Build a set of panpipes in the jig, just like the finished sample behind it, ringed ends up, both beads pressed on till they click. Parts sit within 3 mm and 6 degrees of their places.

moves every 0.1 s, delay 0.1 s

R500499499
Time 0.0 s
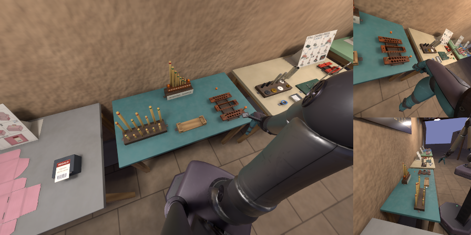C560 R602658326500600500546500589096t515488623i521606624m504606625r487607622l472604602e555533269 E527560

hold
Ri501500500r500489501l500498501
Ri502500500m501500500r500458494l502476507
Rm502500500r502436467l506446496
Rm502500500r503448447l507438468
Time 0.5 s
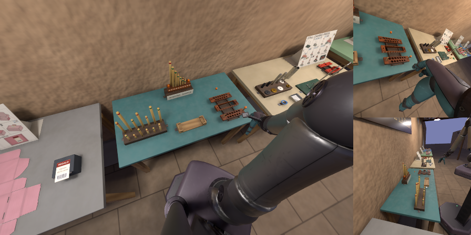C560 R602658326500600500546500589096t515488623i523605624m505606625r488564615l474578609e555533269 E527560

Ri501500500r502475456l504461454
Rl502488462
hold
Rr500501495l501500494
Rr500500498l500500498 B501498503
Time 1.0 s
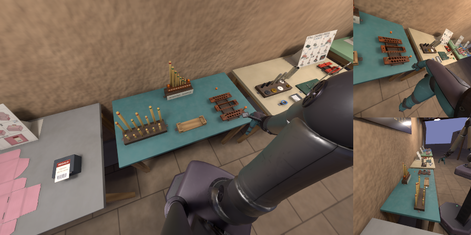C560 R602658326500600500546500589096t515488623i524605624m506606625r490539571l479539561e555533269 E527560

Rr500500498 B505492512
Rr500500498 B511484525
Rr500500498 B518477537
B523470548
Rr500501499 B527464557
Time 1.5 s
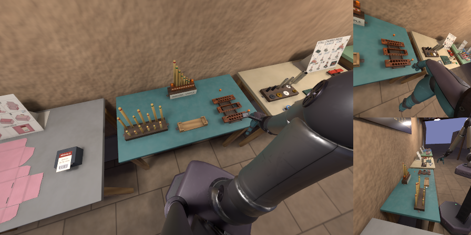C560 R603658326500600500546500589096t515488623i524605624m506606625r490540567l478539560e554533268 E527560

B531459566
B534456572
B537454576
B538453578
B538452579
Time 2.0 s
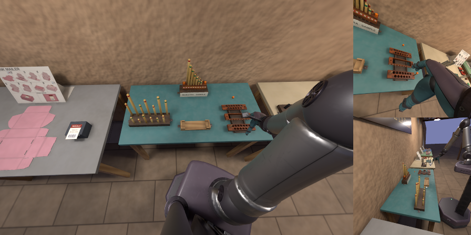C560 R602658326500600500546500589096t515488623i524605624m506606625r490540566l478539560e555533269 E527560

B537453577
B535455573
B532459568
R499500499 B528464560
B524469551
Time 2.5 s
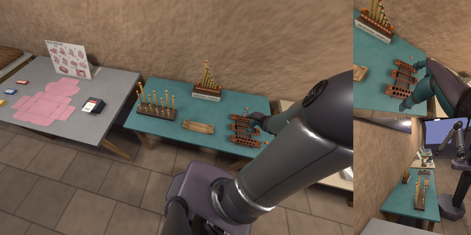C560 R602658326500600500546500589096t515488623i524605624m506606625r490540566l478539560e553533268 E527560

B518475540
B513482528
B507490515
hold
hold
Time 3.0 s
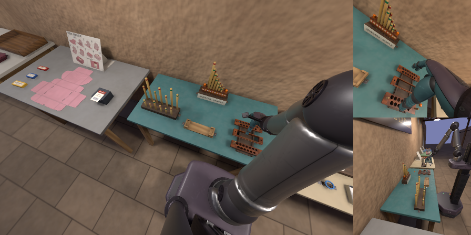C560 R602658326500600500546500589096t515488623i524605624m506606625r490540566l478539560e554533268 E527560

hold
hold
hold
E493499
E472496
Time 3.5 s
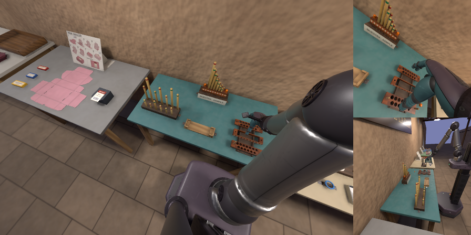C560 R602658326500600500546500589096t515488623i524605624m506606625r490540566l478539560e555533269 E527560

E446493
E430491
E436492
hold
hold
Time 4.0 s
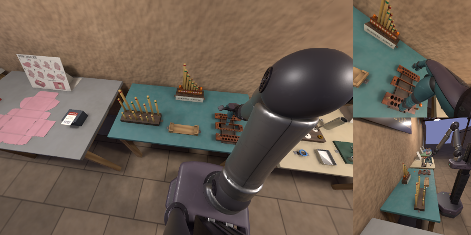C558 R571659352500600500518500598096t515488623i524605624m506606625r490540566l478539560e542534283 E510557

hold
hold
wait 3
R506511496500499500500t500509501i500488501m500491500
R513524494t500512501i500486501m500488500
R521539491500498500500t500513501i500492500m500488500
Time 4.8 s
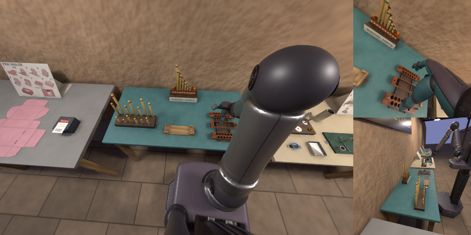C558 R568660353500600500516500599093t515492624i524598626m506602625r490540566l478539560e540535288 E509557

R526548491500498500500t500505500i500496500m500495500
R530554489500497500500t500502500i500499500m500499500
R532557488t500508501i500494501m500496500r500500499l501500499
R532558488501497500500t500501500i501500500m500499500r500500501l501500500e520554563
R532558488501497500500t500508500i500497500m500496500r500500499l500500499
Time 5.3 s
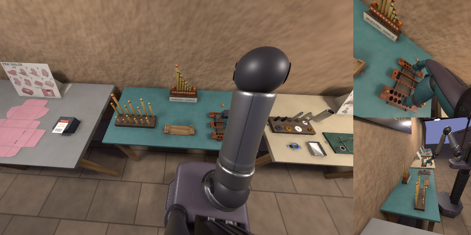C558 R578680350500600499512501599072t515504625i524590626m506592625r490540566l479539559e545550311 E509557

R531558487501497500500t500497500i500502500m501500500r500500501l500500501
R531558487500497499500
R527554488t500496500i500502500m500501500
R523549490500498500500
R516540493
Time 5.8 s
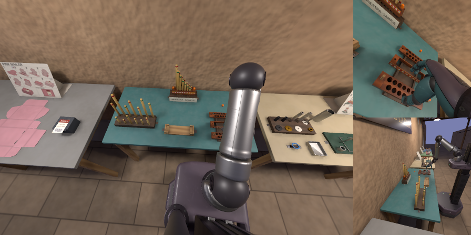C558 R590702345500600499508501600074t515503625i524591626m507591625r490540566l479539560e557573327 E509557

R509532495l500500499
R504521497
hold
hold
hold
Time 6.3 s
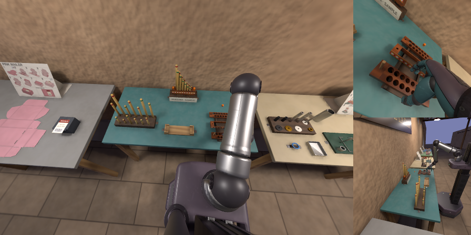C558 R593712344500600499508501600074t515503625i524591626m506591625r490540566l478539559e561581331 E509557

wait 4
R500499499
hold
hold
R500507499501500500500t500503500i500496500m500495500e498510505
R499515499e499518508
R499520499501500499500t500503500m500495500e501523509
R499519499t500503500i500496500m500495500e503521507
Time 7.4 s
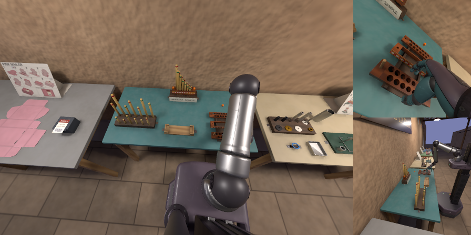C558 R593714344500600500508500600069t515504625i524589626m506588625r490540566l478539559e561583332 E509557

R499513499t500503500i500496500m500495500e503514504
R500507499t500503500m500495500e502508502
Rt500503500i500496500m500495500e500504501
Rt500503500i500496500m500495500
Rt500503500i500495500m500495500
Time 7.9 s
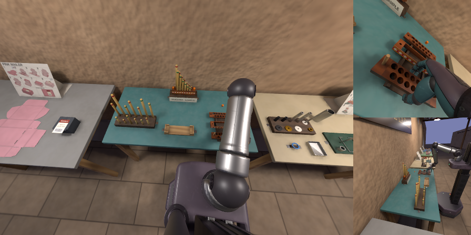C558 R593720344501600500508500600059t515508625i524584626m506581625r490540566l478539559e562589333 E509557

Rt500504500i500495500m500501500
Rt500504500i500495500
Rt500499500i500495500
Rt500504499i500497499m500496499r500500499
R500497499t501516498i499492499m500490498r500500497l501500498
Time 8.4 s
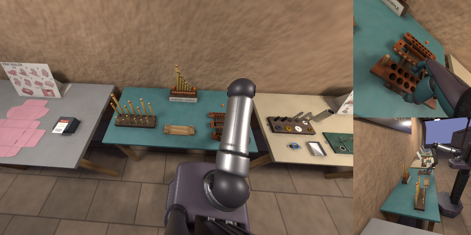C558 R593720344501600500508500600053t515511625i524578626m506581626r490540566l478539559e562589334 E509557

R499487499t502528495i499488498m500486497
R496477500t502529494i498486497m500487496r500500497l501501497
R481476503t502530494i498484497m500485496r500500497
R463481505i498483497r500500497l501500498
R445488509i499484497r500500497l500500498e457483500
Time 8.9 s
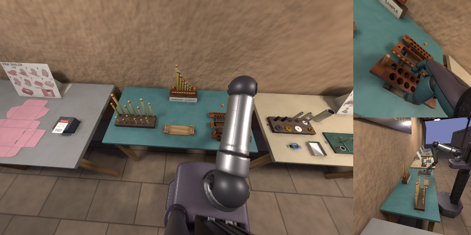C558 R590714344501600500508500600048t515513624i523576625m507577625r490540562l479540556e557582332 E509557

R433492511r500500497l500500498e448487500
R427494512e441489499
R424496512t503531493r500501497l500501498e438490496
R424496512e436490492
R423496512e436490488
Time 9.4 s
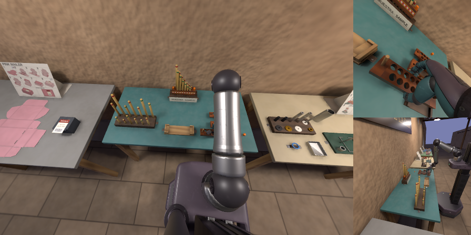C558 R567711349501600500508499600048t515513624i524576625m507576625r490540559l479540553e540578332 E509557

R424496511r500501498l500501498e436491484
R424496512e437491480
R424496512e438492476
R424496512m499486496r499502499e440493472
R423495512e442494469
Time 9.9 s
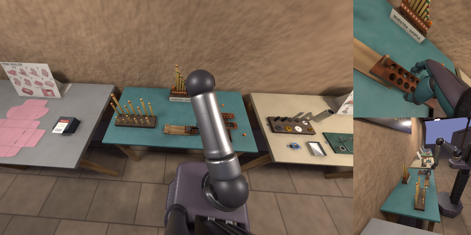C558 R538710355501600500508500600048t515513624i524576625m507576625r490542556l478542551e516574326 E509557

R425495512e444497467
R432497510e449501468
R442501508e456506473
R461509505e469512484
R478514503e480517495
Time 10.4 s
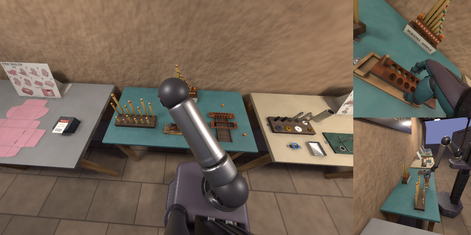C558 R510709360501600500508500600048t515513624i524576625m506576625r490543556l478542551e495573315 E509557

R492513501e490515501
R498508500500499501500e495509502
R500503499e498504501
Re499502501
R501499499500500500500
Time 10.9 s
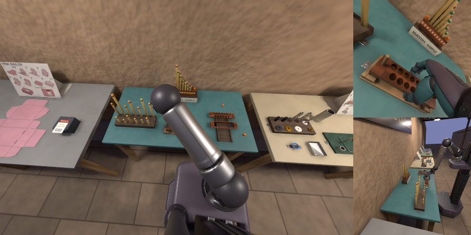C558 R505713361500600500507500600048t515513624i524576625m506576625r490543556l478542551e490578314 E509557

R501499499
hold
hold
R501500500501501499500
R501502501501501498500
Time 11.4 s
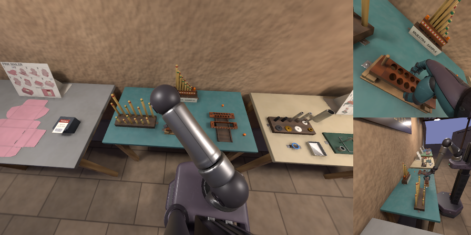C558 R505714361500600500507500600048t515513624i524576625m506576625r490543556l478542551e489578314 E509557

R500504500
R500506500
R501507499
R502507499
R501507499
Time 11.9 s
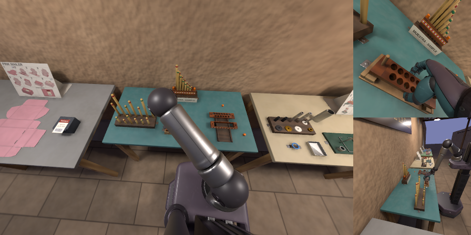C558 R505716361502600501508499600048t515513624i524576625m506576625r490543556l478542551e487581314 E509557

R501506499
hold
R501502499
hold
hold
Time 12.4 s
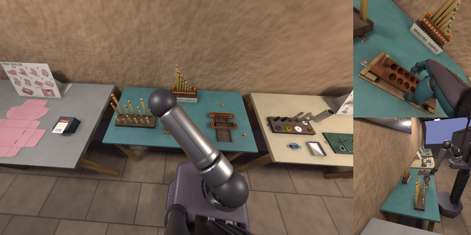C558 R505718361502600501508499600048t515513624i524576625m506576625r490543556l478542551e487583314 E509557

Rt502522496i499489498m499490497
R500498499t501506500i500497500m500497500
Rt500499500i500501500m500501500
R501495499t500497500i500503500m500503500
R502486499t500496500i500506500m500505500
R506477499t500488500i500516500m500515500r500499502l500499501
R520476498t500491500i500513500m500512500r500498506l501498505
R536481497t500495500i499508500r500498504l500498504
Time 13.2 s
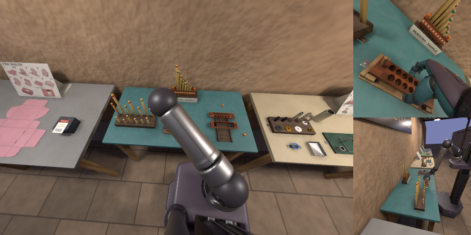C558 R505715361502600501508499600062t515507625i524584626m506583625r490543556l478542551e487580313 E509557

R554489497r500498507l501498504
R565493496t500501500l501499505
R572496496i500499500r500500505l501500504
R574496496500500501500r500500502
R575497497r500500501
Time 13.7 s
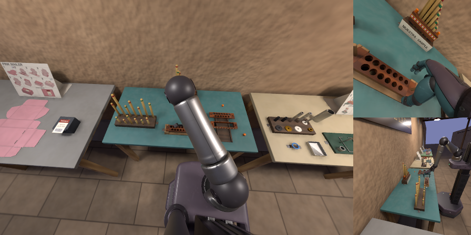C558 R524710360502600501508499600075t515502625i523592626m506591625r490540565l479539558e504574321 E509557

R576497499l500500501
R576497502500500501500e568499516
R575497506e568499511
R575496510e567499506
R575496512500500501500e567500502
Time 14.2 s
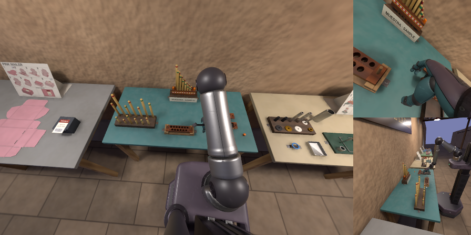C558 R553709361501600501508499600074t515502625i524591626m506591625r490540566l478539560e530573329 E509557

R575496514
R574497514
R571498514
R565500513500500500500
R550507510
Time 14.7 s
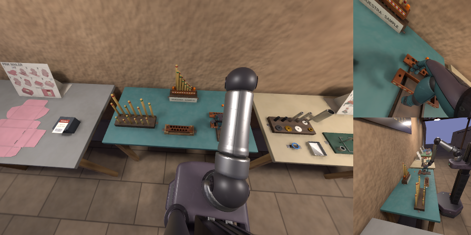C558 R581708366500600500508500600074t515502625i524591626m506591625r490540566l478539560e555574328 E509557

R533513506
R517513502
R507508501500500500500
hold
hold
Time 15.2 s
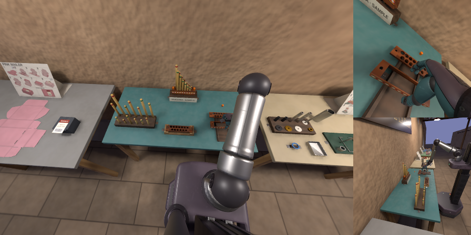C558 R595712368500600500508500600074t515502625i524591626m506591625r490540566l478539560e567579328 E509557

hold
hold
R500507499t500504500i500497500m500495500
R500515499
R500520499t500504500i500497500m500495500
R499520499t500504500i500497500m500495500
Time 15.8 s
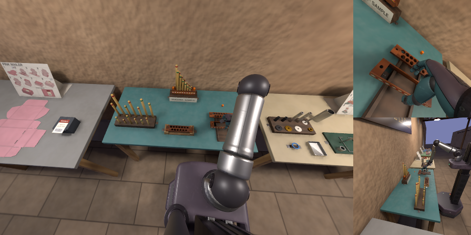C558 R595716369500600500508500600067t515505625i523588626m506587625r490540566l478539560e567582329 E509557

Rt500504500i500497500m500495500
R499507499t500504500i500497500m500495500
Rt500504500i500496500m500495500
Rt500504500m500495500
Rt500504500i500496500m500495500
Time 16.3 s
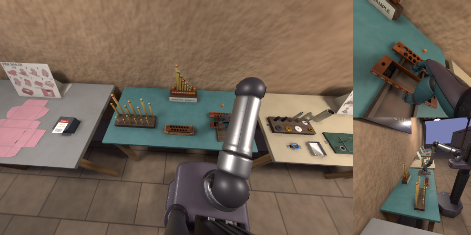C558 R595719369500600500508500600055t515511625i523583626m506579625r490540566l478539560e567585330 E509557

Rt500504500i500496500m500495500
Rt500499500i500496500m500501500
Ri500495500m500501500
Ri500495500
R500498499i500499500
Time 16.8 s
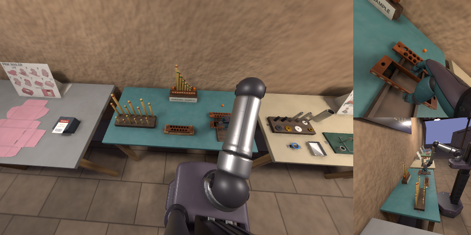C558 R595719369500600500508500600053t515510625i523578626m506579625r490540566l478539560e567585330 E509557

R500488499t500512499i500496499m500494499r500500499l501500499e497491497
R497478499t501524496i499491498m500489497r500500497l501500497e494481494
R486472498t502531494i499486497m500486496e485475493
R472472497t502528494r500500497l501500497
R455475495t502530494i499483497m499484496r500500497l501500497
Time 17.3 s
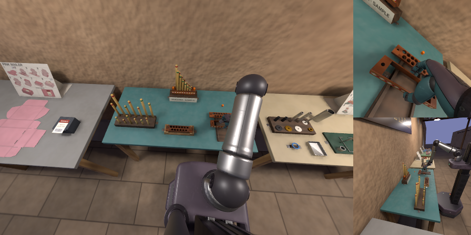C558 R593713368500600500508500600049t515514624i524577625m507577625r490540563l479539557e565581329 E509557

R443476494
R435477493m499485496r500500497l500500498
R432478492i498485497r500501497l500500498
R431479492
R431479492r500501498l500501498e439479487
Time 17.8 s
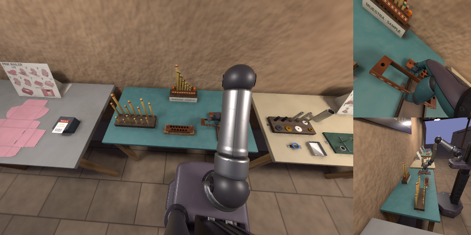C558 R568703367500600500508500600048t515513624i523576625m506576625r490540559l479539553e545568326 E509557

R431481492500500500500e437482484
R430484492e437486482
R430488491r500501499l500501499
R430490492
R429493491
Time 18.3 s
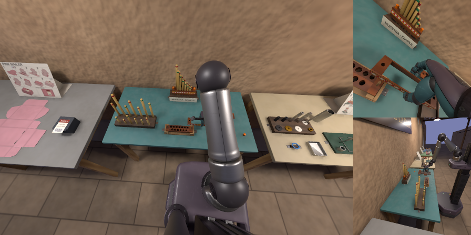C558 R540698364501600500508500600048t515513624i523576625m506576625r490541557l478541552e520562320 E509557

R429494492r500501499l500501499
R429496491
R431497492500500499500
R438499492
R449503493
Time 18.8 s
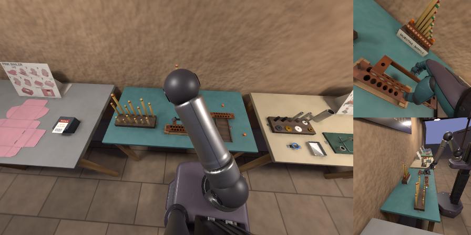C558 R516696362501600500508500600048t515513624i523576625m506576625r490542556l478542551e502562311 E509557

R467509495
R483514497
R494512499
R498508499
hold
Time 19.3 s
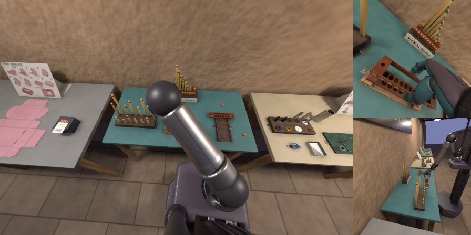C558 R505700361502600500508500600048t515513624i523576625m506576625r490542556l478542551e489566305 E509557

hold
hold
R501499499
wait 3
R502498499
hold
hold
R501499499
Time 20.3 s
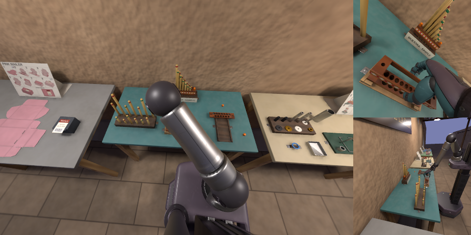C558 R505700361501600500508500600048t515513624i523576625m506576625r490542556l478542551e489567305 E509557

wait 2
R500500499
R499500499
R499502498501500500500
R500504498
R500506498
R501507499
R501507499
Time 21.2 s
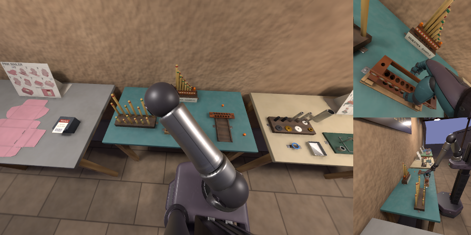C558 R504702361502600501508499600048t515513624i523576625m506576625r490542556l478542551e488569306 E509557

R501507499
R501507499
R501507499
R501507499e495508502
R500507499e495508502
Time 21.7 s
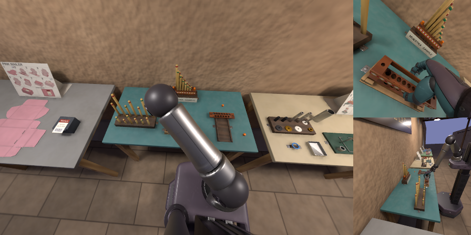C558 R505705361502600501508499600048t515513624i523576625m506576625r490542556l478542551e487571307 E509557

R500507499e495508502
R500507499e496508502
R501507499e497508503
R501507499e497508503
R501507499e497508503
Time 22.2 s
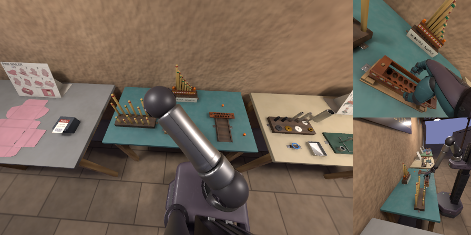C558 R504708361502600501508499600048t515513624i523576625m506576625r490542556l478542551e486575308 E509557

R501507499
R501507499
R501507499
R501507499
R501506499
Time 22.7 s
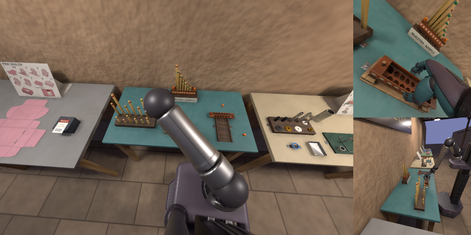C558 R504711361502600501508499600048t515513624i523576625m506576625r490542556l478542551e485577309 E509557

R501504499
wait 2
Rt502529494i499486498m500487497r499501500
Rt501514498i500493499m500493498
R500499499t500499500i500501500m500501500r500499500
R500498499t500498500i500502500m500502500r501499500
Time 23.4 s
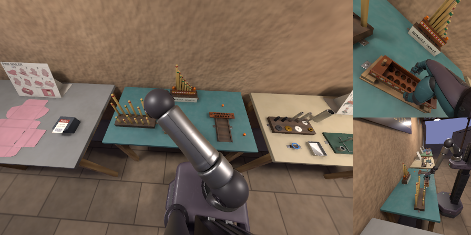C558 R505713361502600501508499600049t515513624i523577625m506577625r490543556l478542551e485579310 E509557

R500496499t500496500i500504500m500504500
R502487500t500490500i500512500m500512500r500499502l500499502
R507478503t500488500i500513500m500513500r500499504l500499503
R520475510t500493500r499499507l501498506
R535478518t500499500m500504500r500499506l500499504
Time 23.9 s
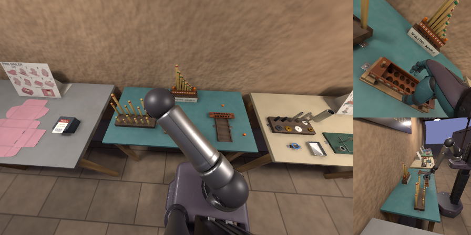C558 R505710361501600501508499600070t515503625i523588626m506588625r490541558l478541552e486576309 E509557

R549482527
R557484532r500500502l500500502
R562484534r500500502
R564483534
R564483534500500501500r500500502l501500502
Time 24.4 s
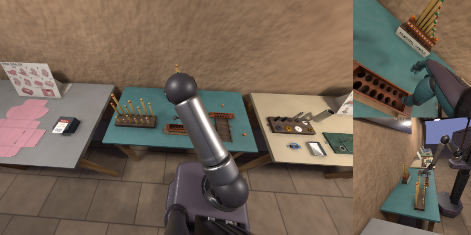C558 R524702372502600500508499600075t515502625i523592625m506592625r490540565l478540558e510568320 E509557

R565485534
R567488532
R569493529l500499501
R570499524e575506509
R571506520e576512506
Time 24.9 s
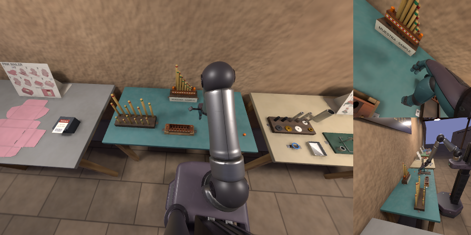C558 R547698384501600500508500600075t515502625i523592625m506592625r490540566l479539559e533565324 E509557

R572512516500500501500e577518504
R572516513e578522499
R572518511
R570520509
R566520509
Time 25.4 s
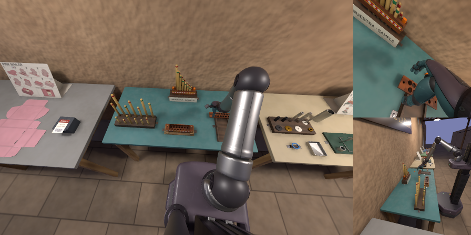C558 R574703391500600499508500600075t515502625i523592625m506592625r490540566l479539560e563572325 E509557

R560520507
R545521506
R530521503
R515516502
hold
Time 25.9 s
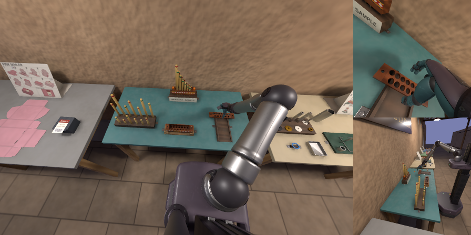C558 R596712393500600500508500600075t515502625i523592625m506592625r490540566l479539560e590587318 E509557

hold
hold
hold
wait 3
R498500499
hold
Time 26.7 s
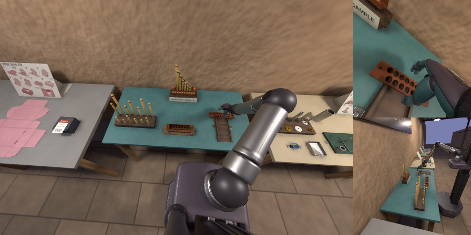C558 R597713394500600500508500600075t515502625i523592625m506592625r490540566l479539560e590588318 E509557

hold
R499499499
hold
hold
R499507499t500504500i500495500m500495500
R499515499
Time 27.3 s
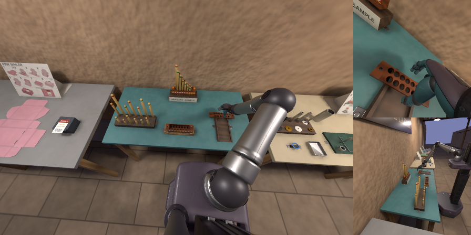C558 R596714394500600500508500600075t515502625i523592625m506592625r490540566l479539560e590588319 E509557

R499520499t500504500m500495500
R500519499t500504500i500495500m500495500
R500513499t500504500i500495500m500495500
Rt500504500m500495500
Rt500504500i500495500m500495500
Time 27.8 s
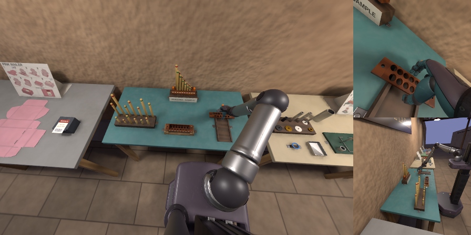C558 R596720394500600500508500600060t515508625i523583625m506583625r490540566l479539560e588593322 E509557

Rt500504500i500495500m500495500
Rt500504500i500495500m500495500
Rt500504500i500495500m500495500
Rt500500499i501500500m500499500
Rt501511499i500496500m500495499r500500498l500501499
Rt501523496i499491498m500491497r500500497l501500497
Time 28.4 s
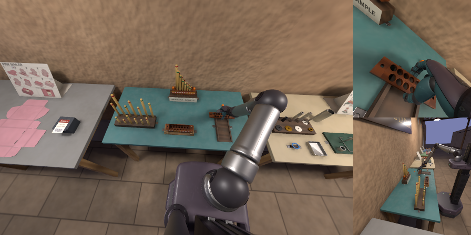C558 R596721394500600500508500600051t515512624i524578626m506578626r490540566l479539560e588593322 E509557

R499497499t502530494i499486497m500487496
R499487499m500486496r500500497l501501497
R496477498t502530494i499484497m500484496r500500497l501500497
R483473493r500500497
R468476488r500500497l500500498
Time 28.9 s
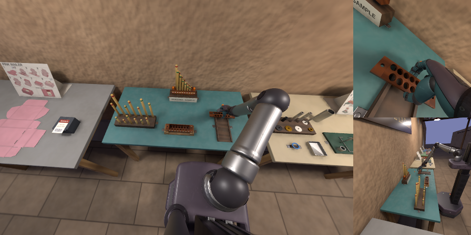C558 R595716393500600500508500600048t515513624i524576625m507577625r490540561l479539555e587588321 E509557

R450481482m499485496r500500497l500500498
R440483478
R435484475r500501498l500501498
R433484473500500499500
R432485473
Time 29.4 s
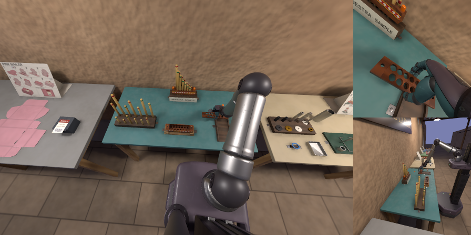C558 R576710386500600500508500600048t515513624i524576625m506577625r491540558l479540553e566578327 E509557

R431485473r499501499l500501499
R431486473
R431486473e424484489
R431486473500500499500t503530494r500501499l500501499e424486483
R431486473e425487478
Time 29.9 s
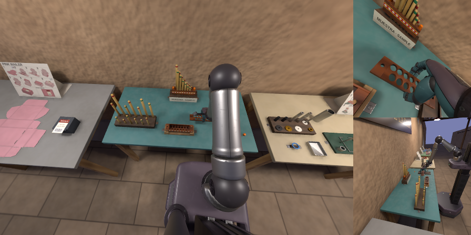C558 R546704376501600500508500600048t515513624i524576625m506576625r490542557l478541551e531568326 E509557

R431486473
R431486473
R431486473
R432487474
R437492475499500499500
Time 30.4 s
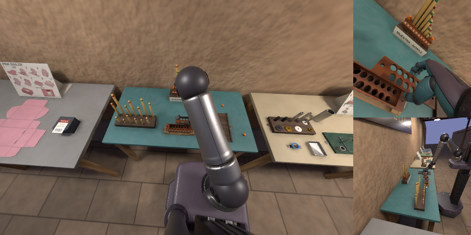C558 R519699366501600500508500600048t515513624i524576625m506576625r490542556l478542551e505564314 E509557

R446498479
R463508484
R480514491500500500500
R493513496
hold
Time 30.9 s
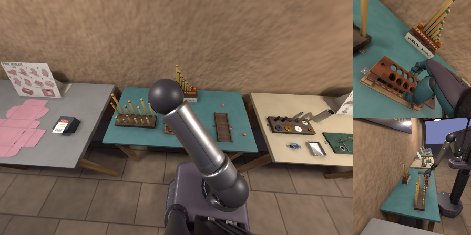C558 R504701361502600500508500600048t515513624i524576625m506576625r490542556l478542551e490567306 E509557

hold
hold
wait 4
R502499499
hold
hold
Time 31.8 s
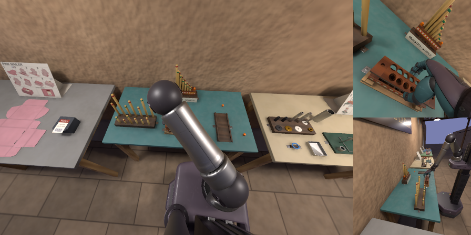C558 R504702361502600500508500600048t515513624i524576625m506576625r490542556l478542551e490568307 E509557

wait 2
R501500499
R501502499501500500500
R501504499
R501505499
R500506499
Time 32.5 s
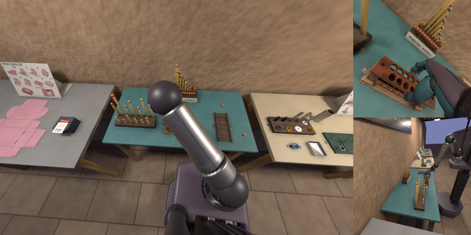C558 R505703361502600500508499600048t515513624i524576625m506576625r490542556l478542551e490569307 E509557

R501506499
R501507499
R501507499
R501507499
R501507499
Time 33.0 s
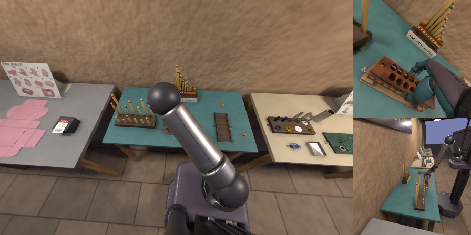C558 R505706361502600500508499600048t515513624i524576625m506576625r490542556l478542551e489571309 E509557

R501507499
R501507499
R501507499
R501505499
hold
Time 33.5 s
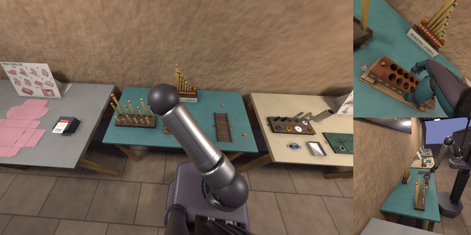C558 R505709361502600501508499600048t515513624i524576625m506576625r490542556l478542551e488574310 E509557

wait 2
Rt501519497i499491499m500491498
R500499499t500503500i500498500m500498500
R500498499t500498500i500502500m500502500
R501496499t500496500i500504500m500504500
R503487500t500494500i500508500m500508500r500499501l500499501
R508479503501500500500t500493500i500509500m500509500r500497503
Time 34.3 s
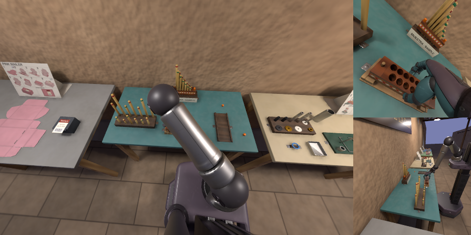C558 R504709361502600500508499600053t515510624i524579625m506579626r490542556l478542551e488574310 E509557

R522479512501502500500t500497500i500506500r500499506l501498505
R538485522502503500500m500503500r500499505l500499503
R553492531503505500500l501499506
R561495537503506500500t500501500r500500502
R564496539503506499500r500500502l501499504
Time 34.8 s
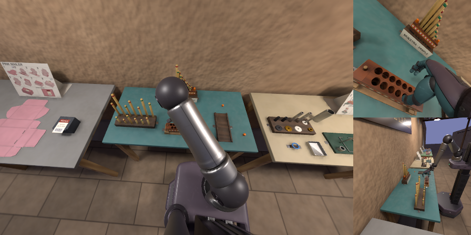C558 R514703367502600502510498599066t515506624i524587625m506587626r490540562l478540555e497569314 E509557

R566496539503506499500r500500502l500500502
R566497539503506499500r500500502l500500501e546507526
R567497539504507500500r500500502l500500501e548508524
R567498539504507500500e548511522
R567500539504507500500
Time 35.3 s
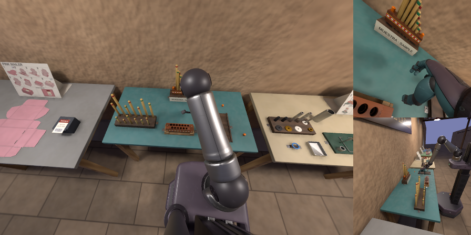C558 R539702382503600506518494598066t515506624i524587625m506587626r490540565l479539559e515571324 E509557

R567502539503506500500
R566505539503506500500
R566508539504507500500
R566510538504507499500
R566512538504507499500
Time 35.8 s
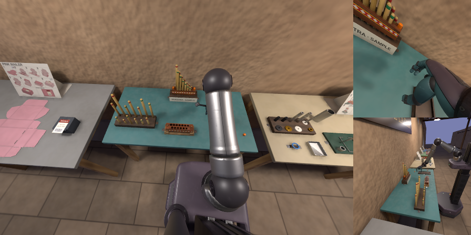C558 R564704398504599509527490596066t515506624i524587625m506587626r490540566l479539560e536577331 E509557

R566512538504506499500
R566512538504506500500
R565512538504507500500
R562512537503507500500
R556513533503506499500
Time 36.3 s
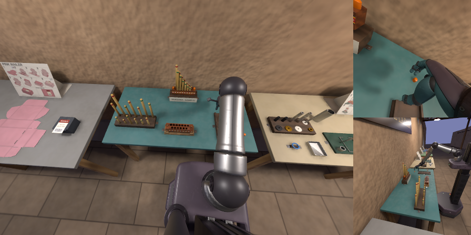C558 R592709415506599514536485592066t515506624i524587625m506587626r490540566l479539560e559593335 E509557

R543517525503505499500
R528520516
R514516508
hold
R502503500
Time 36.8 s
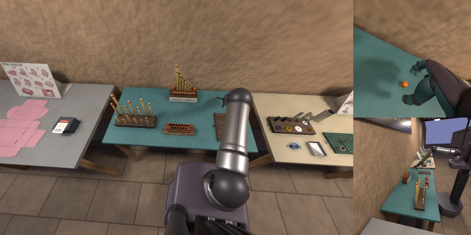C558 R606716423507599516541483590066t515506624i524587625m506587626r490540566l479539560e567605335 E509557

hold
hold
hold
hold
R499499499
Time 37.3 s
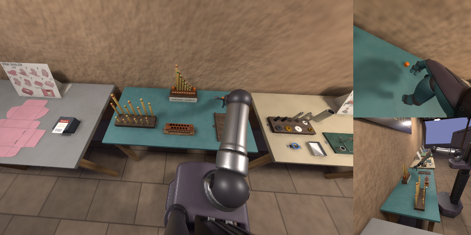C558 R607716423507598516541482590066t515506624i524587625m506587626r490540566l479539560e567605336 E509557

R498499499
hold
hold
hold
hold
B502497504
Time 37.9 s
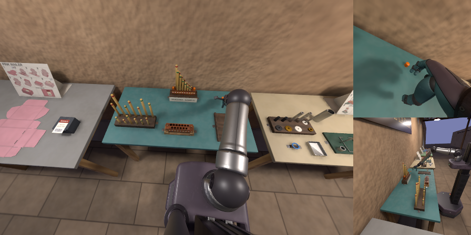C558 R606716423507598516541482590066t515506624i524587625m506587626r490540566l479539560e566605336 E509557

B508487516
B517474532
B525462547
B530455555
B531454557
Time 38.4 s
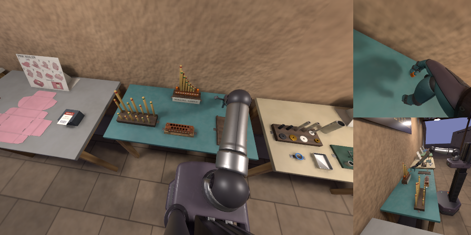C558 R607716423507598516541482589066t515506624i524587625m506587626r490540566l479539560e567606334 E509557

B528459552
B522467542
B513479527
hold
hold
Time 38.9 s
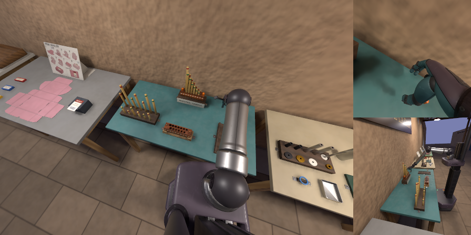C558 R605717423507598516541483590066t515506624i524587625m506587626r490540566l479539560e565605335 E508557

R498498499
hold
hold
hold
hold
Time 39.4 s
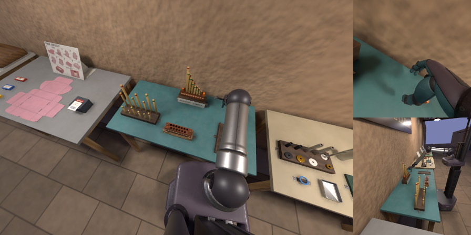C558 R606716423507598516541482590066t515506624i524587625m506587626r490540566l479539560e566605336 E509557

R506498496500505500500t500502500i500497500m500498500
R513497492500511500500t500512500i500488500m500488500
R521495489500517500500i500488500
R525494487500521500500t500511500i500490500m500489500
R528492486500523500500t500503500
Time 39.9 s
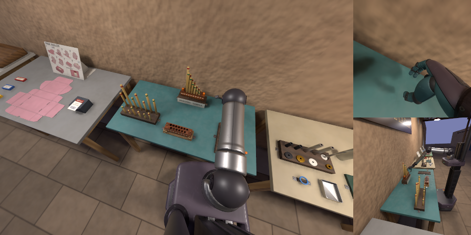C558 R610716421509599515551483584045t515516624i524576625m506577626r490540566l479539560e562606337 E509557

R529492485500524500500t500502500
R530491485500524499500i499498500m500498499
R530491486500524499500t500511498i499494499m500494498r500501498l500500498
R525493488500523499500t500504499i500498499m500498499r500501500l500500499
R520497490500521499500t499500500i500501500m500501500r500500501l501500500
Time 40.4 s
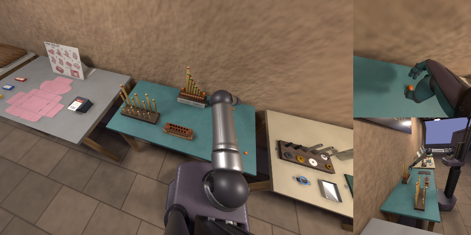C558 R623713415513599511577483561029t515525623i523569625m506569624r490541565l479539559e548612340 E509557

R515504493501515499500t500496501l500500501
R512511494t500497501m500502501
R508512496
Ri500501500
hold
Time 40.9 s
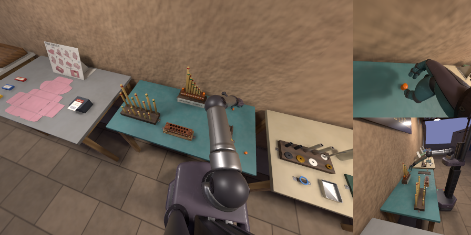C558 R628716413515598510584482551037t515521625i523572625m506573625r490540566l478539560e545620340 E509557

R501500498
hold
hold
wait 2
R500508499t500506500i500496500m500495500
R499516499499501501500
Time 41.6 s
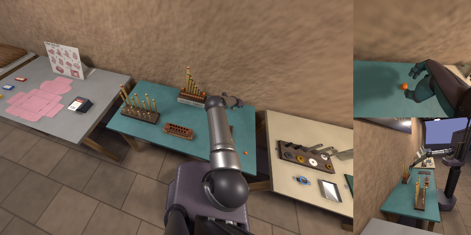C558 R628716413515598510584482551035t515522625i523572625m506572625r490540566l478539560e546620340 E509557

R499521498i500496500m500495500
R499519499t500505500i500496500m500495500
R500513498500500500500t500505500i500496500m500495500
R500506499i500496500m500495500
Rt500504500i500496500m500495500
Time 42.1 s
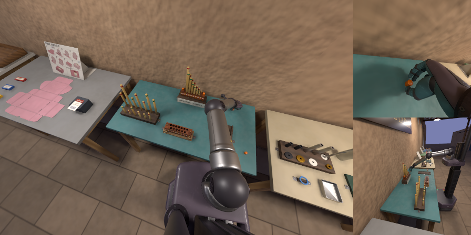C558 R628723412515599508585483550019t515530625i523566625m506563625r490540566l478539560e547627340 E509557

Rt500505500i500496500m500495500
Ri500496500m500495500
Rt499500500i500495500m500499500
Rt500502499i500499500m500498499
R500500499t500507498i500499499m500497498r500500499
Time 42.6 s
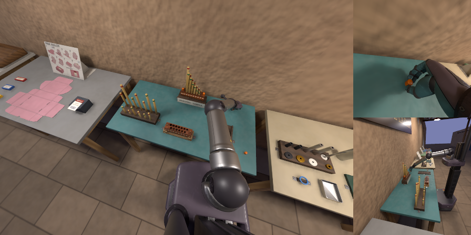C558 R628723412515599509585483550014t515532625i524561626m506560626r490540566l478539560e547627340 E509557

Rt501513497i499498499m500495498r500500497l501500497
R500498499t501511497i499497499
R500488499i499496499r500500497
R499477499i499495498r500500497l501500497
R494468496m500494497r500500497
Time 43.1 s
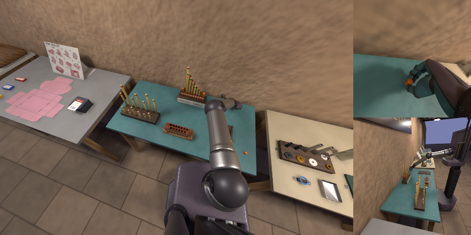C558 R628721412515599509585483550011t516535624i523562625m506560626r490540563l479539556e546624340 E509557

R487467491r500500497
R475472483r500500497l500500498
R464479476
R452485469i500496499m499495498r500501497l500500498
R445489464
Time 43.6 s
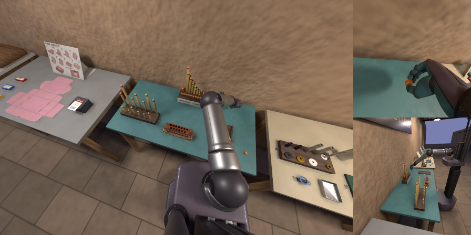C558 R618711406515598509585483550011t516534624i523562625m507559625r491540559l479539553e534611340 E509557

R441490461t500511497i500495499l500501499
R440490460t500512496i499494498m500494497r499501499l500501499
R440490460t500513496
R440490460r499501499l500501499
R440490460r500501499
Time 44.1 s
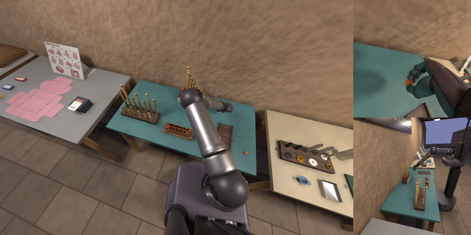C558 R596707393515598509585482550011t515535624i524561625m506559625r490541557l479540552e515603336 E509557

R439490460t501512496r500502499l500501499
R440490460
R440490460
R440490460
R440491460500500500500
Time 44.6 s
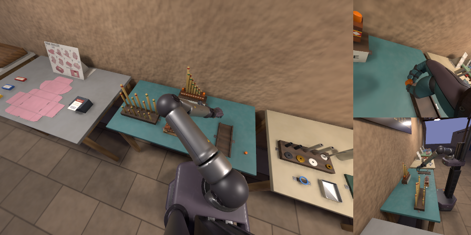C558 R570703377515598509585483550011t515535624i524562625m506559625r490543556l478541551e486598320 E509557

R440491460
R440491460
R440490460
R440490460
R441490460
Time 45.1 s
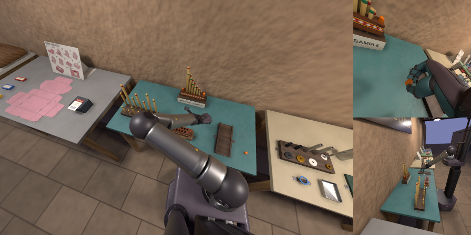C558 R548700364515598509584482550011t515535624i524562625m506559625r490543556l478541551e469598301 E509557

R442491461
R447493465
R455497470
R470505479
R484512488t501510497i499495499m500495499
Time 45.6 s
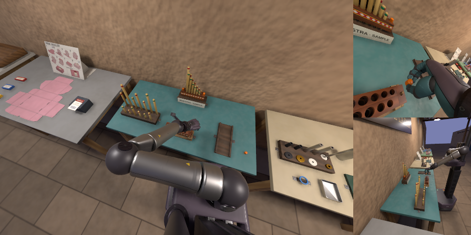C558 R527698351515598509584482550011t515535624i524562625m506559625r490543556l478541551e457599274 E509557

R493512495t501509498i499496499m500496499
hold
R500503499
hold
hold
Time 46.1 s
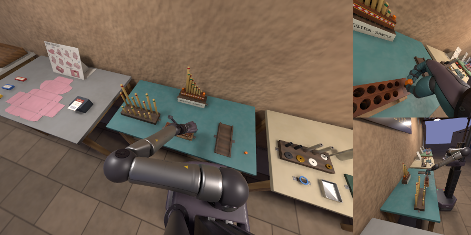C558 R524701349515598509585482550011t516535625i524562625m507559626r490543556l478541551e455602269 E509557

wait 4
R502500500
hold
hold
hold
R501499499
R501500498
R500501497500500501500
R500503497
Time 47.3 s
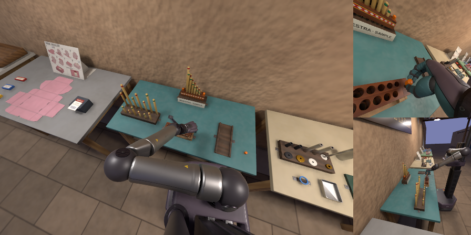C558 R524701349515598509585482550011t516535625i524562625m507559626r490543556l478541551e455602269 E509557

R501505497
R501506498
R501507499
R501507500
R501507500
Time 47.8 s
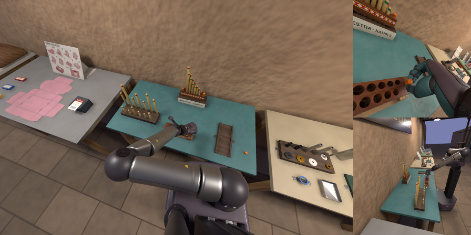C558 R524703348514599509585483550011t516535625i524562625m507559626r490543556l478541551e455604270 E509557

hold
hold
hold
Rt501506498i500497499m500497499
R501500499t500501500i500499500m500499500
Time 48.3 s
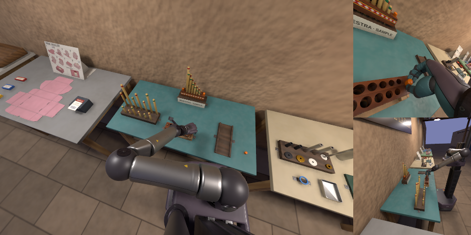C558 R524705348514599509585483550011t516535625i524562625m507559626r490543556l478541551e455605270 E509557

R501499499t500498500i500502500m500502500
R501498499t500496500i500504500m500504500
R501496500499500503500t500493500i500507500m500508500r500499501l500500501
R502493501497500506500t500490500i500510500m500510500r500498504l500499503
R504490502494500510500t499493499i500504500m500507499r500499503l501497504
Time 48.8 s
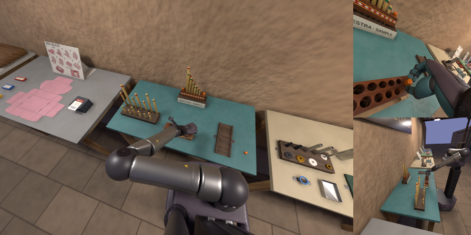C558 R524704348513599508585484551023t516529625i524567625m507565626r490543556l478541551e456601272 E509557

R506488504493500512500r500499506l501498505
R513489508494500510500l500499503
R518492511496500507500r500499503l500500502
R518497511r500500502l500500502
R514503508r500500502
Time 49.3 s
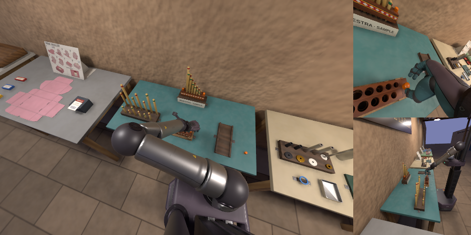C558 R528701351501600501586499551032t515524624i524570625m507570625r490541563l478539556e466585288 E509557

R509507504r500500502l501500502
R505510501r500500502l501500502
R503510500t501503500
Rr500499501
Rt502506501
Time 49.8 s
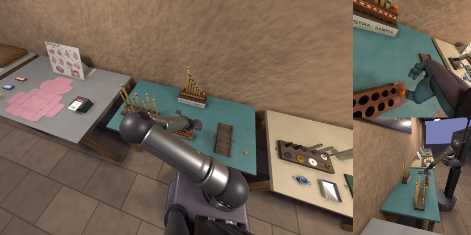C558 R530702353499600501586501551036t514519624i524570625m507570625r490541565l479539559e468584293 E509557

Rt502507501
Rt502509500
Rt503510500
R502506498t503508499i500503500m500503500
R505499497
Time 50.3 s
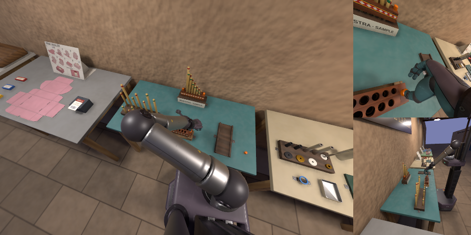C558 R530702353498600500586502551037t514519625i524570625m507571625r490540566l479539559e469584294 E509557

R511491495500501497500t503509499
R526492491498503497500
R542495484496507497500
R555502478495511497500t499498500
R563507475494515497500t498495500
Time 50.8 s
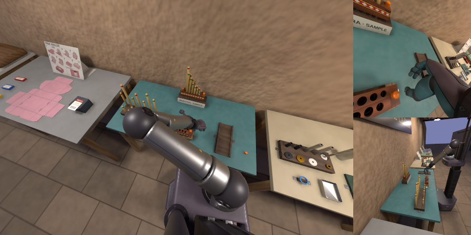C558 R540700348501600496589501546032t517527624i524573625m507573625r490540566l479539559e472582297 E509557

R567508474493518497500t498494500
R568509473492519498500
R569509473492519498500
R569509473492517498500
R569509473492514498500
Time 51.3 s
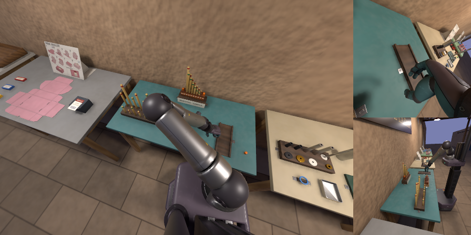C558 R566704338502599486597502523037t515521624i524573625m507573625r490540566l479539559e485585315 E509557

R569510472492510498500
R568510472492505498500
R568510472492501498500
R568509473493498498500
R569509473493496498500
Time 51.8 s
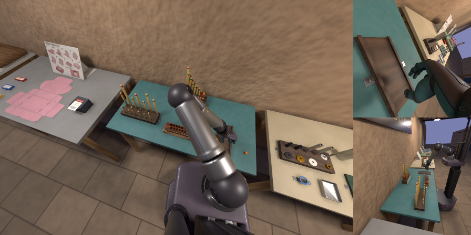C558 R593708327503597475599501516038t515521624i524573625m507573625r490540566l479539559e507590330 E509557

R569509472493495498500
R568510472492496498500
R563510474493498497500
R556511477493500497500
R541515483
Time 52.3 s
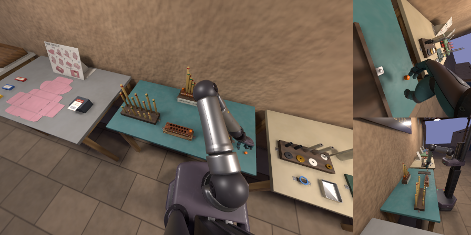C558 R618712316506594466598501520038t515521624i524573625m507573625r490540566l479539559e531596338 E509557

R527518489
R514516494
hold
hold
hold
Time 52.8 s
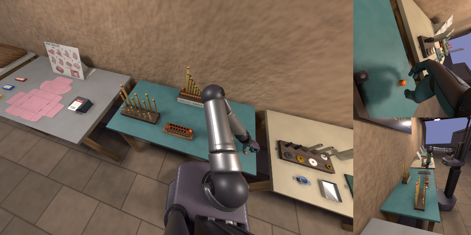C558 R625717313507593463598500519038t515521624i524573625m507573625r490540566l479539559e538602340 E509557

hold
R500508499t500505500i500496500m500496500
R500515498500501500500
R500520498t500505500i500496500m500496500
R500519498t500504500i500496500m500496500
R500514499t500504500i500496500m500496500
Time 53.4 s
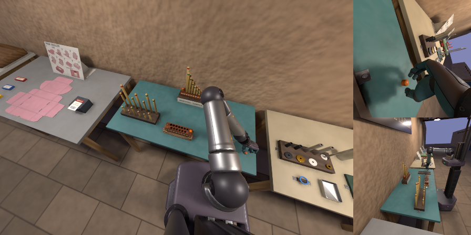C558 R625720313507593463598500519029t515525624i524569625m507570625r490540566l479539559e538606340 E509557

Ri500496500m500496500
Rt500504500i500496500m500496500
Rt500504500i500496500m500496500
Ri500495500m500496500
Rt500504500i500495500m500496500
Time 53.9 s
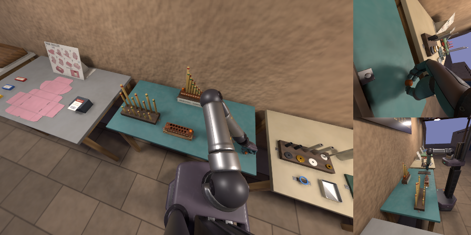C558 R625724313507593463598500518018t515531624i524564625m507564625r490540566l479539559e538609341 E509557

Rt500504500i500495500m500496500
Rt500499500i500494500m500496500
Rt500503499i499497499m500499499
R499499499t501509497i499496498m499498498r500501498l500500498
R499489499t501515496i499496498m499497498r500500497
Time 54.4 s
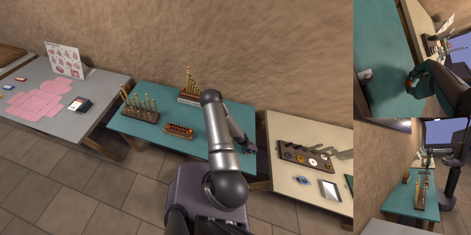C558 R625723313507593463598500518013t515532624i524560626m506560625r490540566l479539559e538609341 E509557

R498477499t501514496i499495498m500496498l501500497
R493468501500499500500t501508498i499495499m500497499r500500497l501501497
R484466503500498500500m500496499r500500497
R470471507500493500500r500500497l500500498
R456478510500487500500i499495498r500500497l500500498
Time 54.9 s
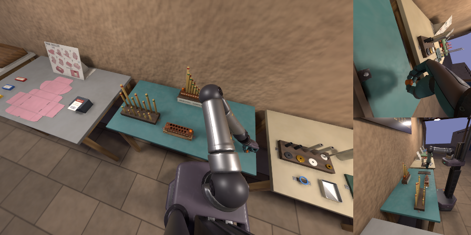C558 R622714314508593464598500520012t515534624i524561626m506560625r490540561l479540555e535601340 E509557

R443483513500483500500
R433485514500481500500t500508498r500501497l500501498
R428485515500480500500
R426485516500480500500
R426486516500480500500t501510497r499501499l500501499
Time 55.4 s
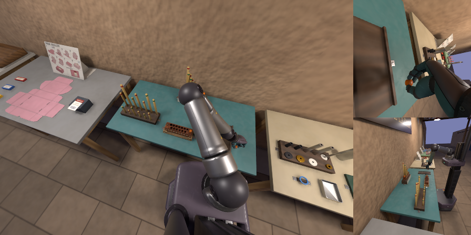C558 R596707321517593467590499544012t515533624i524560625m506560625r490541557l479540552e506592331 E509557

R426486516500480501500t501511496i499494498m500496498l500501499
R426486516500480501500t501509497i499495498
R426486516500480501500t501508498i499495499m500497499r500501499l500501499
R426486517500480500500i499496499
R426487518500480500500r500501499
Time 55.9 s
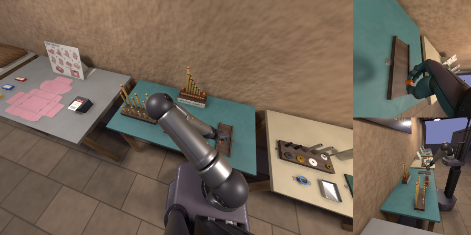C558 R568701329525593472574500567012t515534624i524561626m506560625r490542556l478542551e479587309 E509557

R426489519500480500500
R426491521500480501500
R427494524500480501500
R428495526500480500500
R428497527500480500500e483501455
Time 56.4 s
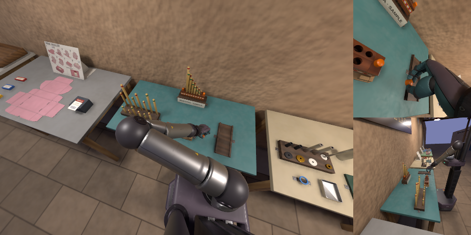C558 R542698337531593479556500583012t515534624i523561626m506560625r490542556l478542551e466585289 E509557

R428497528500480500500e488501463
R428498528500480500500e491501470
R429497529500480500500e493503476
R429498529500480500500e494504481
R429497529500479501500e495504485
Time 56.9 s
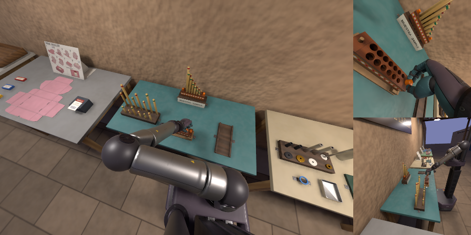C558 R514697349536592488532500595012t515534624i523561626m506560625r490542556l478542551e460586274 E509557

R429497529500479501500e496505490
R431497528500480501500e497505495
R438499525500482500500e498506499
R448501520500485500500
R465508514500489500500
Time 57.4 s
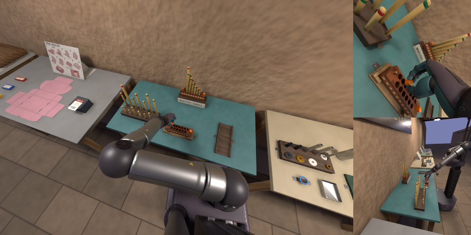C558 R488697361538593498506500600012t515534624i523561626m506560625r490542556l478542551e459588270 E509557

R480514508
R492513503
hold
R500503499501500501500t500508497m500496498r500501500
hold
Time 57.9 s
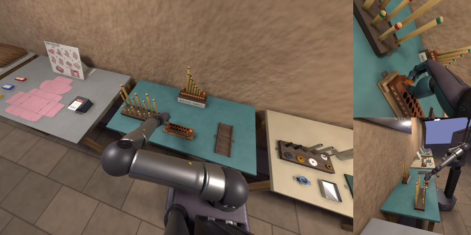C558 R481701364538592500498500600012t515534624i523561626m506560625r490542556l478542551e458592271 E509557

hold
hold
hold
R502500500499500503500
R502501500498500505500
R502503500498500505500
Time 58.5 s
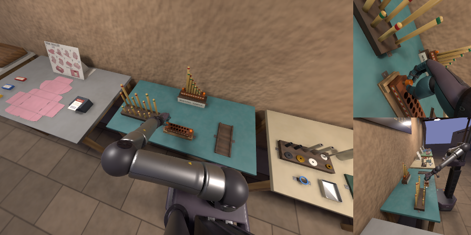C558 R481701364536593500498500600012t515533624i523560625m506560625r490543556l478542551e459591273 E509557

R501505499
R501506499
R500506499
R501507499
R501507499
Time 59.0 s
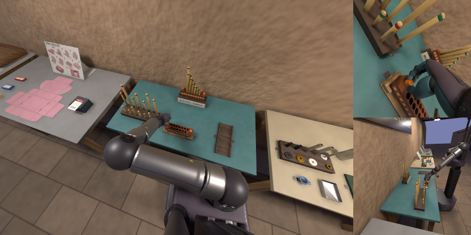C558 R481703364533594499498502600012t515533624i523560625m506560625r490543556l478542551e459591275 E509557

hold
hold
hold
Rt500506499i500497499m500498499
R500499499t500501500i500499500m500499500
Rt500498500i500502500m500502500
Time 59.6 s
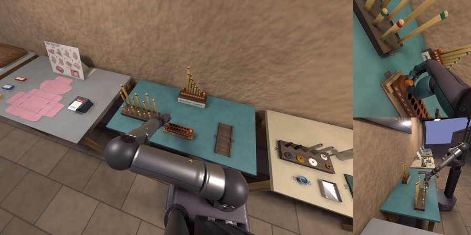C558 R481705364533594499498501600012t514533624i523560625m506560624r490543556l478542551e459592275 E509557

R501498499t500497500i500504500m500504500
R502497499500500503500t500494500i500508500m500507500r500499501l500500501
R502495500500500506500t501492500i500509500m500509500r500498503l501498503
R503494500500500511500t501494500i500506500m500506501r500499503l501497504
R504493500500500515500r500498506l500499503
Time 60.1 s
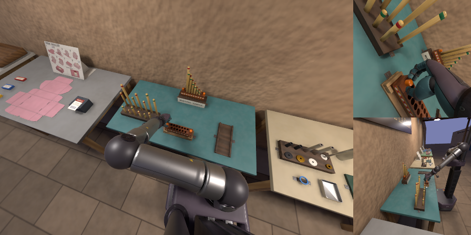C558 R481704364530595499498502600028t515526624i524569625m506568625r490542558l478541553e461588278 E509557

R504491500500500519500r500500504l500499502
R505490502501501521500r500499503l500500502
R504490508501501519500r500500502
R503491514501500515500r500500502l500500502
R501496518r500500502
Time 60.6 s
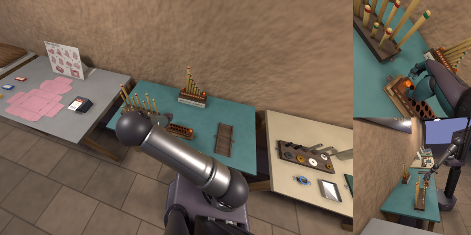C558 R481701366506600500499500600031t515524624i524570625m506570626r490541563l478540556e474574293 E509557

R500501517500500505500r500500502l500500502
R500507511
R501509506
R501510501l501500501
Rt501505500
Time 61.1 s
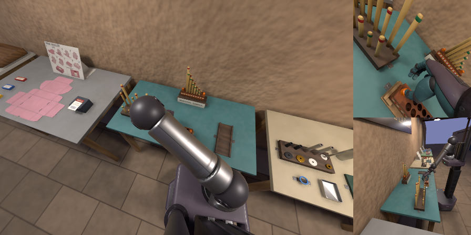C558 R480701371500600500498500600035t514520624i524570625m506570626r490541565l478540558e478574299 E509557

Rt502507500
Rt502508500
Rt503509500
Rt503510500
R502506499t503503500i500507500m500507500
R502496500t504497500i500511500m500511500
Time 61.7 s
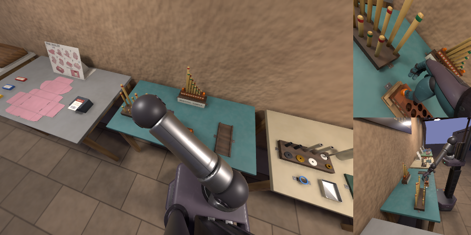C558 R480701372500600499499501600036t513519625i524570625m506570626r490541566l479540559e478574300 E509557

R502483500t504496500
R501466499t503495500
R501452498t500495500
R502452498t498496500
R501460499
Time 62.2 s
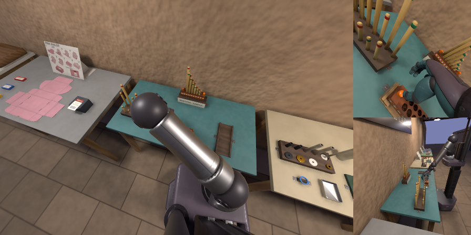C558 R481692371500600500498500600052t517514625i524581625m506581626r490541566l479540559e482565294 E509557

R501475499
hold
hold
hold
hold
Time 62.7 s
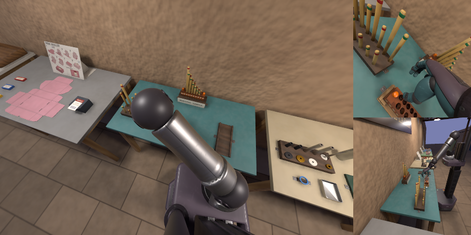C558 R481684371500600500498500600054t515512625i524581625m506581626r490541566l479540559e484560292 E509557

B500501500
R501499499 B499505499
B498513498
R500499499 B496523497
B494533496
B493542494
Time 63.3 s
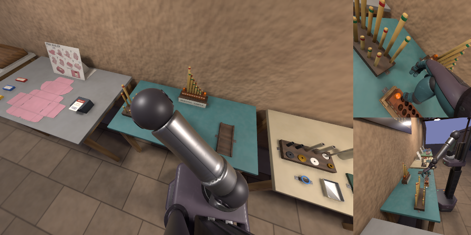C558 R480684371500600500498500600054t515512625i524581625m506581626r490541566l479540559e483561291 E508557

B492549493
B491555492
B491559492
B490562491
B490563491
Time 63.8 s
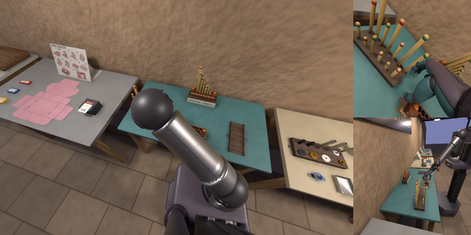C558 R480684371500600500498500600054t515512625i524581625m506581626r490541566l479540559e484560292 E509557

B490564491
B490562492
B490559492
B491554492
B492549493
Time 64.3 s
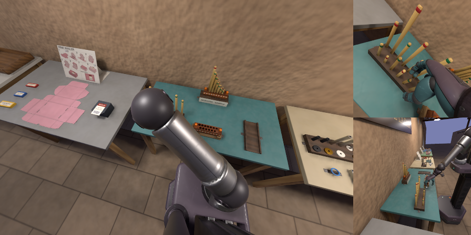C558 R481684371500600500499500600054t515512625i524581625m506581626r490541566l479540559e482560292 E509557

B493541494
B495533496
B496524497
B498514498
hold
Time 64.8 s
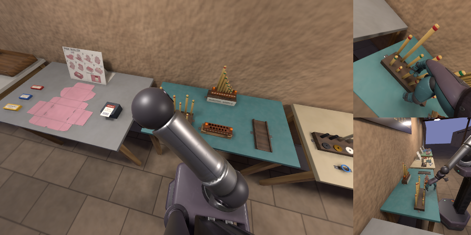C558 R481684371500600500499500600054t515512625i524581625m506581626r490541566l479540559e485560292 E509557

hold
hold
hold
hold
hold
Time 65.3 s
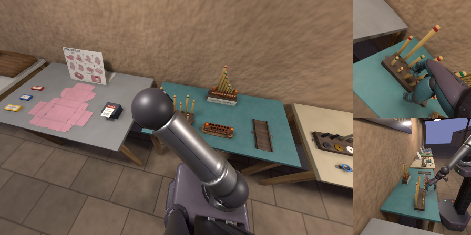C558 R481684371500600500498500600054t515512625i524581625m506581626r490541566l479540559e484560292 E509557

hold
R500503503501495501500t500502500i500498500m500497500
R498507508502490501500t500512500i500488500m500488500
R497512513504485501500m500488500
R496515516505481502500t500512500i500488500m500487500
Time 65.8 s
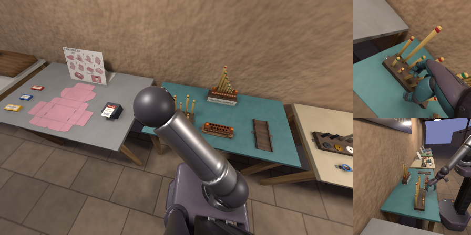C558 R480685372500600501495499600047t515515625i524578626m506577626r490541566l479540559e486560294 E509557

R496516518505479502500t500505500m500494500
R496517518505478503500t500505500i500495500m500495500
R495516519505478503500t500504499i500498500m500498499
R495517519506478503500t500508498i500496499m500495499r500500499l500500499
R495517519506477503500t500502500i500499500m500499500r500500501l500499501
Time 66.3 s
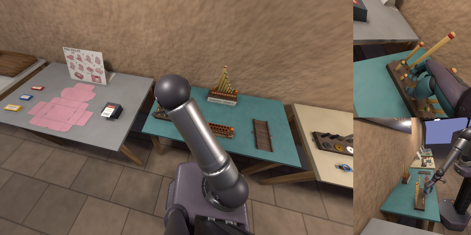C558 R478691379497600506468493594022t515528625i524565626m506564626r490541566l479540559e497564309 E509557

R496517519506477503500m500501500
R497515518505479503500
R497514516505481503500t500499500
R497515512504485503500
R497517509502490502500
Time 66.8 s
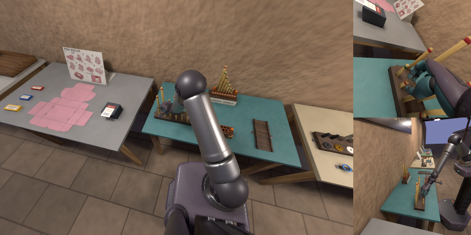C558 R476698387491599512441485579020t515530625i524564625m506564625r490541567l479539560e513573325 E509557

R498519506
R498518504
R499513502
hold
hold
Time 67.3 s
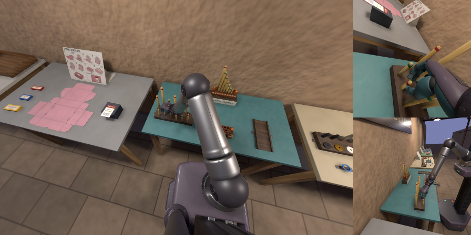C558 R475705390489599513436483575020t515529625i524564625m506564625r490541567l479539560e515579329 E509557

hold
hold
R501500498t500506500i500495500m500496500
hold
Rt500506500i500494500m500495500
Rt500505500i500494500m500495500
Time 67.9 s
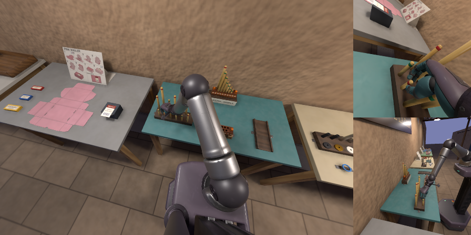C558 R475706390489599513436483575013t515533625i524561626m506561625r490541567l479539560e515580329 E509557

Rt500505500i500494500m500495500
Rt500501500i500494500m500498500
Rt500504498i499498499m500499499r500500499l500501499
R501500499t501509497i499497498m500497498r500500497l500501498
Rt501511496l501500497
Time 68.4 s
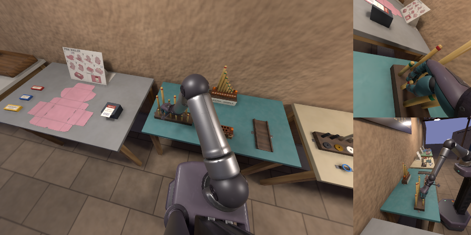C558 R475706390489599513436483575006t515535625i524555626m506558626r490541566l479539560e515580329 E509557

Rt501508498r500500497l501500497
Rt501506498r500500497
Rr500500497l500500498
Rr500500497l500500498
R501497499
R501486499r500501498l500501498
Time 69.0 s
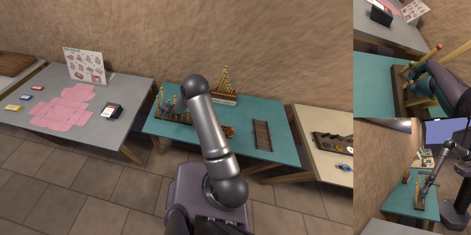C558 R475706390489599513436483575005t515537624i524556625m506558625r490540560l479539555e515580329 E509557

R501475497
R504466488500502500500e499470483
R508464477500504500500r499501499l500501499
R518466463499507499500
R529469454499509499500
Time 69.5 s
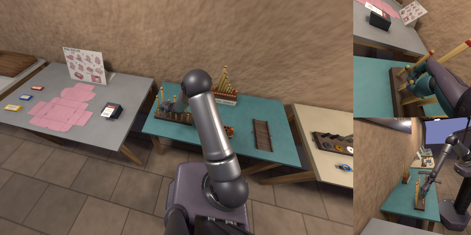C558 R476696386489599513438483576005t515537624i524556625m506558625r490542559l478541553e515572325 E509557

R546475456499512499500t501507498r500501499
R559481463498513500500t501508497i499496498m499496498l500500499
R569486471498514500500t501509497m499495498r500501498
R574489476498514499500l500501499
R575490478498513499500
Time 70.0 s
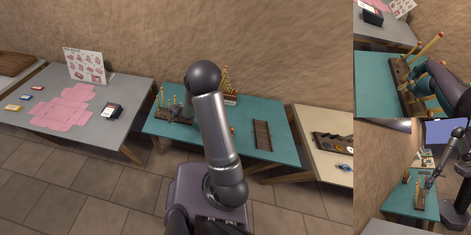C558 R496688371492599513451485586004t515538624i524555625m506558625r490543557l478541552e516558315 E509557

R575490478498513499500e529485494
R575490479498513499500t500506499i499497500m501497499e530486494
R575490479498513499500l501499500e531487494
R575491480498513499500r500500501l501499501e534489494
R576492481498513500500e536491494
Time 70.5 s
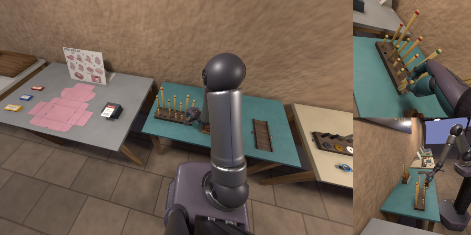C558 R528684362495599511468488594005t515537625i524555626m507558625r490543557l478541552e530551312 E509557

R576493483498513500500
R577494486498513500500
R577496490498513499500t501507497
R578498492498513499500
R578499495498513499500i499497498m499496498
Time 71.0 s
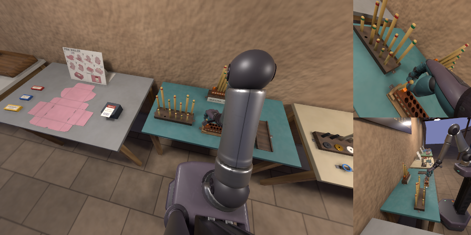C558 R554682358497599510484490598005t515537624i524555626m507558625r490543558l478541552e542549310 E509557

R579499496498513499500r500500499e535505501
R579499497499513499500t501508498l500500499e534507502
R577500498499512499500e532509502
R568502498499511499500e529511503
R556506498499509499500i499496499
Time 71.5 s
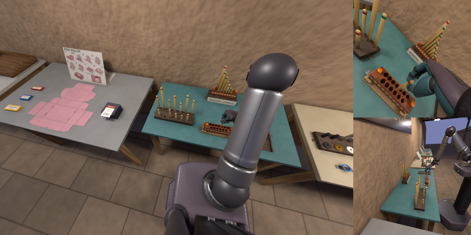C558 R587682356500600508502492600004t515537624i524556625m506558625r490543557l478541551e558552310 E509557

R537512498499506499500l500501500
R520517498r500500499
R508515499
hold
hold
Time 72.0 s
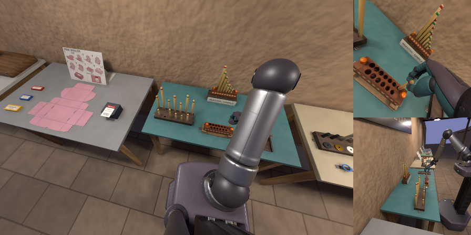C558 R596687356501600507507493600004t515537624i524555625m506558625r490543556l478542551e563557313 E509557

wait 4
R500500499
R500502501
R500504503
R500505503
R500506502
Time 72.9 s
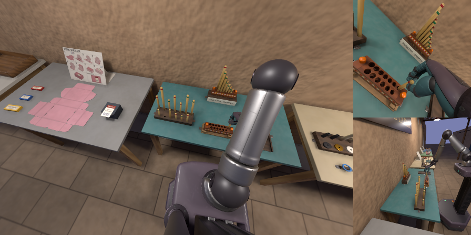C558 R596688356501600507507493600004t515537624i524555625m506558625r490543556l478542551e564558315 E509557

R500507500
R500507499t500508498
R500508499
R500507499501500500500
R500507498502500501500
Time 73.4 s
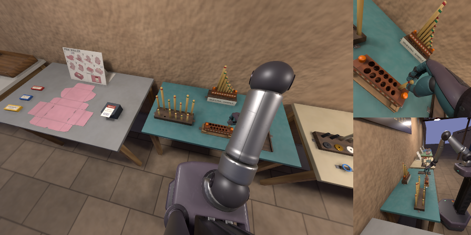C558 R596691357501600507507493600004t515537624i524555625m506558625r490543556l478542551e564560316 E509557

R501507497
R501508497502500501500
R500507498
R500507497502501500500
R500507497502501500500
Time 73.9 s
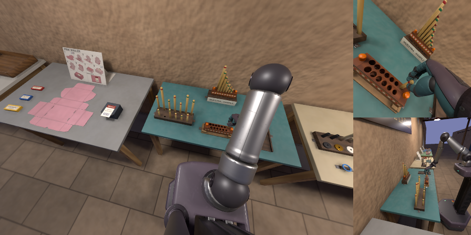C558 R596694356500600509507491599004t515537625i524555625m506558625r490543556l478542551e566564318 E509557

R500508497502500500500
R500508498
R500508499
R500507499
R500507499
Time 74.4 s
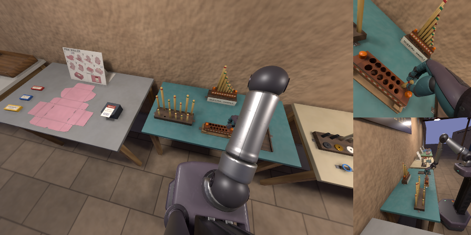C558 R596697356500599511507489599004t515537625i524555625m506558625r490543556l478542551e568567320 E509557

R500507499
R500508499
R500508499
R499507500
R499507500
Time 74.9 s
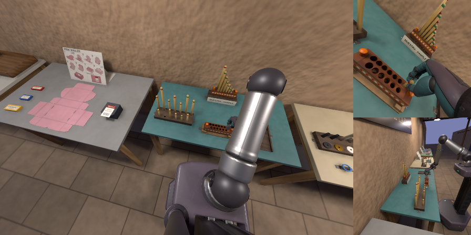C558 R597700356500599511507489599004t515537625i524555625m506558625r490543556l478542551e569569321 E509557

R499507500
R499507499
R500507499
R500507499500500499500
R500506499
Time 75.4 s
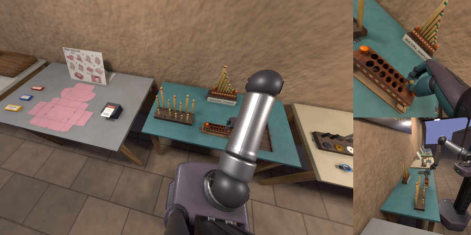C558 R596703356500599511507489599004t515537625i524555625m506558625r490543556l478542551e569572323 E509557

hold
hold
Rt500509497
hold
hold
Rt500505498i499497499m500497499
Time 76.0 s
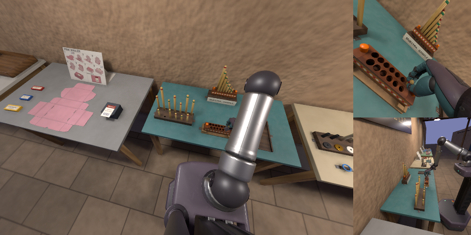C558 R596705356501599511507489599004t515538624i524555625m506558625r490543556l478542551e569573324 E509557

R500499499t500501500i500499500m500499500
R500498499t500498500i500502500m500501500
R499496499t500496500i500504500m500504500
R497488499t500493500i500508500m500507500r500500501l500500501
R491480499500499500500t500493500i500508500m500507500r500499502l501498503
R475479501499495500500t500496500i500505500m500502500r500498506l501497505e481478493
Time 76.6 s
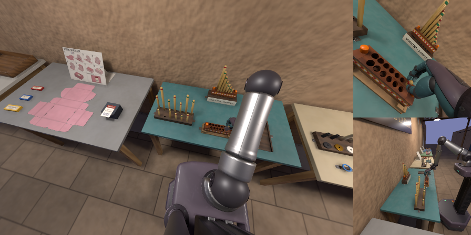C558 R596703356501599511507489599015t515532624i524561625m506563625r490543557l478542552e569572323 E509557

R457483505499490500500r500499504l500499504e473481497
R440488507498486500500l500500502
R431491508498484499500r500500502l500500502
R426491508498483499500
R425491508498483499500r500500502
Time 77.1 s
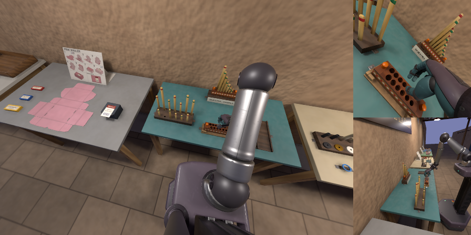C558 R577697359500600509492491599020t515529624i524564625m506564625r490541562l478540557e559565322 E509557

R424491509498483499500r500500502l501500502
R424491509498482500500r500500502e461488494
R424491509498482500500r500500502e462489493
R424491508498482500500
R424491509498483499500r500499501
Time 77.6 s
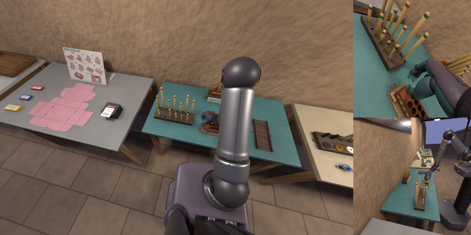C558 R548694363499600506469494595020t515529624i524564625m506564625r490541565l479539559e544560320 E509557

R424492509498483499500
R427493511498482499500
R432496515497482499500
R444503528498482500500
R457511539498484500500e508522520
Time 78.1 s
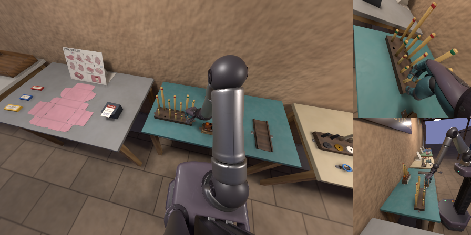C558 R519691368500600502447498585020t515529624i524564625m506564625r490540566l479539559e533557318 E509557

R472517541499487500500
R483520534499491500500
R492521521
R496521510500497500500
R499515503
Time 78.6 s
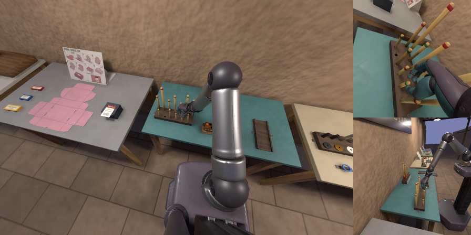C558 R509700381500600500435500576020t515529624i524564625m506564625r490540566l479539559e536568326 E509557

hold
hold
hold
hold
R501501499t500505500i500495500m501496500
hold
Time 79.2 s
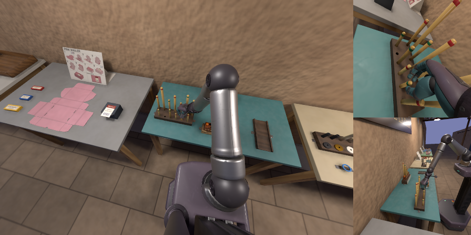C558 R509702382500600500435500576020t515529624i524564625m506564625r490540566l479539559e536570327 E509557

Rt500505500i500495500m500496500
Rt500505500i500495500m500495500
R501500498t500505500i500495500
Rt500505500i500494500m500495500
Rt500503499i500498499m500499499
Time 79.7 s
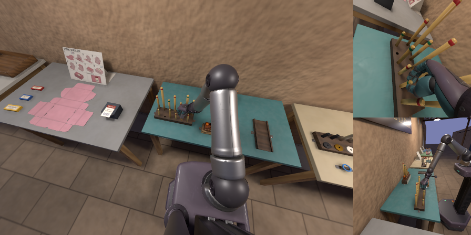C558 R509702382500600500435500576007t515535625i524557626m507558625r490540566l479539559e536570328 E509557

Rt501507497i499498498m500498498r500500499l500500499
Rt501511496i499497498m499496498r500500497l500500497
hold
Rt501509497r500500497
Ri499495499m500495498r500500497l501501498
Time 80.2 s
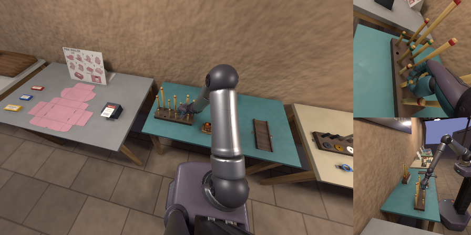C558 R509702381500600500435500576005t515537624i524557625m506557625r490540563l479540557e536570328 E509557

Rl501501498
R501497499r500500497l501501498
R501487499r500500497l500500498
R502476498
R505466492r500501498l500500498
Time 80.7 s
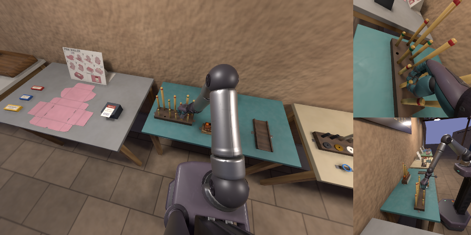C558 R509701381500600500435500576005t515537624i524556626m506557625r490540559l479540554e537568326 E509557

R511463484500501500500
R524463474
R537466466500502500500r499501499l500501499
R551472465
R561479468500502500500
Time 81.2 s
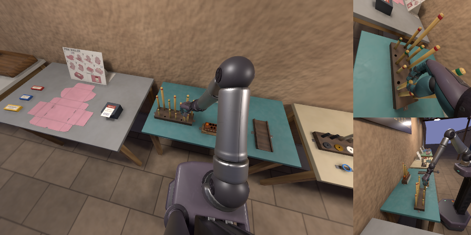C558 R517687374500600500436500577005t515537624i524556626m506557625r490541557l479541552e542555316 E509557

R566484471t500508498r500501499
R569487473499502500500
R570488474499502501500
R571489475
R571490476500502500500
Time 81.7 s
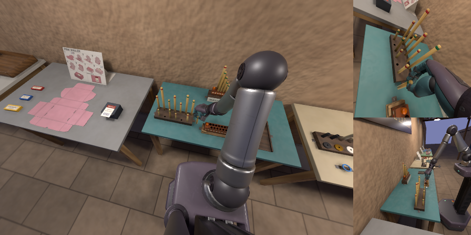C558 R540681364500600501437500578005t515537624i524556626m506557625r490542556l478541551e551550309 E509557

R572492478500502500500
R573494480500502500500
R574496483500502500500
R574499484499502500500
R572500486499502500500
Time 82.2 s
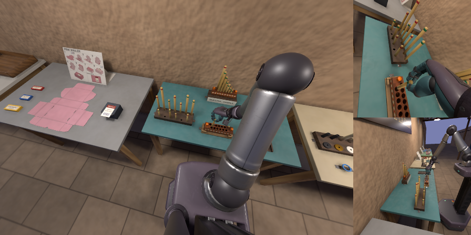C558 R570678355500600501440499580005t515537624i524556626m506557625r490542556l478541551e563550306 E509557

R563504487499502500500
R552507490
R534513493
R518517496
R507514498
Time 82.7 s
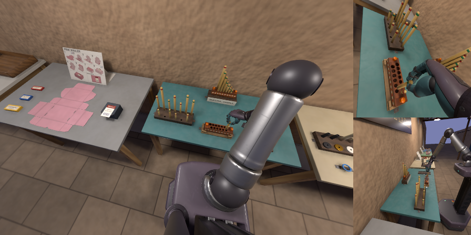C558 R591680351499600500441500581005t515537624i524556626m506557625r490542556l478541551e570554307 E509557

hold
R500503499
hold
hold
hold
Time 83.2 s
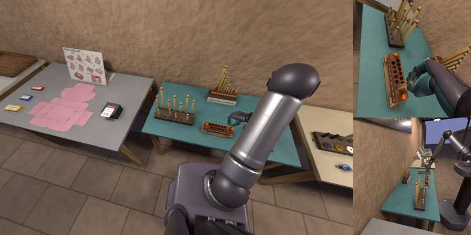C558 R593684351500600500441500581005t515537624i524556626m506557625r490542556l478541551e573557309 E509557

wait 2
R499500499
R499501500
R498503500
R499505500
R499506500
R500507499t501508497i498495498r500501499
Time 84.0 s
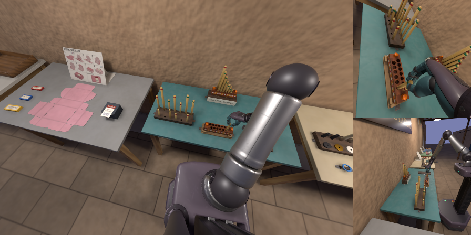C558 R592685351500600500441500581005t515537624i524556626m506557625r490542556l478541551e573558309 E509557

R500507499
R500507499501501500500
R500507499
R501507498502500501500t501506499i499497499m500497499
R502508498r500500501
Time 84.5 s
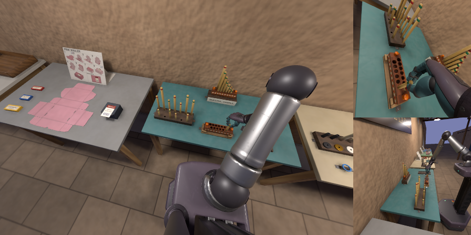C558 R592688351500600500442499581005t515537624i523556625m506557625r490543556l478541551e574560310 E509557

R502507498502500502500l500500501
R501507498r500499502
R501507498501500502500
R501507498
R501507499501500501500
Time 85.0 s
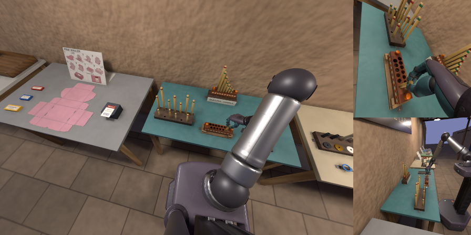C558 R593692351497600502442497581005t515536625i523556626m506557625r490542558l478541552e578563311 E509557

R500508499
R499508499
R499508499
R499507499
R500507499
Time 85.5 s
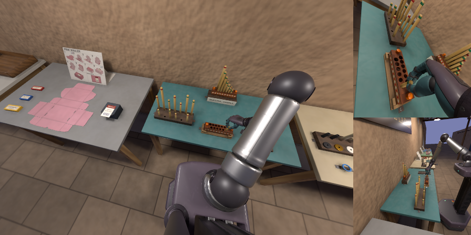C558 R593695351497600503442496581005t515536625i523556626m506557625r490542558l478541552e580565312 E509557

R499507499
R499507499
R499507499500500499500
R499507499
R499508500
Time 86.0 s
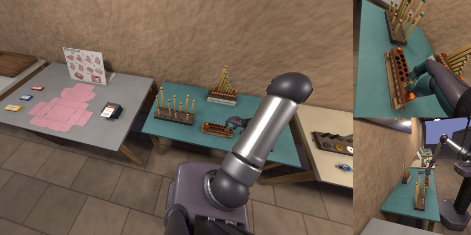C558 R593698351497600503442496581005t515536625i523556626m506557625r490542558l478541552e581567313 E509557

R499508500t500506498m500497498
R500508500
R500506499
hold
hold
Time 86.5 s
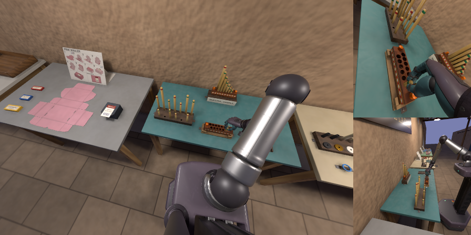C558 R593701351497600503442496581005t515536624i523556626m506557625r490542558l478541552e582569314 E509557

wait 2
Rt500503499i500498499m500498499
R499498499t500499500i500499500m500499500
Rt500498500i500502500m500502500
R499496500t500496500i500505500m500505500
R497488500t500494500i500509500m500508500r500500502l500500501
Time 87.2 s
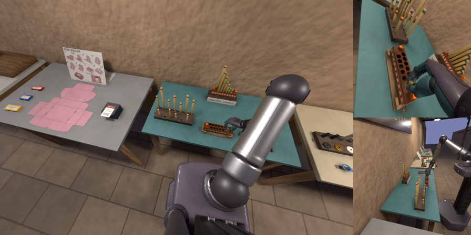C558 R592701351497600503442496581009t514534625i524557626m506558625r490542558l478541552e582569314 E509557

R491480502500498500500i500507500r500499504l500499504
R474480508500496500500i500504500m500503500
R456485514501493501500t501499500r500500504l501498505e479485501
R440490519501491502500m500499500r500500503e477489504
R432492522502489502500l501499503
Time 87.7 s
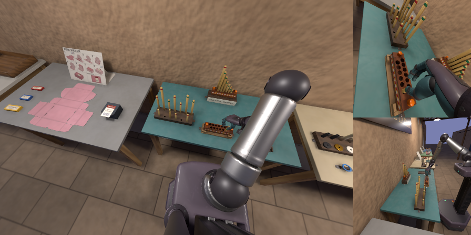C558 R584695354497600503438496578021t515529625i524565625m506565625r490541563l478540557e575564314 E509557

R428492523502489503500r500500502
R427493524502488503500r500500502
R426493523502489503500
R426493524502489503500r500499501
R426493523503489502500
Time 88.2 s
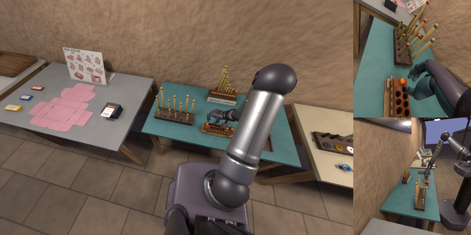C558 R559693363493600504428492569021t515529625i524565625m506564625r490541565l479539559e566562317 E509557

R427493523503488502500
R427493524503488503500
R427493524502488503500
R427493524502489503500
R427494523502489503500
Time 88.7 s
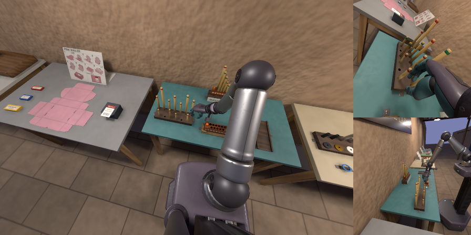C558 R531690373489599506418488557021t515529625i524565625m506564625r490540566l479539559e555563321 E509557

R430500522503489503500e473515514
R435508520503489502500e476522517
R448517517502491502500
R462523512502493502500
R477525507
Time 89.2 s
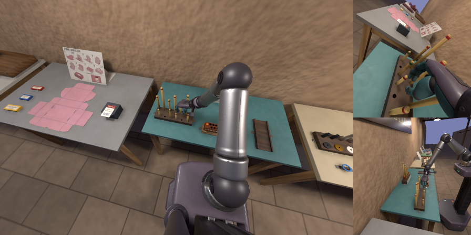C558 R504691382486599507411484544021t515529625i524565625m506564625r490540566l479539559e544568327 E509557

R488523503
R495516501
R499508500500500500500
R500503500
hold
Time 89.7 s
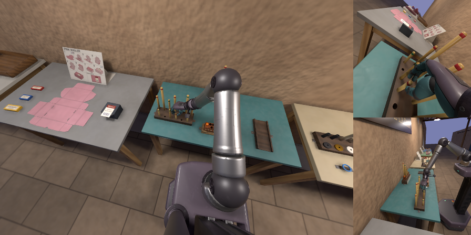C558 R498700384484598507410483540021t515529625i524565625m506564625r490540566l479539559e542576331 E509557

hold
hold
R502500498t500506500i500495500m500495500
hold
Rt500506500i500495500m500495500
Rt500506500i500494500m500495500
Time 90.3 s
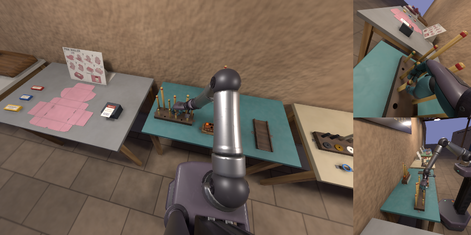C558 R498700384484599507410483540013t515533625i524561626m506561625r490540566l479539559e542577331 E509557

R501500499t500505500i500495500m500495500
Rt500500499i500494500m500499500
Rt500505498i499498499m500498499
Rt501510496i499497498m500497497r500500497l500500498
Rm500497498
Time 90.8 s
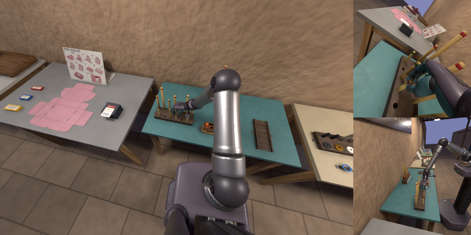C558 R498700384484599507410483540007t515535625i524556626m506558626r490540566l479539559e542577332 E509557

Rt501508498i499498499r500500497l501500497
Rt500506499r500500497
Ri499497499r500500497l501501498
Rr500500497l500500498
R501497499
R501487499t501507498r500501498l500500498
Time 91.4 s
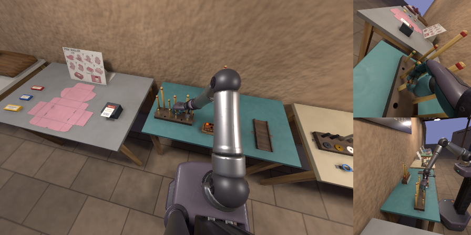C558 R498700384484599507410483540006t515537625i524558626m506558625r490540560l479540555e542577331 E509557

R501476497l500501498
R505466492500501500500r500501498
R511462485500502500500i499496499r499501498
R525463476500503499500
R539466469499504499500t500507498r499501499l500501499
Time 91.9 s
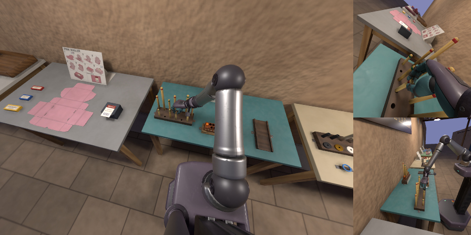C558 R500690382485599507411483541006t516537625i523558626m506558625r490541558l479540553e543566325 E509557

R553473469499505498500
R562479472498505498500t500508497m500496498r500501499
R568485476498505498500t500509497i500495498m500495498r500501499e526481480
R570487478498505498500l500501499
R571488479499505499500
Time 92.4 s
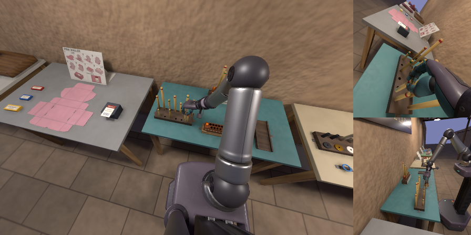C558 R521681371488599507413486547006t515537624i524557625m506558625r490543557l478541552e551556316 E509557

R572488480499505498500
R572488479499505498500
R572488480499505498500
R572488479498505498500
R571488479498505498500
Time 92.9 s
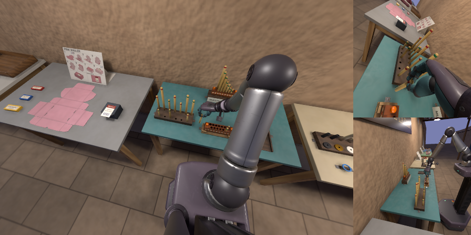C558 R549677363490599507416488554005t515537624i524557625m506558625r490543556l478542551e560552310 E509557

R571488479498505498500
R571489480499506498500
R571494485499506498500e526506494
R569500491499505498500
R559510499499504499500
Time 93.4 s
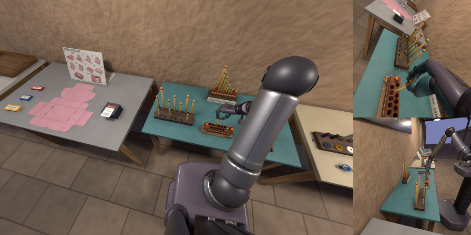C558 R574673357493600506420491559005t515537624i524557625m506558625r490543556l478542551e566552306 E509557

R546518505499504499500
R528524506
R514524504
R505517501
hold
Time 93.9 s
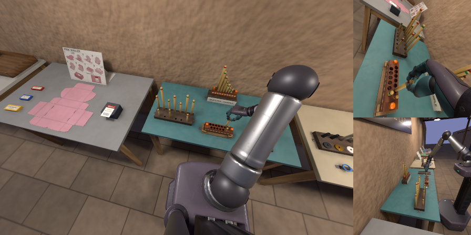C558 R591680357494600504423493563005t515537624i524557625m506558625r490543556l478542551e575561311 E509557

R500503500
hold
hold
hold
hold
R499501500
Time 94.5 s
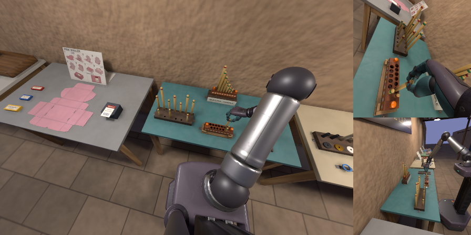C558 R592682358494600505423493563005t515537624i524557625m506558625r490543556l478542551e576561311 E509557

R498503501
R498505502
R499506501t501509497
R500507500
R500507499
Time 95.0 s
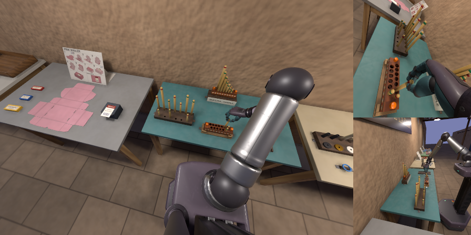C558 R591683358494600505423493563005t515537624i524557625m506558625r490543556l478542551e576562312 E509557

R500507499
R500507498
R501507497501500501500
R501507497502500501500
R501507497502500502500
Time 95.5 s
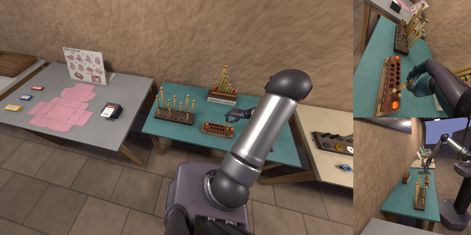C558 R591686358494600505423492563005t516537624i524557625m506558625r490543556l478542551e577564313 E509557

R501507497503500502500
R501507497
R502507497502500502500
R501507497
R500507498501500501500
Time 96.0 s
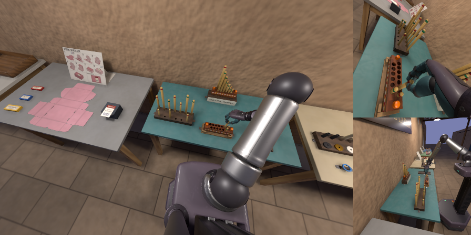C558 R592690357491599508423488563005t516537624i524557625m506558625r490543556l478542551e581567313 E509557

R500507499
R500508499
R500508499
R500507499
R499507499
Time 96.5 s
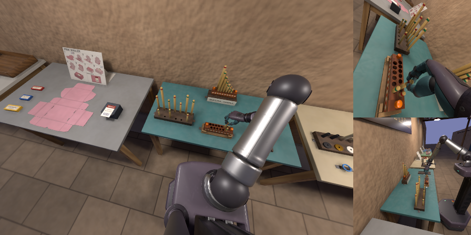C558 R592693357491599508423488563005t516537624i524557625m506558625r490543556l478542551e582569314 E509557

R499507499
R499507499500500499500
R499507500
R499507500
R499507500
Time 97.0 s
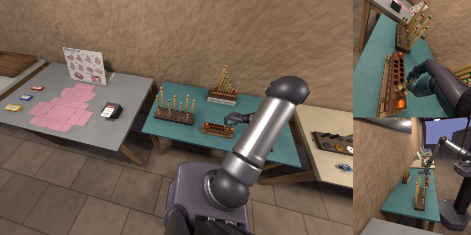C558 R592696357492599508423488563005t516537624i524557625m506558625r490543556l478542551e583572315 E509557

R499507499
R499507499
R499506499
hold
hold
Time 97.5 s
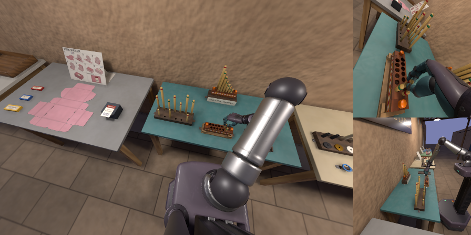C558 R591699357492599508423488563005t516537624i524557625m506558625r490543556l478542551e584574316 E509557

R500500499500500499500
hold
hold
R500499499t502508498
R500498499t501503499i499498499m500498499
Rt500499500i500501500m500501500
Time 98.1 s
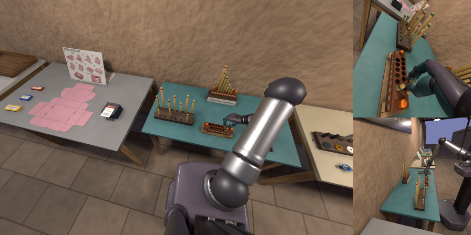C558 R592699357493599508423489563005t516537624i524557625m506558625r490543556l478542551e584574316 E509557

R499496499t499498500i500503500m500503500
R496488499t499496500i500505500m500505500
R491481499t499493500i500507500m500507500r500498502l500499501e493484493
R475482499t500494500i500505500m500504500r500499504l501498505
R457488500499501500500t500497500r500497505l500498503
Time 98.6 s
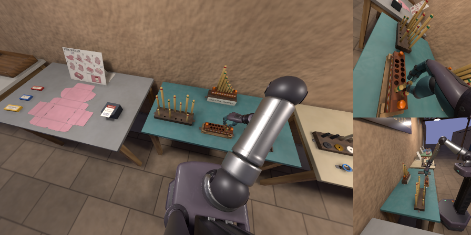C558 R591696357493599508423489563015t515532625i524562625m506563625r490542557l478542551e582571315 E509557

R440494501t500499500r500499507l501498505
R432497502498501499500i499500500l500500503
R428498501
R427498500499501498500r500500502l500500502
R426498501499501499500
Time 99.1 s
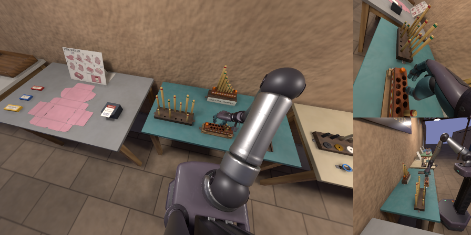C558 R570693358493600507424490564021t515529625i524564625m506565625r490540565l478540557e573564315 E509557

R427498501499502499500e474489503
R427499503499501499500l501500501e474492504
R427499505499501499500
R427498508499501499500
R428498511499501499500
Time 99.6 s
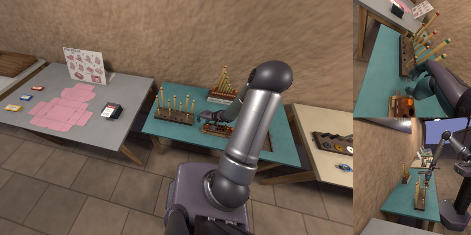C558 R539693361495600505425493565021t515529625i523564625m506565625r490540566l479539559e560559317 E509557

R428498513499502499500
R429498515499501499500
R429499516499501499500
R429498517499501499500
R429498518499502499500
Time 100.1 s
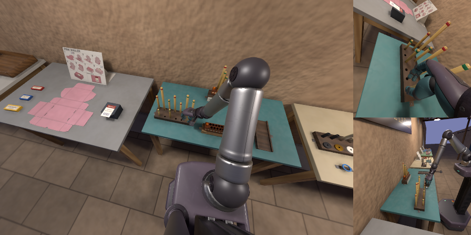C558 R511693367497600504426495567021t515529625i523564625m506565625r490540566l479539559e546560321 E509557

R429497518499502499500
R429498517
R429498518499501499500
R430498520499501499500
R433498524499501499500
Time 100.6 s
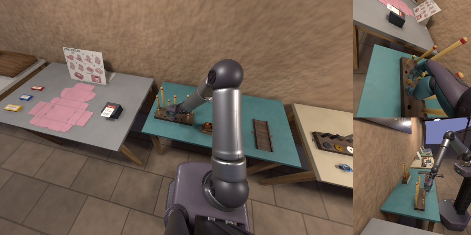C558 R483692375499600502427498568021t515529625i523564625m506565625r490540566l479539559e532565324 E509557

R443498533499501499500
R456498543
R473502543500502500500
R485506536
R493512522
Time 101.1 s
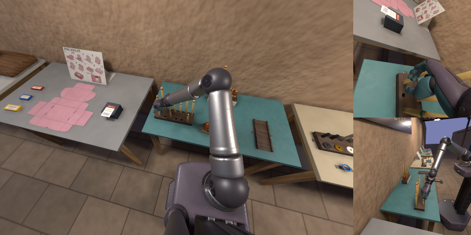C558 R465693387500600500428500569021t515529625i523564625m506565625r490540566l479540559e535577331 E509557

R497515511
R499512504
R501507501500500500500
hold
hold
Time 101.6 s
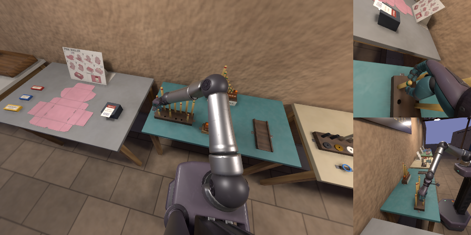C558 R463697393500600500428500570021t515529625i523564625m506565625r490540566l479540559e536585335 E509557

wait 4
R501499498
hold
hold
hold
Rt500506500i500496500m500496500
R500500498
Ri500496500m500496500
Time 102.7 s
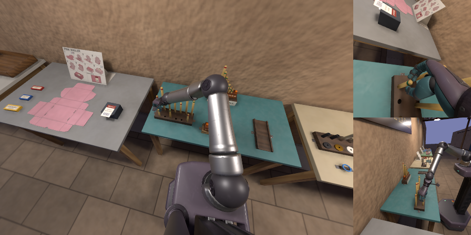C558 R463698393500600500428500570019t515530625i523564625m506564625r490540566l479540559e535585335 E509557

Rt500505500i500496500m500495500
Rt500505500i500496500
Rt500503500i500495500m500495500
Rt500503499i500499500m500499500
Rt500508497i499498499m500498498r500500499l500500499
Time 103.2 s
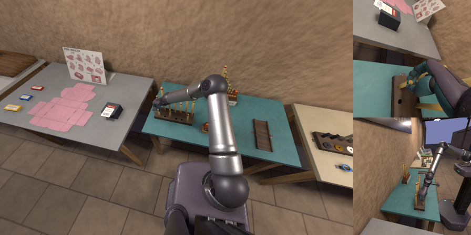C558 R463698393500600500428500570008t515535625i524558626m506558626r490540566l479540559e535585335 E509557

Rt501512496i499497499m500497498r500500497l500500497
Rt501510496i499496498
Ri499495498m499494498r500500497
Rt501509497r500500497l501501498
Rl501501498
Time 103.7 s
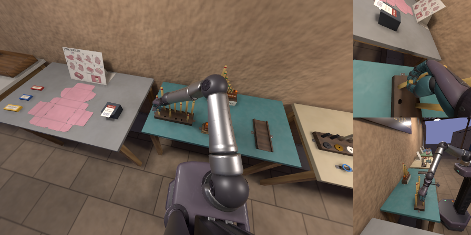C558 R463698393500600500428500570006t515537624i523558625m506558625r490540563l479540556e535585335 E509557

R501497499r500500497l501501498
R501487499m500496498r500501497l500500498
R503476498
R509471493r500501497l500500498
R519473487e519476490
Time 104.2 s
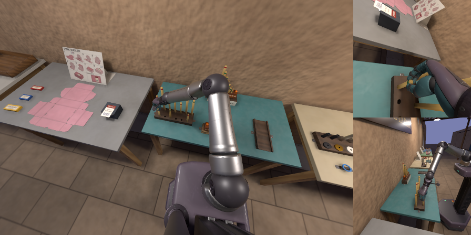C558 R463695393500600500428500570006t515537624i523558625m506558625r490540559l479541553e536584334 E509557

R533479477500499500500e526472487
R545485469500497500500r500501499l500501499
R555489462500495500500
R559491459500493500500
R560491458500492500500t500509497r499501499
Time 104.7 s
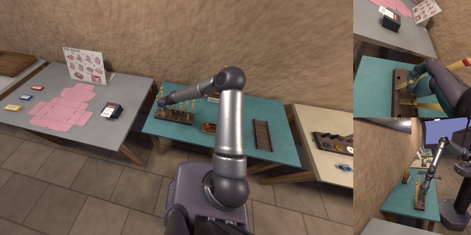C558 R475687385500600500427500568006t515537624i523558625m506558625r490542557l478541552e546572329 E509557

R561492457500491500500
R561492457500490500500
R561492457499490500500
R561491458499491500500
R562491460499493500500e592526453
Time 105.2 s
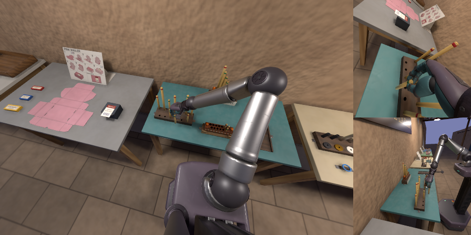C558 R499684368500600501419500559006t515537624i523558625m506558625r489542556l478542551e572568319 E509557

R564491465e586528445
R566491470
R568491478500500500500
R570491485500502501500
R571491491500505500500
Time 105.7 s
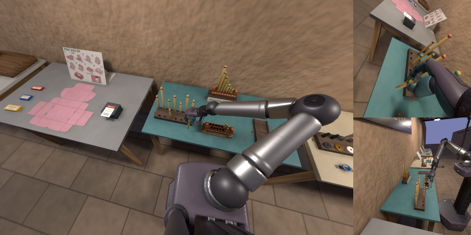C558 R523681355500600500416500554006t515537624i523558625m506558625r489542556l478542551e604578298 E509557

R573492495500507500500e540526435
R573491497500509500500e531523438
R573492498499509500500
R573492498499509500500
R572492499500509500500
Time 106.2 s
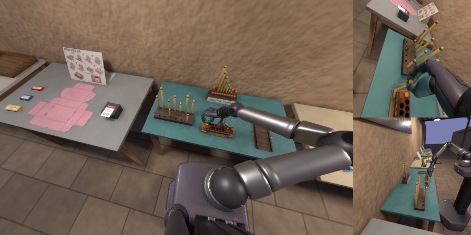C558 R551678353500600500421500562006t515537624i523558625m506558625r489542556l478542551e620588273 E509557

R572491499500508500500
R569492498500506500500e508518462
R561496498e507520470
R549501499500502499500e505518481
R532509499
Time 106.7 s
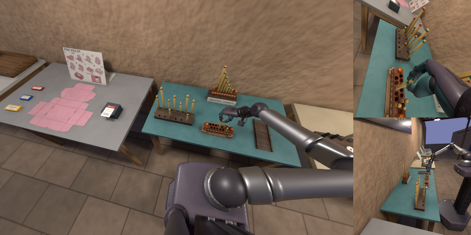C558 R581675352500600500428500569006t515537624i523558625m506558625r489542556l478542551e624596254 E509557

R516514499
R506513499
hold
hold
R499501499
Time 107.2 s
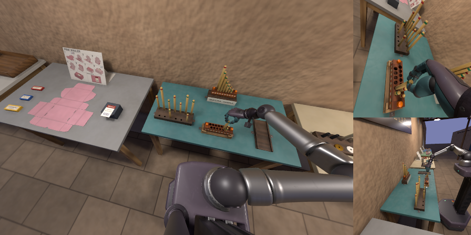C558 R587679352500600500428500569006t515537624i523558625m506558625r489542556l478542551e625599253 E509557

hold
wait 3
R498499500
hold
hold
hold
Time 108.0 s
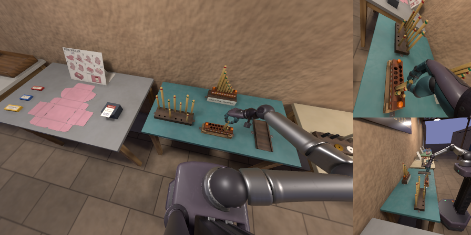C558 R587679352500600500428500569006t515537624i523558625m506558625r489542556l478542551e625599254 E509557

hold
R498501499
R498502499
R497504499
R498506499
R498507499
R499507499t499508498i499494498r500501500
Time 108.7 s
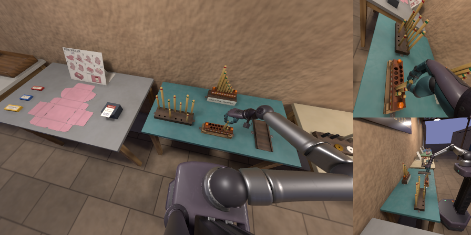C558 R586680353500600500428500570006t515537624i523558625m506558625r489542556l478542551e625599254 E509557

R499507499
R500507499500500501500
R500508498
R500508498501500502500t501509497
R500507498
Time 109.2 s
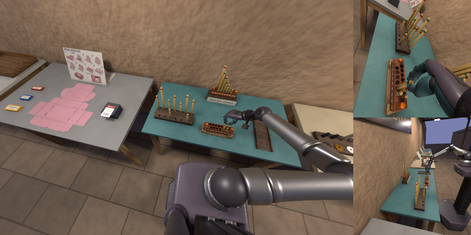C558 R587684352500600500428500569006t514536624i523557625m506558625r490543556l478542551e625602254 E509557

R501507498
R501507498501500501500
R501507498501500502500
R500507499
R500507499
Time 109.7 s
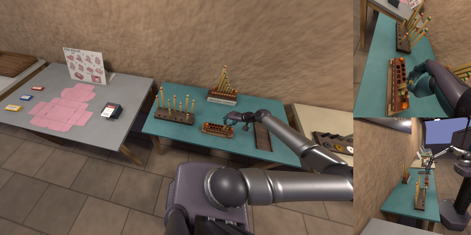C558 R587687352498600501428498569006t514537624i523557625m506558625r490543556l478542551e626605254 E509557

R499507499t501508498i499496499
R499507499
R499507499t502508498
R499508500
R499508500
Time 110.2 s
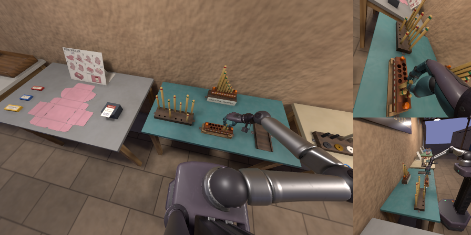C558 R587690352497600502428497569006t514537624i523557625m506558625r490543556l478542551e626607254 E509557

R499507500t501506499i500496499m500497499
R499507499r500500501l501500501e500506502
R499507499500500499500t501507498e500505502
R499507499e500504502
R499507500e500503503
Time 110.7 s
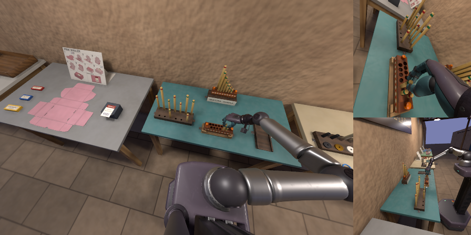C558 R587692352497600501428497569006t515536625i524557625m506558625r490543557l479542552e626609254 E509557

R499507500e501504501
R499508500e501504501
R498506499e500504503
Re500503501
hold
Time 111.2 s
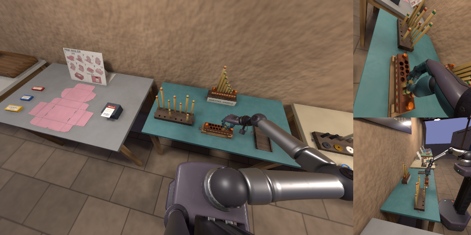C558 R587697352497600501428497569006t515537625i524557626m506558625r490543557l479542552e626611255 E509557

hold
hold
R500499500t501503499i499498499m500498499
Rt500499500i500499500m500499500
R500498500t500498500i500502500m500502500
R499496499t500496500i500505500m500505500
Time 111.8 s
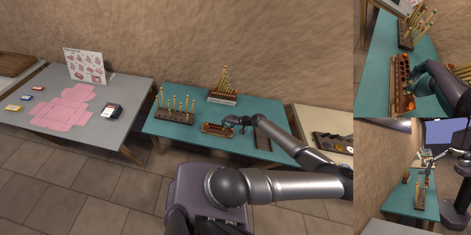C558 R587697352498600501428497569008t515535625i524558626m506558625r490543557l479542552e626611255 E509557

R496488500t500493500i500508500m500508500r500500502l500499502
R491481502500499500500r500498504l500498504
R477481508500493499500t500497500i500503500m500502500r500500504l500499503
R461487514500487499500r500498505l501499505e497495531
R445492520500481499500r500499505l501499503e495503546
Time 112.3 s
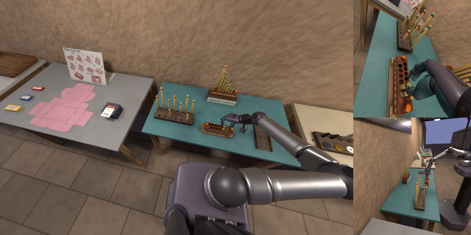C558 R585692353498600501427497568022t515529625i524565626m506566625r490542561l478540555e626608257 E509557

R437495524500479499500e492507555
R432496525500477499500l500500501
R430497526500477499500l500500501
R429496526500477500500
R429496526500477500500e473510567
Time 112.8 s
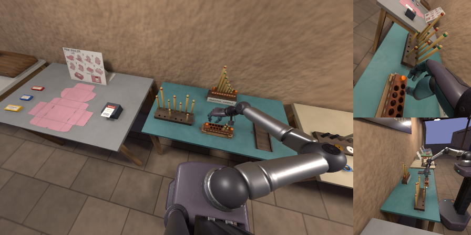C558 R559690364499600500410499543021t515529625i524565625m506565625r490540566l479539559e621610282 E509557

R429496526500477500500e469511565
R429496525500476499500
R431496525500477499500
R435497523500478499500e457513558
R448502518500483500500
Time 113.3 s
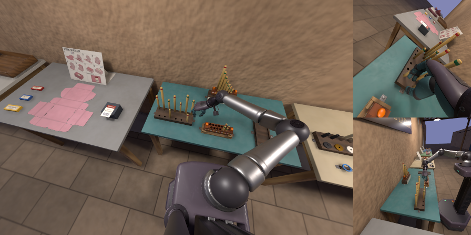C558 R535689373500600500401500515021t515529625i524565625m506565625r490541566l479539559e611612303 E509557

R463507512501488500500
R479513506
R490516503
R497513501
hold
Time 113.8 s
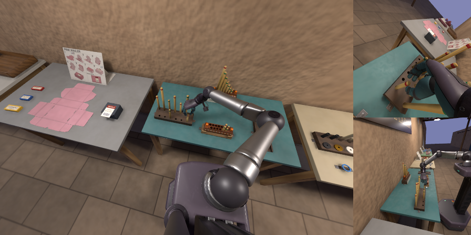C558 R521693379500600500400500499021t515529625i524565625m506565625r490541566l479539559e601619316 E509557

hold
hold
R500500499
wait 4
R501499498
hold
hold
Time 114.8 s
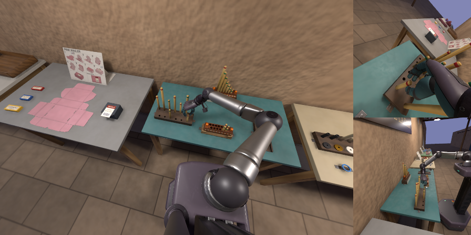C558 R521695379500600500400500499021t515529625i524565625m506565625r490541566l479539559e601619316 E509557

hold
hold
R501500499t500506500i500495500m501495500
R501501499
Rt500506500i500494500m500495500
Rt500506500i500494500m500495500
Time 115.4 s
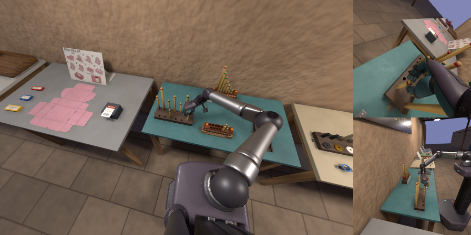C558 R521695379500600500400500499011t515534625i524560626m507560625r490541566l479539559e601619315 E509557

R500500499t500506500i500494500m500495500
Rt500502499i499498499m500499499
Rt501506498i499498499m500498499
Rt501511496i499496498m499497498r500500497l500500497
Ri499495498m499496498l501500497
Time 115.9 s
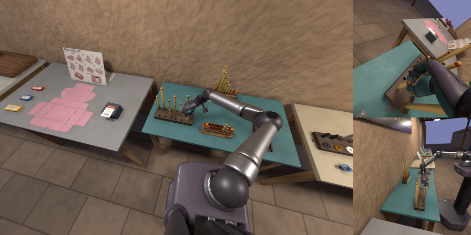C558 R521695379500600500400500499007t515536625i524558626m506559625r490541565l479539559e601619315 E509557

Rt501511497i499494498m500495498r500500497
Rr500500497l501501498
R500498499m500495498l501501498
R500488499r500500497l500500498
R501478499r500500497l500500498
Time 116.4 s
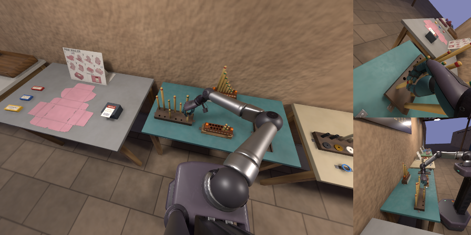C558 R521694379500600500400500499006t515537625i524557625m506559625r490540561l479540555e601619315 E509557

R508470498
R518469497r500501497l500501498e510486490
R534472495e517490482
R548475494e522491475
R559477492r500501499l500501499e525493470
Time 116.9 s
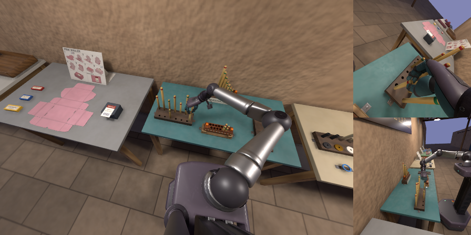C558 R527684378500600500400500499006t515537625i524557625m506558625r490541557l478541552e604614312 E509557

R565477491e525494468
R567477491
R567477491r499501499
R567477491
R567478491e515493473
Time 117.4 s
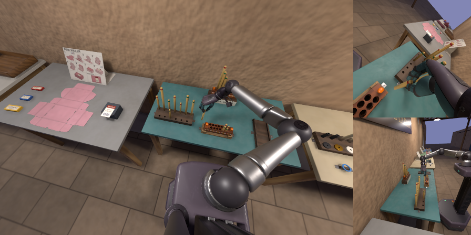C558 R552676375500600501400500499006t515537625i524557625m506558625r490542556l478542551e613611300 E509557

R568478491e513494475
R566480489e512495475
R560487479e513496472
R552496468e515500465
R538507463
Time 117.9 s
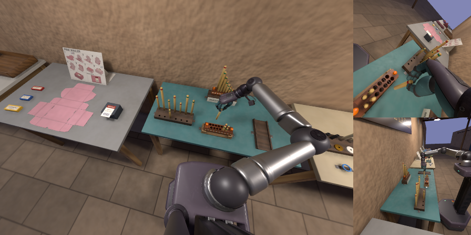C558 R577668370500600500400500499006t515537625i524557625m506558625r489542556l478542551e619608288 E509557

R525515465
R513520476
R505521486
R501516494
hold
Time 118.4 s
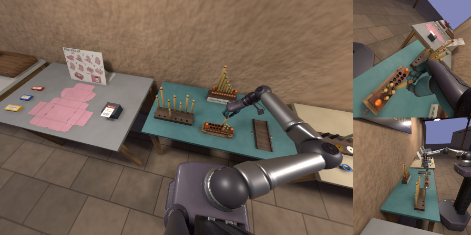C558 R586675359500600500400500499006t515537625i524557625m506558625r489542556l478542551e623611277 E509557

hold
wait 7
R499500500
R500502500
R500504500
R500505499
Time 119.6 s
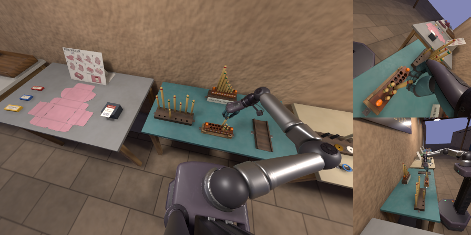C558 R586676359500600500400500499006t515537625i524557625m506558625r489542556l478542551e623611277 E509557

R499506499
R499507499
R499507499
R499507499
R499507499
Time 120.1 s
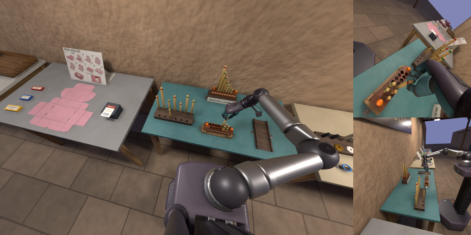C558 R586679359500600500400500499006t515537625i524557625m506558625r489542556l478542551e623613277 E509557

R500507499
R500507500500499501500
R500507500
R499508500
R499508499
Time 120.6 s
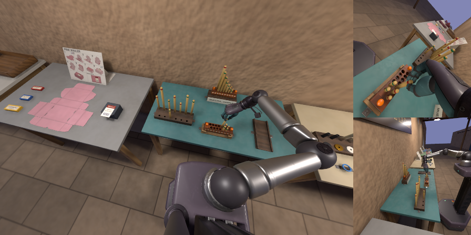C558 R586682360499600500400499498006t515537625i524557625m506558625r489542556l478542551e623614278 E509557

R499508499
R500507499
R500507499
R499507499
R499507499
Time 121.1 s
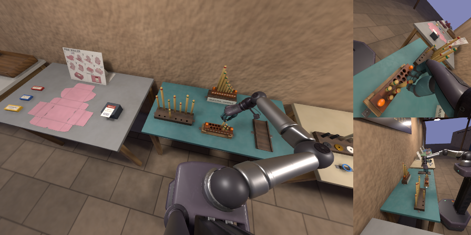C558 R586685360499600500400499498006t515537625i524557625m506558625r489542556l478542551e623616278 E509557

R499507499e500508499
R499507499
R499507499
R499507499
R499507499
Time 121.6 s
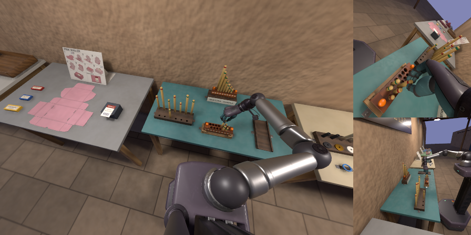C558 R586688360499600500400499498006t515537625i524557625m506558625r489542556l478542551e623618278 E509557

R499507499
R499507499
R499507498
R499508498501500499500
hold
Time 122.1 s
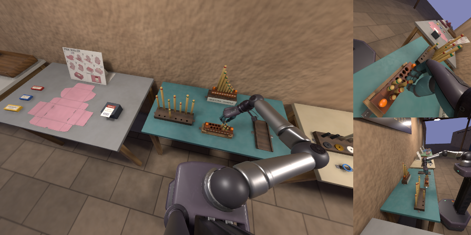C558 R586691359499600500400499498006t515537625i524557625m506558625r489542556l478542551e623619278 E509557

hold
hold
hold
Rt500509497
Rt500504499i499498499m500498499
R499498499t500499500i500501500m500501500
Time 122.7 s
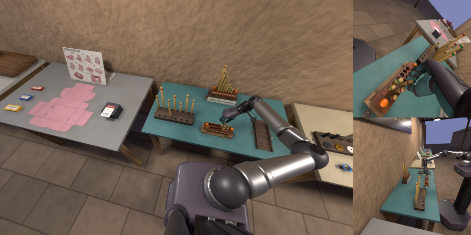C558 R586692359500600501400500498006t515537625i524557625m506558625r489542556l478542551e623620278 E509557

R499496499t500497500i500503500m500503500
R496488500t500496500i500505500m500505500
R491481502t500492500i500508500m500508500r500498502l500499502
R476481506t500494500i500505500m500505500r500498506l500499503
R460487510m500501500r500500505
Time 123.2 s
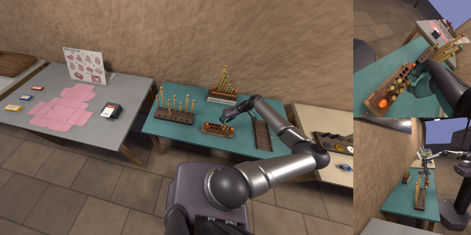C558 R585689360500600501400500498019t514531625i524564625m506565625r490541557l478541552e623617279 E509557

R445493514r500500503l501499505
R436496516i499500500r500500502l501499504e489500530
R432497517r500500502l501499504e486501534
R430497517r500500502e484502536
R429496517r500500502e480500540
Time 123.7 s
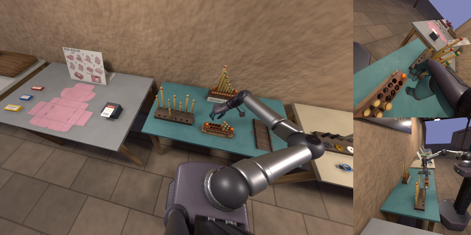C558 R563686366500600500400500498022t514528625i524565625m506565625r490541563l479539558e618616290 E509557

R430497517500501500500r500500502l500500501e477499541
R429497517e474498542
R430497517r500500501e472499542
R430497517r500499501
R430497517
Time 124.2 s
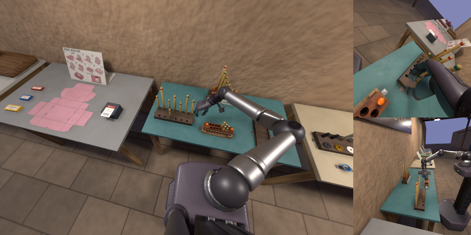C558 R539686373500600500400500499022t514528625i523565625m506565625r490541565l478539559e611615303 E509557

R430497517
R430497518e458500541
R430497518e456503539
R431497517
R432497517
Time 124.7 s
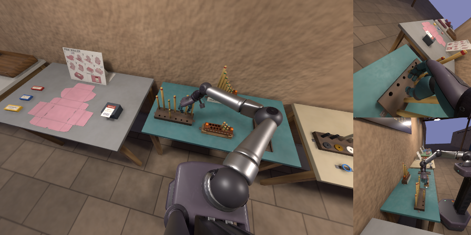C558 R509685381500600500400500499022t514528625i523565625m506565625r490540566l478539559e593615323 E509557

R435498516
R447502513
R460507509
R477513505
R489516501
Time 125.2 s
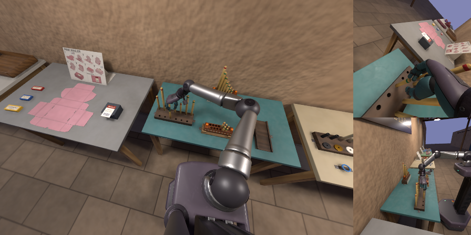C558 R489686387500600500400500499022t514528625i523565625m506565625r490540566l478539559e579615331 E509557

R497513500e494513503
hold
hold
R501500499500500500500
hold
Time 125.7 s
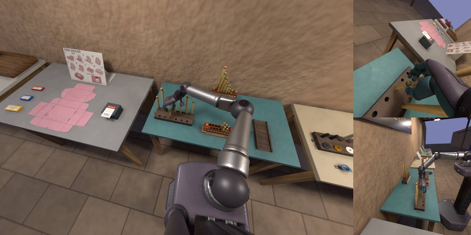C558 R486691388500600500400500499022t514528625i523565625m506565625r490540566l478539559e576619333 E509557

hold
hold
hold
hold
R502499498
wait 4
R501500499t501507500i500495500m500495500
R501501499
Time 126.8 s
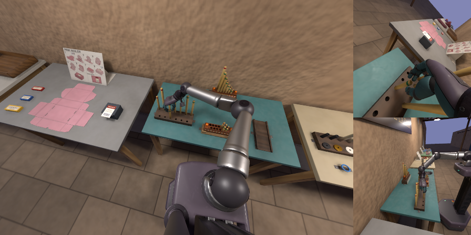C558 R486691387500600500400500499022t514528625i523565625m506565625r490540566l478539559e577620332 E509557

Ri500495500m500495500
Rt500506500i500495500m500495500
Rt500506500i500495500m500495500
Rt500502500i500498500m500499500
Rt500506498i500498499m500498499
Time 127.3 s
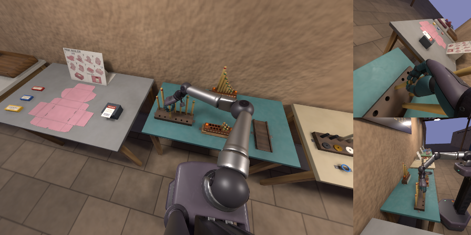C558 R486692387500600500400500499009t515535626i524559626m506558626r490540566l478539559e577620332 E509557

Rt501511496i499496498m500497498r500500497l501500497
Rt501511496m500496498
R501499499t501511496i499493498m500494497
Rr500500497l501501498
Rl501501498
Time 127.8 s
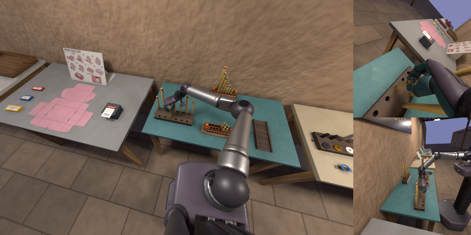C558 R486692387500600500400500499006t515537624i524559626m506558625r490540563l479539557e577620332 E509557

Rm500495498r500500497l500500498
R501497499r500500497l500500498
R501487499
R502475498r500501497l500501498
R507465496500501500500
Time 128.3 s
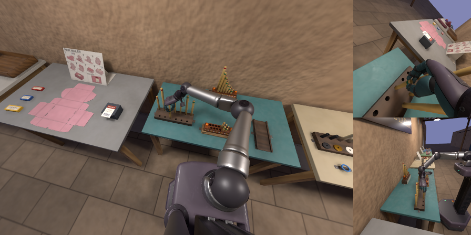C558 R486691387500600500400500499006t515537624i525558626m506557625r490540559l479540554e577619332 E509557

R516460493500502500500
R532462488500505500500r500501499l500501498e532476482
R548466483500507500500e544478473
R560473479500508500500e553483464
R567480477500508500500t502511497r500501499
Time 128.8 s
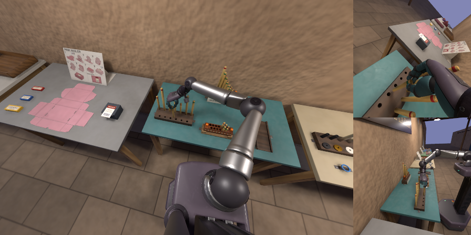C558 R496676384500600500400500504006t515537624i525558626m506557625r490541557l478542551e590609325 E509557

R569485475499509500500
R570488475499509500500
R571489474499509500500e547491447
R571489475500509500500e544494444
R571488475500508500500e540494442
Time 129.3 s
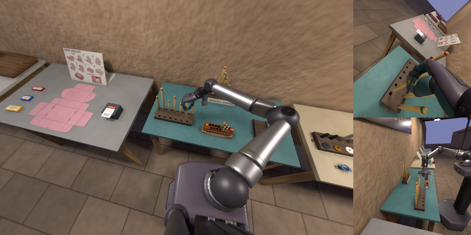C558 R520671376500600500401500515006t516537625i525559626m506557625r490542556l478542551e605604309 E509557

R570488475500508500500e535495442
R570488475499509500500e530495442
R570489475499509500500e526496442
R570489475499509500500e522497442
R570489475500509500500e518497443
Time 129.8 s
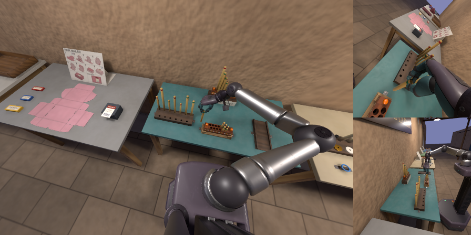C558 R548667366500600500404500527006t516537625i525559626m506557625r490542556l478542551e619602286 E509557

R570493475500509499500e515501445
R567498475500508499500i498493498r499501500
R557509479500507500500
R545519484500506500500
R528525489
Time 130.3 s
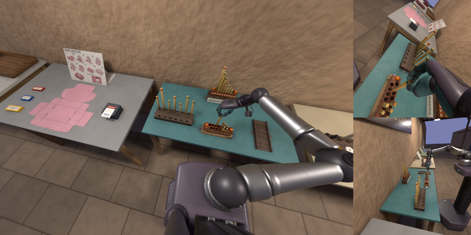C558 R576666356500600501408499539006t516537625i524559626m506557625r490543556l478542551e625604263 E509557

R515525494
R506517497
hold
R500503499
hold
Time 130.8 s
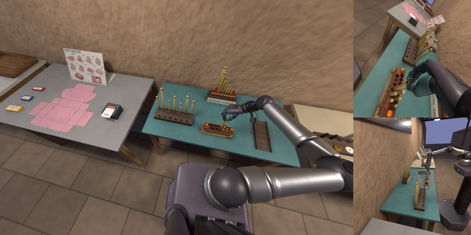C558 R582673354500600500409499541006t516537625i524559626m506557625r489543556l478542551e626607261 E509557

hold
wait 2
Rt503511497i498492497m500496499
R497499499
hold
hold
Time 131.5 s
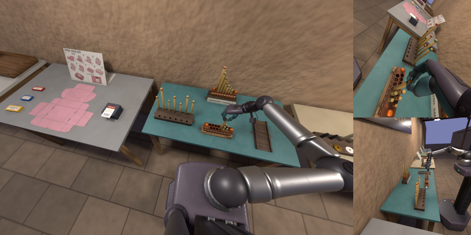C558 R582674354500600500409500541006t516537625i524558626m507557625r489543556l478542551e626607261 E509557

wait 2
R499500499
R499501499
R499503499
R499504499
R499506499
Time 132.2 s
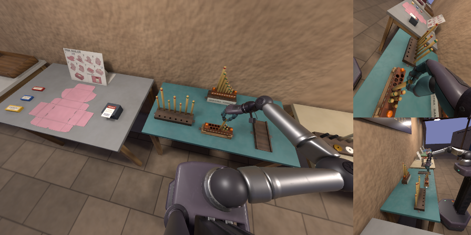C558 R581674354500600500409500541006t516536625i524558626m507557626r489543556l478542551e626608261 E509557

R499507499
R499507499e501507499
R499507499
R500507499
R500507500499500500500
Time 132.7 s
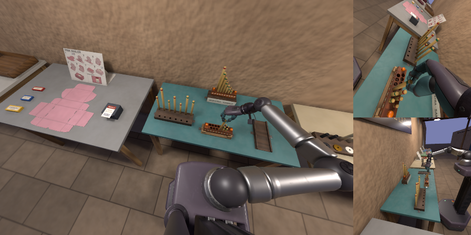C558 R581678354500600500409500541006t516536625i524558626m507557626r489543556l478542551e626610261 E509557

R500507501
R499507501499500501500
R500507501
R500507501
R500507500
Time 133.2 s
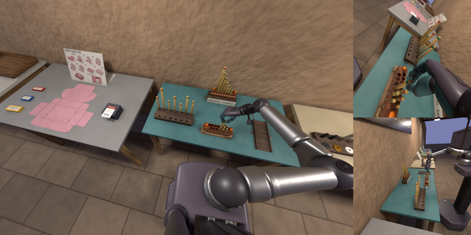C558 R582681355499600499409499541006t516536625i524558626m507557626r489543556l478542551e626612263 E509557

R499507500
R499507499
R499507499500500500500
R499507499t501511496
R499507499
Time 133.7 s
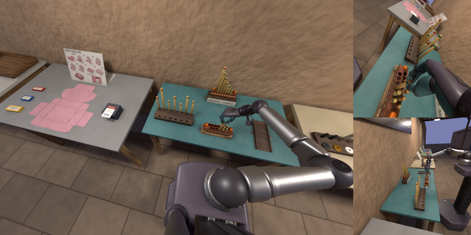C558 R582683355499600499409499541006t516536625i524558626m507557626r489543556l478542551e626613263 E509557

R499507499
R500507498
R500507498
R500507498
R499507498
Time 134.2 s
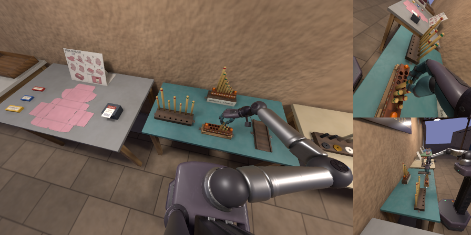C558 R582687355499600499409499541006t516536625i524558626m507557626r489543556l478542551e626615263 E509557

R499507498501500500500
R499507498
R500507498e500510498
R500507498e500509498
R500505498e500507499
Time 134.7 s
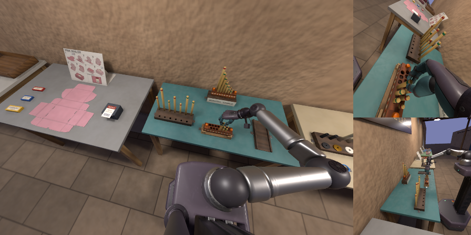C558 R582690354498600499409499541006t516536625i524558626m507557626r489543556l478542551e626617263 E509557

Re500501500
hold
hold
hold
R499499499t501508498i499494498m500498499
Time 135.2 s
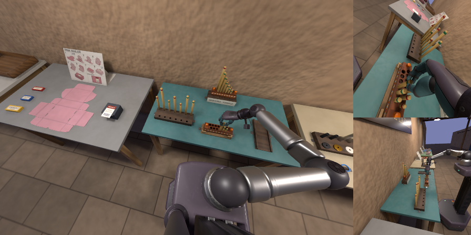C558 R582690354498600500409499541006t516536625i524558626m507557626r489543556l478542551e626617263 E509557

R499498499t500503499i500498499m500499499
Rt500499500i500501500m500501500
R499496500t500497500i500503500m500503500
R497488501500501500500t500495500i500505500m500505500
R493479505t500492500i500508500m500509500r500499502l500499504
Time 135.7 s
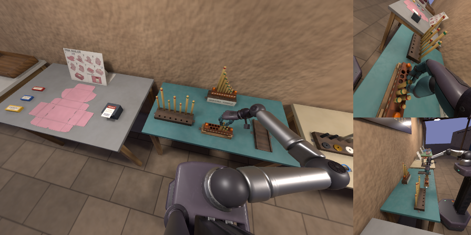C558 R582689354498600500409499541012t516533625i524561626m507560625r489543556l478542551e626617263 E509557

R480474516499504499500t500495500i499505500m500506500r500498506l500499503
R466475529498507498500i499502500m500503500r500499504l501498506e493477535
R453477540498509497500l501499502e489476547
R447479546498510496500i500499500r501498503l500500502
R444478549498511496500r501498504l500500502
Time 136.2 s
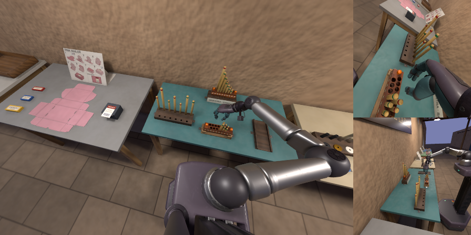C558 R570680365501600497413502549023t516528625i524566626m507566625r490541561l478540556e623608275 E509557

R443478549498511496500t499500500
R442478550498512497500r500500502e466470562
R442478550498512497500r500501501l501500502e461473561
R442478550498512497500r500501501e457477559
R443478550498511496500
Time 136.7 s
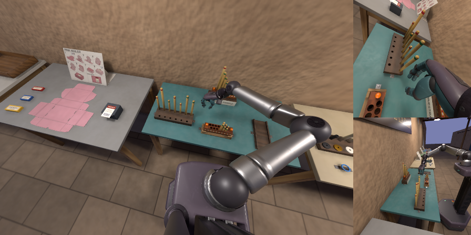C558 R549672385505600492422508561023t515528625i524565626m507566625r490540565l479540559e611596300 E509557

R443477550498511496500l500499501
R442477549498511496500
R441480548498513496500e439486549
R441485544497514496500
R442503529497515496500
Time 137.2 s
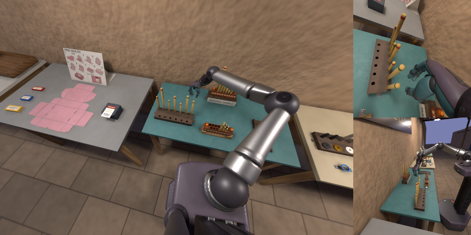C558 R527665405508599487433515573023t515528625i524565626m507566625r491540566l479539560e589589320 E509557

R444521512498514496500
R453538492498513496500e460499521
R463547480498511496500
R475547476498508497500
R484541478499506498500
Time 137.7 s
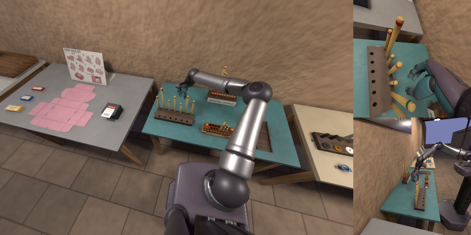C558 R510676405511598482446521582023t515528625i524565626m507566625r491540566l479539560e575588328 E509557

R493533484
R498526489
R501517493
R501509496
R501503498
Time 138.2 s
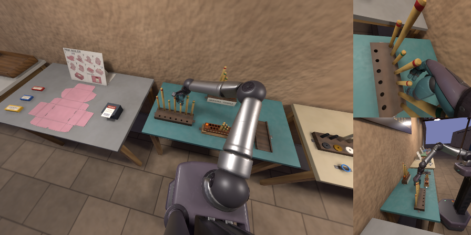C558 R507687400511597481450523584023t515528625i524565626m507566625r491540566l479539560e571589330 E509557

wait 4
R501499499
R502499499
hold
R502499499
hold
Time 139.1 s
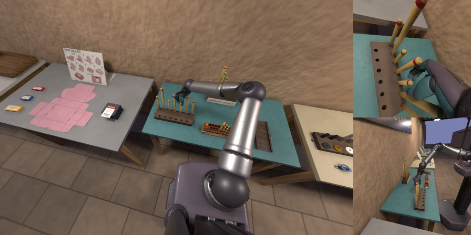C558 R508688400511597481450522584023t515528625i524565626m507566625r491540566l479539560e571590330 E509557

hold
Rt500507500i500494500m500495500
R501500498
Rt500507500i500494500m500495500
Rt500506500i500494500m500494500
Rt500501500i500497500m500494500
Rt501504498i500498499m500499499
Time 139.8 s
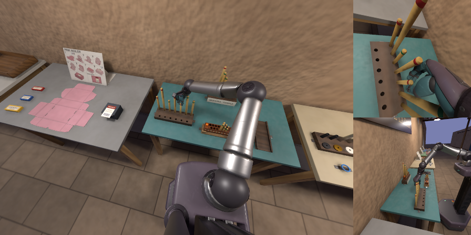C558 R508688400511597481450522584010t515534626i524559626m507559626r491540566l479539560e571589330 E509557

Rt501509497i499497498m499499498r500500499l500501499
Rt501514495i499496498m499498497r500500497l501500497
Rt501512496i499495498m499496498
R500499499t501510497m500495498r500500497l501501497
Rm500494498r500500497l501500497
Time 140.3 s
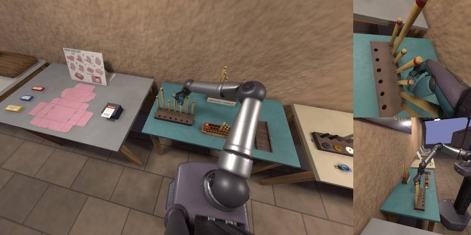C558 R508688400511597481450522584008t515536624i524558625m506560625r491540563l479539558e571590330 E509557

R500497499
R501488499r499500497l500500498e503498498
R501476500e503492496
R502467505r500501497l500500498e504491495
R505462513e502492496
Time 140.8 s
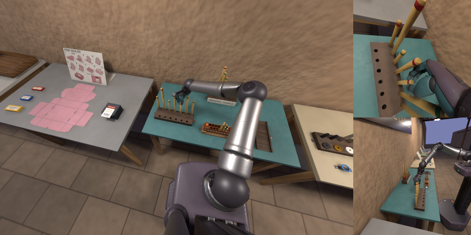C558 R508685400511597481450522584008t515536624i524558625m506560625r490540559l479540554e572588330 E509557

R508459526501500501500r500501498l500501498e501499499
R515456535e501504501
R528458531502500502500
R543464518503500502500r500501499l500501499
R555476498
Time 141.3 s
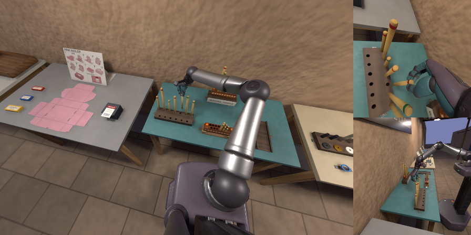C558 R513669410510598482450521584007t515537624i524558625m506560625r490541557l478541552e575587328 E509557

R562486481503500502500e547488468
R564494470503500502500t500509498r499501499e551488462
R565498465e552491458
R565499464502500501500e550493455
R565499464502500501500e547496453
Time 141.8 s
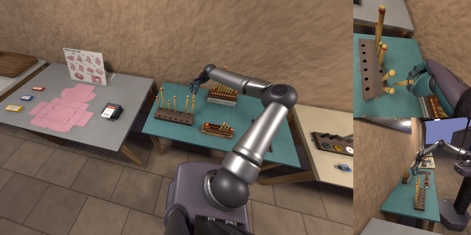C558 R534664404508599486449516585007t515537625i524558625m506560625r490542556l478541551e589582317 E509557

R565499463502500501500e545499451
R565499463502500502500
R564499463502500502500
R564500463502500502500
R562500461502500501500e533508445
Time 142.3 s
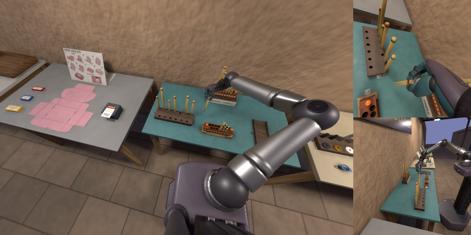C558 R559664391506599489449513585007t515537625i524558625m506560625r490542556l478541551e607582297 E509557

R557500457502500501500e530509442
R541499448502500501500e525504439
R523500441502500502500e518497438
R508503443502500501500
R500507452
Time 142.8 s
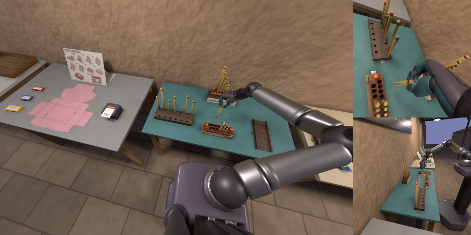C558 R578664373505600492449509586007t515537625i524558625m506560625r490542556l478541551e617583274 E509557

R500513468501500501500
R502517483
R503514493
hold
hold
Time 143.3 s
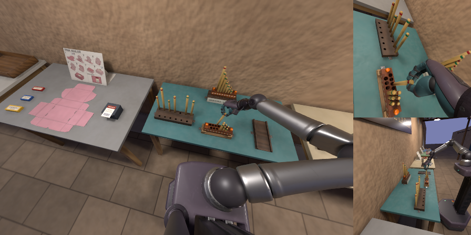C558 R580669361503600494449507586007t515537625i524558625m506560625r490542556l478541551e619583264 E509557

hold
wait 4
R498500499
hold
hold
hold
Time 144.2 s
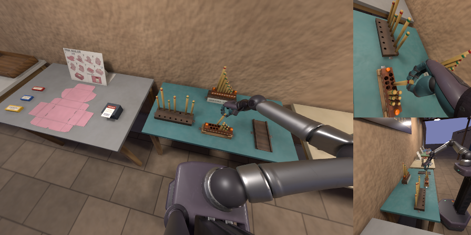C558 R579670361503600494449507586007t515537625i524558625m506560625r490542556l478541551e619583264 E509557

R499499498
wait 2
R501499498
R503500498
R504500496
R505500496
R506500495
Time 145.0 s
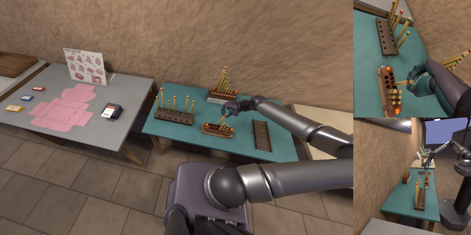C558 R580670360503600494449507586007t515537625i524558625m506560625r490542556l478541551e619583263 E509557

R506500495
R506500495
R505502496
R503504497
R501506498
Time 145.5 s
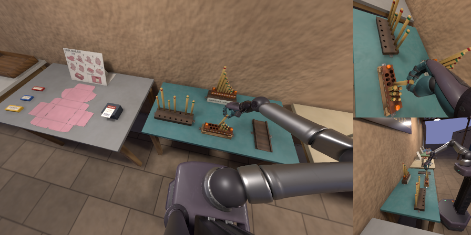C558 R583671359503600494449507586007t515537625i524558625m506560625r490542556l478541551e620584261 E509557

R500507499e502506501
R499507499e502506502
R499507499e502505502
R498506500499500499500e500501505
R497506501499500498500
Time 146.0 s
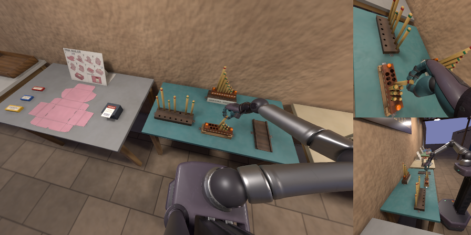C558 R583674359503600494449507586007t515537625i524558625m506560625r490542556l478541551e621586262 E509557

R495505502498500497500
R495505503498500497500
R494505503498500497500
R495505503498500497500
R494505504498500497500
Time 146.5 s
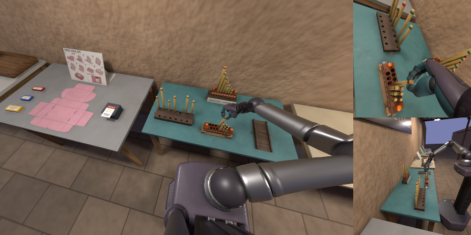C558 R582676360507599491449511585007t515537625i524558625m506560625r490542556l478541551e619584266 E509557

R494504504498500497500
R494504504498500497500
R495505503
R497505501499500498500
R498506500
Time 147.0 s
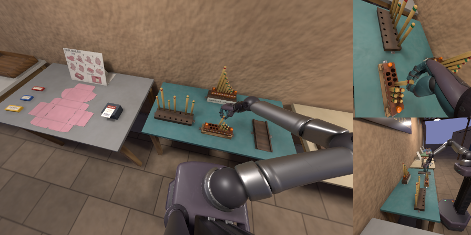C558 R580678361510599488450515585007t515537625i524558625m506560625r490542556l478541551e618582271 E509557

R499507499
R500507499
R500507498
R500507498
R500507498
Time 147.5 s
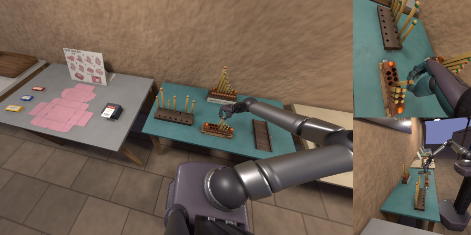C558 R580681361511599488450516585007t515537625i524558625m506560625r490542556l478541551e617582273 E509557

R500508498501500500500
R500507498
R500507497
R500507497501500501500
R500507497
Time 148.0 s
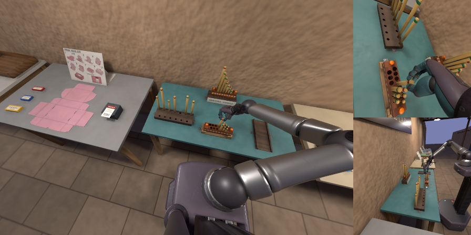C558 R580684361511599489450515585007t515537625i524558625m506560625r490542556l478541551e618583273 E509557

R500507498
R500507498
hold
hold
hold
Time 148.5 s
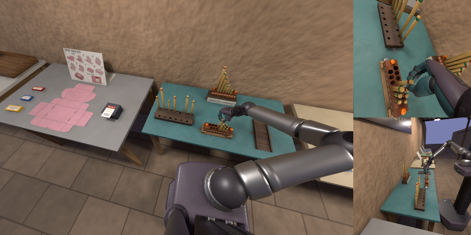C558 R581686360510599489450514585007t515537625i524558625m506560625r490542556l478541551e618585273 E509557

R499500499
Rt499508497i498495499m500494497r500501500
hold
Rt500506498i499496499m500495498
R499499499t500503499i500499499m500499499r500499500
Rt501500500i501502500m500501500
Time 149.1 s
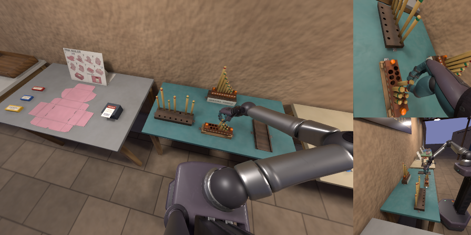C558 R580687360510599489450514585008t514536625i524557625m506560625r490543556l478541551e618585274 E509557

R500498499t501497500i501504500m500504500
R499495499t501495500i500506500m500505500
R496486501t500491500i500508500m500507500r500500503l500500503e499496497
R490476504t500494500i499504500m500503500r500499504l500499503e496490499
R477469510t500497500r500498508l501498506e490482509
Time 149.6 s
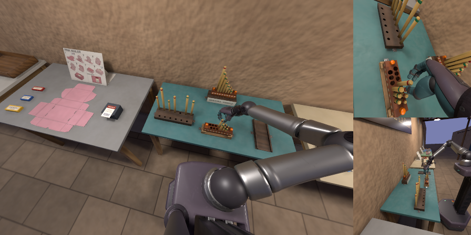C558 R580684360510599489450514585021t515529625i524565625m506566625r490542557l478541552e618584273 E509557

R462467516500501500500m500498500l500499503e483475520
R449465522l500500503e476472531
R442464525500502501500r500500502l500500502e471471535
R438463527r500500502e468472537
R437463527e466474537
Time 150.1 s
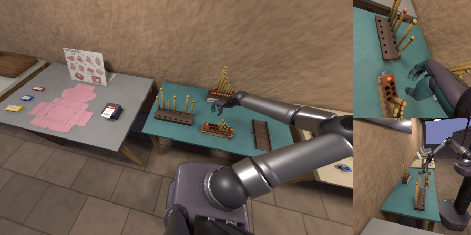C558 R564672368509599489451514586022t515528625i524565625m506565625r490540565l478540558e612576281 E509557

R435466528501501500500l501500501e464478538
R434469529501502501500e462482539
R432475530e460488542
R431481530500502501500l500500501e458493544
R430488531e456498546
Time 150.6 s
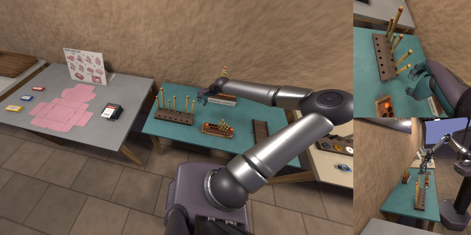C558 R539660380508599489452513587022t515528625i524565625m506565625r490540566l479540559e598567296 E509557

R429493531500502501500e453502546
R429496531e452506545
R429498531e450510543
R430499531501502501500e449514542
R430502531e447518540
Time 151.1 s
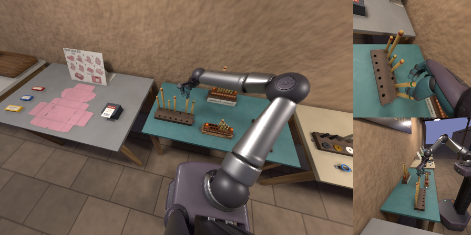C558 R509657394507599488454513588022t515528625i524565625m506565625r490540566l479539560e577569317 E509557

R435514529e448524538
R441529525501502501500e450530536
R454546520e457534531
R466555514e464536527
R479554508e474532520
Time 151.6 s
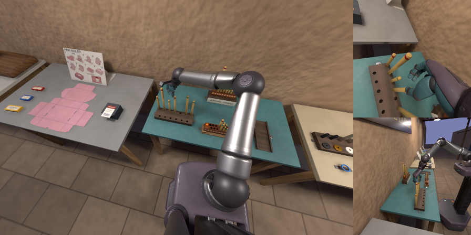C558 R489667404506599488456513589022t515528625i524565625m506565625r490540566l479539560e562577329 E509557

R488546504e482527515
R495537500501501500500e489521510
R499528499e492515507
R500518498
R501509498
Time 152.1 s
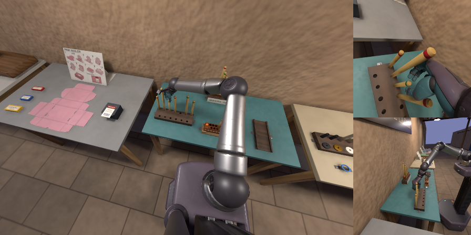C558 R484684406506599489457512589022t515528625i524565625m506565625r490540566l479539560e554588335 E509557

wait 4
R501499499
hold
R502499499
hold
R502499499
hold
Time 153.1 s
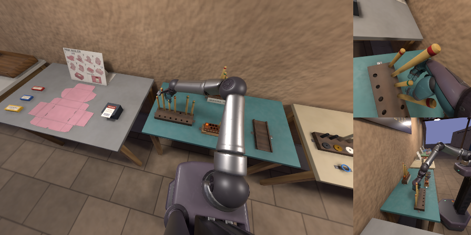C558 R484685406506599489457512589022t515528625i524565625m506565625r490540566l479539560e554588335 E509557

hold
Rt500506500i500496500m500495500
hold
Rt500506500i500495500m500495500
Rt500505500i500495500m500495500
Rt500505500i500495500m500495500
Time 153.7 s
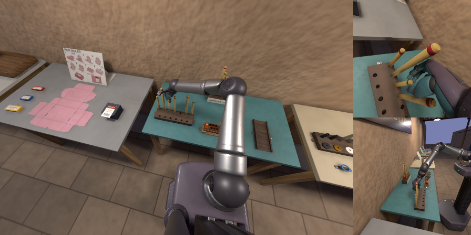C558 R485685406506599489457512589012t515534625i524561625m506560625r490540566l479539560e554588335 E509557

Rt500500499i500499500m500495500
Rt501505498i499498499m500499499
Rt501510497i499497499m500498498r500500498l500500498
Rt501509498m500500499r500500497l501500497
Rm500498499
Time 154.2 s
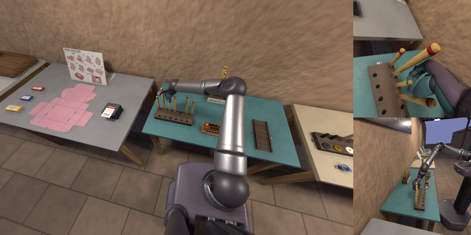C558 R485685406506599489457512589009t515535624i524560626m506558625r490540565l478540559e554588335 E509557

Rt500506498i499496498r500500497l501500498
Rr500500497l500500498
R501493499l500500498
R501481498t501507498r500500497l500500498
R504471493500499501500l500501498
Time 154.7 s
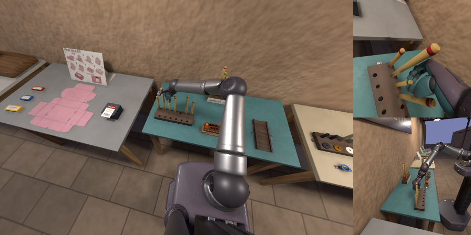C558 R485683406506599489457512589009t515535624i523560625m506558625r490540561l479540555e554587334 E509557

R509467484500497501500r500501498l500501498
R518468472500494500500i499495499
R526470457500492500500e537468475
R533472446500489501500r500501499l500501499
R537473439501488501500t501508497m500497498r500501498
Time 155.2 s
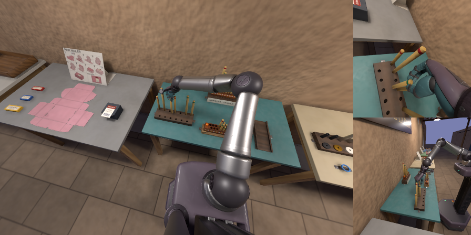C558 R490673397506599490452512587008t515536624i523560626m506558625r490540559l478541553e561578329 E509557

R538473436500488501500m500496498l500501498
R538472435500487501500r500501498e548469453
R539473436500487501500i499494498e551476449
R541474437500487501500r499501499e554484446
R547476443500487501500e559496443
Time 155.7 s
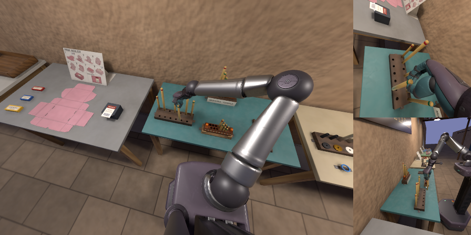C558 R505661371506600493436510576008t515536624i524559626m506558625r490542556l478542551e583563308 E509557

R556480452500486501500e565511442
R565485466500486501500e569527443
R572490480500486501500e568542447
R576494491500486501500e562551451
R578497499501487501500e553554454
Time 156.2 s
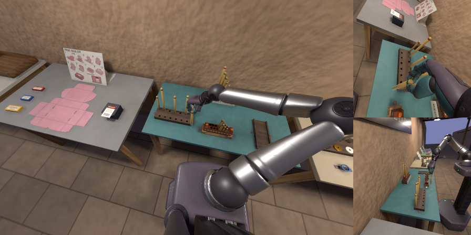C558 R529656358506600494423509564008t515536624i524559625m506557625r490542556l478542551e608572286 E509557

R578498502501487501500e543553459
R578499503501487501500
R577502501500487501500
R575506498500487501500
R567514494500488501500e516537475
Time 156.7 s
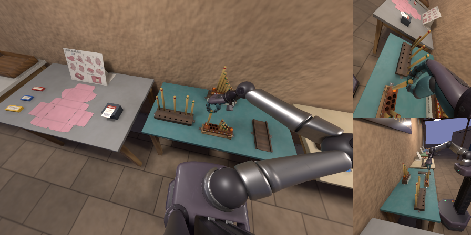C558 R557656359506600496414507551008t515536624i524559625m506557625r490542556l478542551e619588273 E509557

R554522490500490500500e512533480
R538527490500493500500
R524528492
R512522495
R506514497
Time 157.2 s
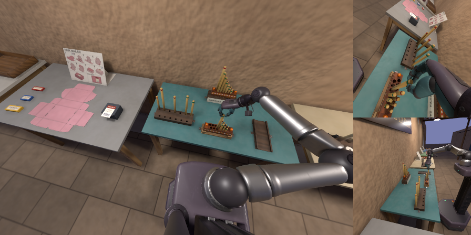C558 R575665356505600497409506541008t515536624i524559625m506557625r490542556l478542551e624601265 E509557

hold
R500502499
hold
Rt500508498m500497499r500501500
hold
hold
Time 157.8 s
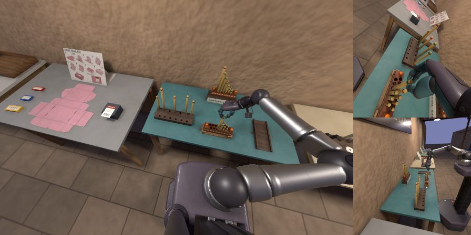C558 R576667355505600497409506541008t515536624i524559625m506558625r490542556l478542551e625602265 E509557

hold
R498499499
hold
hold
hold
hold
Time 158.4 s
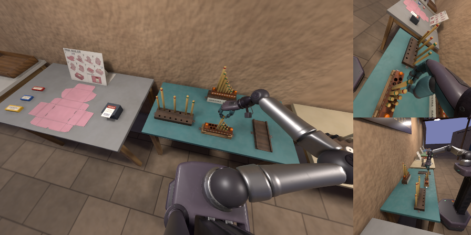C558 R576667355506600497409506541008t514536624i524559625m506558625r490543556l478542551e624602265 E509557

R499500499
R499501500
R499503500
R499505500
R499506500
R499507499
R499507499
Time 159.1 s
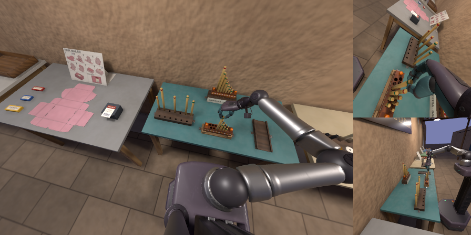C558 R575669356506600497409506541008t514536624i524559625m506558625r490543556l478542551e625602266 E509557

R499507499
R499507500
R500507500500500501500
R500507501
R501507501
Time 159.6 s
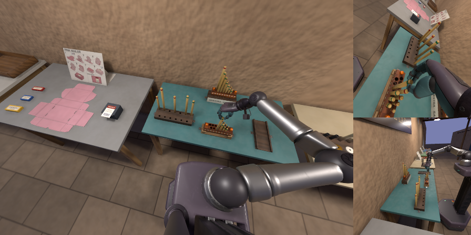C558 R576672356505600497409506541008t514536624i524559625m506558625r490543556l478542551e625604266 E509557

R500507501500499501500t501507498
R500507501e501511502
R500507501500500501500e501512502
R500507500500500501500e501508500
R500507500e500505502
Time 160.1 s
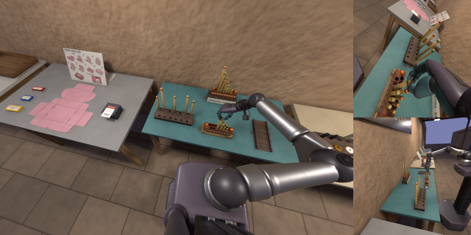C558 R576675357503600497409504541008t514536624i524559625m506558625r490543556l478542551e625608267 E509557

R500507499e500505502
R500507499
R500507498
R500508498
R499508498
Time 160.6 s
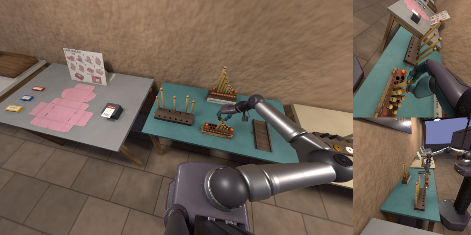C558 R576678356503600497409504541008t514536624i524559625m506558625r490543556l478542551e625609267 E509557

R499507498501500500500
R499507498
R500507497
R500507497
R500507497
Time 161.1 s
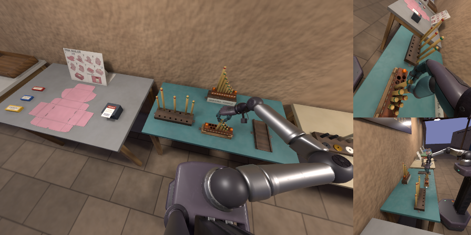C558 R576681356503600497409504541008t514536624i524559625m506558625r490543556l478542551e625611266 E509557

R500507498501500500500
R500506498
hold
R499502499
hold
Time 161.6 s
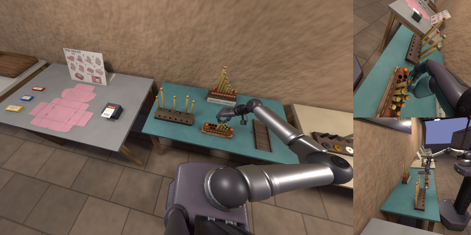C558 R576684356503600498409504541008t514536624i524559625m506558625r490543556l478542551e625612266 E509557

R499500499
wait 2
Rt501504499i500496499m500498499
R499498499t500501500i500499500m500499500
Rt500498500i500502500m500502500
R499496500t500496500i499504500m500504500
R495488501t500494500i500506500m500507500r500499501l500499501
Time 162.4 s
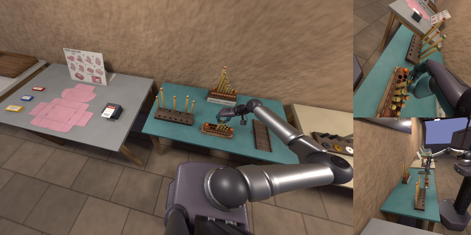C558 R576684355503600498409503541012t514533624i524561626m506560625r490543556l478542551e626612266 E509557

R488481503500501500500t500494500i500505500m500506500r500500503
R471481507t500497500i500503500r500499504l501498505e496488516
R454487512500502499500r500500505l501499503e493487528
R438493516499502499500t501500500r500498505l501499506e489486541
R430495519499503499500i500499500r500500503e484481549
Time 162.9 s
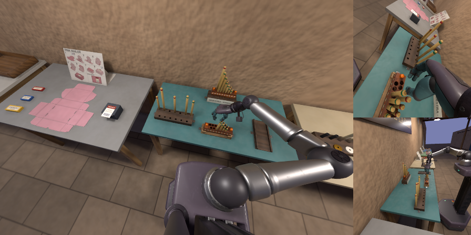C558 R567678359503600498409504542022t514529624i524566626m506565625r490542561l478540555e625608270 E509557

R426496519r500500502l500499504e480481553
R424496519500503499500r500500502l500500502e475481556
R424496519e470480557
R424497520500503499500e464480559
R424497520500503499500r500499501e458480559
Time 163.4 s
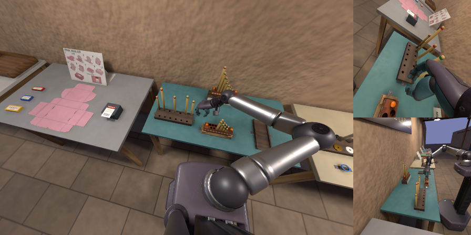C558 R536677368505600496411506545022t515528624i524565626m506566625r490541565l478539559e614599295 E509557

R424496520500503499500e454482557
R424496519500503499500e449484555
R424496520500503499500e446487552
R424497520500503499500e442490549
R425496520e439492545
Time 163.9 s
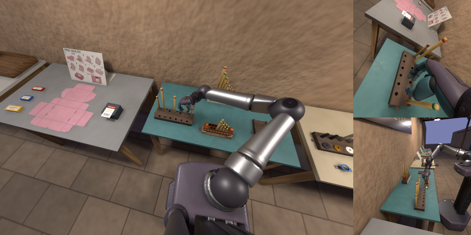C558 R510676375506600495413508548022t515528624i524565626m506566625r490540566l478539559e600594313 E509557

R425496520501503499500e437495541
R425496520501503499500e435498537
R425496520500503499500e432502534
R426496522500503499500e431506530
R432497530500503499500e432512526
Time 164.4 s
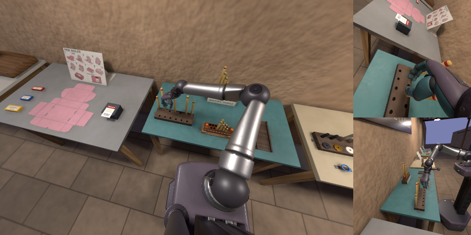C558 R478675385508599494415510552022t515528624i524565626m506566625r490540566l478539559e570592332 E509557

R440496540500503499500e433521523
R456497552500503499500e439529519
R471498560500503499500e444533514
R486502555e452531511
R494507543e463529507
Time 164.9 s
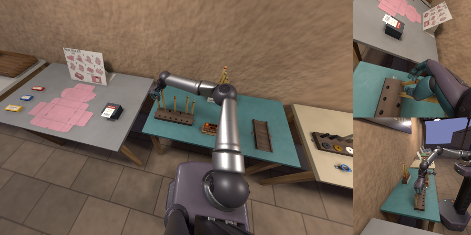C558 R462674403510599493417512555022t515528624i524565626m506566625r490540566l478539559e551600338 E509557

R500513526
R502516512
R503514504
hold
hold
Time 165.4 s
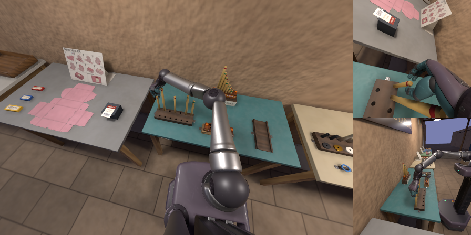C558 R461679412510599493418512555022t515528624i524565626m506566625r490540566l478539559e542608340 E509557

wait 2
R501499498
Rt500504500i500494500m500495500
R501499498
R502500498t500504500i500494500m500495500
Rt500504500i500494500m500495500
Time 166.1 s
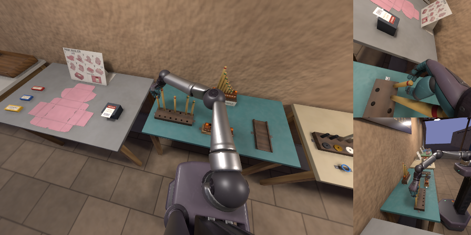C558 R461680412510599493418512555014t515532624i524560626m506561625r490540566l478539559e542609340 E509557

Rt500504500i500494500m500495500
Rt500499500m500498500
Rt500504499i499498499m500499499
Rt501510497i499497498m500498498r500500497l501500498
Ri499498498
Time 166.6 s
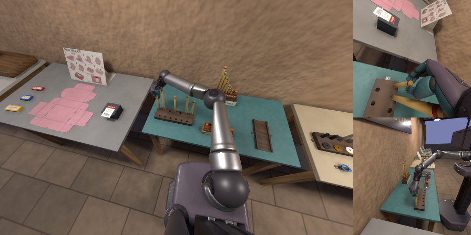C558 R461680411510599493418512555011t515532625i524556626m506558625r490540566l478539559e542609340 E509557

Rt501508498i500496499m500497499r500500497l501500497
Rr500500497
Ri499495499l500500498
R501497499r500500497l500500498
R501487499
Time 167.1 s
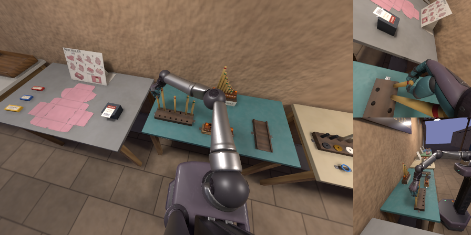C558 R461680411510599493418512555009t515534624i524556626m506559625r490540561l479539556e542609340 E509557

R501474497r500501498l500501498
R503464490500501500500
R506458481501503500500
R512456467501504500500r500501499l500501499e531459490
R519455456501506500500e540452485
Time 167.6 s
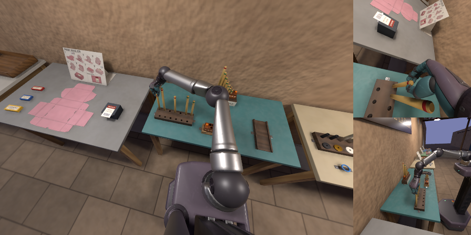C558 R462671409510599493418512556009t515534624i524556626m506559625r490541559l478540554e545602339 E509557

R533460451500507500500t500508498m500496498r500501499l500501499
R546468453500508500500t501509497i499495498m500495498r500501499l500500499
R559478458500508501500r500501498e559459468
R567485463500507501500l500500499e561467464
R571488465500507501500r499501499e560472461
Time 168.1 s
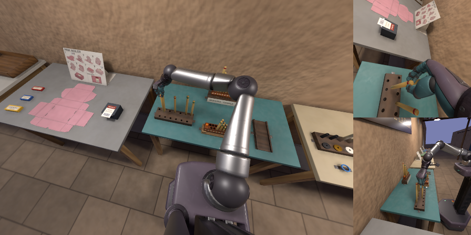C558 R474657393509599494424510564008t516534624i524556626m506558625r490542557l478541552e563583331 E509557

R572489467500507501500t500509498e558475457
R572490467500507500500e555478454
R572490468500507500500e552480450
R572491468500507500500e549484447
R572492469500508501500e547487444
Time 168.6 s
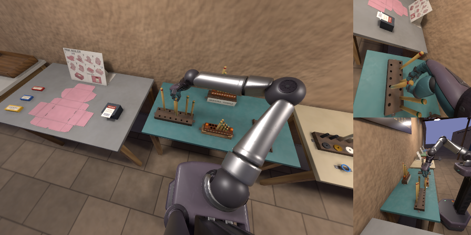C558 R501653380507600494430509571008t516534624i524556626m506559625r489543556l478542552e586572313 E509557

R573494472500508501500e545493443
R574497475500507501500e543499443
R575501479500507500500e540505445
R576505482500507500500e538511446
R576507484500507500500e535515448
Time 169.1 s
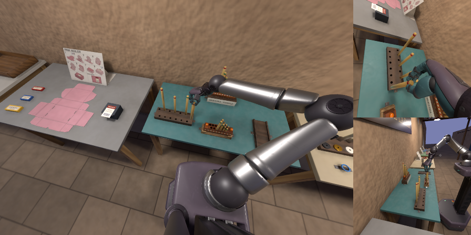C558 R529651370505600494438508578008t516534624i524556626m506559625r489543556l478541552e603569291 E509557

R576509485500507501500e532519449
R575509487501507501500e528521451
R573510488501507501500e524522454
R564511489501506500500e519521461
R553513491500505500500
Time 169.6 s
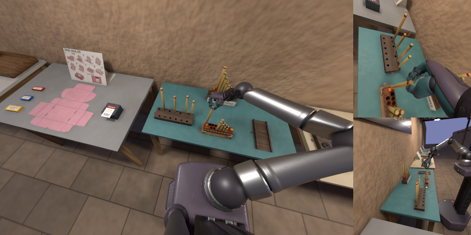C558 R559654364503600495445506583008t516534624i524556626m506559625r489543556l478541552e615576271 E509557

R536517493
R523519496
R511515498
hold
R501503499
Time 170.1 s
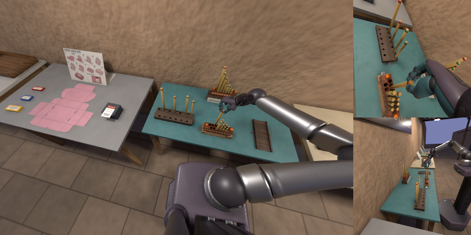C558 R574661362503600495449506586008t516534624i524556626m506559625r489543556l478541552e619583263 E509557

hold
hold
hold
R500500498
R502501498
R504501498
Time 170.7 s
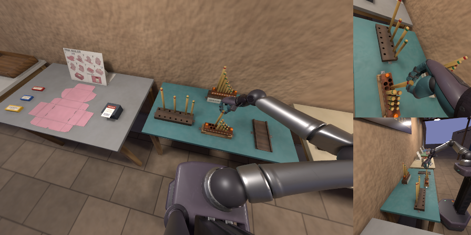C558 R574661362503600494449506586008t516534624i524556626m506559625r489543556l478541552e619583263 E509557

R505503498
R503504498
R501506498
R500507499
R499507499
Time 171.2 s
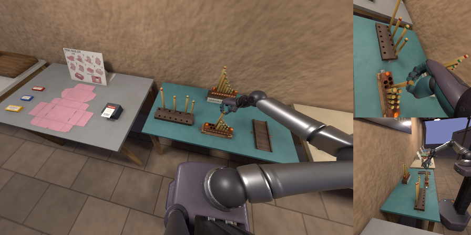C558 R576663361503600494449506586008t516534624i524556626m506559625r489543556l478541552e620584263 E509557

R499507499
R498506500500500499500
R498506501
R497506502e500503507
R497507502499500499500e500503508
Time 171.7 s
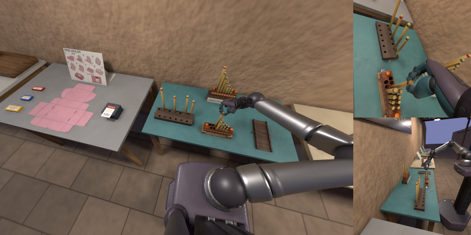C558 R575666362504600494449507586008t516534624i524556626m506559625r489543556l478541552e620585264 E509557

R497506502499500499500e500502508
R497506502e499501508
R497506502499500499500e499500508
R497507502e498499508
R498507501e499501506
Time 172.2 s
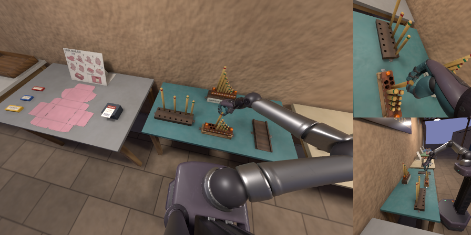C558 R575669363505600493449509586008t516534624i524556626m506559625r489543556l478541552e620586267 E509557

R498507500500500499500e500502504
R499506499
R499507498
R500507498
R500507498
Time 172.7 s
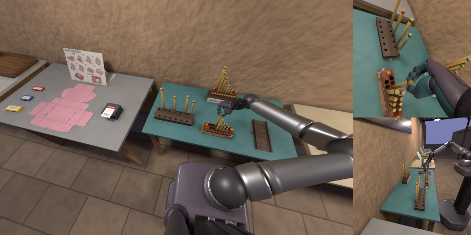C558 R574672363505600492449509585008t516534624i524556626m506559625r489543556l478541552e620586269 E509557

R500507498501500500500
R500507497
R500507497
R500507497
R500507497
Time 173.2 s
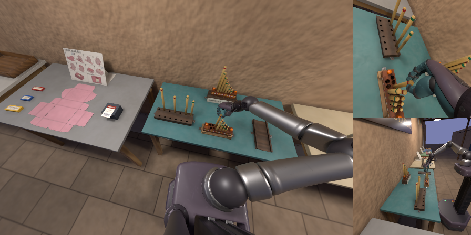C558 R575675363505600493449509586008t516534624i524556626m506559625r489543556l478541552e620587269 E509557

R500508497501500500500
R500507497
R500507497
hold
hold
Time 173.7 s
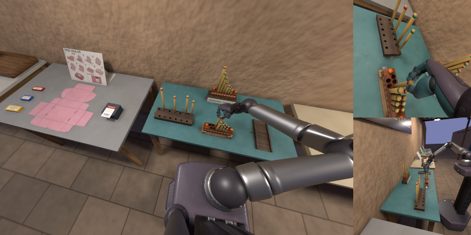C558 R575678362505600494449508586008t516534624i524556626m506559625r489543556l478541552e621588269 E509557

hold
hold
Rt500507498i499497499m500496498
Rt500502499i500499499m500499499
R499498500t500499500i500501500m500501500
R499496500t500497500i500503500m500503500
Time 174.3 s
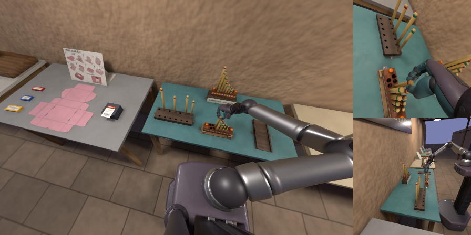C558 R575679362505600494449508586009t515534624i524556625m506559625r489543556l478541552e621588269 E509557

R496487502t500495500i500505500m500505500
R490480506500500501500t500493500i500510500m500507500r500499502l500500502
R475479516501500501500t500496500i500508500m500505500r501497504l501498505e493491517
R460483527502500502500t500499500i499505500m500502500r500498506l501499503
R448488536r500499503l501497504
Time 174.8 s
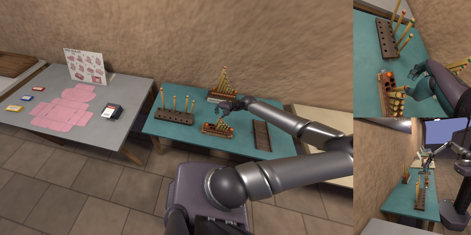C558 R569673366504600495449507586024t515527624i524566626m506566625r490540560l478540555e619586273 E509557

R441490540502500502500r500500502l501499503e475489556
R438491542503500502500i500499500r500500502l501499503e471490558
R436490542503500502500e468493557
R436490542503500502500r500500502l500500502e465495556
R439492541503500502500r500500502e463498553
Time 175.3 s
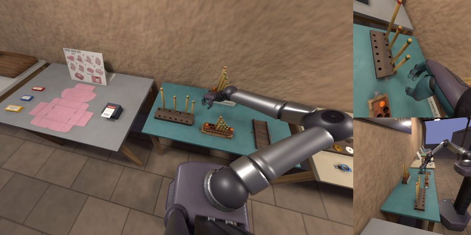C558 R546669383502600497449503586023t515528624i524565625m506566625r490540564l479539559e608582295 E509557

R447498535r500500502e467501545
R459504527e473505536
R474512516502500501500r500500501
R487517508
R495514502
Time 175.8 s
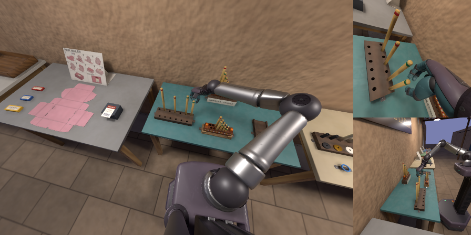C558 R531671393500600499449501586023t515528624i524565625m506566625r490540566l478539560e600583308 E509557

hold
hold
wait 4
R501500499
R502500499
hold
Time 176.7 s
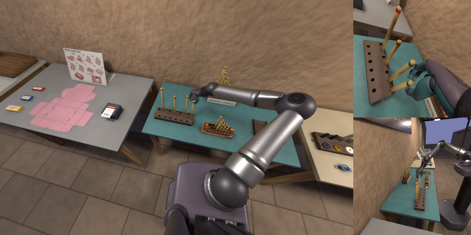C558 R531674394500600500449500586023t515528624i524565625m506566625r490540566l478539560e598584310 E509557

hold
hold
R500499499
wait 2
R500500499t500505500i500495500m500495500
R499501499
Ri500494500m500495500
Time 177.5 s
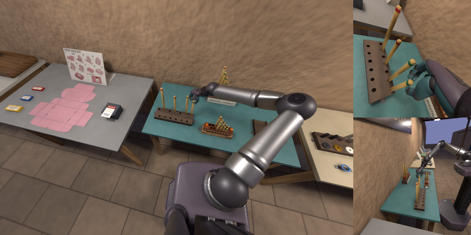C558 R531674394500600500449500586019t515530624i524563626m506564625r490540566l478539560e598584309 E509557

Rt500504500i500494500m500495500
Rt499504500i500494500m500495500
Rt500499500i500498500m500495500
Rt500503499i500498499m500499499
Rt501509497i499497498m500498498r500500498l500501498
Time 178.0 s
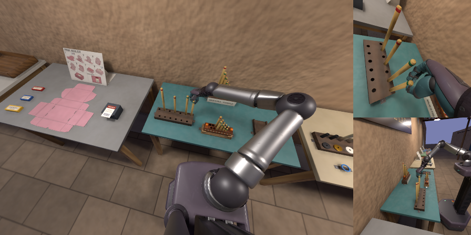C558 R531674394500600500449500586011t515531625i524557626m506558626r490540566l478539560e598584310 E509557

Rt501512496i499496498m500498498r500500497l501500497
Rt501510497m500497498l501501497
Ri499495498m500495498r500500497l501501497
R500497499r500500497
R500488499l500500498
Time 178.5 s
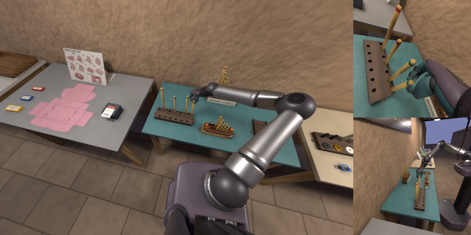C558 R531674394500600500449500586009t516534624i524557625m507559625r490540562l479540556e598584310 E509557

R501477498i499495499r500500497l500500498
R503470493
R507466486r500501497l500501498e509486481
R513466473e515482470
R520466462e520479458
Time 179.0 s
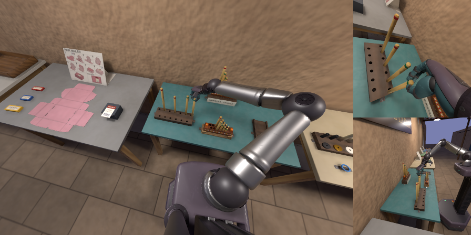C558 R532665392500600501449500586009t516534624i524557626m507559625r490541558l478541553e599580306 E509557

R524466452r500501498l500501498e521476448
R527466448e522478442
R529467446e522482437
R533469447r499502499e523489434
R540477451499500500500e524500434
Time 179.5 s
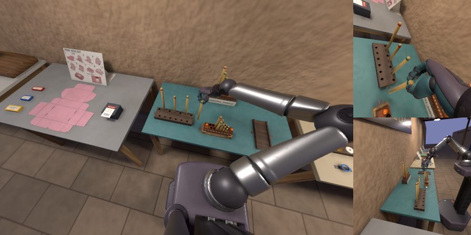C558 R541652374500600501449499586009t516534624i524557626m507559625r490542556l478542551e607571287 E509557

R548486457e526512435
R555497465e526522441
R557505473e524529449
R551512481
R540516487
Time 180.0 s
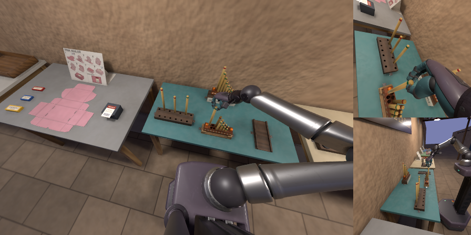C558 R562649359500600500449500586009t516534624i524557626m507559625r490543556l478542551e617578259 E509557

R527518492
R517518495
R509514497
hold
hold
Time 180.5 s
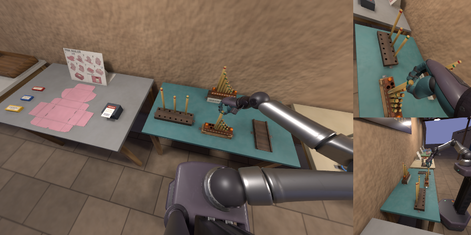C558 R570655356500600500449500586009t516534624i524557626m507559625r490543556l478542551e620583255 E509557

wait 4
R499499500
R498499500
hold
hold
hold
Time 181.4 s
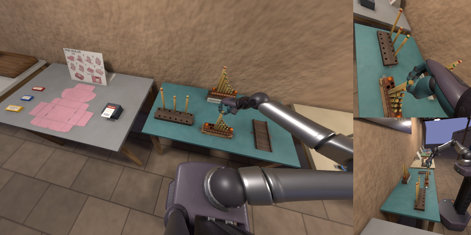C558 R570656357500600500449500586009t516534624i524557626m507559625r490543556l478542551e620583255 E509557

R499500499
R498501500
R498503502
R498505502
R498506501
R499507500
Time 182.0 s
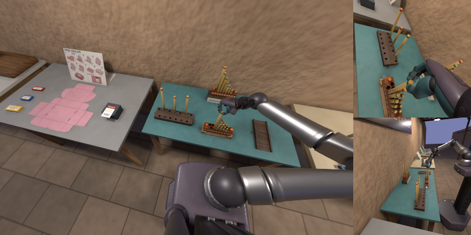C558 R570657357500600500449500586009t516534624i524557626m507559625r490543556l478542551e620583256 E509557

R499507499
R499507499
R499507499
R500507500e503507501
R500507500500500501500e503509502
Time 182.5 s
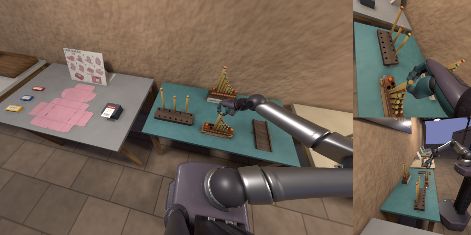C558 R569660357500600500449500586009t516534624i524557626m507559625r490543556l478542551e620584257 E509557

R501507501
R501507501
R501507501500500501500
R500507500
R500507500
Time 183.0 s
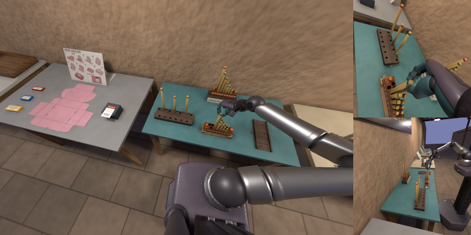C558 R570663358499600500449500586009t516534624i524557626m507559625r490543556l478542551e621587258 E509557

R499507499
R499507499
R499507499
R500507498501500500500
R500507498
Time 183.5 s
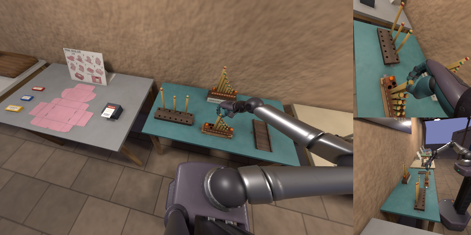C558 R570666358498600500449499586009t516534624i524557626m507559625r490543556l478542551e622588259 E509557

R500507497
R500507497
R500507497
R501507497501500501500
R501507497
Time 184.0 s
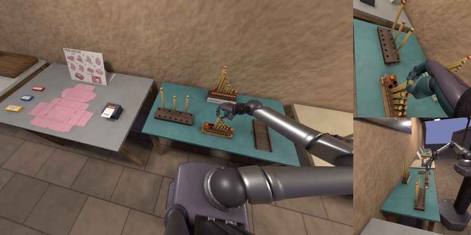C558 R570669357498600501449498586009t516534624i524557626m507559625r490543556l478542551e622589259 E509557

R501507497
R500507498
R500507498e502506500
R499506498e502505499
R499504498
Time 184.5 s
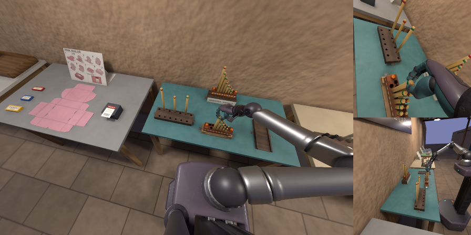C558 R571672357497600501449497586009t516534624i524557626m507559625r490543556l478542551e623591258 E509557

hold
hold
hold
R500499499t501507498m499497498
R500498499t501503499i500498499m500499499
Rt500499500i500501500m500501500
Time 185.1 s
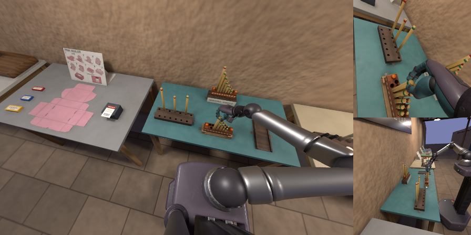C558 R571673357497600501449497586009t516534624i524557626m506559625r490543556l478542551e623592258 E509557

R499496499t500497500i500503500m501503500
R496488500t500495500i500505500m500505500
R489481503500499499500t500493500i500509500m500507500r500499502l500499501
R473482510500496499500t499496500i500507500m500505500r500498506l501498505
R455487518499493498500t499499500i500504500r500498504l500498504e490485541
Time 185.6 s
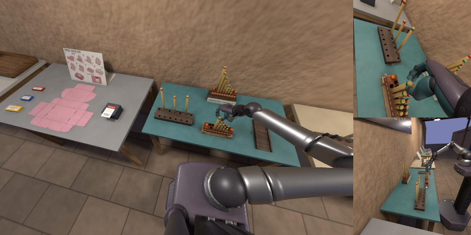C558 R570670357497600501449498586019t516529624i524562626m507564625r490543556l478542551e622590258 E509557

R441493525498491498500r500498507l501498504e485487559
R433496528498490497500l501499504e479488568
R429497530498490497500r500499505l501500504e473489572
R428497531498489497500e469493572
R429497533498489497500e465499571
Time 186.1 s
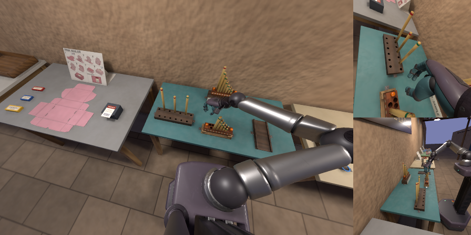C558 R549667366501600499439501580024t515528624i524566626m507566625r490540565l479539558e617585279 E509557

R431497536498489497500e462504569
R433497539498489497500e458510567
R435497542498490497500e455515564
R436497544498490497500
R437497545498489498500
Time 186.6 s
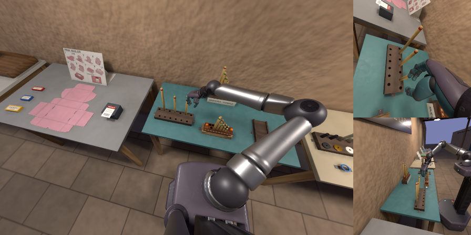C558 R523666381505600495429507570024t515528624i524566626m507566625r490540566l479539559e602586306 E509557

R439497545498489498500
R442498543498490498500e443524547
R452502536499492498500e449523538
R464506526500494498500
R480512515500496499500
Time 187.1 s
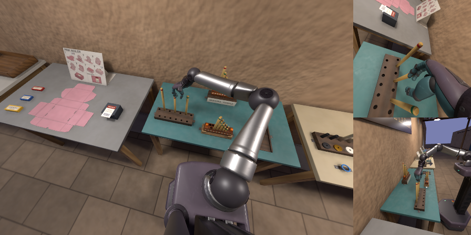C558 R499666400509599493419512558024t515528624i524566626m507566625r490540566l479539559e579596329 E509557

R491516506
R498513501
R501508499
hold
hold
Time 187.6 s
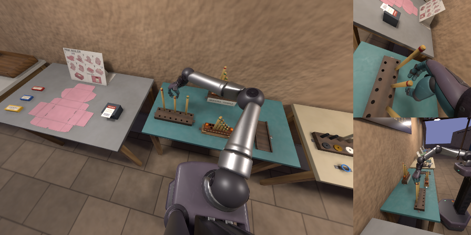C558 R496671403510599493418512556024t515528624i524566626m507566625r490540566l479539559e575599331 E509557

hold
hold
hold
hold
R502499499
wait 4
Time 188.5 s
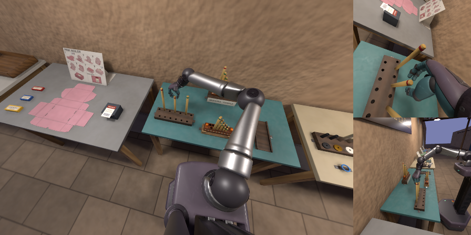C558 R496671403510599493418512556024t515528624i524566626m507566625r490540566l479539559e576599331 E509557

Rt500504501i499494500m500496501
R501500498
Rt500504500i500494500m500495500
Rt500506500i500494500m500494500
Rt500506500i500494500m500494500
Rt500501500i500493500m500494500
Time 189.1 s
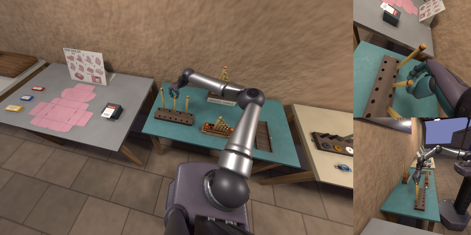C558 R496671403510599493418512556012t515533625i524559626m507560626r490540566l479539559e576599331 E509557

Rt501505498i500498499m499498499
Rt501510496i499497498m499498497r500501498l500500498
Rt501514496m499498498r500500497
Ri499495498m500496498l501500497
Rt501510497i499494498m500495498r500500497
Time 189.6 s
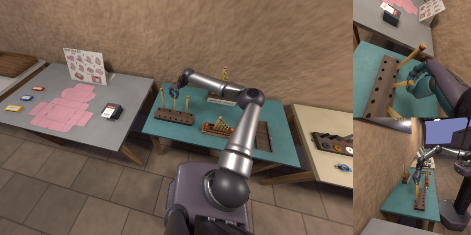C558 R496671403510599493418512556009t515535624i524558626m506560625r490540563l478539557e576599331 E509557

R500497499m500494498r500500497l501501498
R500487499l501501498
R501474498r500500497l500500498
R503463494500501500500l500500498e504483494
R506456489500502500500e508478490
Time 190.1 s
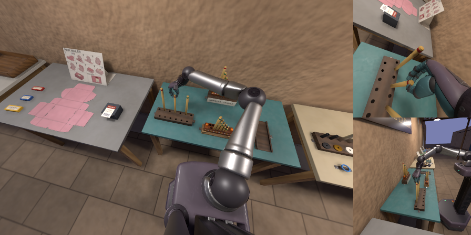C558 R496665402510599493418512556009t515534624i524557626m506559625r490540560l479540554e576596330 E509557

R511448482501504500500t500510497r500501497l500501498e515470483
R517442475501506501500e521462475
R528445467501508501500e531461466
R539453462501509501500
R551469461501509501500r500502499l500501499
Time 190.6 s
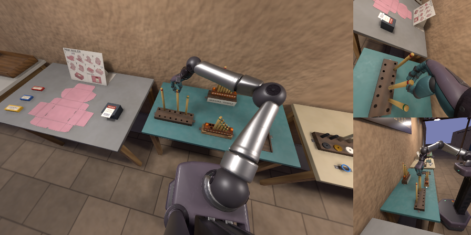C558 R504645393509599494423511563009t515535624i524557626m506559626r490541557l478541552e586582320 E509557

R560482461500508501500e548480448
R565493461500508501500e548488445
R567498462500508501500e547494442
R568502463500508501500e544497440
R569503465500508501500e540501439
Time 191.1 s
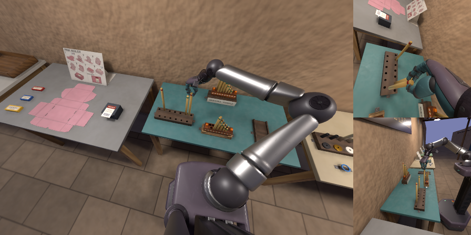C558 R527641378507600494430509571009t515535624i524557626m506559626r490543556l478542551e603576298 E509557

R570506468501508501500e537506440
R570509471501508501500e533510441
R570511474501508501500e529514443
R568513476500507501500e525516446
R560515480500506501500e519517456
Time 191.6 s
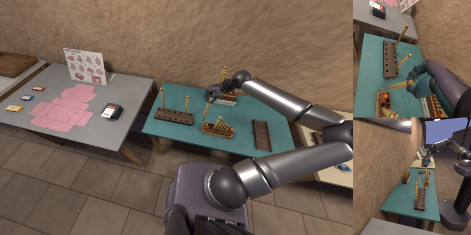C558 R552644368505600495437506578009t515535624i524557626m506559626r490543556l478542551e614579279 E509557

R549517484500505500500e515516465
R534519489500503500500
R521519494
R511514497
hold
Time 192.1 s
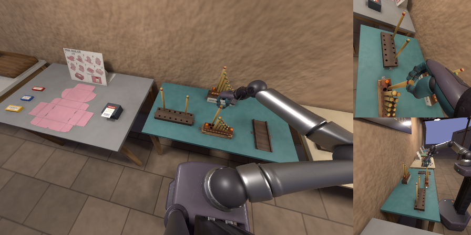C558 R568652363503600495442506581009t515535624i524557626m506559626r490543556l478542551e620586265 E509557

R502503499
hold
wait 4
R498499499
R497499499
Rt499509498i498494498m500494497
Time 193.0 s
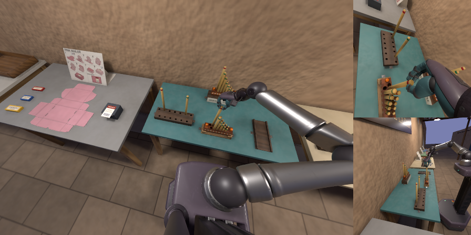C558 R569652363504600495442506581009t515535624i524557626m506559626r490543556l478542551e620586265 E509557

hold
hold
hold
hold
R502500498
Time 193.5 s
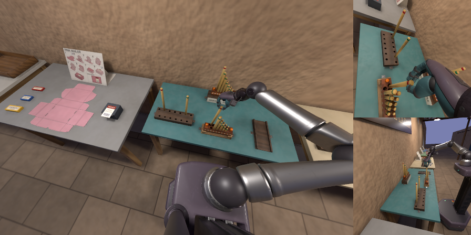C558 R568652363504600495442506581009t514534625i524557625m506559625r490543556l478542551e620586265 E509557

R504501497
R506501497
R507501497
R506502497
R504504498
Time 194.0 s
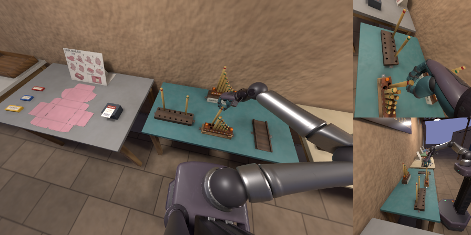C558 R570653363504600495442506581009t514534625i524557625m506559625r490543556l478542551e621587264 E509557

R501506498
R500507499
R499507499
R499499499
Rt502511497i499496499
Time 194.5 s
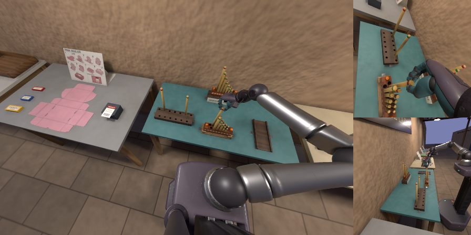C558 R571655363504600495442506581009t514533625i524556625m506559625r490543556l478542551e621588264 E509557

hold
hold
hold
hold
hold
R500497499
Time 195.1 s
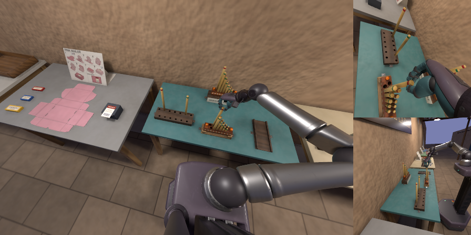C558 R571654363503600495442506581009t514534625i524556625m506559625r490543556l478542551e621587264 E509557

R500496499
R499496499
R499497499
hold
hold
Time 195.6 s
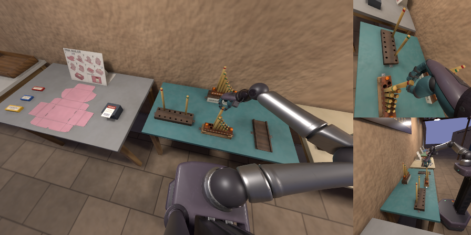C558 R571654363504600495442506581009t514534625i524556626m506559625r490543556l478542551e621587264 E509557

Rm500496498
hold
hold
R497500500
R495500501t501508497i499497498m500497499
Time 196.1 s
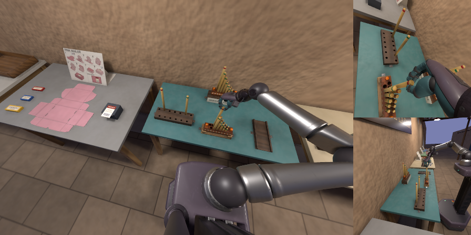C558 R571653363504600495442506581009t514534625i524557626m506559625r490543556l478542551e621587264 E509557

R494501501r500500501l501500501
R496503501i499497499l501499501
R498505500t501508498i499496499m500496499
R499507499
R499507499
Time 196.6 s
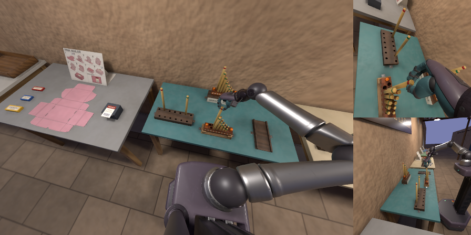C558 R570655364504600495442506581009t514534624i524557625m506559625r490543557l479541552e621587265 E509557

R499499498t501509498l500500501
hold
Rm500495498
Rl500500499
hold
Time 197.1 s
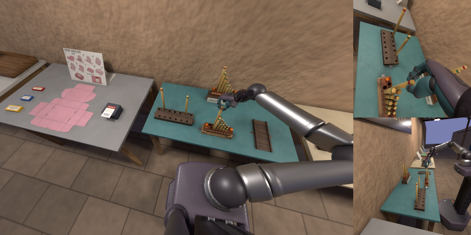C558 R570655363504600495442506581009t515534625i523556625m506560626r490543557l478541553e621586265 E509557

hold
hold
R499499500
R498499503
R498499505l500501500
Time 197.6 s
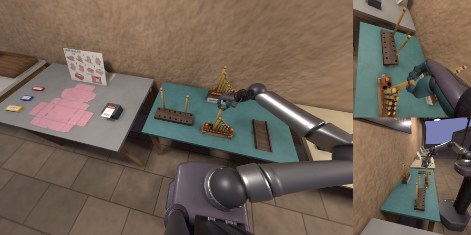C558 R570655363504600495442506581009t515534625i523556625m507560626r490543557l478541552e620586265 E509557

R497499506t501510497m500494497r499500499
R497499506
R498502504
R499504502
R499506500r500501499l501500499
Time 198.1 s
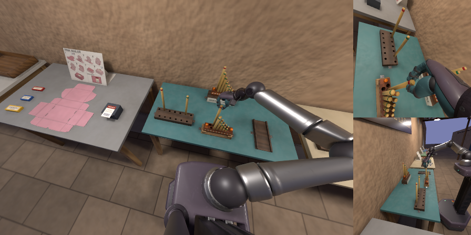C558 R569655366504600495442506581009t515534625i523556625m507560625r489543556l478542551e620586268 E509557

R499507499
R499507499
R499507498501500500500
R499507498
R499507497502500500500
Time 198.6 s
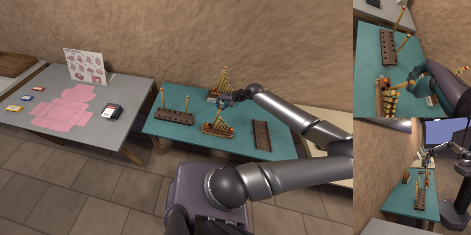C558 R569657366504600495442506581009t515534625i523556625m507560625r490543556l478542551e620587268 E509557

R499507497
R499507496502500500500
R499507496502500500500
R498507496502500501500e503507496
R499507497502500501500e503508497
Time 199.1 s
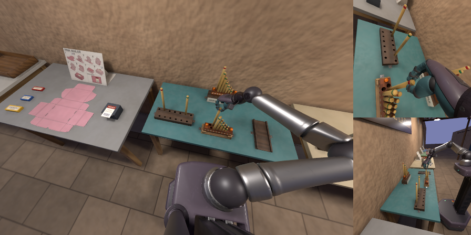C558 R569660365504600497442504581009t515534625i523556625m507560625r490543556l478542551e621588267 E509557

R499507498e502506499
R499507499e501504501
R499507499e501504501
R499508498e501504501
R500508497e501504500
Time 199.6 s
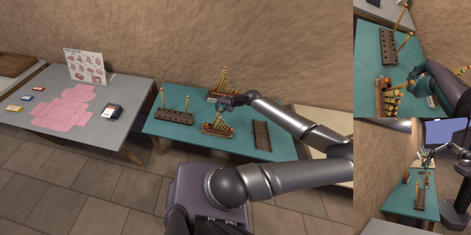C558 R569663365503600499441502581009t515534625i523557625m507560625r490543556l478542551e622590267 E509557

R500507497e501502499
R500507497e501504500
R500507498501500500500
R500507497
R500507497
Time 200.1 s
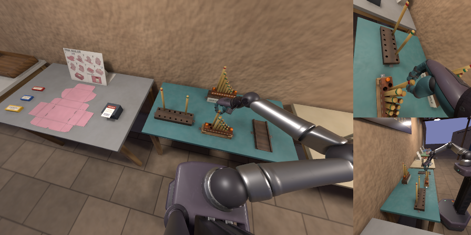C558 R569667364503600499441502581009t515534625i523557625m507560625r490543556l478542551e622592267 E509557

R501507497
R501507497
R500507498501500500500
R500506497
hold
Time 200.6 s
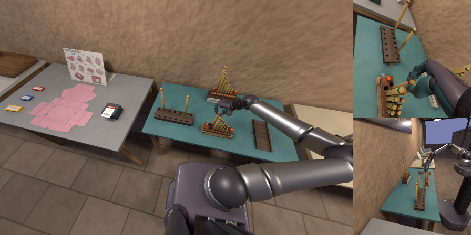C558 R569670364503600500441502581009t515534625i523557625m507560625r490543556l478542551e622593266 E509557

hold
R499501499
hold
hold
hold
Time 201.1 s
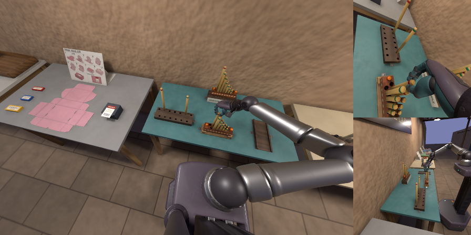C558 R569671363502600500441501581009t515534625i523557625m507560625r490543556l478542551e623593266 E509557

R500499499t500507498i500498500m499495498
R500498499t500502500i500499500m500499500
Rt500499500i500501500m500501500
R499496499t500497500i500504500m501503500
R497487500t500495500i500507500m500505500
R493478502t500493499i500509499m500507499r500499502l500499501
R480476511500499500500t500496500i500506500m499504500r500498506l501498505e494488515
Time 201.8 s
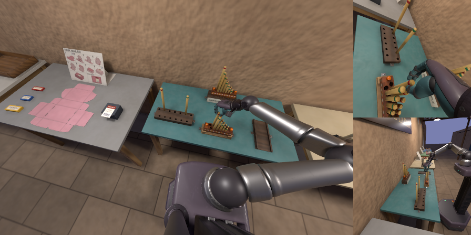C558 R569669364502600500442501581018t515530625i524562626m507564626r490543556l478542551e622592266 E509557

R466480521500498500500r500498504l500498504e490489532
R452486530m500499500r500498507l501499506e485490548
R444489535500497501500l500499504e479490556
R440489537500497501500r500499505l501500504e475490559
R438489538500497501500l500500502e471492560
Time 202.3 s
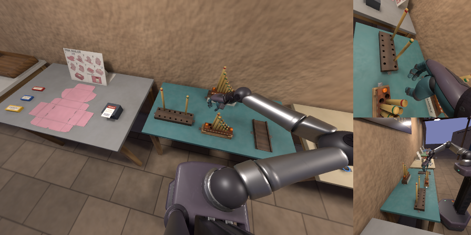C558 R557663372502600500440501580024t515527625i524566626m507566625r490540564l479539557e618588278 E509557

R437489539501497501500e468495559
R437490539501497501500e465498557
R439490538501497501500e463500554
R442492536500497501500e462503550
R451498530e466505542
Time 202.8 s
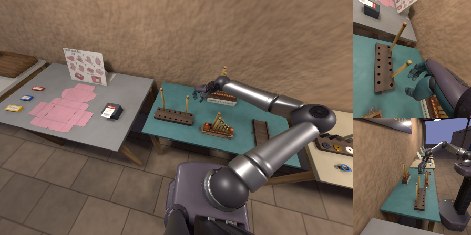C558 R533659388501600500436501577024t515527625i524566626m507566625r490540566l478539559e606586301 E509557

R462505523e473508533
R477512513501499501500
R489516506
R496513501
hold
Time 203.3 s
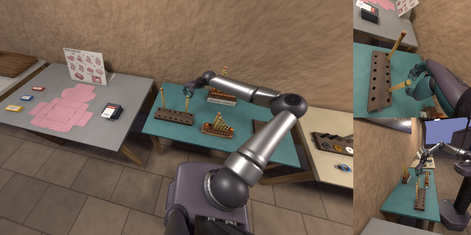C558 R520661396500600500435500576024t515527625i524566626m507566625r490540566l478539559e597589313 E509557

R500503499
hold
hold
hold
hold
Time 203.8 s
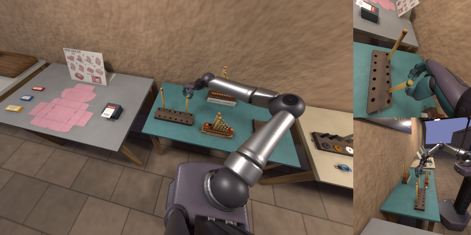C558 R519663397500600500435499576024t515527625i524566626m507566625r490540566l478539559e597590314 E509557

hold
hold
R501499499
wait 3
R500500499t500506500i500494500m500495500
R500501498
Rt500507500i500494500m500495500
Rt500506500i500494500m500495500
Rt500504500i500494500m500495500
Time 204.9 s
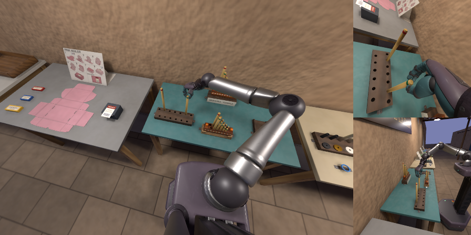C558 R519664397500600500435499576013t515533625i524561626m507561625r490540566l478539559e597590314 E509557

Rt501504498i499498499m499499499
Rt501509497i499498498m499498498r500501498l501500499
Rt502512496i499497498m499497498r500500497l501500497
Rt501509497
R500499499t501506498i499496499m500497499r500500497
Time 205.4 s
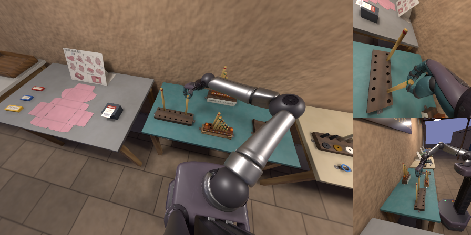C558 R519664397500600500435499576010t515535624i524560625m506561625r490540564l479539557e597590314 E509557

Rr500500497l500500498
Rl500500498
Rr500500497l500501498
R500497499
R500487499
R501475498t500506499r500501499l500501499
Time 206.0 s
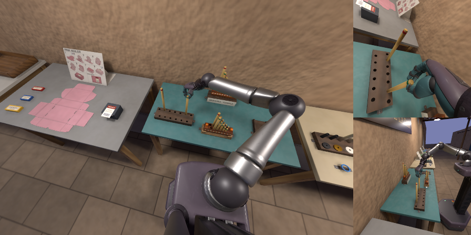C558 R519664397500600500435499576010t515535624i524559625m506560625r490540559l478540554e597590314 E509557

R503464493
R506457485e507480483
R512452473r500501499e514477472
R520450463e520476462
R532454457e526479452
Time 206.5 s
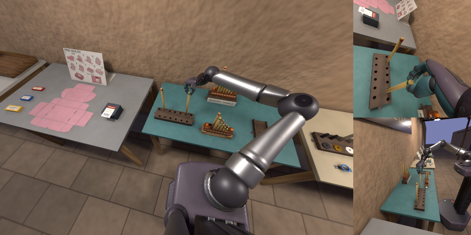C558 R521649392500600501435499576010t514534625i524559625m506560625r490541558l478541553e599583308 E509557

R543461455t500508498m500496499r500501499l500500499e531486445
R552469455t501509497i499496498m500496498e533494441
R558475456i499495498r500501498l500500498e533501438
R561478457e531506437
R562482458499500500500e528511437
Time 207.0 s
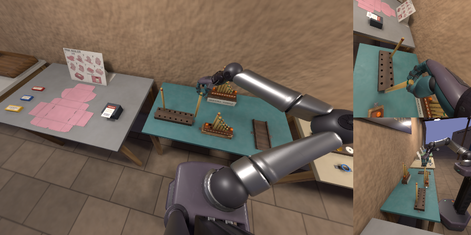C558 R541634374500600501435499576010t514535624i524559625m506560625r490543556l478541551e613578282 E509557

R559494458e525517440
R554509460e522522444
R544524467e518524456
R532532476e514523468
R522533485t500506498i499497499m500497499e510520480
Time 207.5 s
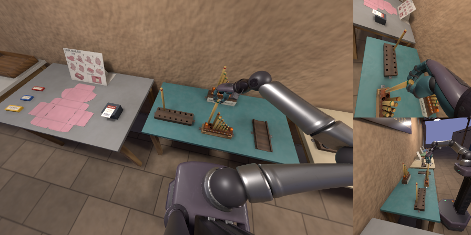C558 R561638360500600500435499576010t514535624i524559625m506560625r490543556l478541551e621586262 E509557

R514528492r500500501l501500501e506516490
R508519496
hold
R501503499500500499500
hold
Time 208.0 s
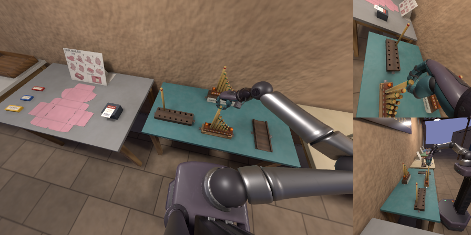C558 R565645358500600500435500576010t514535624i523559625m506560625r490542557l479541552e622590259 E509557

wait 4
R499500499
hold
hold
R499500500
R501501501
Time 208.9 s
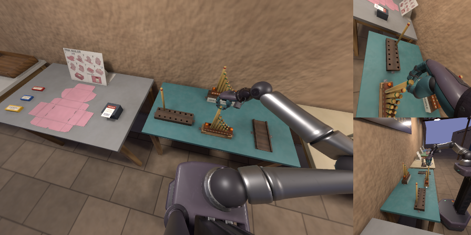C558 R565645358500600500435500576010t514535624i523559625m506560625r490542557l479541552e622589259 E509557

R503502502
R503504502
R501505501
R500507500
R499507499
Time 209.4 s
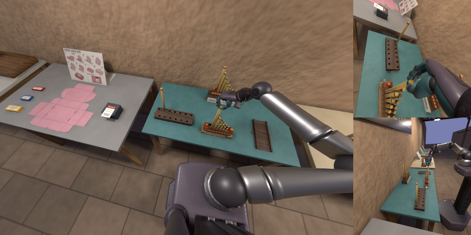C558 R566647359500600500435500576010t514535624i523559625m506560625r490543557l479541552e622590260 E509557

R499507499
R499507499
R498507499
R498507500
R498507500
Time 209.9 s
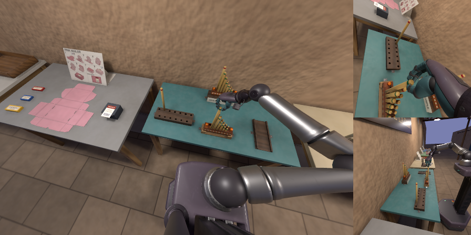C558 R565650359500600500435500576010t514535624i523559625m506560625r490543557l479541552e623591260 E509557

R498507500
R498507500501500500500
R497507500
R498507500
R498507499e501506503
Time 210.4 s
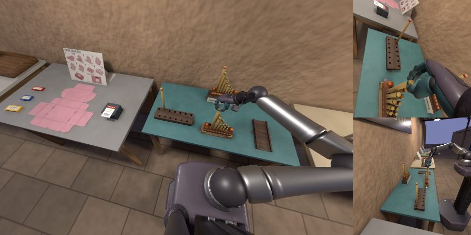C558 R565653359500600500435500576010t514535624i523559625m506560625r490543557l479541552e623592261 E509557

R499507499
R499507499
R500507498
R500507498
R500507497
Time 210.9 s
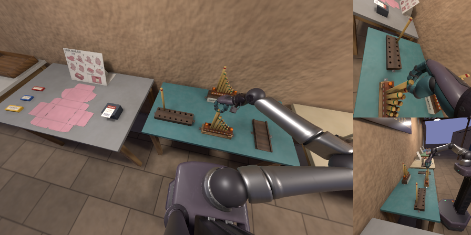C558 R565656359500600501435500576010t514535624i523559625m506560625r490543557l479541552e623594261 E509557

R500507497
R500507497501500500500
R500507497
R500507497
R500507497
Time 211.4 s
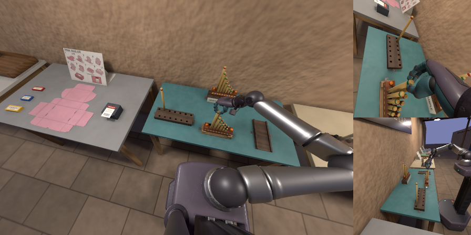C558 R565659359500600501435499576010t514535624i523559625m506560625r490542557l479541552e624595261 E509557

R501507497
R501507496t502506498r500500501l500500501
R501506496501500500500
R500504497
hold
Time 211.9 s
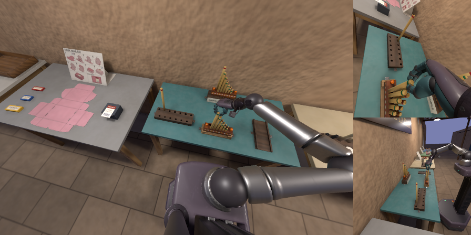C558 R565662358500600502435499576010t514535624i523559625m506560625r490542558l478541553e624596260 E509557

hold
Rt500506499
hold
hold
Rt500504499i500498500m500498499
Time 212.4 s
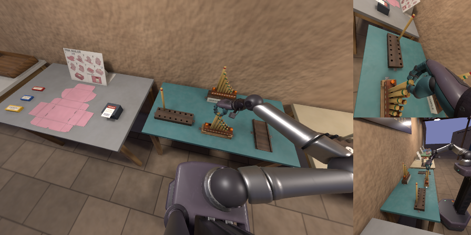C558 R566662358500600502435498576010t514534624i523559625m506560625r490542558l478541553e624597260 E509557

R499499499t500501500i500499500m500499500
R499498499t500499500i500501500m500501500
R499496499t500496500i500504500m500503500
R496488501t500494500i500506500m500506500
R491481503t501494500i500506500m500506500r500500502l500499502e498495506
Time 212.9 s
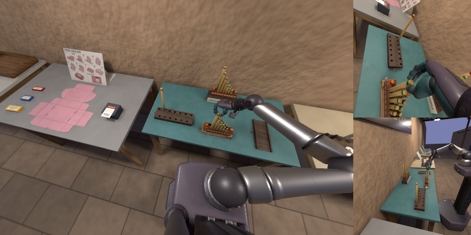C558 R565661358500600502435498576017t514531625i524563625m506563625r490542558l478541553e624596260 E509557

R477481511500498500500t501496500i500503500m500503500r499501504l500500503e495491521
R462486519499497500500r500498506l500498505e492489537
R448490527499496500500e486486554
R440493531500495500500r500500502l501499503
R436494532500495500500r500500502
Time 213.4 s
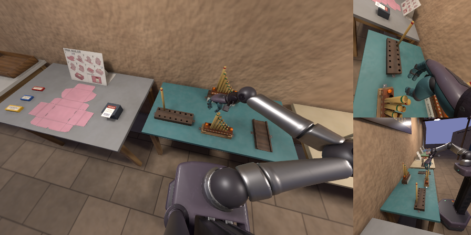C558 R554656364500600501432499574024t515527624i524566625m506567625r490541564l478539558e622593269 E509557

R435494533500495500500l501500501e472488564
R434494533500495500500l500500501e468492564
R434494533500495500500r500499501e465496562
R434494533500495500500e462499560
R434494533501495500500
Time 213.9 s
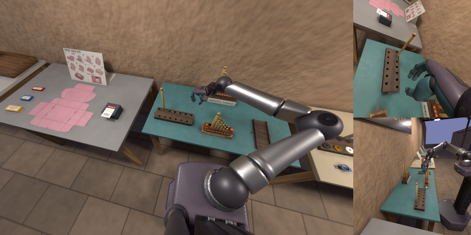C558 R529654378500600500427500569024t515527624i524566625m506567625r490541566l479539559e612588294 E509557

R435494533501495500500
R435494533501495500500
R435494533500495500500e450507549
R435494533500495500500e447511547
R435495532500495500500e444514544
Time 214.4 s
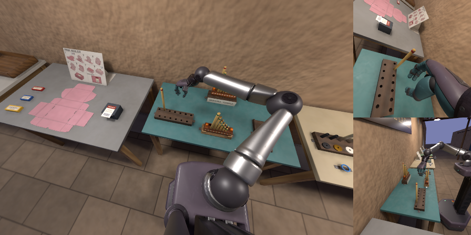C558 R502652393500600500422500563024t515527624i524566625m506567625r490540566l479539559e590589319 E509557

R435494532500495500500
R437495531500495500500
R441495530501495500500
R452499524501496501500
R465505517501497501500e464516516
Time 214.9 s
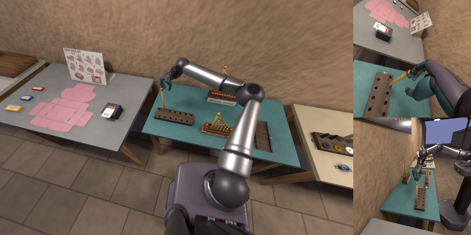C558 R480650405500600500419501558024t515527624i524566625m506567625r490540566l479539559e572593331 E509557

R481512509e480516510
R491515504
R497513501
R500507500500500500500
hold
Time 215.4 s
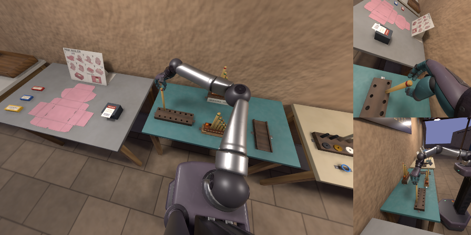C558 R473655409500600500417500556024t515527624i524566625m506567625r490540566l479539559e563598336 E509557

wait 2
R501499498
Rt500506500i500495500m500495500
R501500498
Ri500495500m500495500
Rt500505500i500495500m500495500
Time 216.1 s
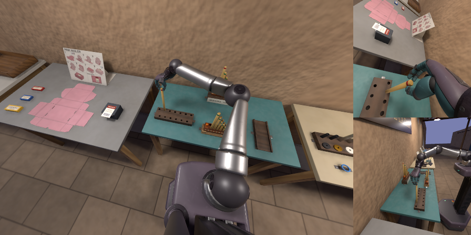C558 R473655409500600500417500556017t515531625i524562625m506563625r490540566l479539559e563598336 E509557

Rt500505500i500495500m500495500
R501500498t500500499i500494500m501500500
Rt500504498i499498499m500499499
Rt501509497i499497498m500497498r500500497l500500498
Rt501511497l501500497
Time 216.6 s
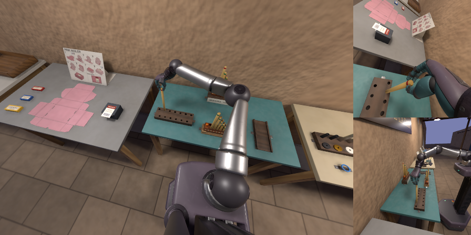C558 R473656408500600500417500556012t515532624i524558626m506560625r490540566l479539559e563598336 E509557

R501499499t501508498i499498499r500500497
Rr500500497l501501497
Ri499497499r500500497
Rr500500497l500500498
Ri500496499r500500497l500500498
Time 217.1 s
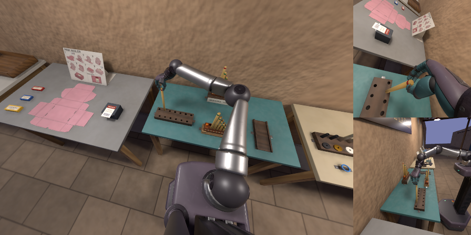C558 R473656408500600500417500556011t515534624i523559625m506560625r490540561l479540555e563598336 E509557

R501497499r500501498
R501487499r500501498l500501498
R502474498
R505462496500502500500r499501499
R512455494500504500500t501508498r499501499l500501499e508478492
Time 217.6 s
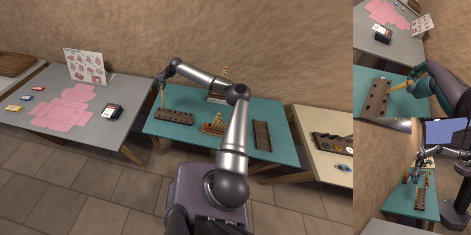C558 R473650408500600500418500557011t515534624i524559625m506560625r490541558l479541552e563595335 E509557

R523450489500506500500
R535449483500509500500m500496499r500501499
R548457476500511500500r500501499
R559468471500513500500i499495498m500495498l500500499e550466463
R565479469500513500500t501509498r500501499e554472458
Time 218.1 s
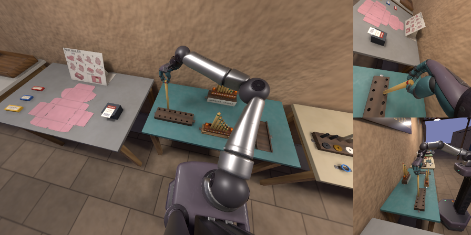C558 R484634403500600500424500565011t515534624i524559626m506560626r490542557l478542552e571585329 E509557

R569485468500513500500e554477455
R569487468500513500500i499496499e551479451
R570488467500513500500e548480447
R570490466499513500500e544483445
R570493466499513500500e540485443
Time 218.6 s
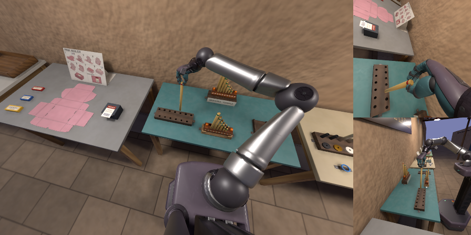C558 R510628391500600501437499577010t515534625i524559625m506560625r490543556l478542551e591575310 E509557

R569497467499512500500e537489442
R569501467499512500500e534493441
R569504467499512499500e532497441
R569508467499512499500e529501440
R568510468500512499500e525503441
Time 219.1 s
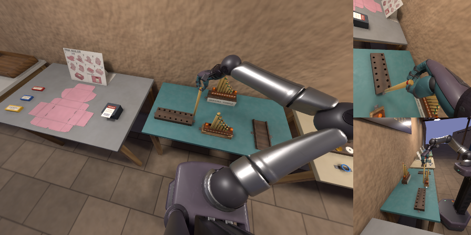C558 R537628378500600500451500587010t515534625i524559625m506560625r490543556l478542551e606570287 E509557

R566512469500512500500e522506442
R557513472500510500500
R546515477499508500500
R531518483
R519519488
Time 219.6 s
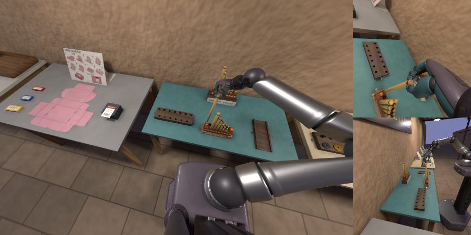C558 R560633368500600500463500593010t515534625i524559625m506560625r490543556l478542551e614572266 E509557

R509515493
hold
hold
hold
hold
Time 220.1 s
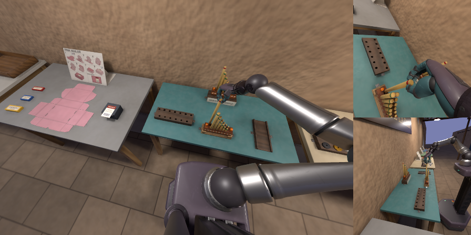C558 R564638365500600500464500593010t515534625i524559625m506560625r490543556l478542551e615574262 E509557

R500499498
R501499497
R503500496
R505500495
R505502495
R503504496
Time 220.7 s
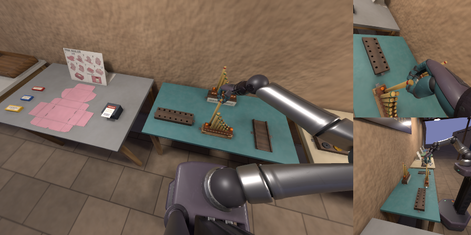C558 R565638365500600500464500593010t515534625i524559625m506560625r490543556l478542551e616574261 E509557

R501506497
R499507498e502504500
R499507499e503505501
R499507499
R498507500
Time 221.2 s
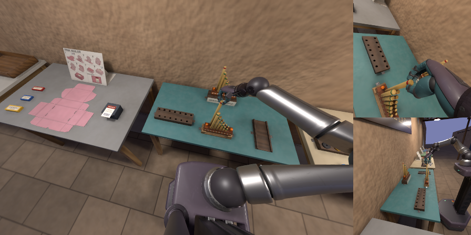C558 R565640364500600500464500593010t515534625i524559625m506560625r490543556l478542551e616575261 E509557

R498506501
R497506502500500499500
R497505503
R496505503499500499500
R496505503499500499500
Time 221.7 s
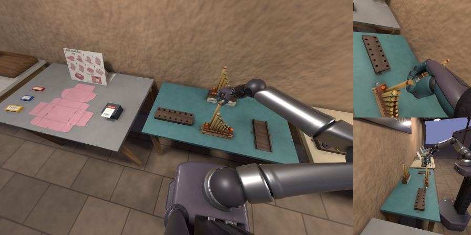C558 R565643365500600499464501593010t515534625i524559625m506560625r490543556l478542551e616576262 E509557

R496506503
R496506503499500499500
R497506503
R497506502
R499506500
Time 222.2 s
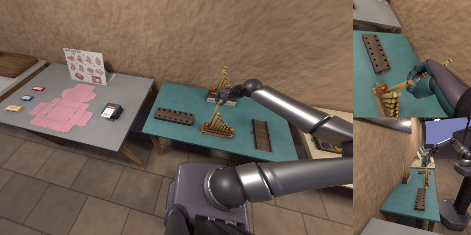C558 R564645366501600498464503593010t515534625i524559625m506560625r490543556l478542551e616575266 E509557

R499507499
R500507498
R500507498
R500507497
R500507497
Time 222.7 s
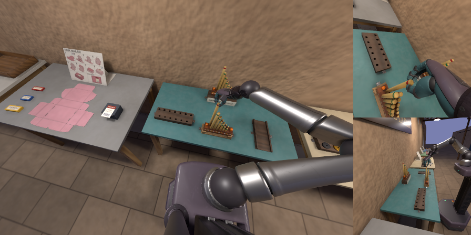C558 R564648367502600498464503593010t515534625i524559626m506560625r490543556l478542551e616576267 E509557

R501507496501500500500
R501506496
R501506496
R501506496e503505498
R501507497
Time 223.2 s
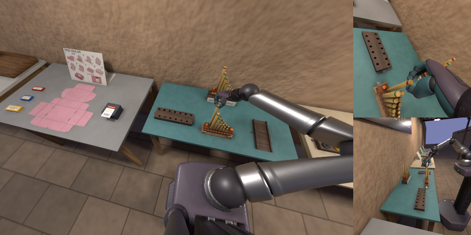C558 R564651366502600498464502593010t515534625i524559626m506560625r490543556l478542551e616576266 E509557

R501507496
R501507496501500500500
R501506496
hold
hold
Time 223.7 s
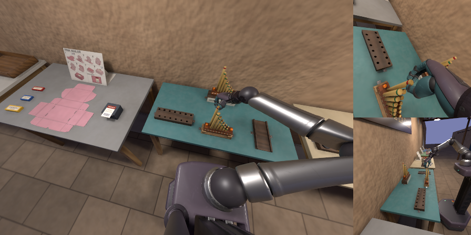C558 R565654365502600499464502593010t515534625i524559625m506560625r490543556l478542551e617578265 E509557

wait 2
R499499499t500505499i499498499m500498499
R499498499t500499500i500500501m500499500
Rt500498500i500502500m500502500
R500495499t500496500i500504500m500504500
R501486498t500490500i500511499m500511500r500499502l500499501
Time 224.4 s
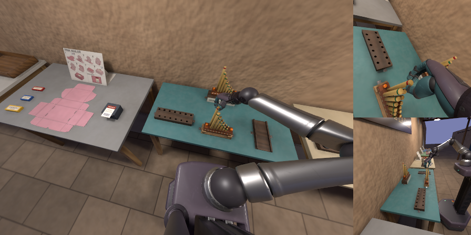C558 R565654364502600499464501593014t515532625i524560626m506561625r490543556l478542551e617578265 E509557

R503475494t500489500i500512500m500511500r500500504l501497503
R510464485t500492500i500508500m500507500r500499505l501498505e501496473
R518458476r500499503
R521460472r500497504l500500502
R519466475r500498503l500500502
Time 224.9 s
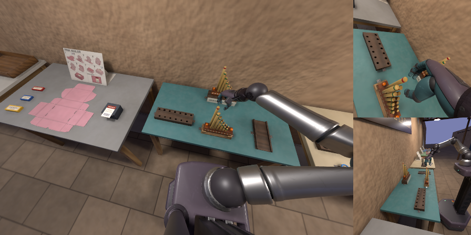C558 R568643360502600499464501593035t515521625i524572626m507572625r490542561l479539556e617576258 E509557

R512478483r500498503
Rt500501500r500500502
R501495496r500500502l501500502
hold
hold
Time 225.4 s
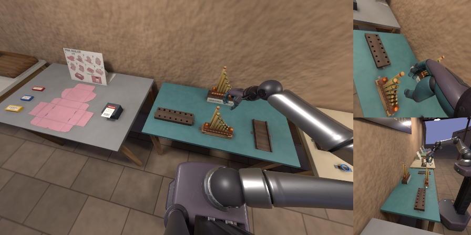C558 R572636355501600499464501593035t515522625i524572626m507572625r490540565l479539558e617576249 E509557

Rl500500501
hold
hold
hold
hold
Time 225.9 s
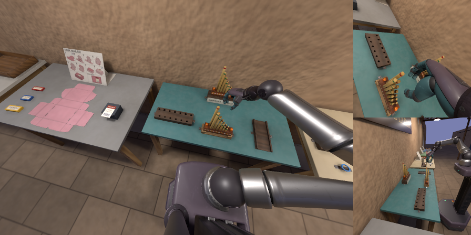C558 R572636355501600499464501593035t515522625i524572626m507572625r490540566l479539559e617576249 E509557

hold
hold
hold
hold
hold
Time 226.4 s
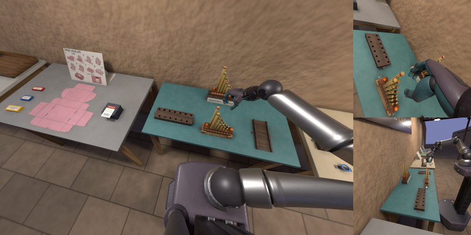C558 R572636355501600499464501593035t515522625i524572626m507572625r490540566l479539559e617576249 E509557

done
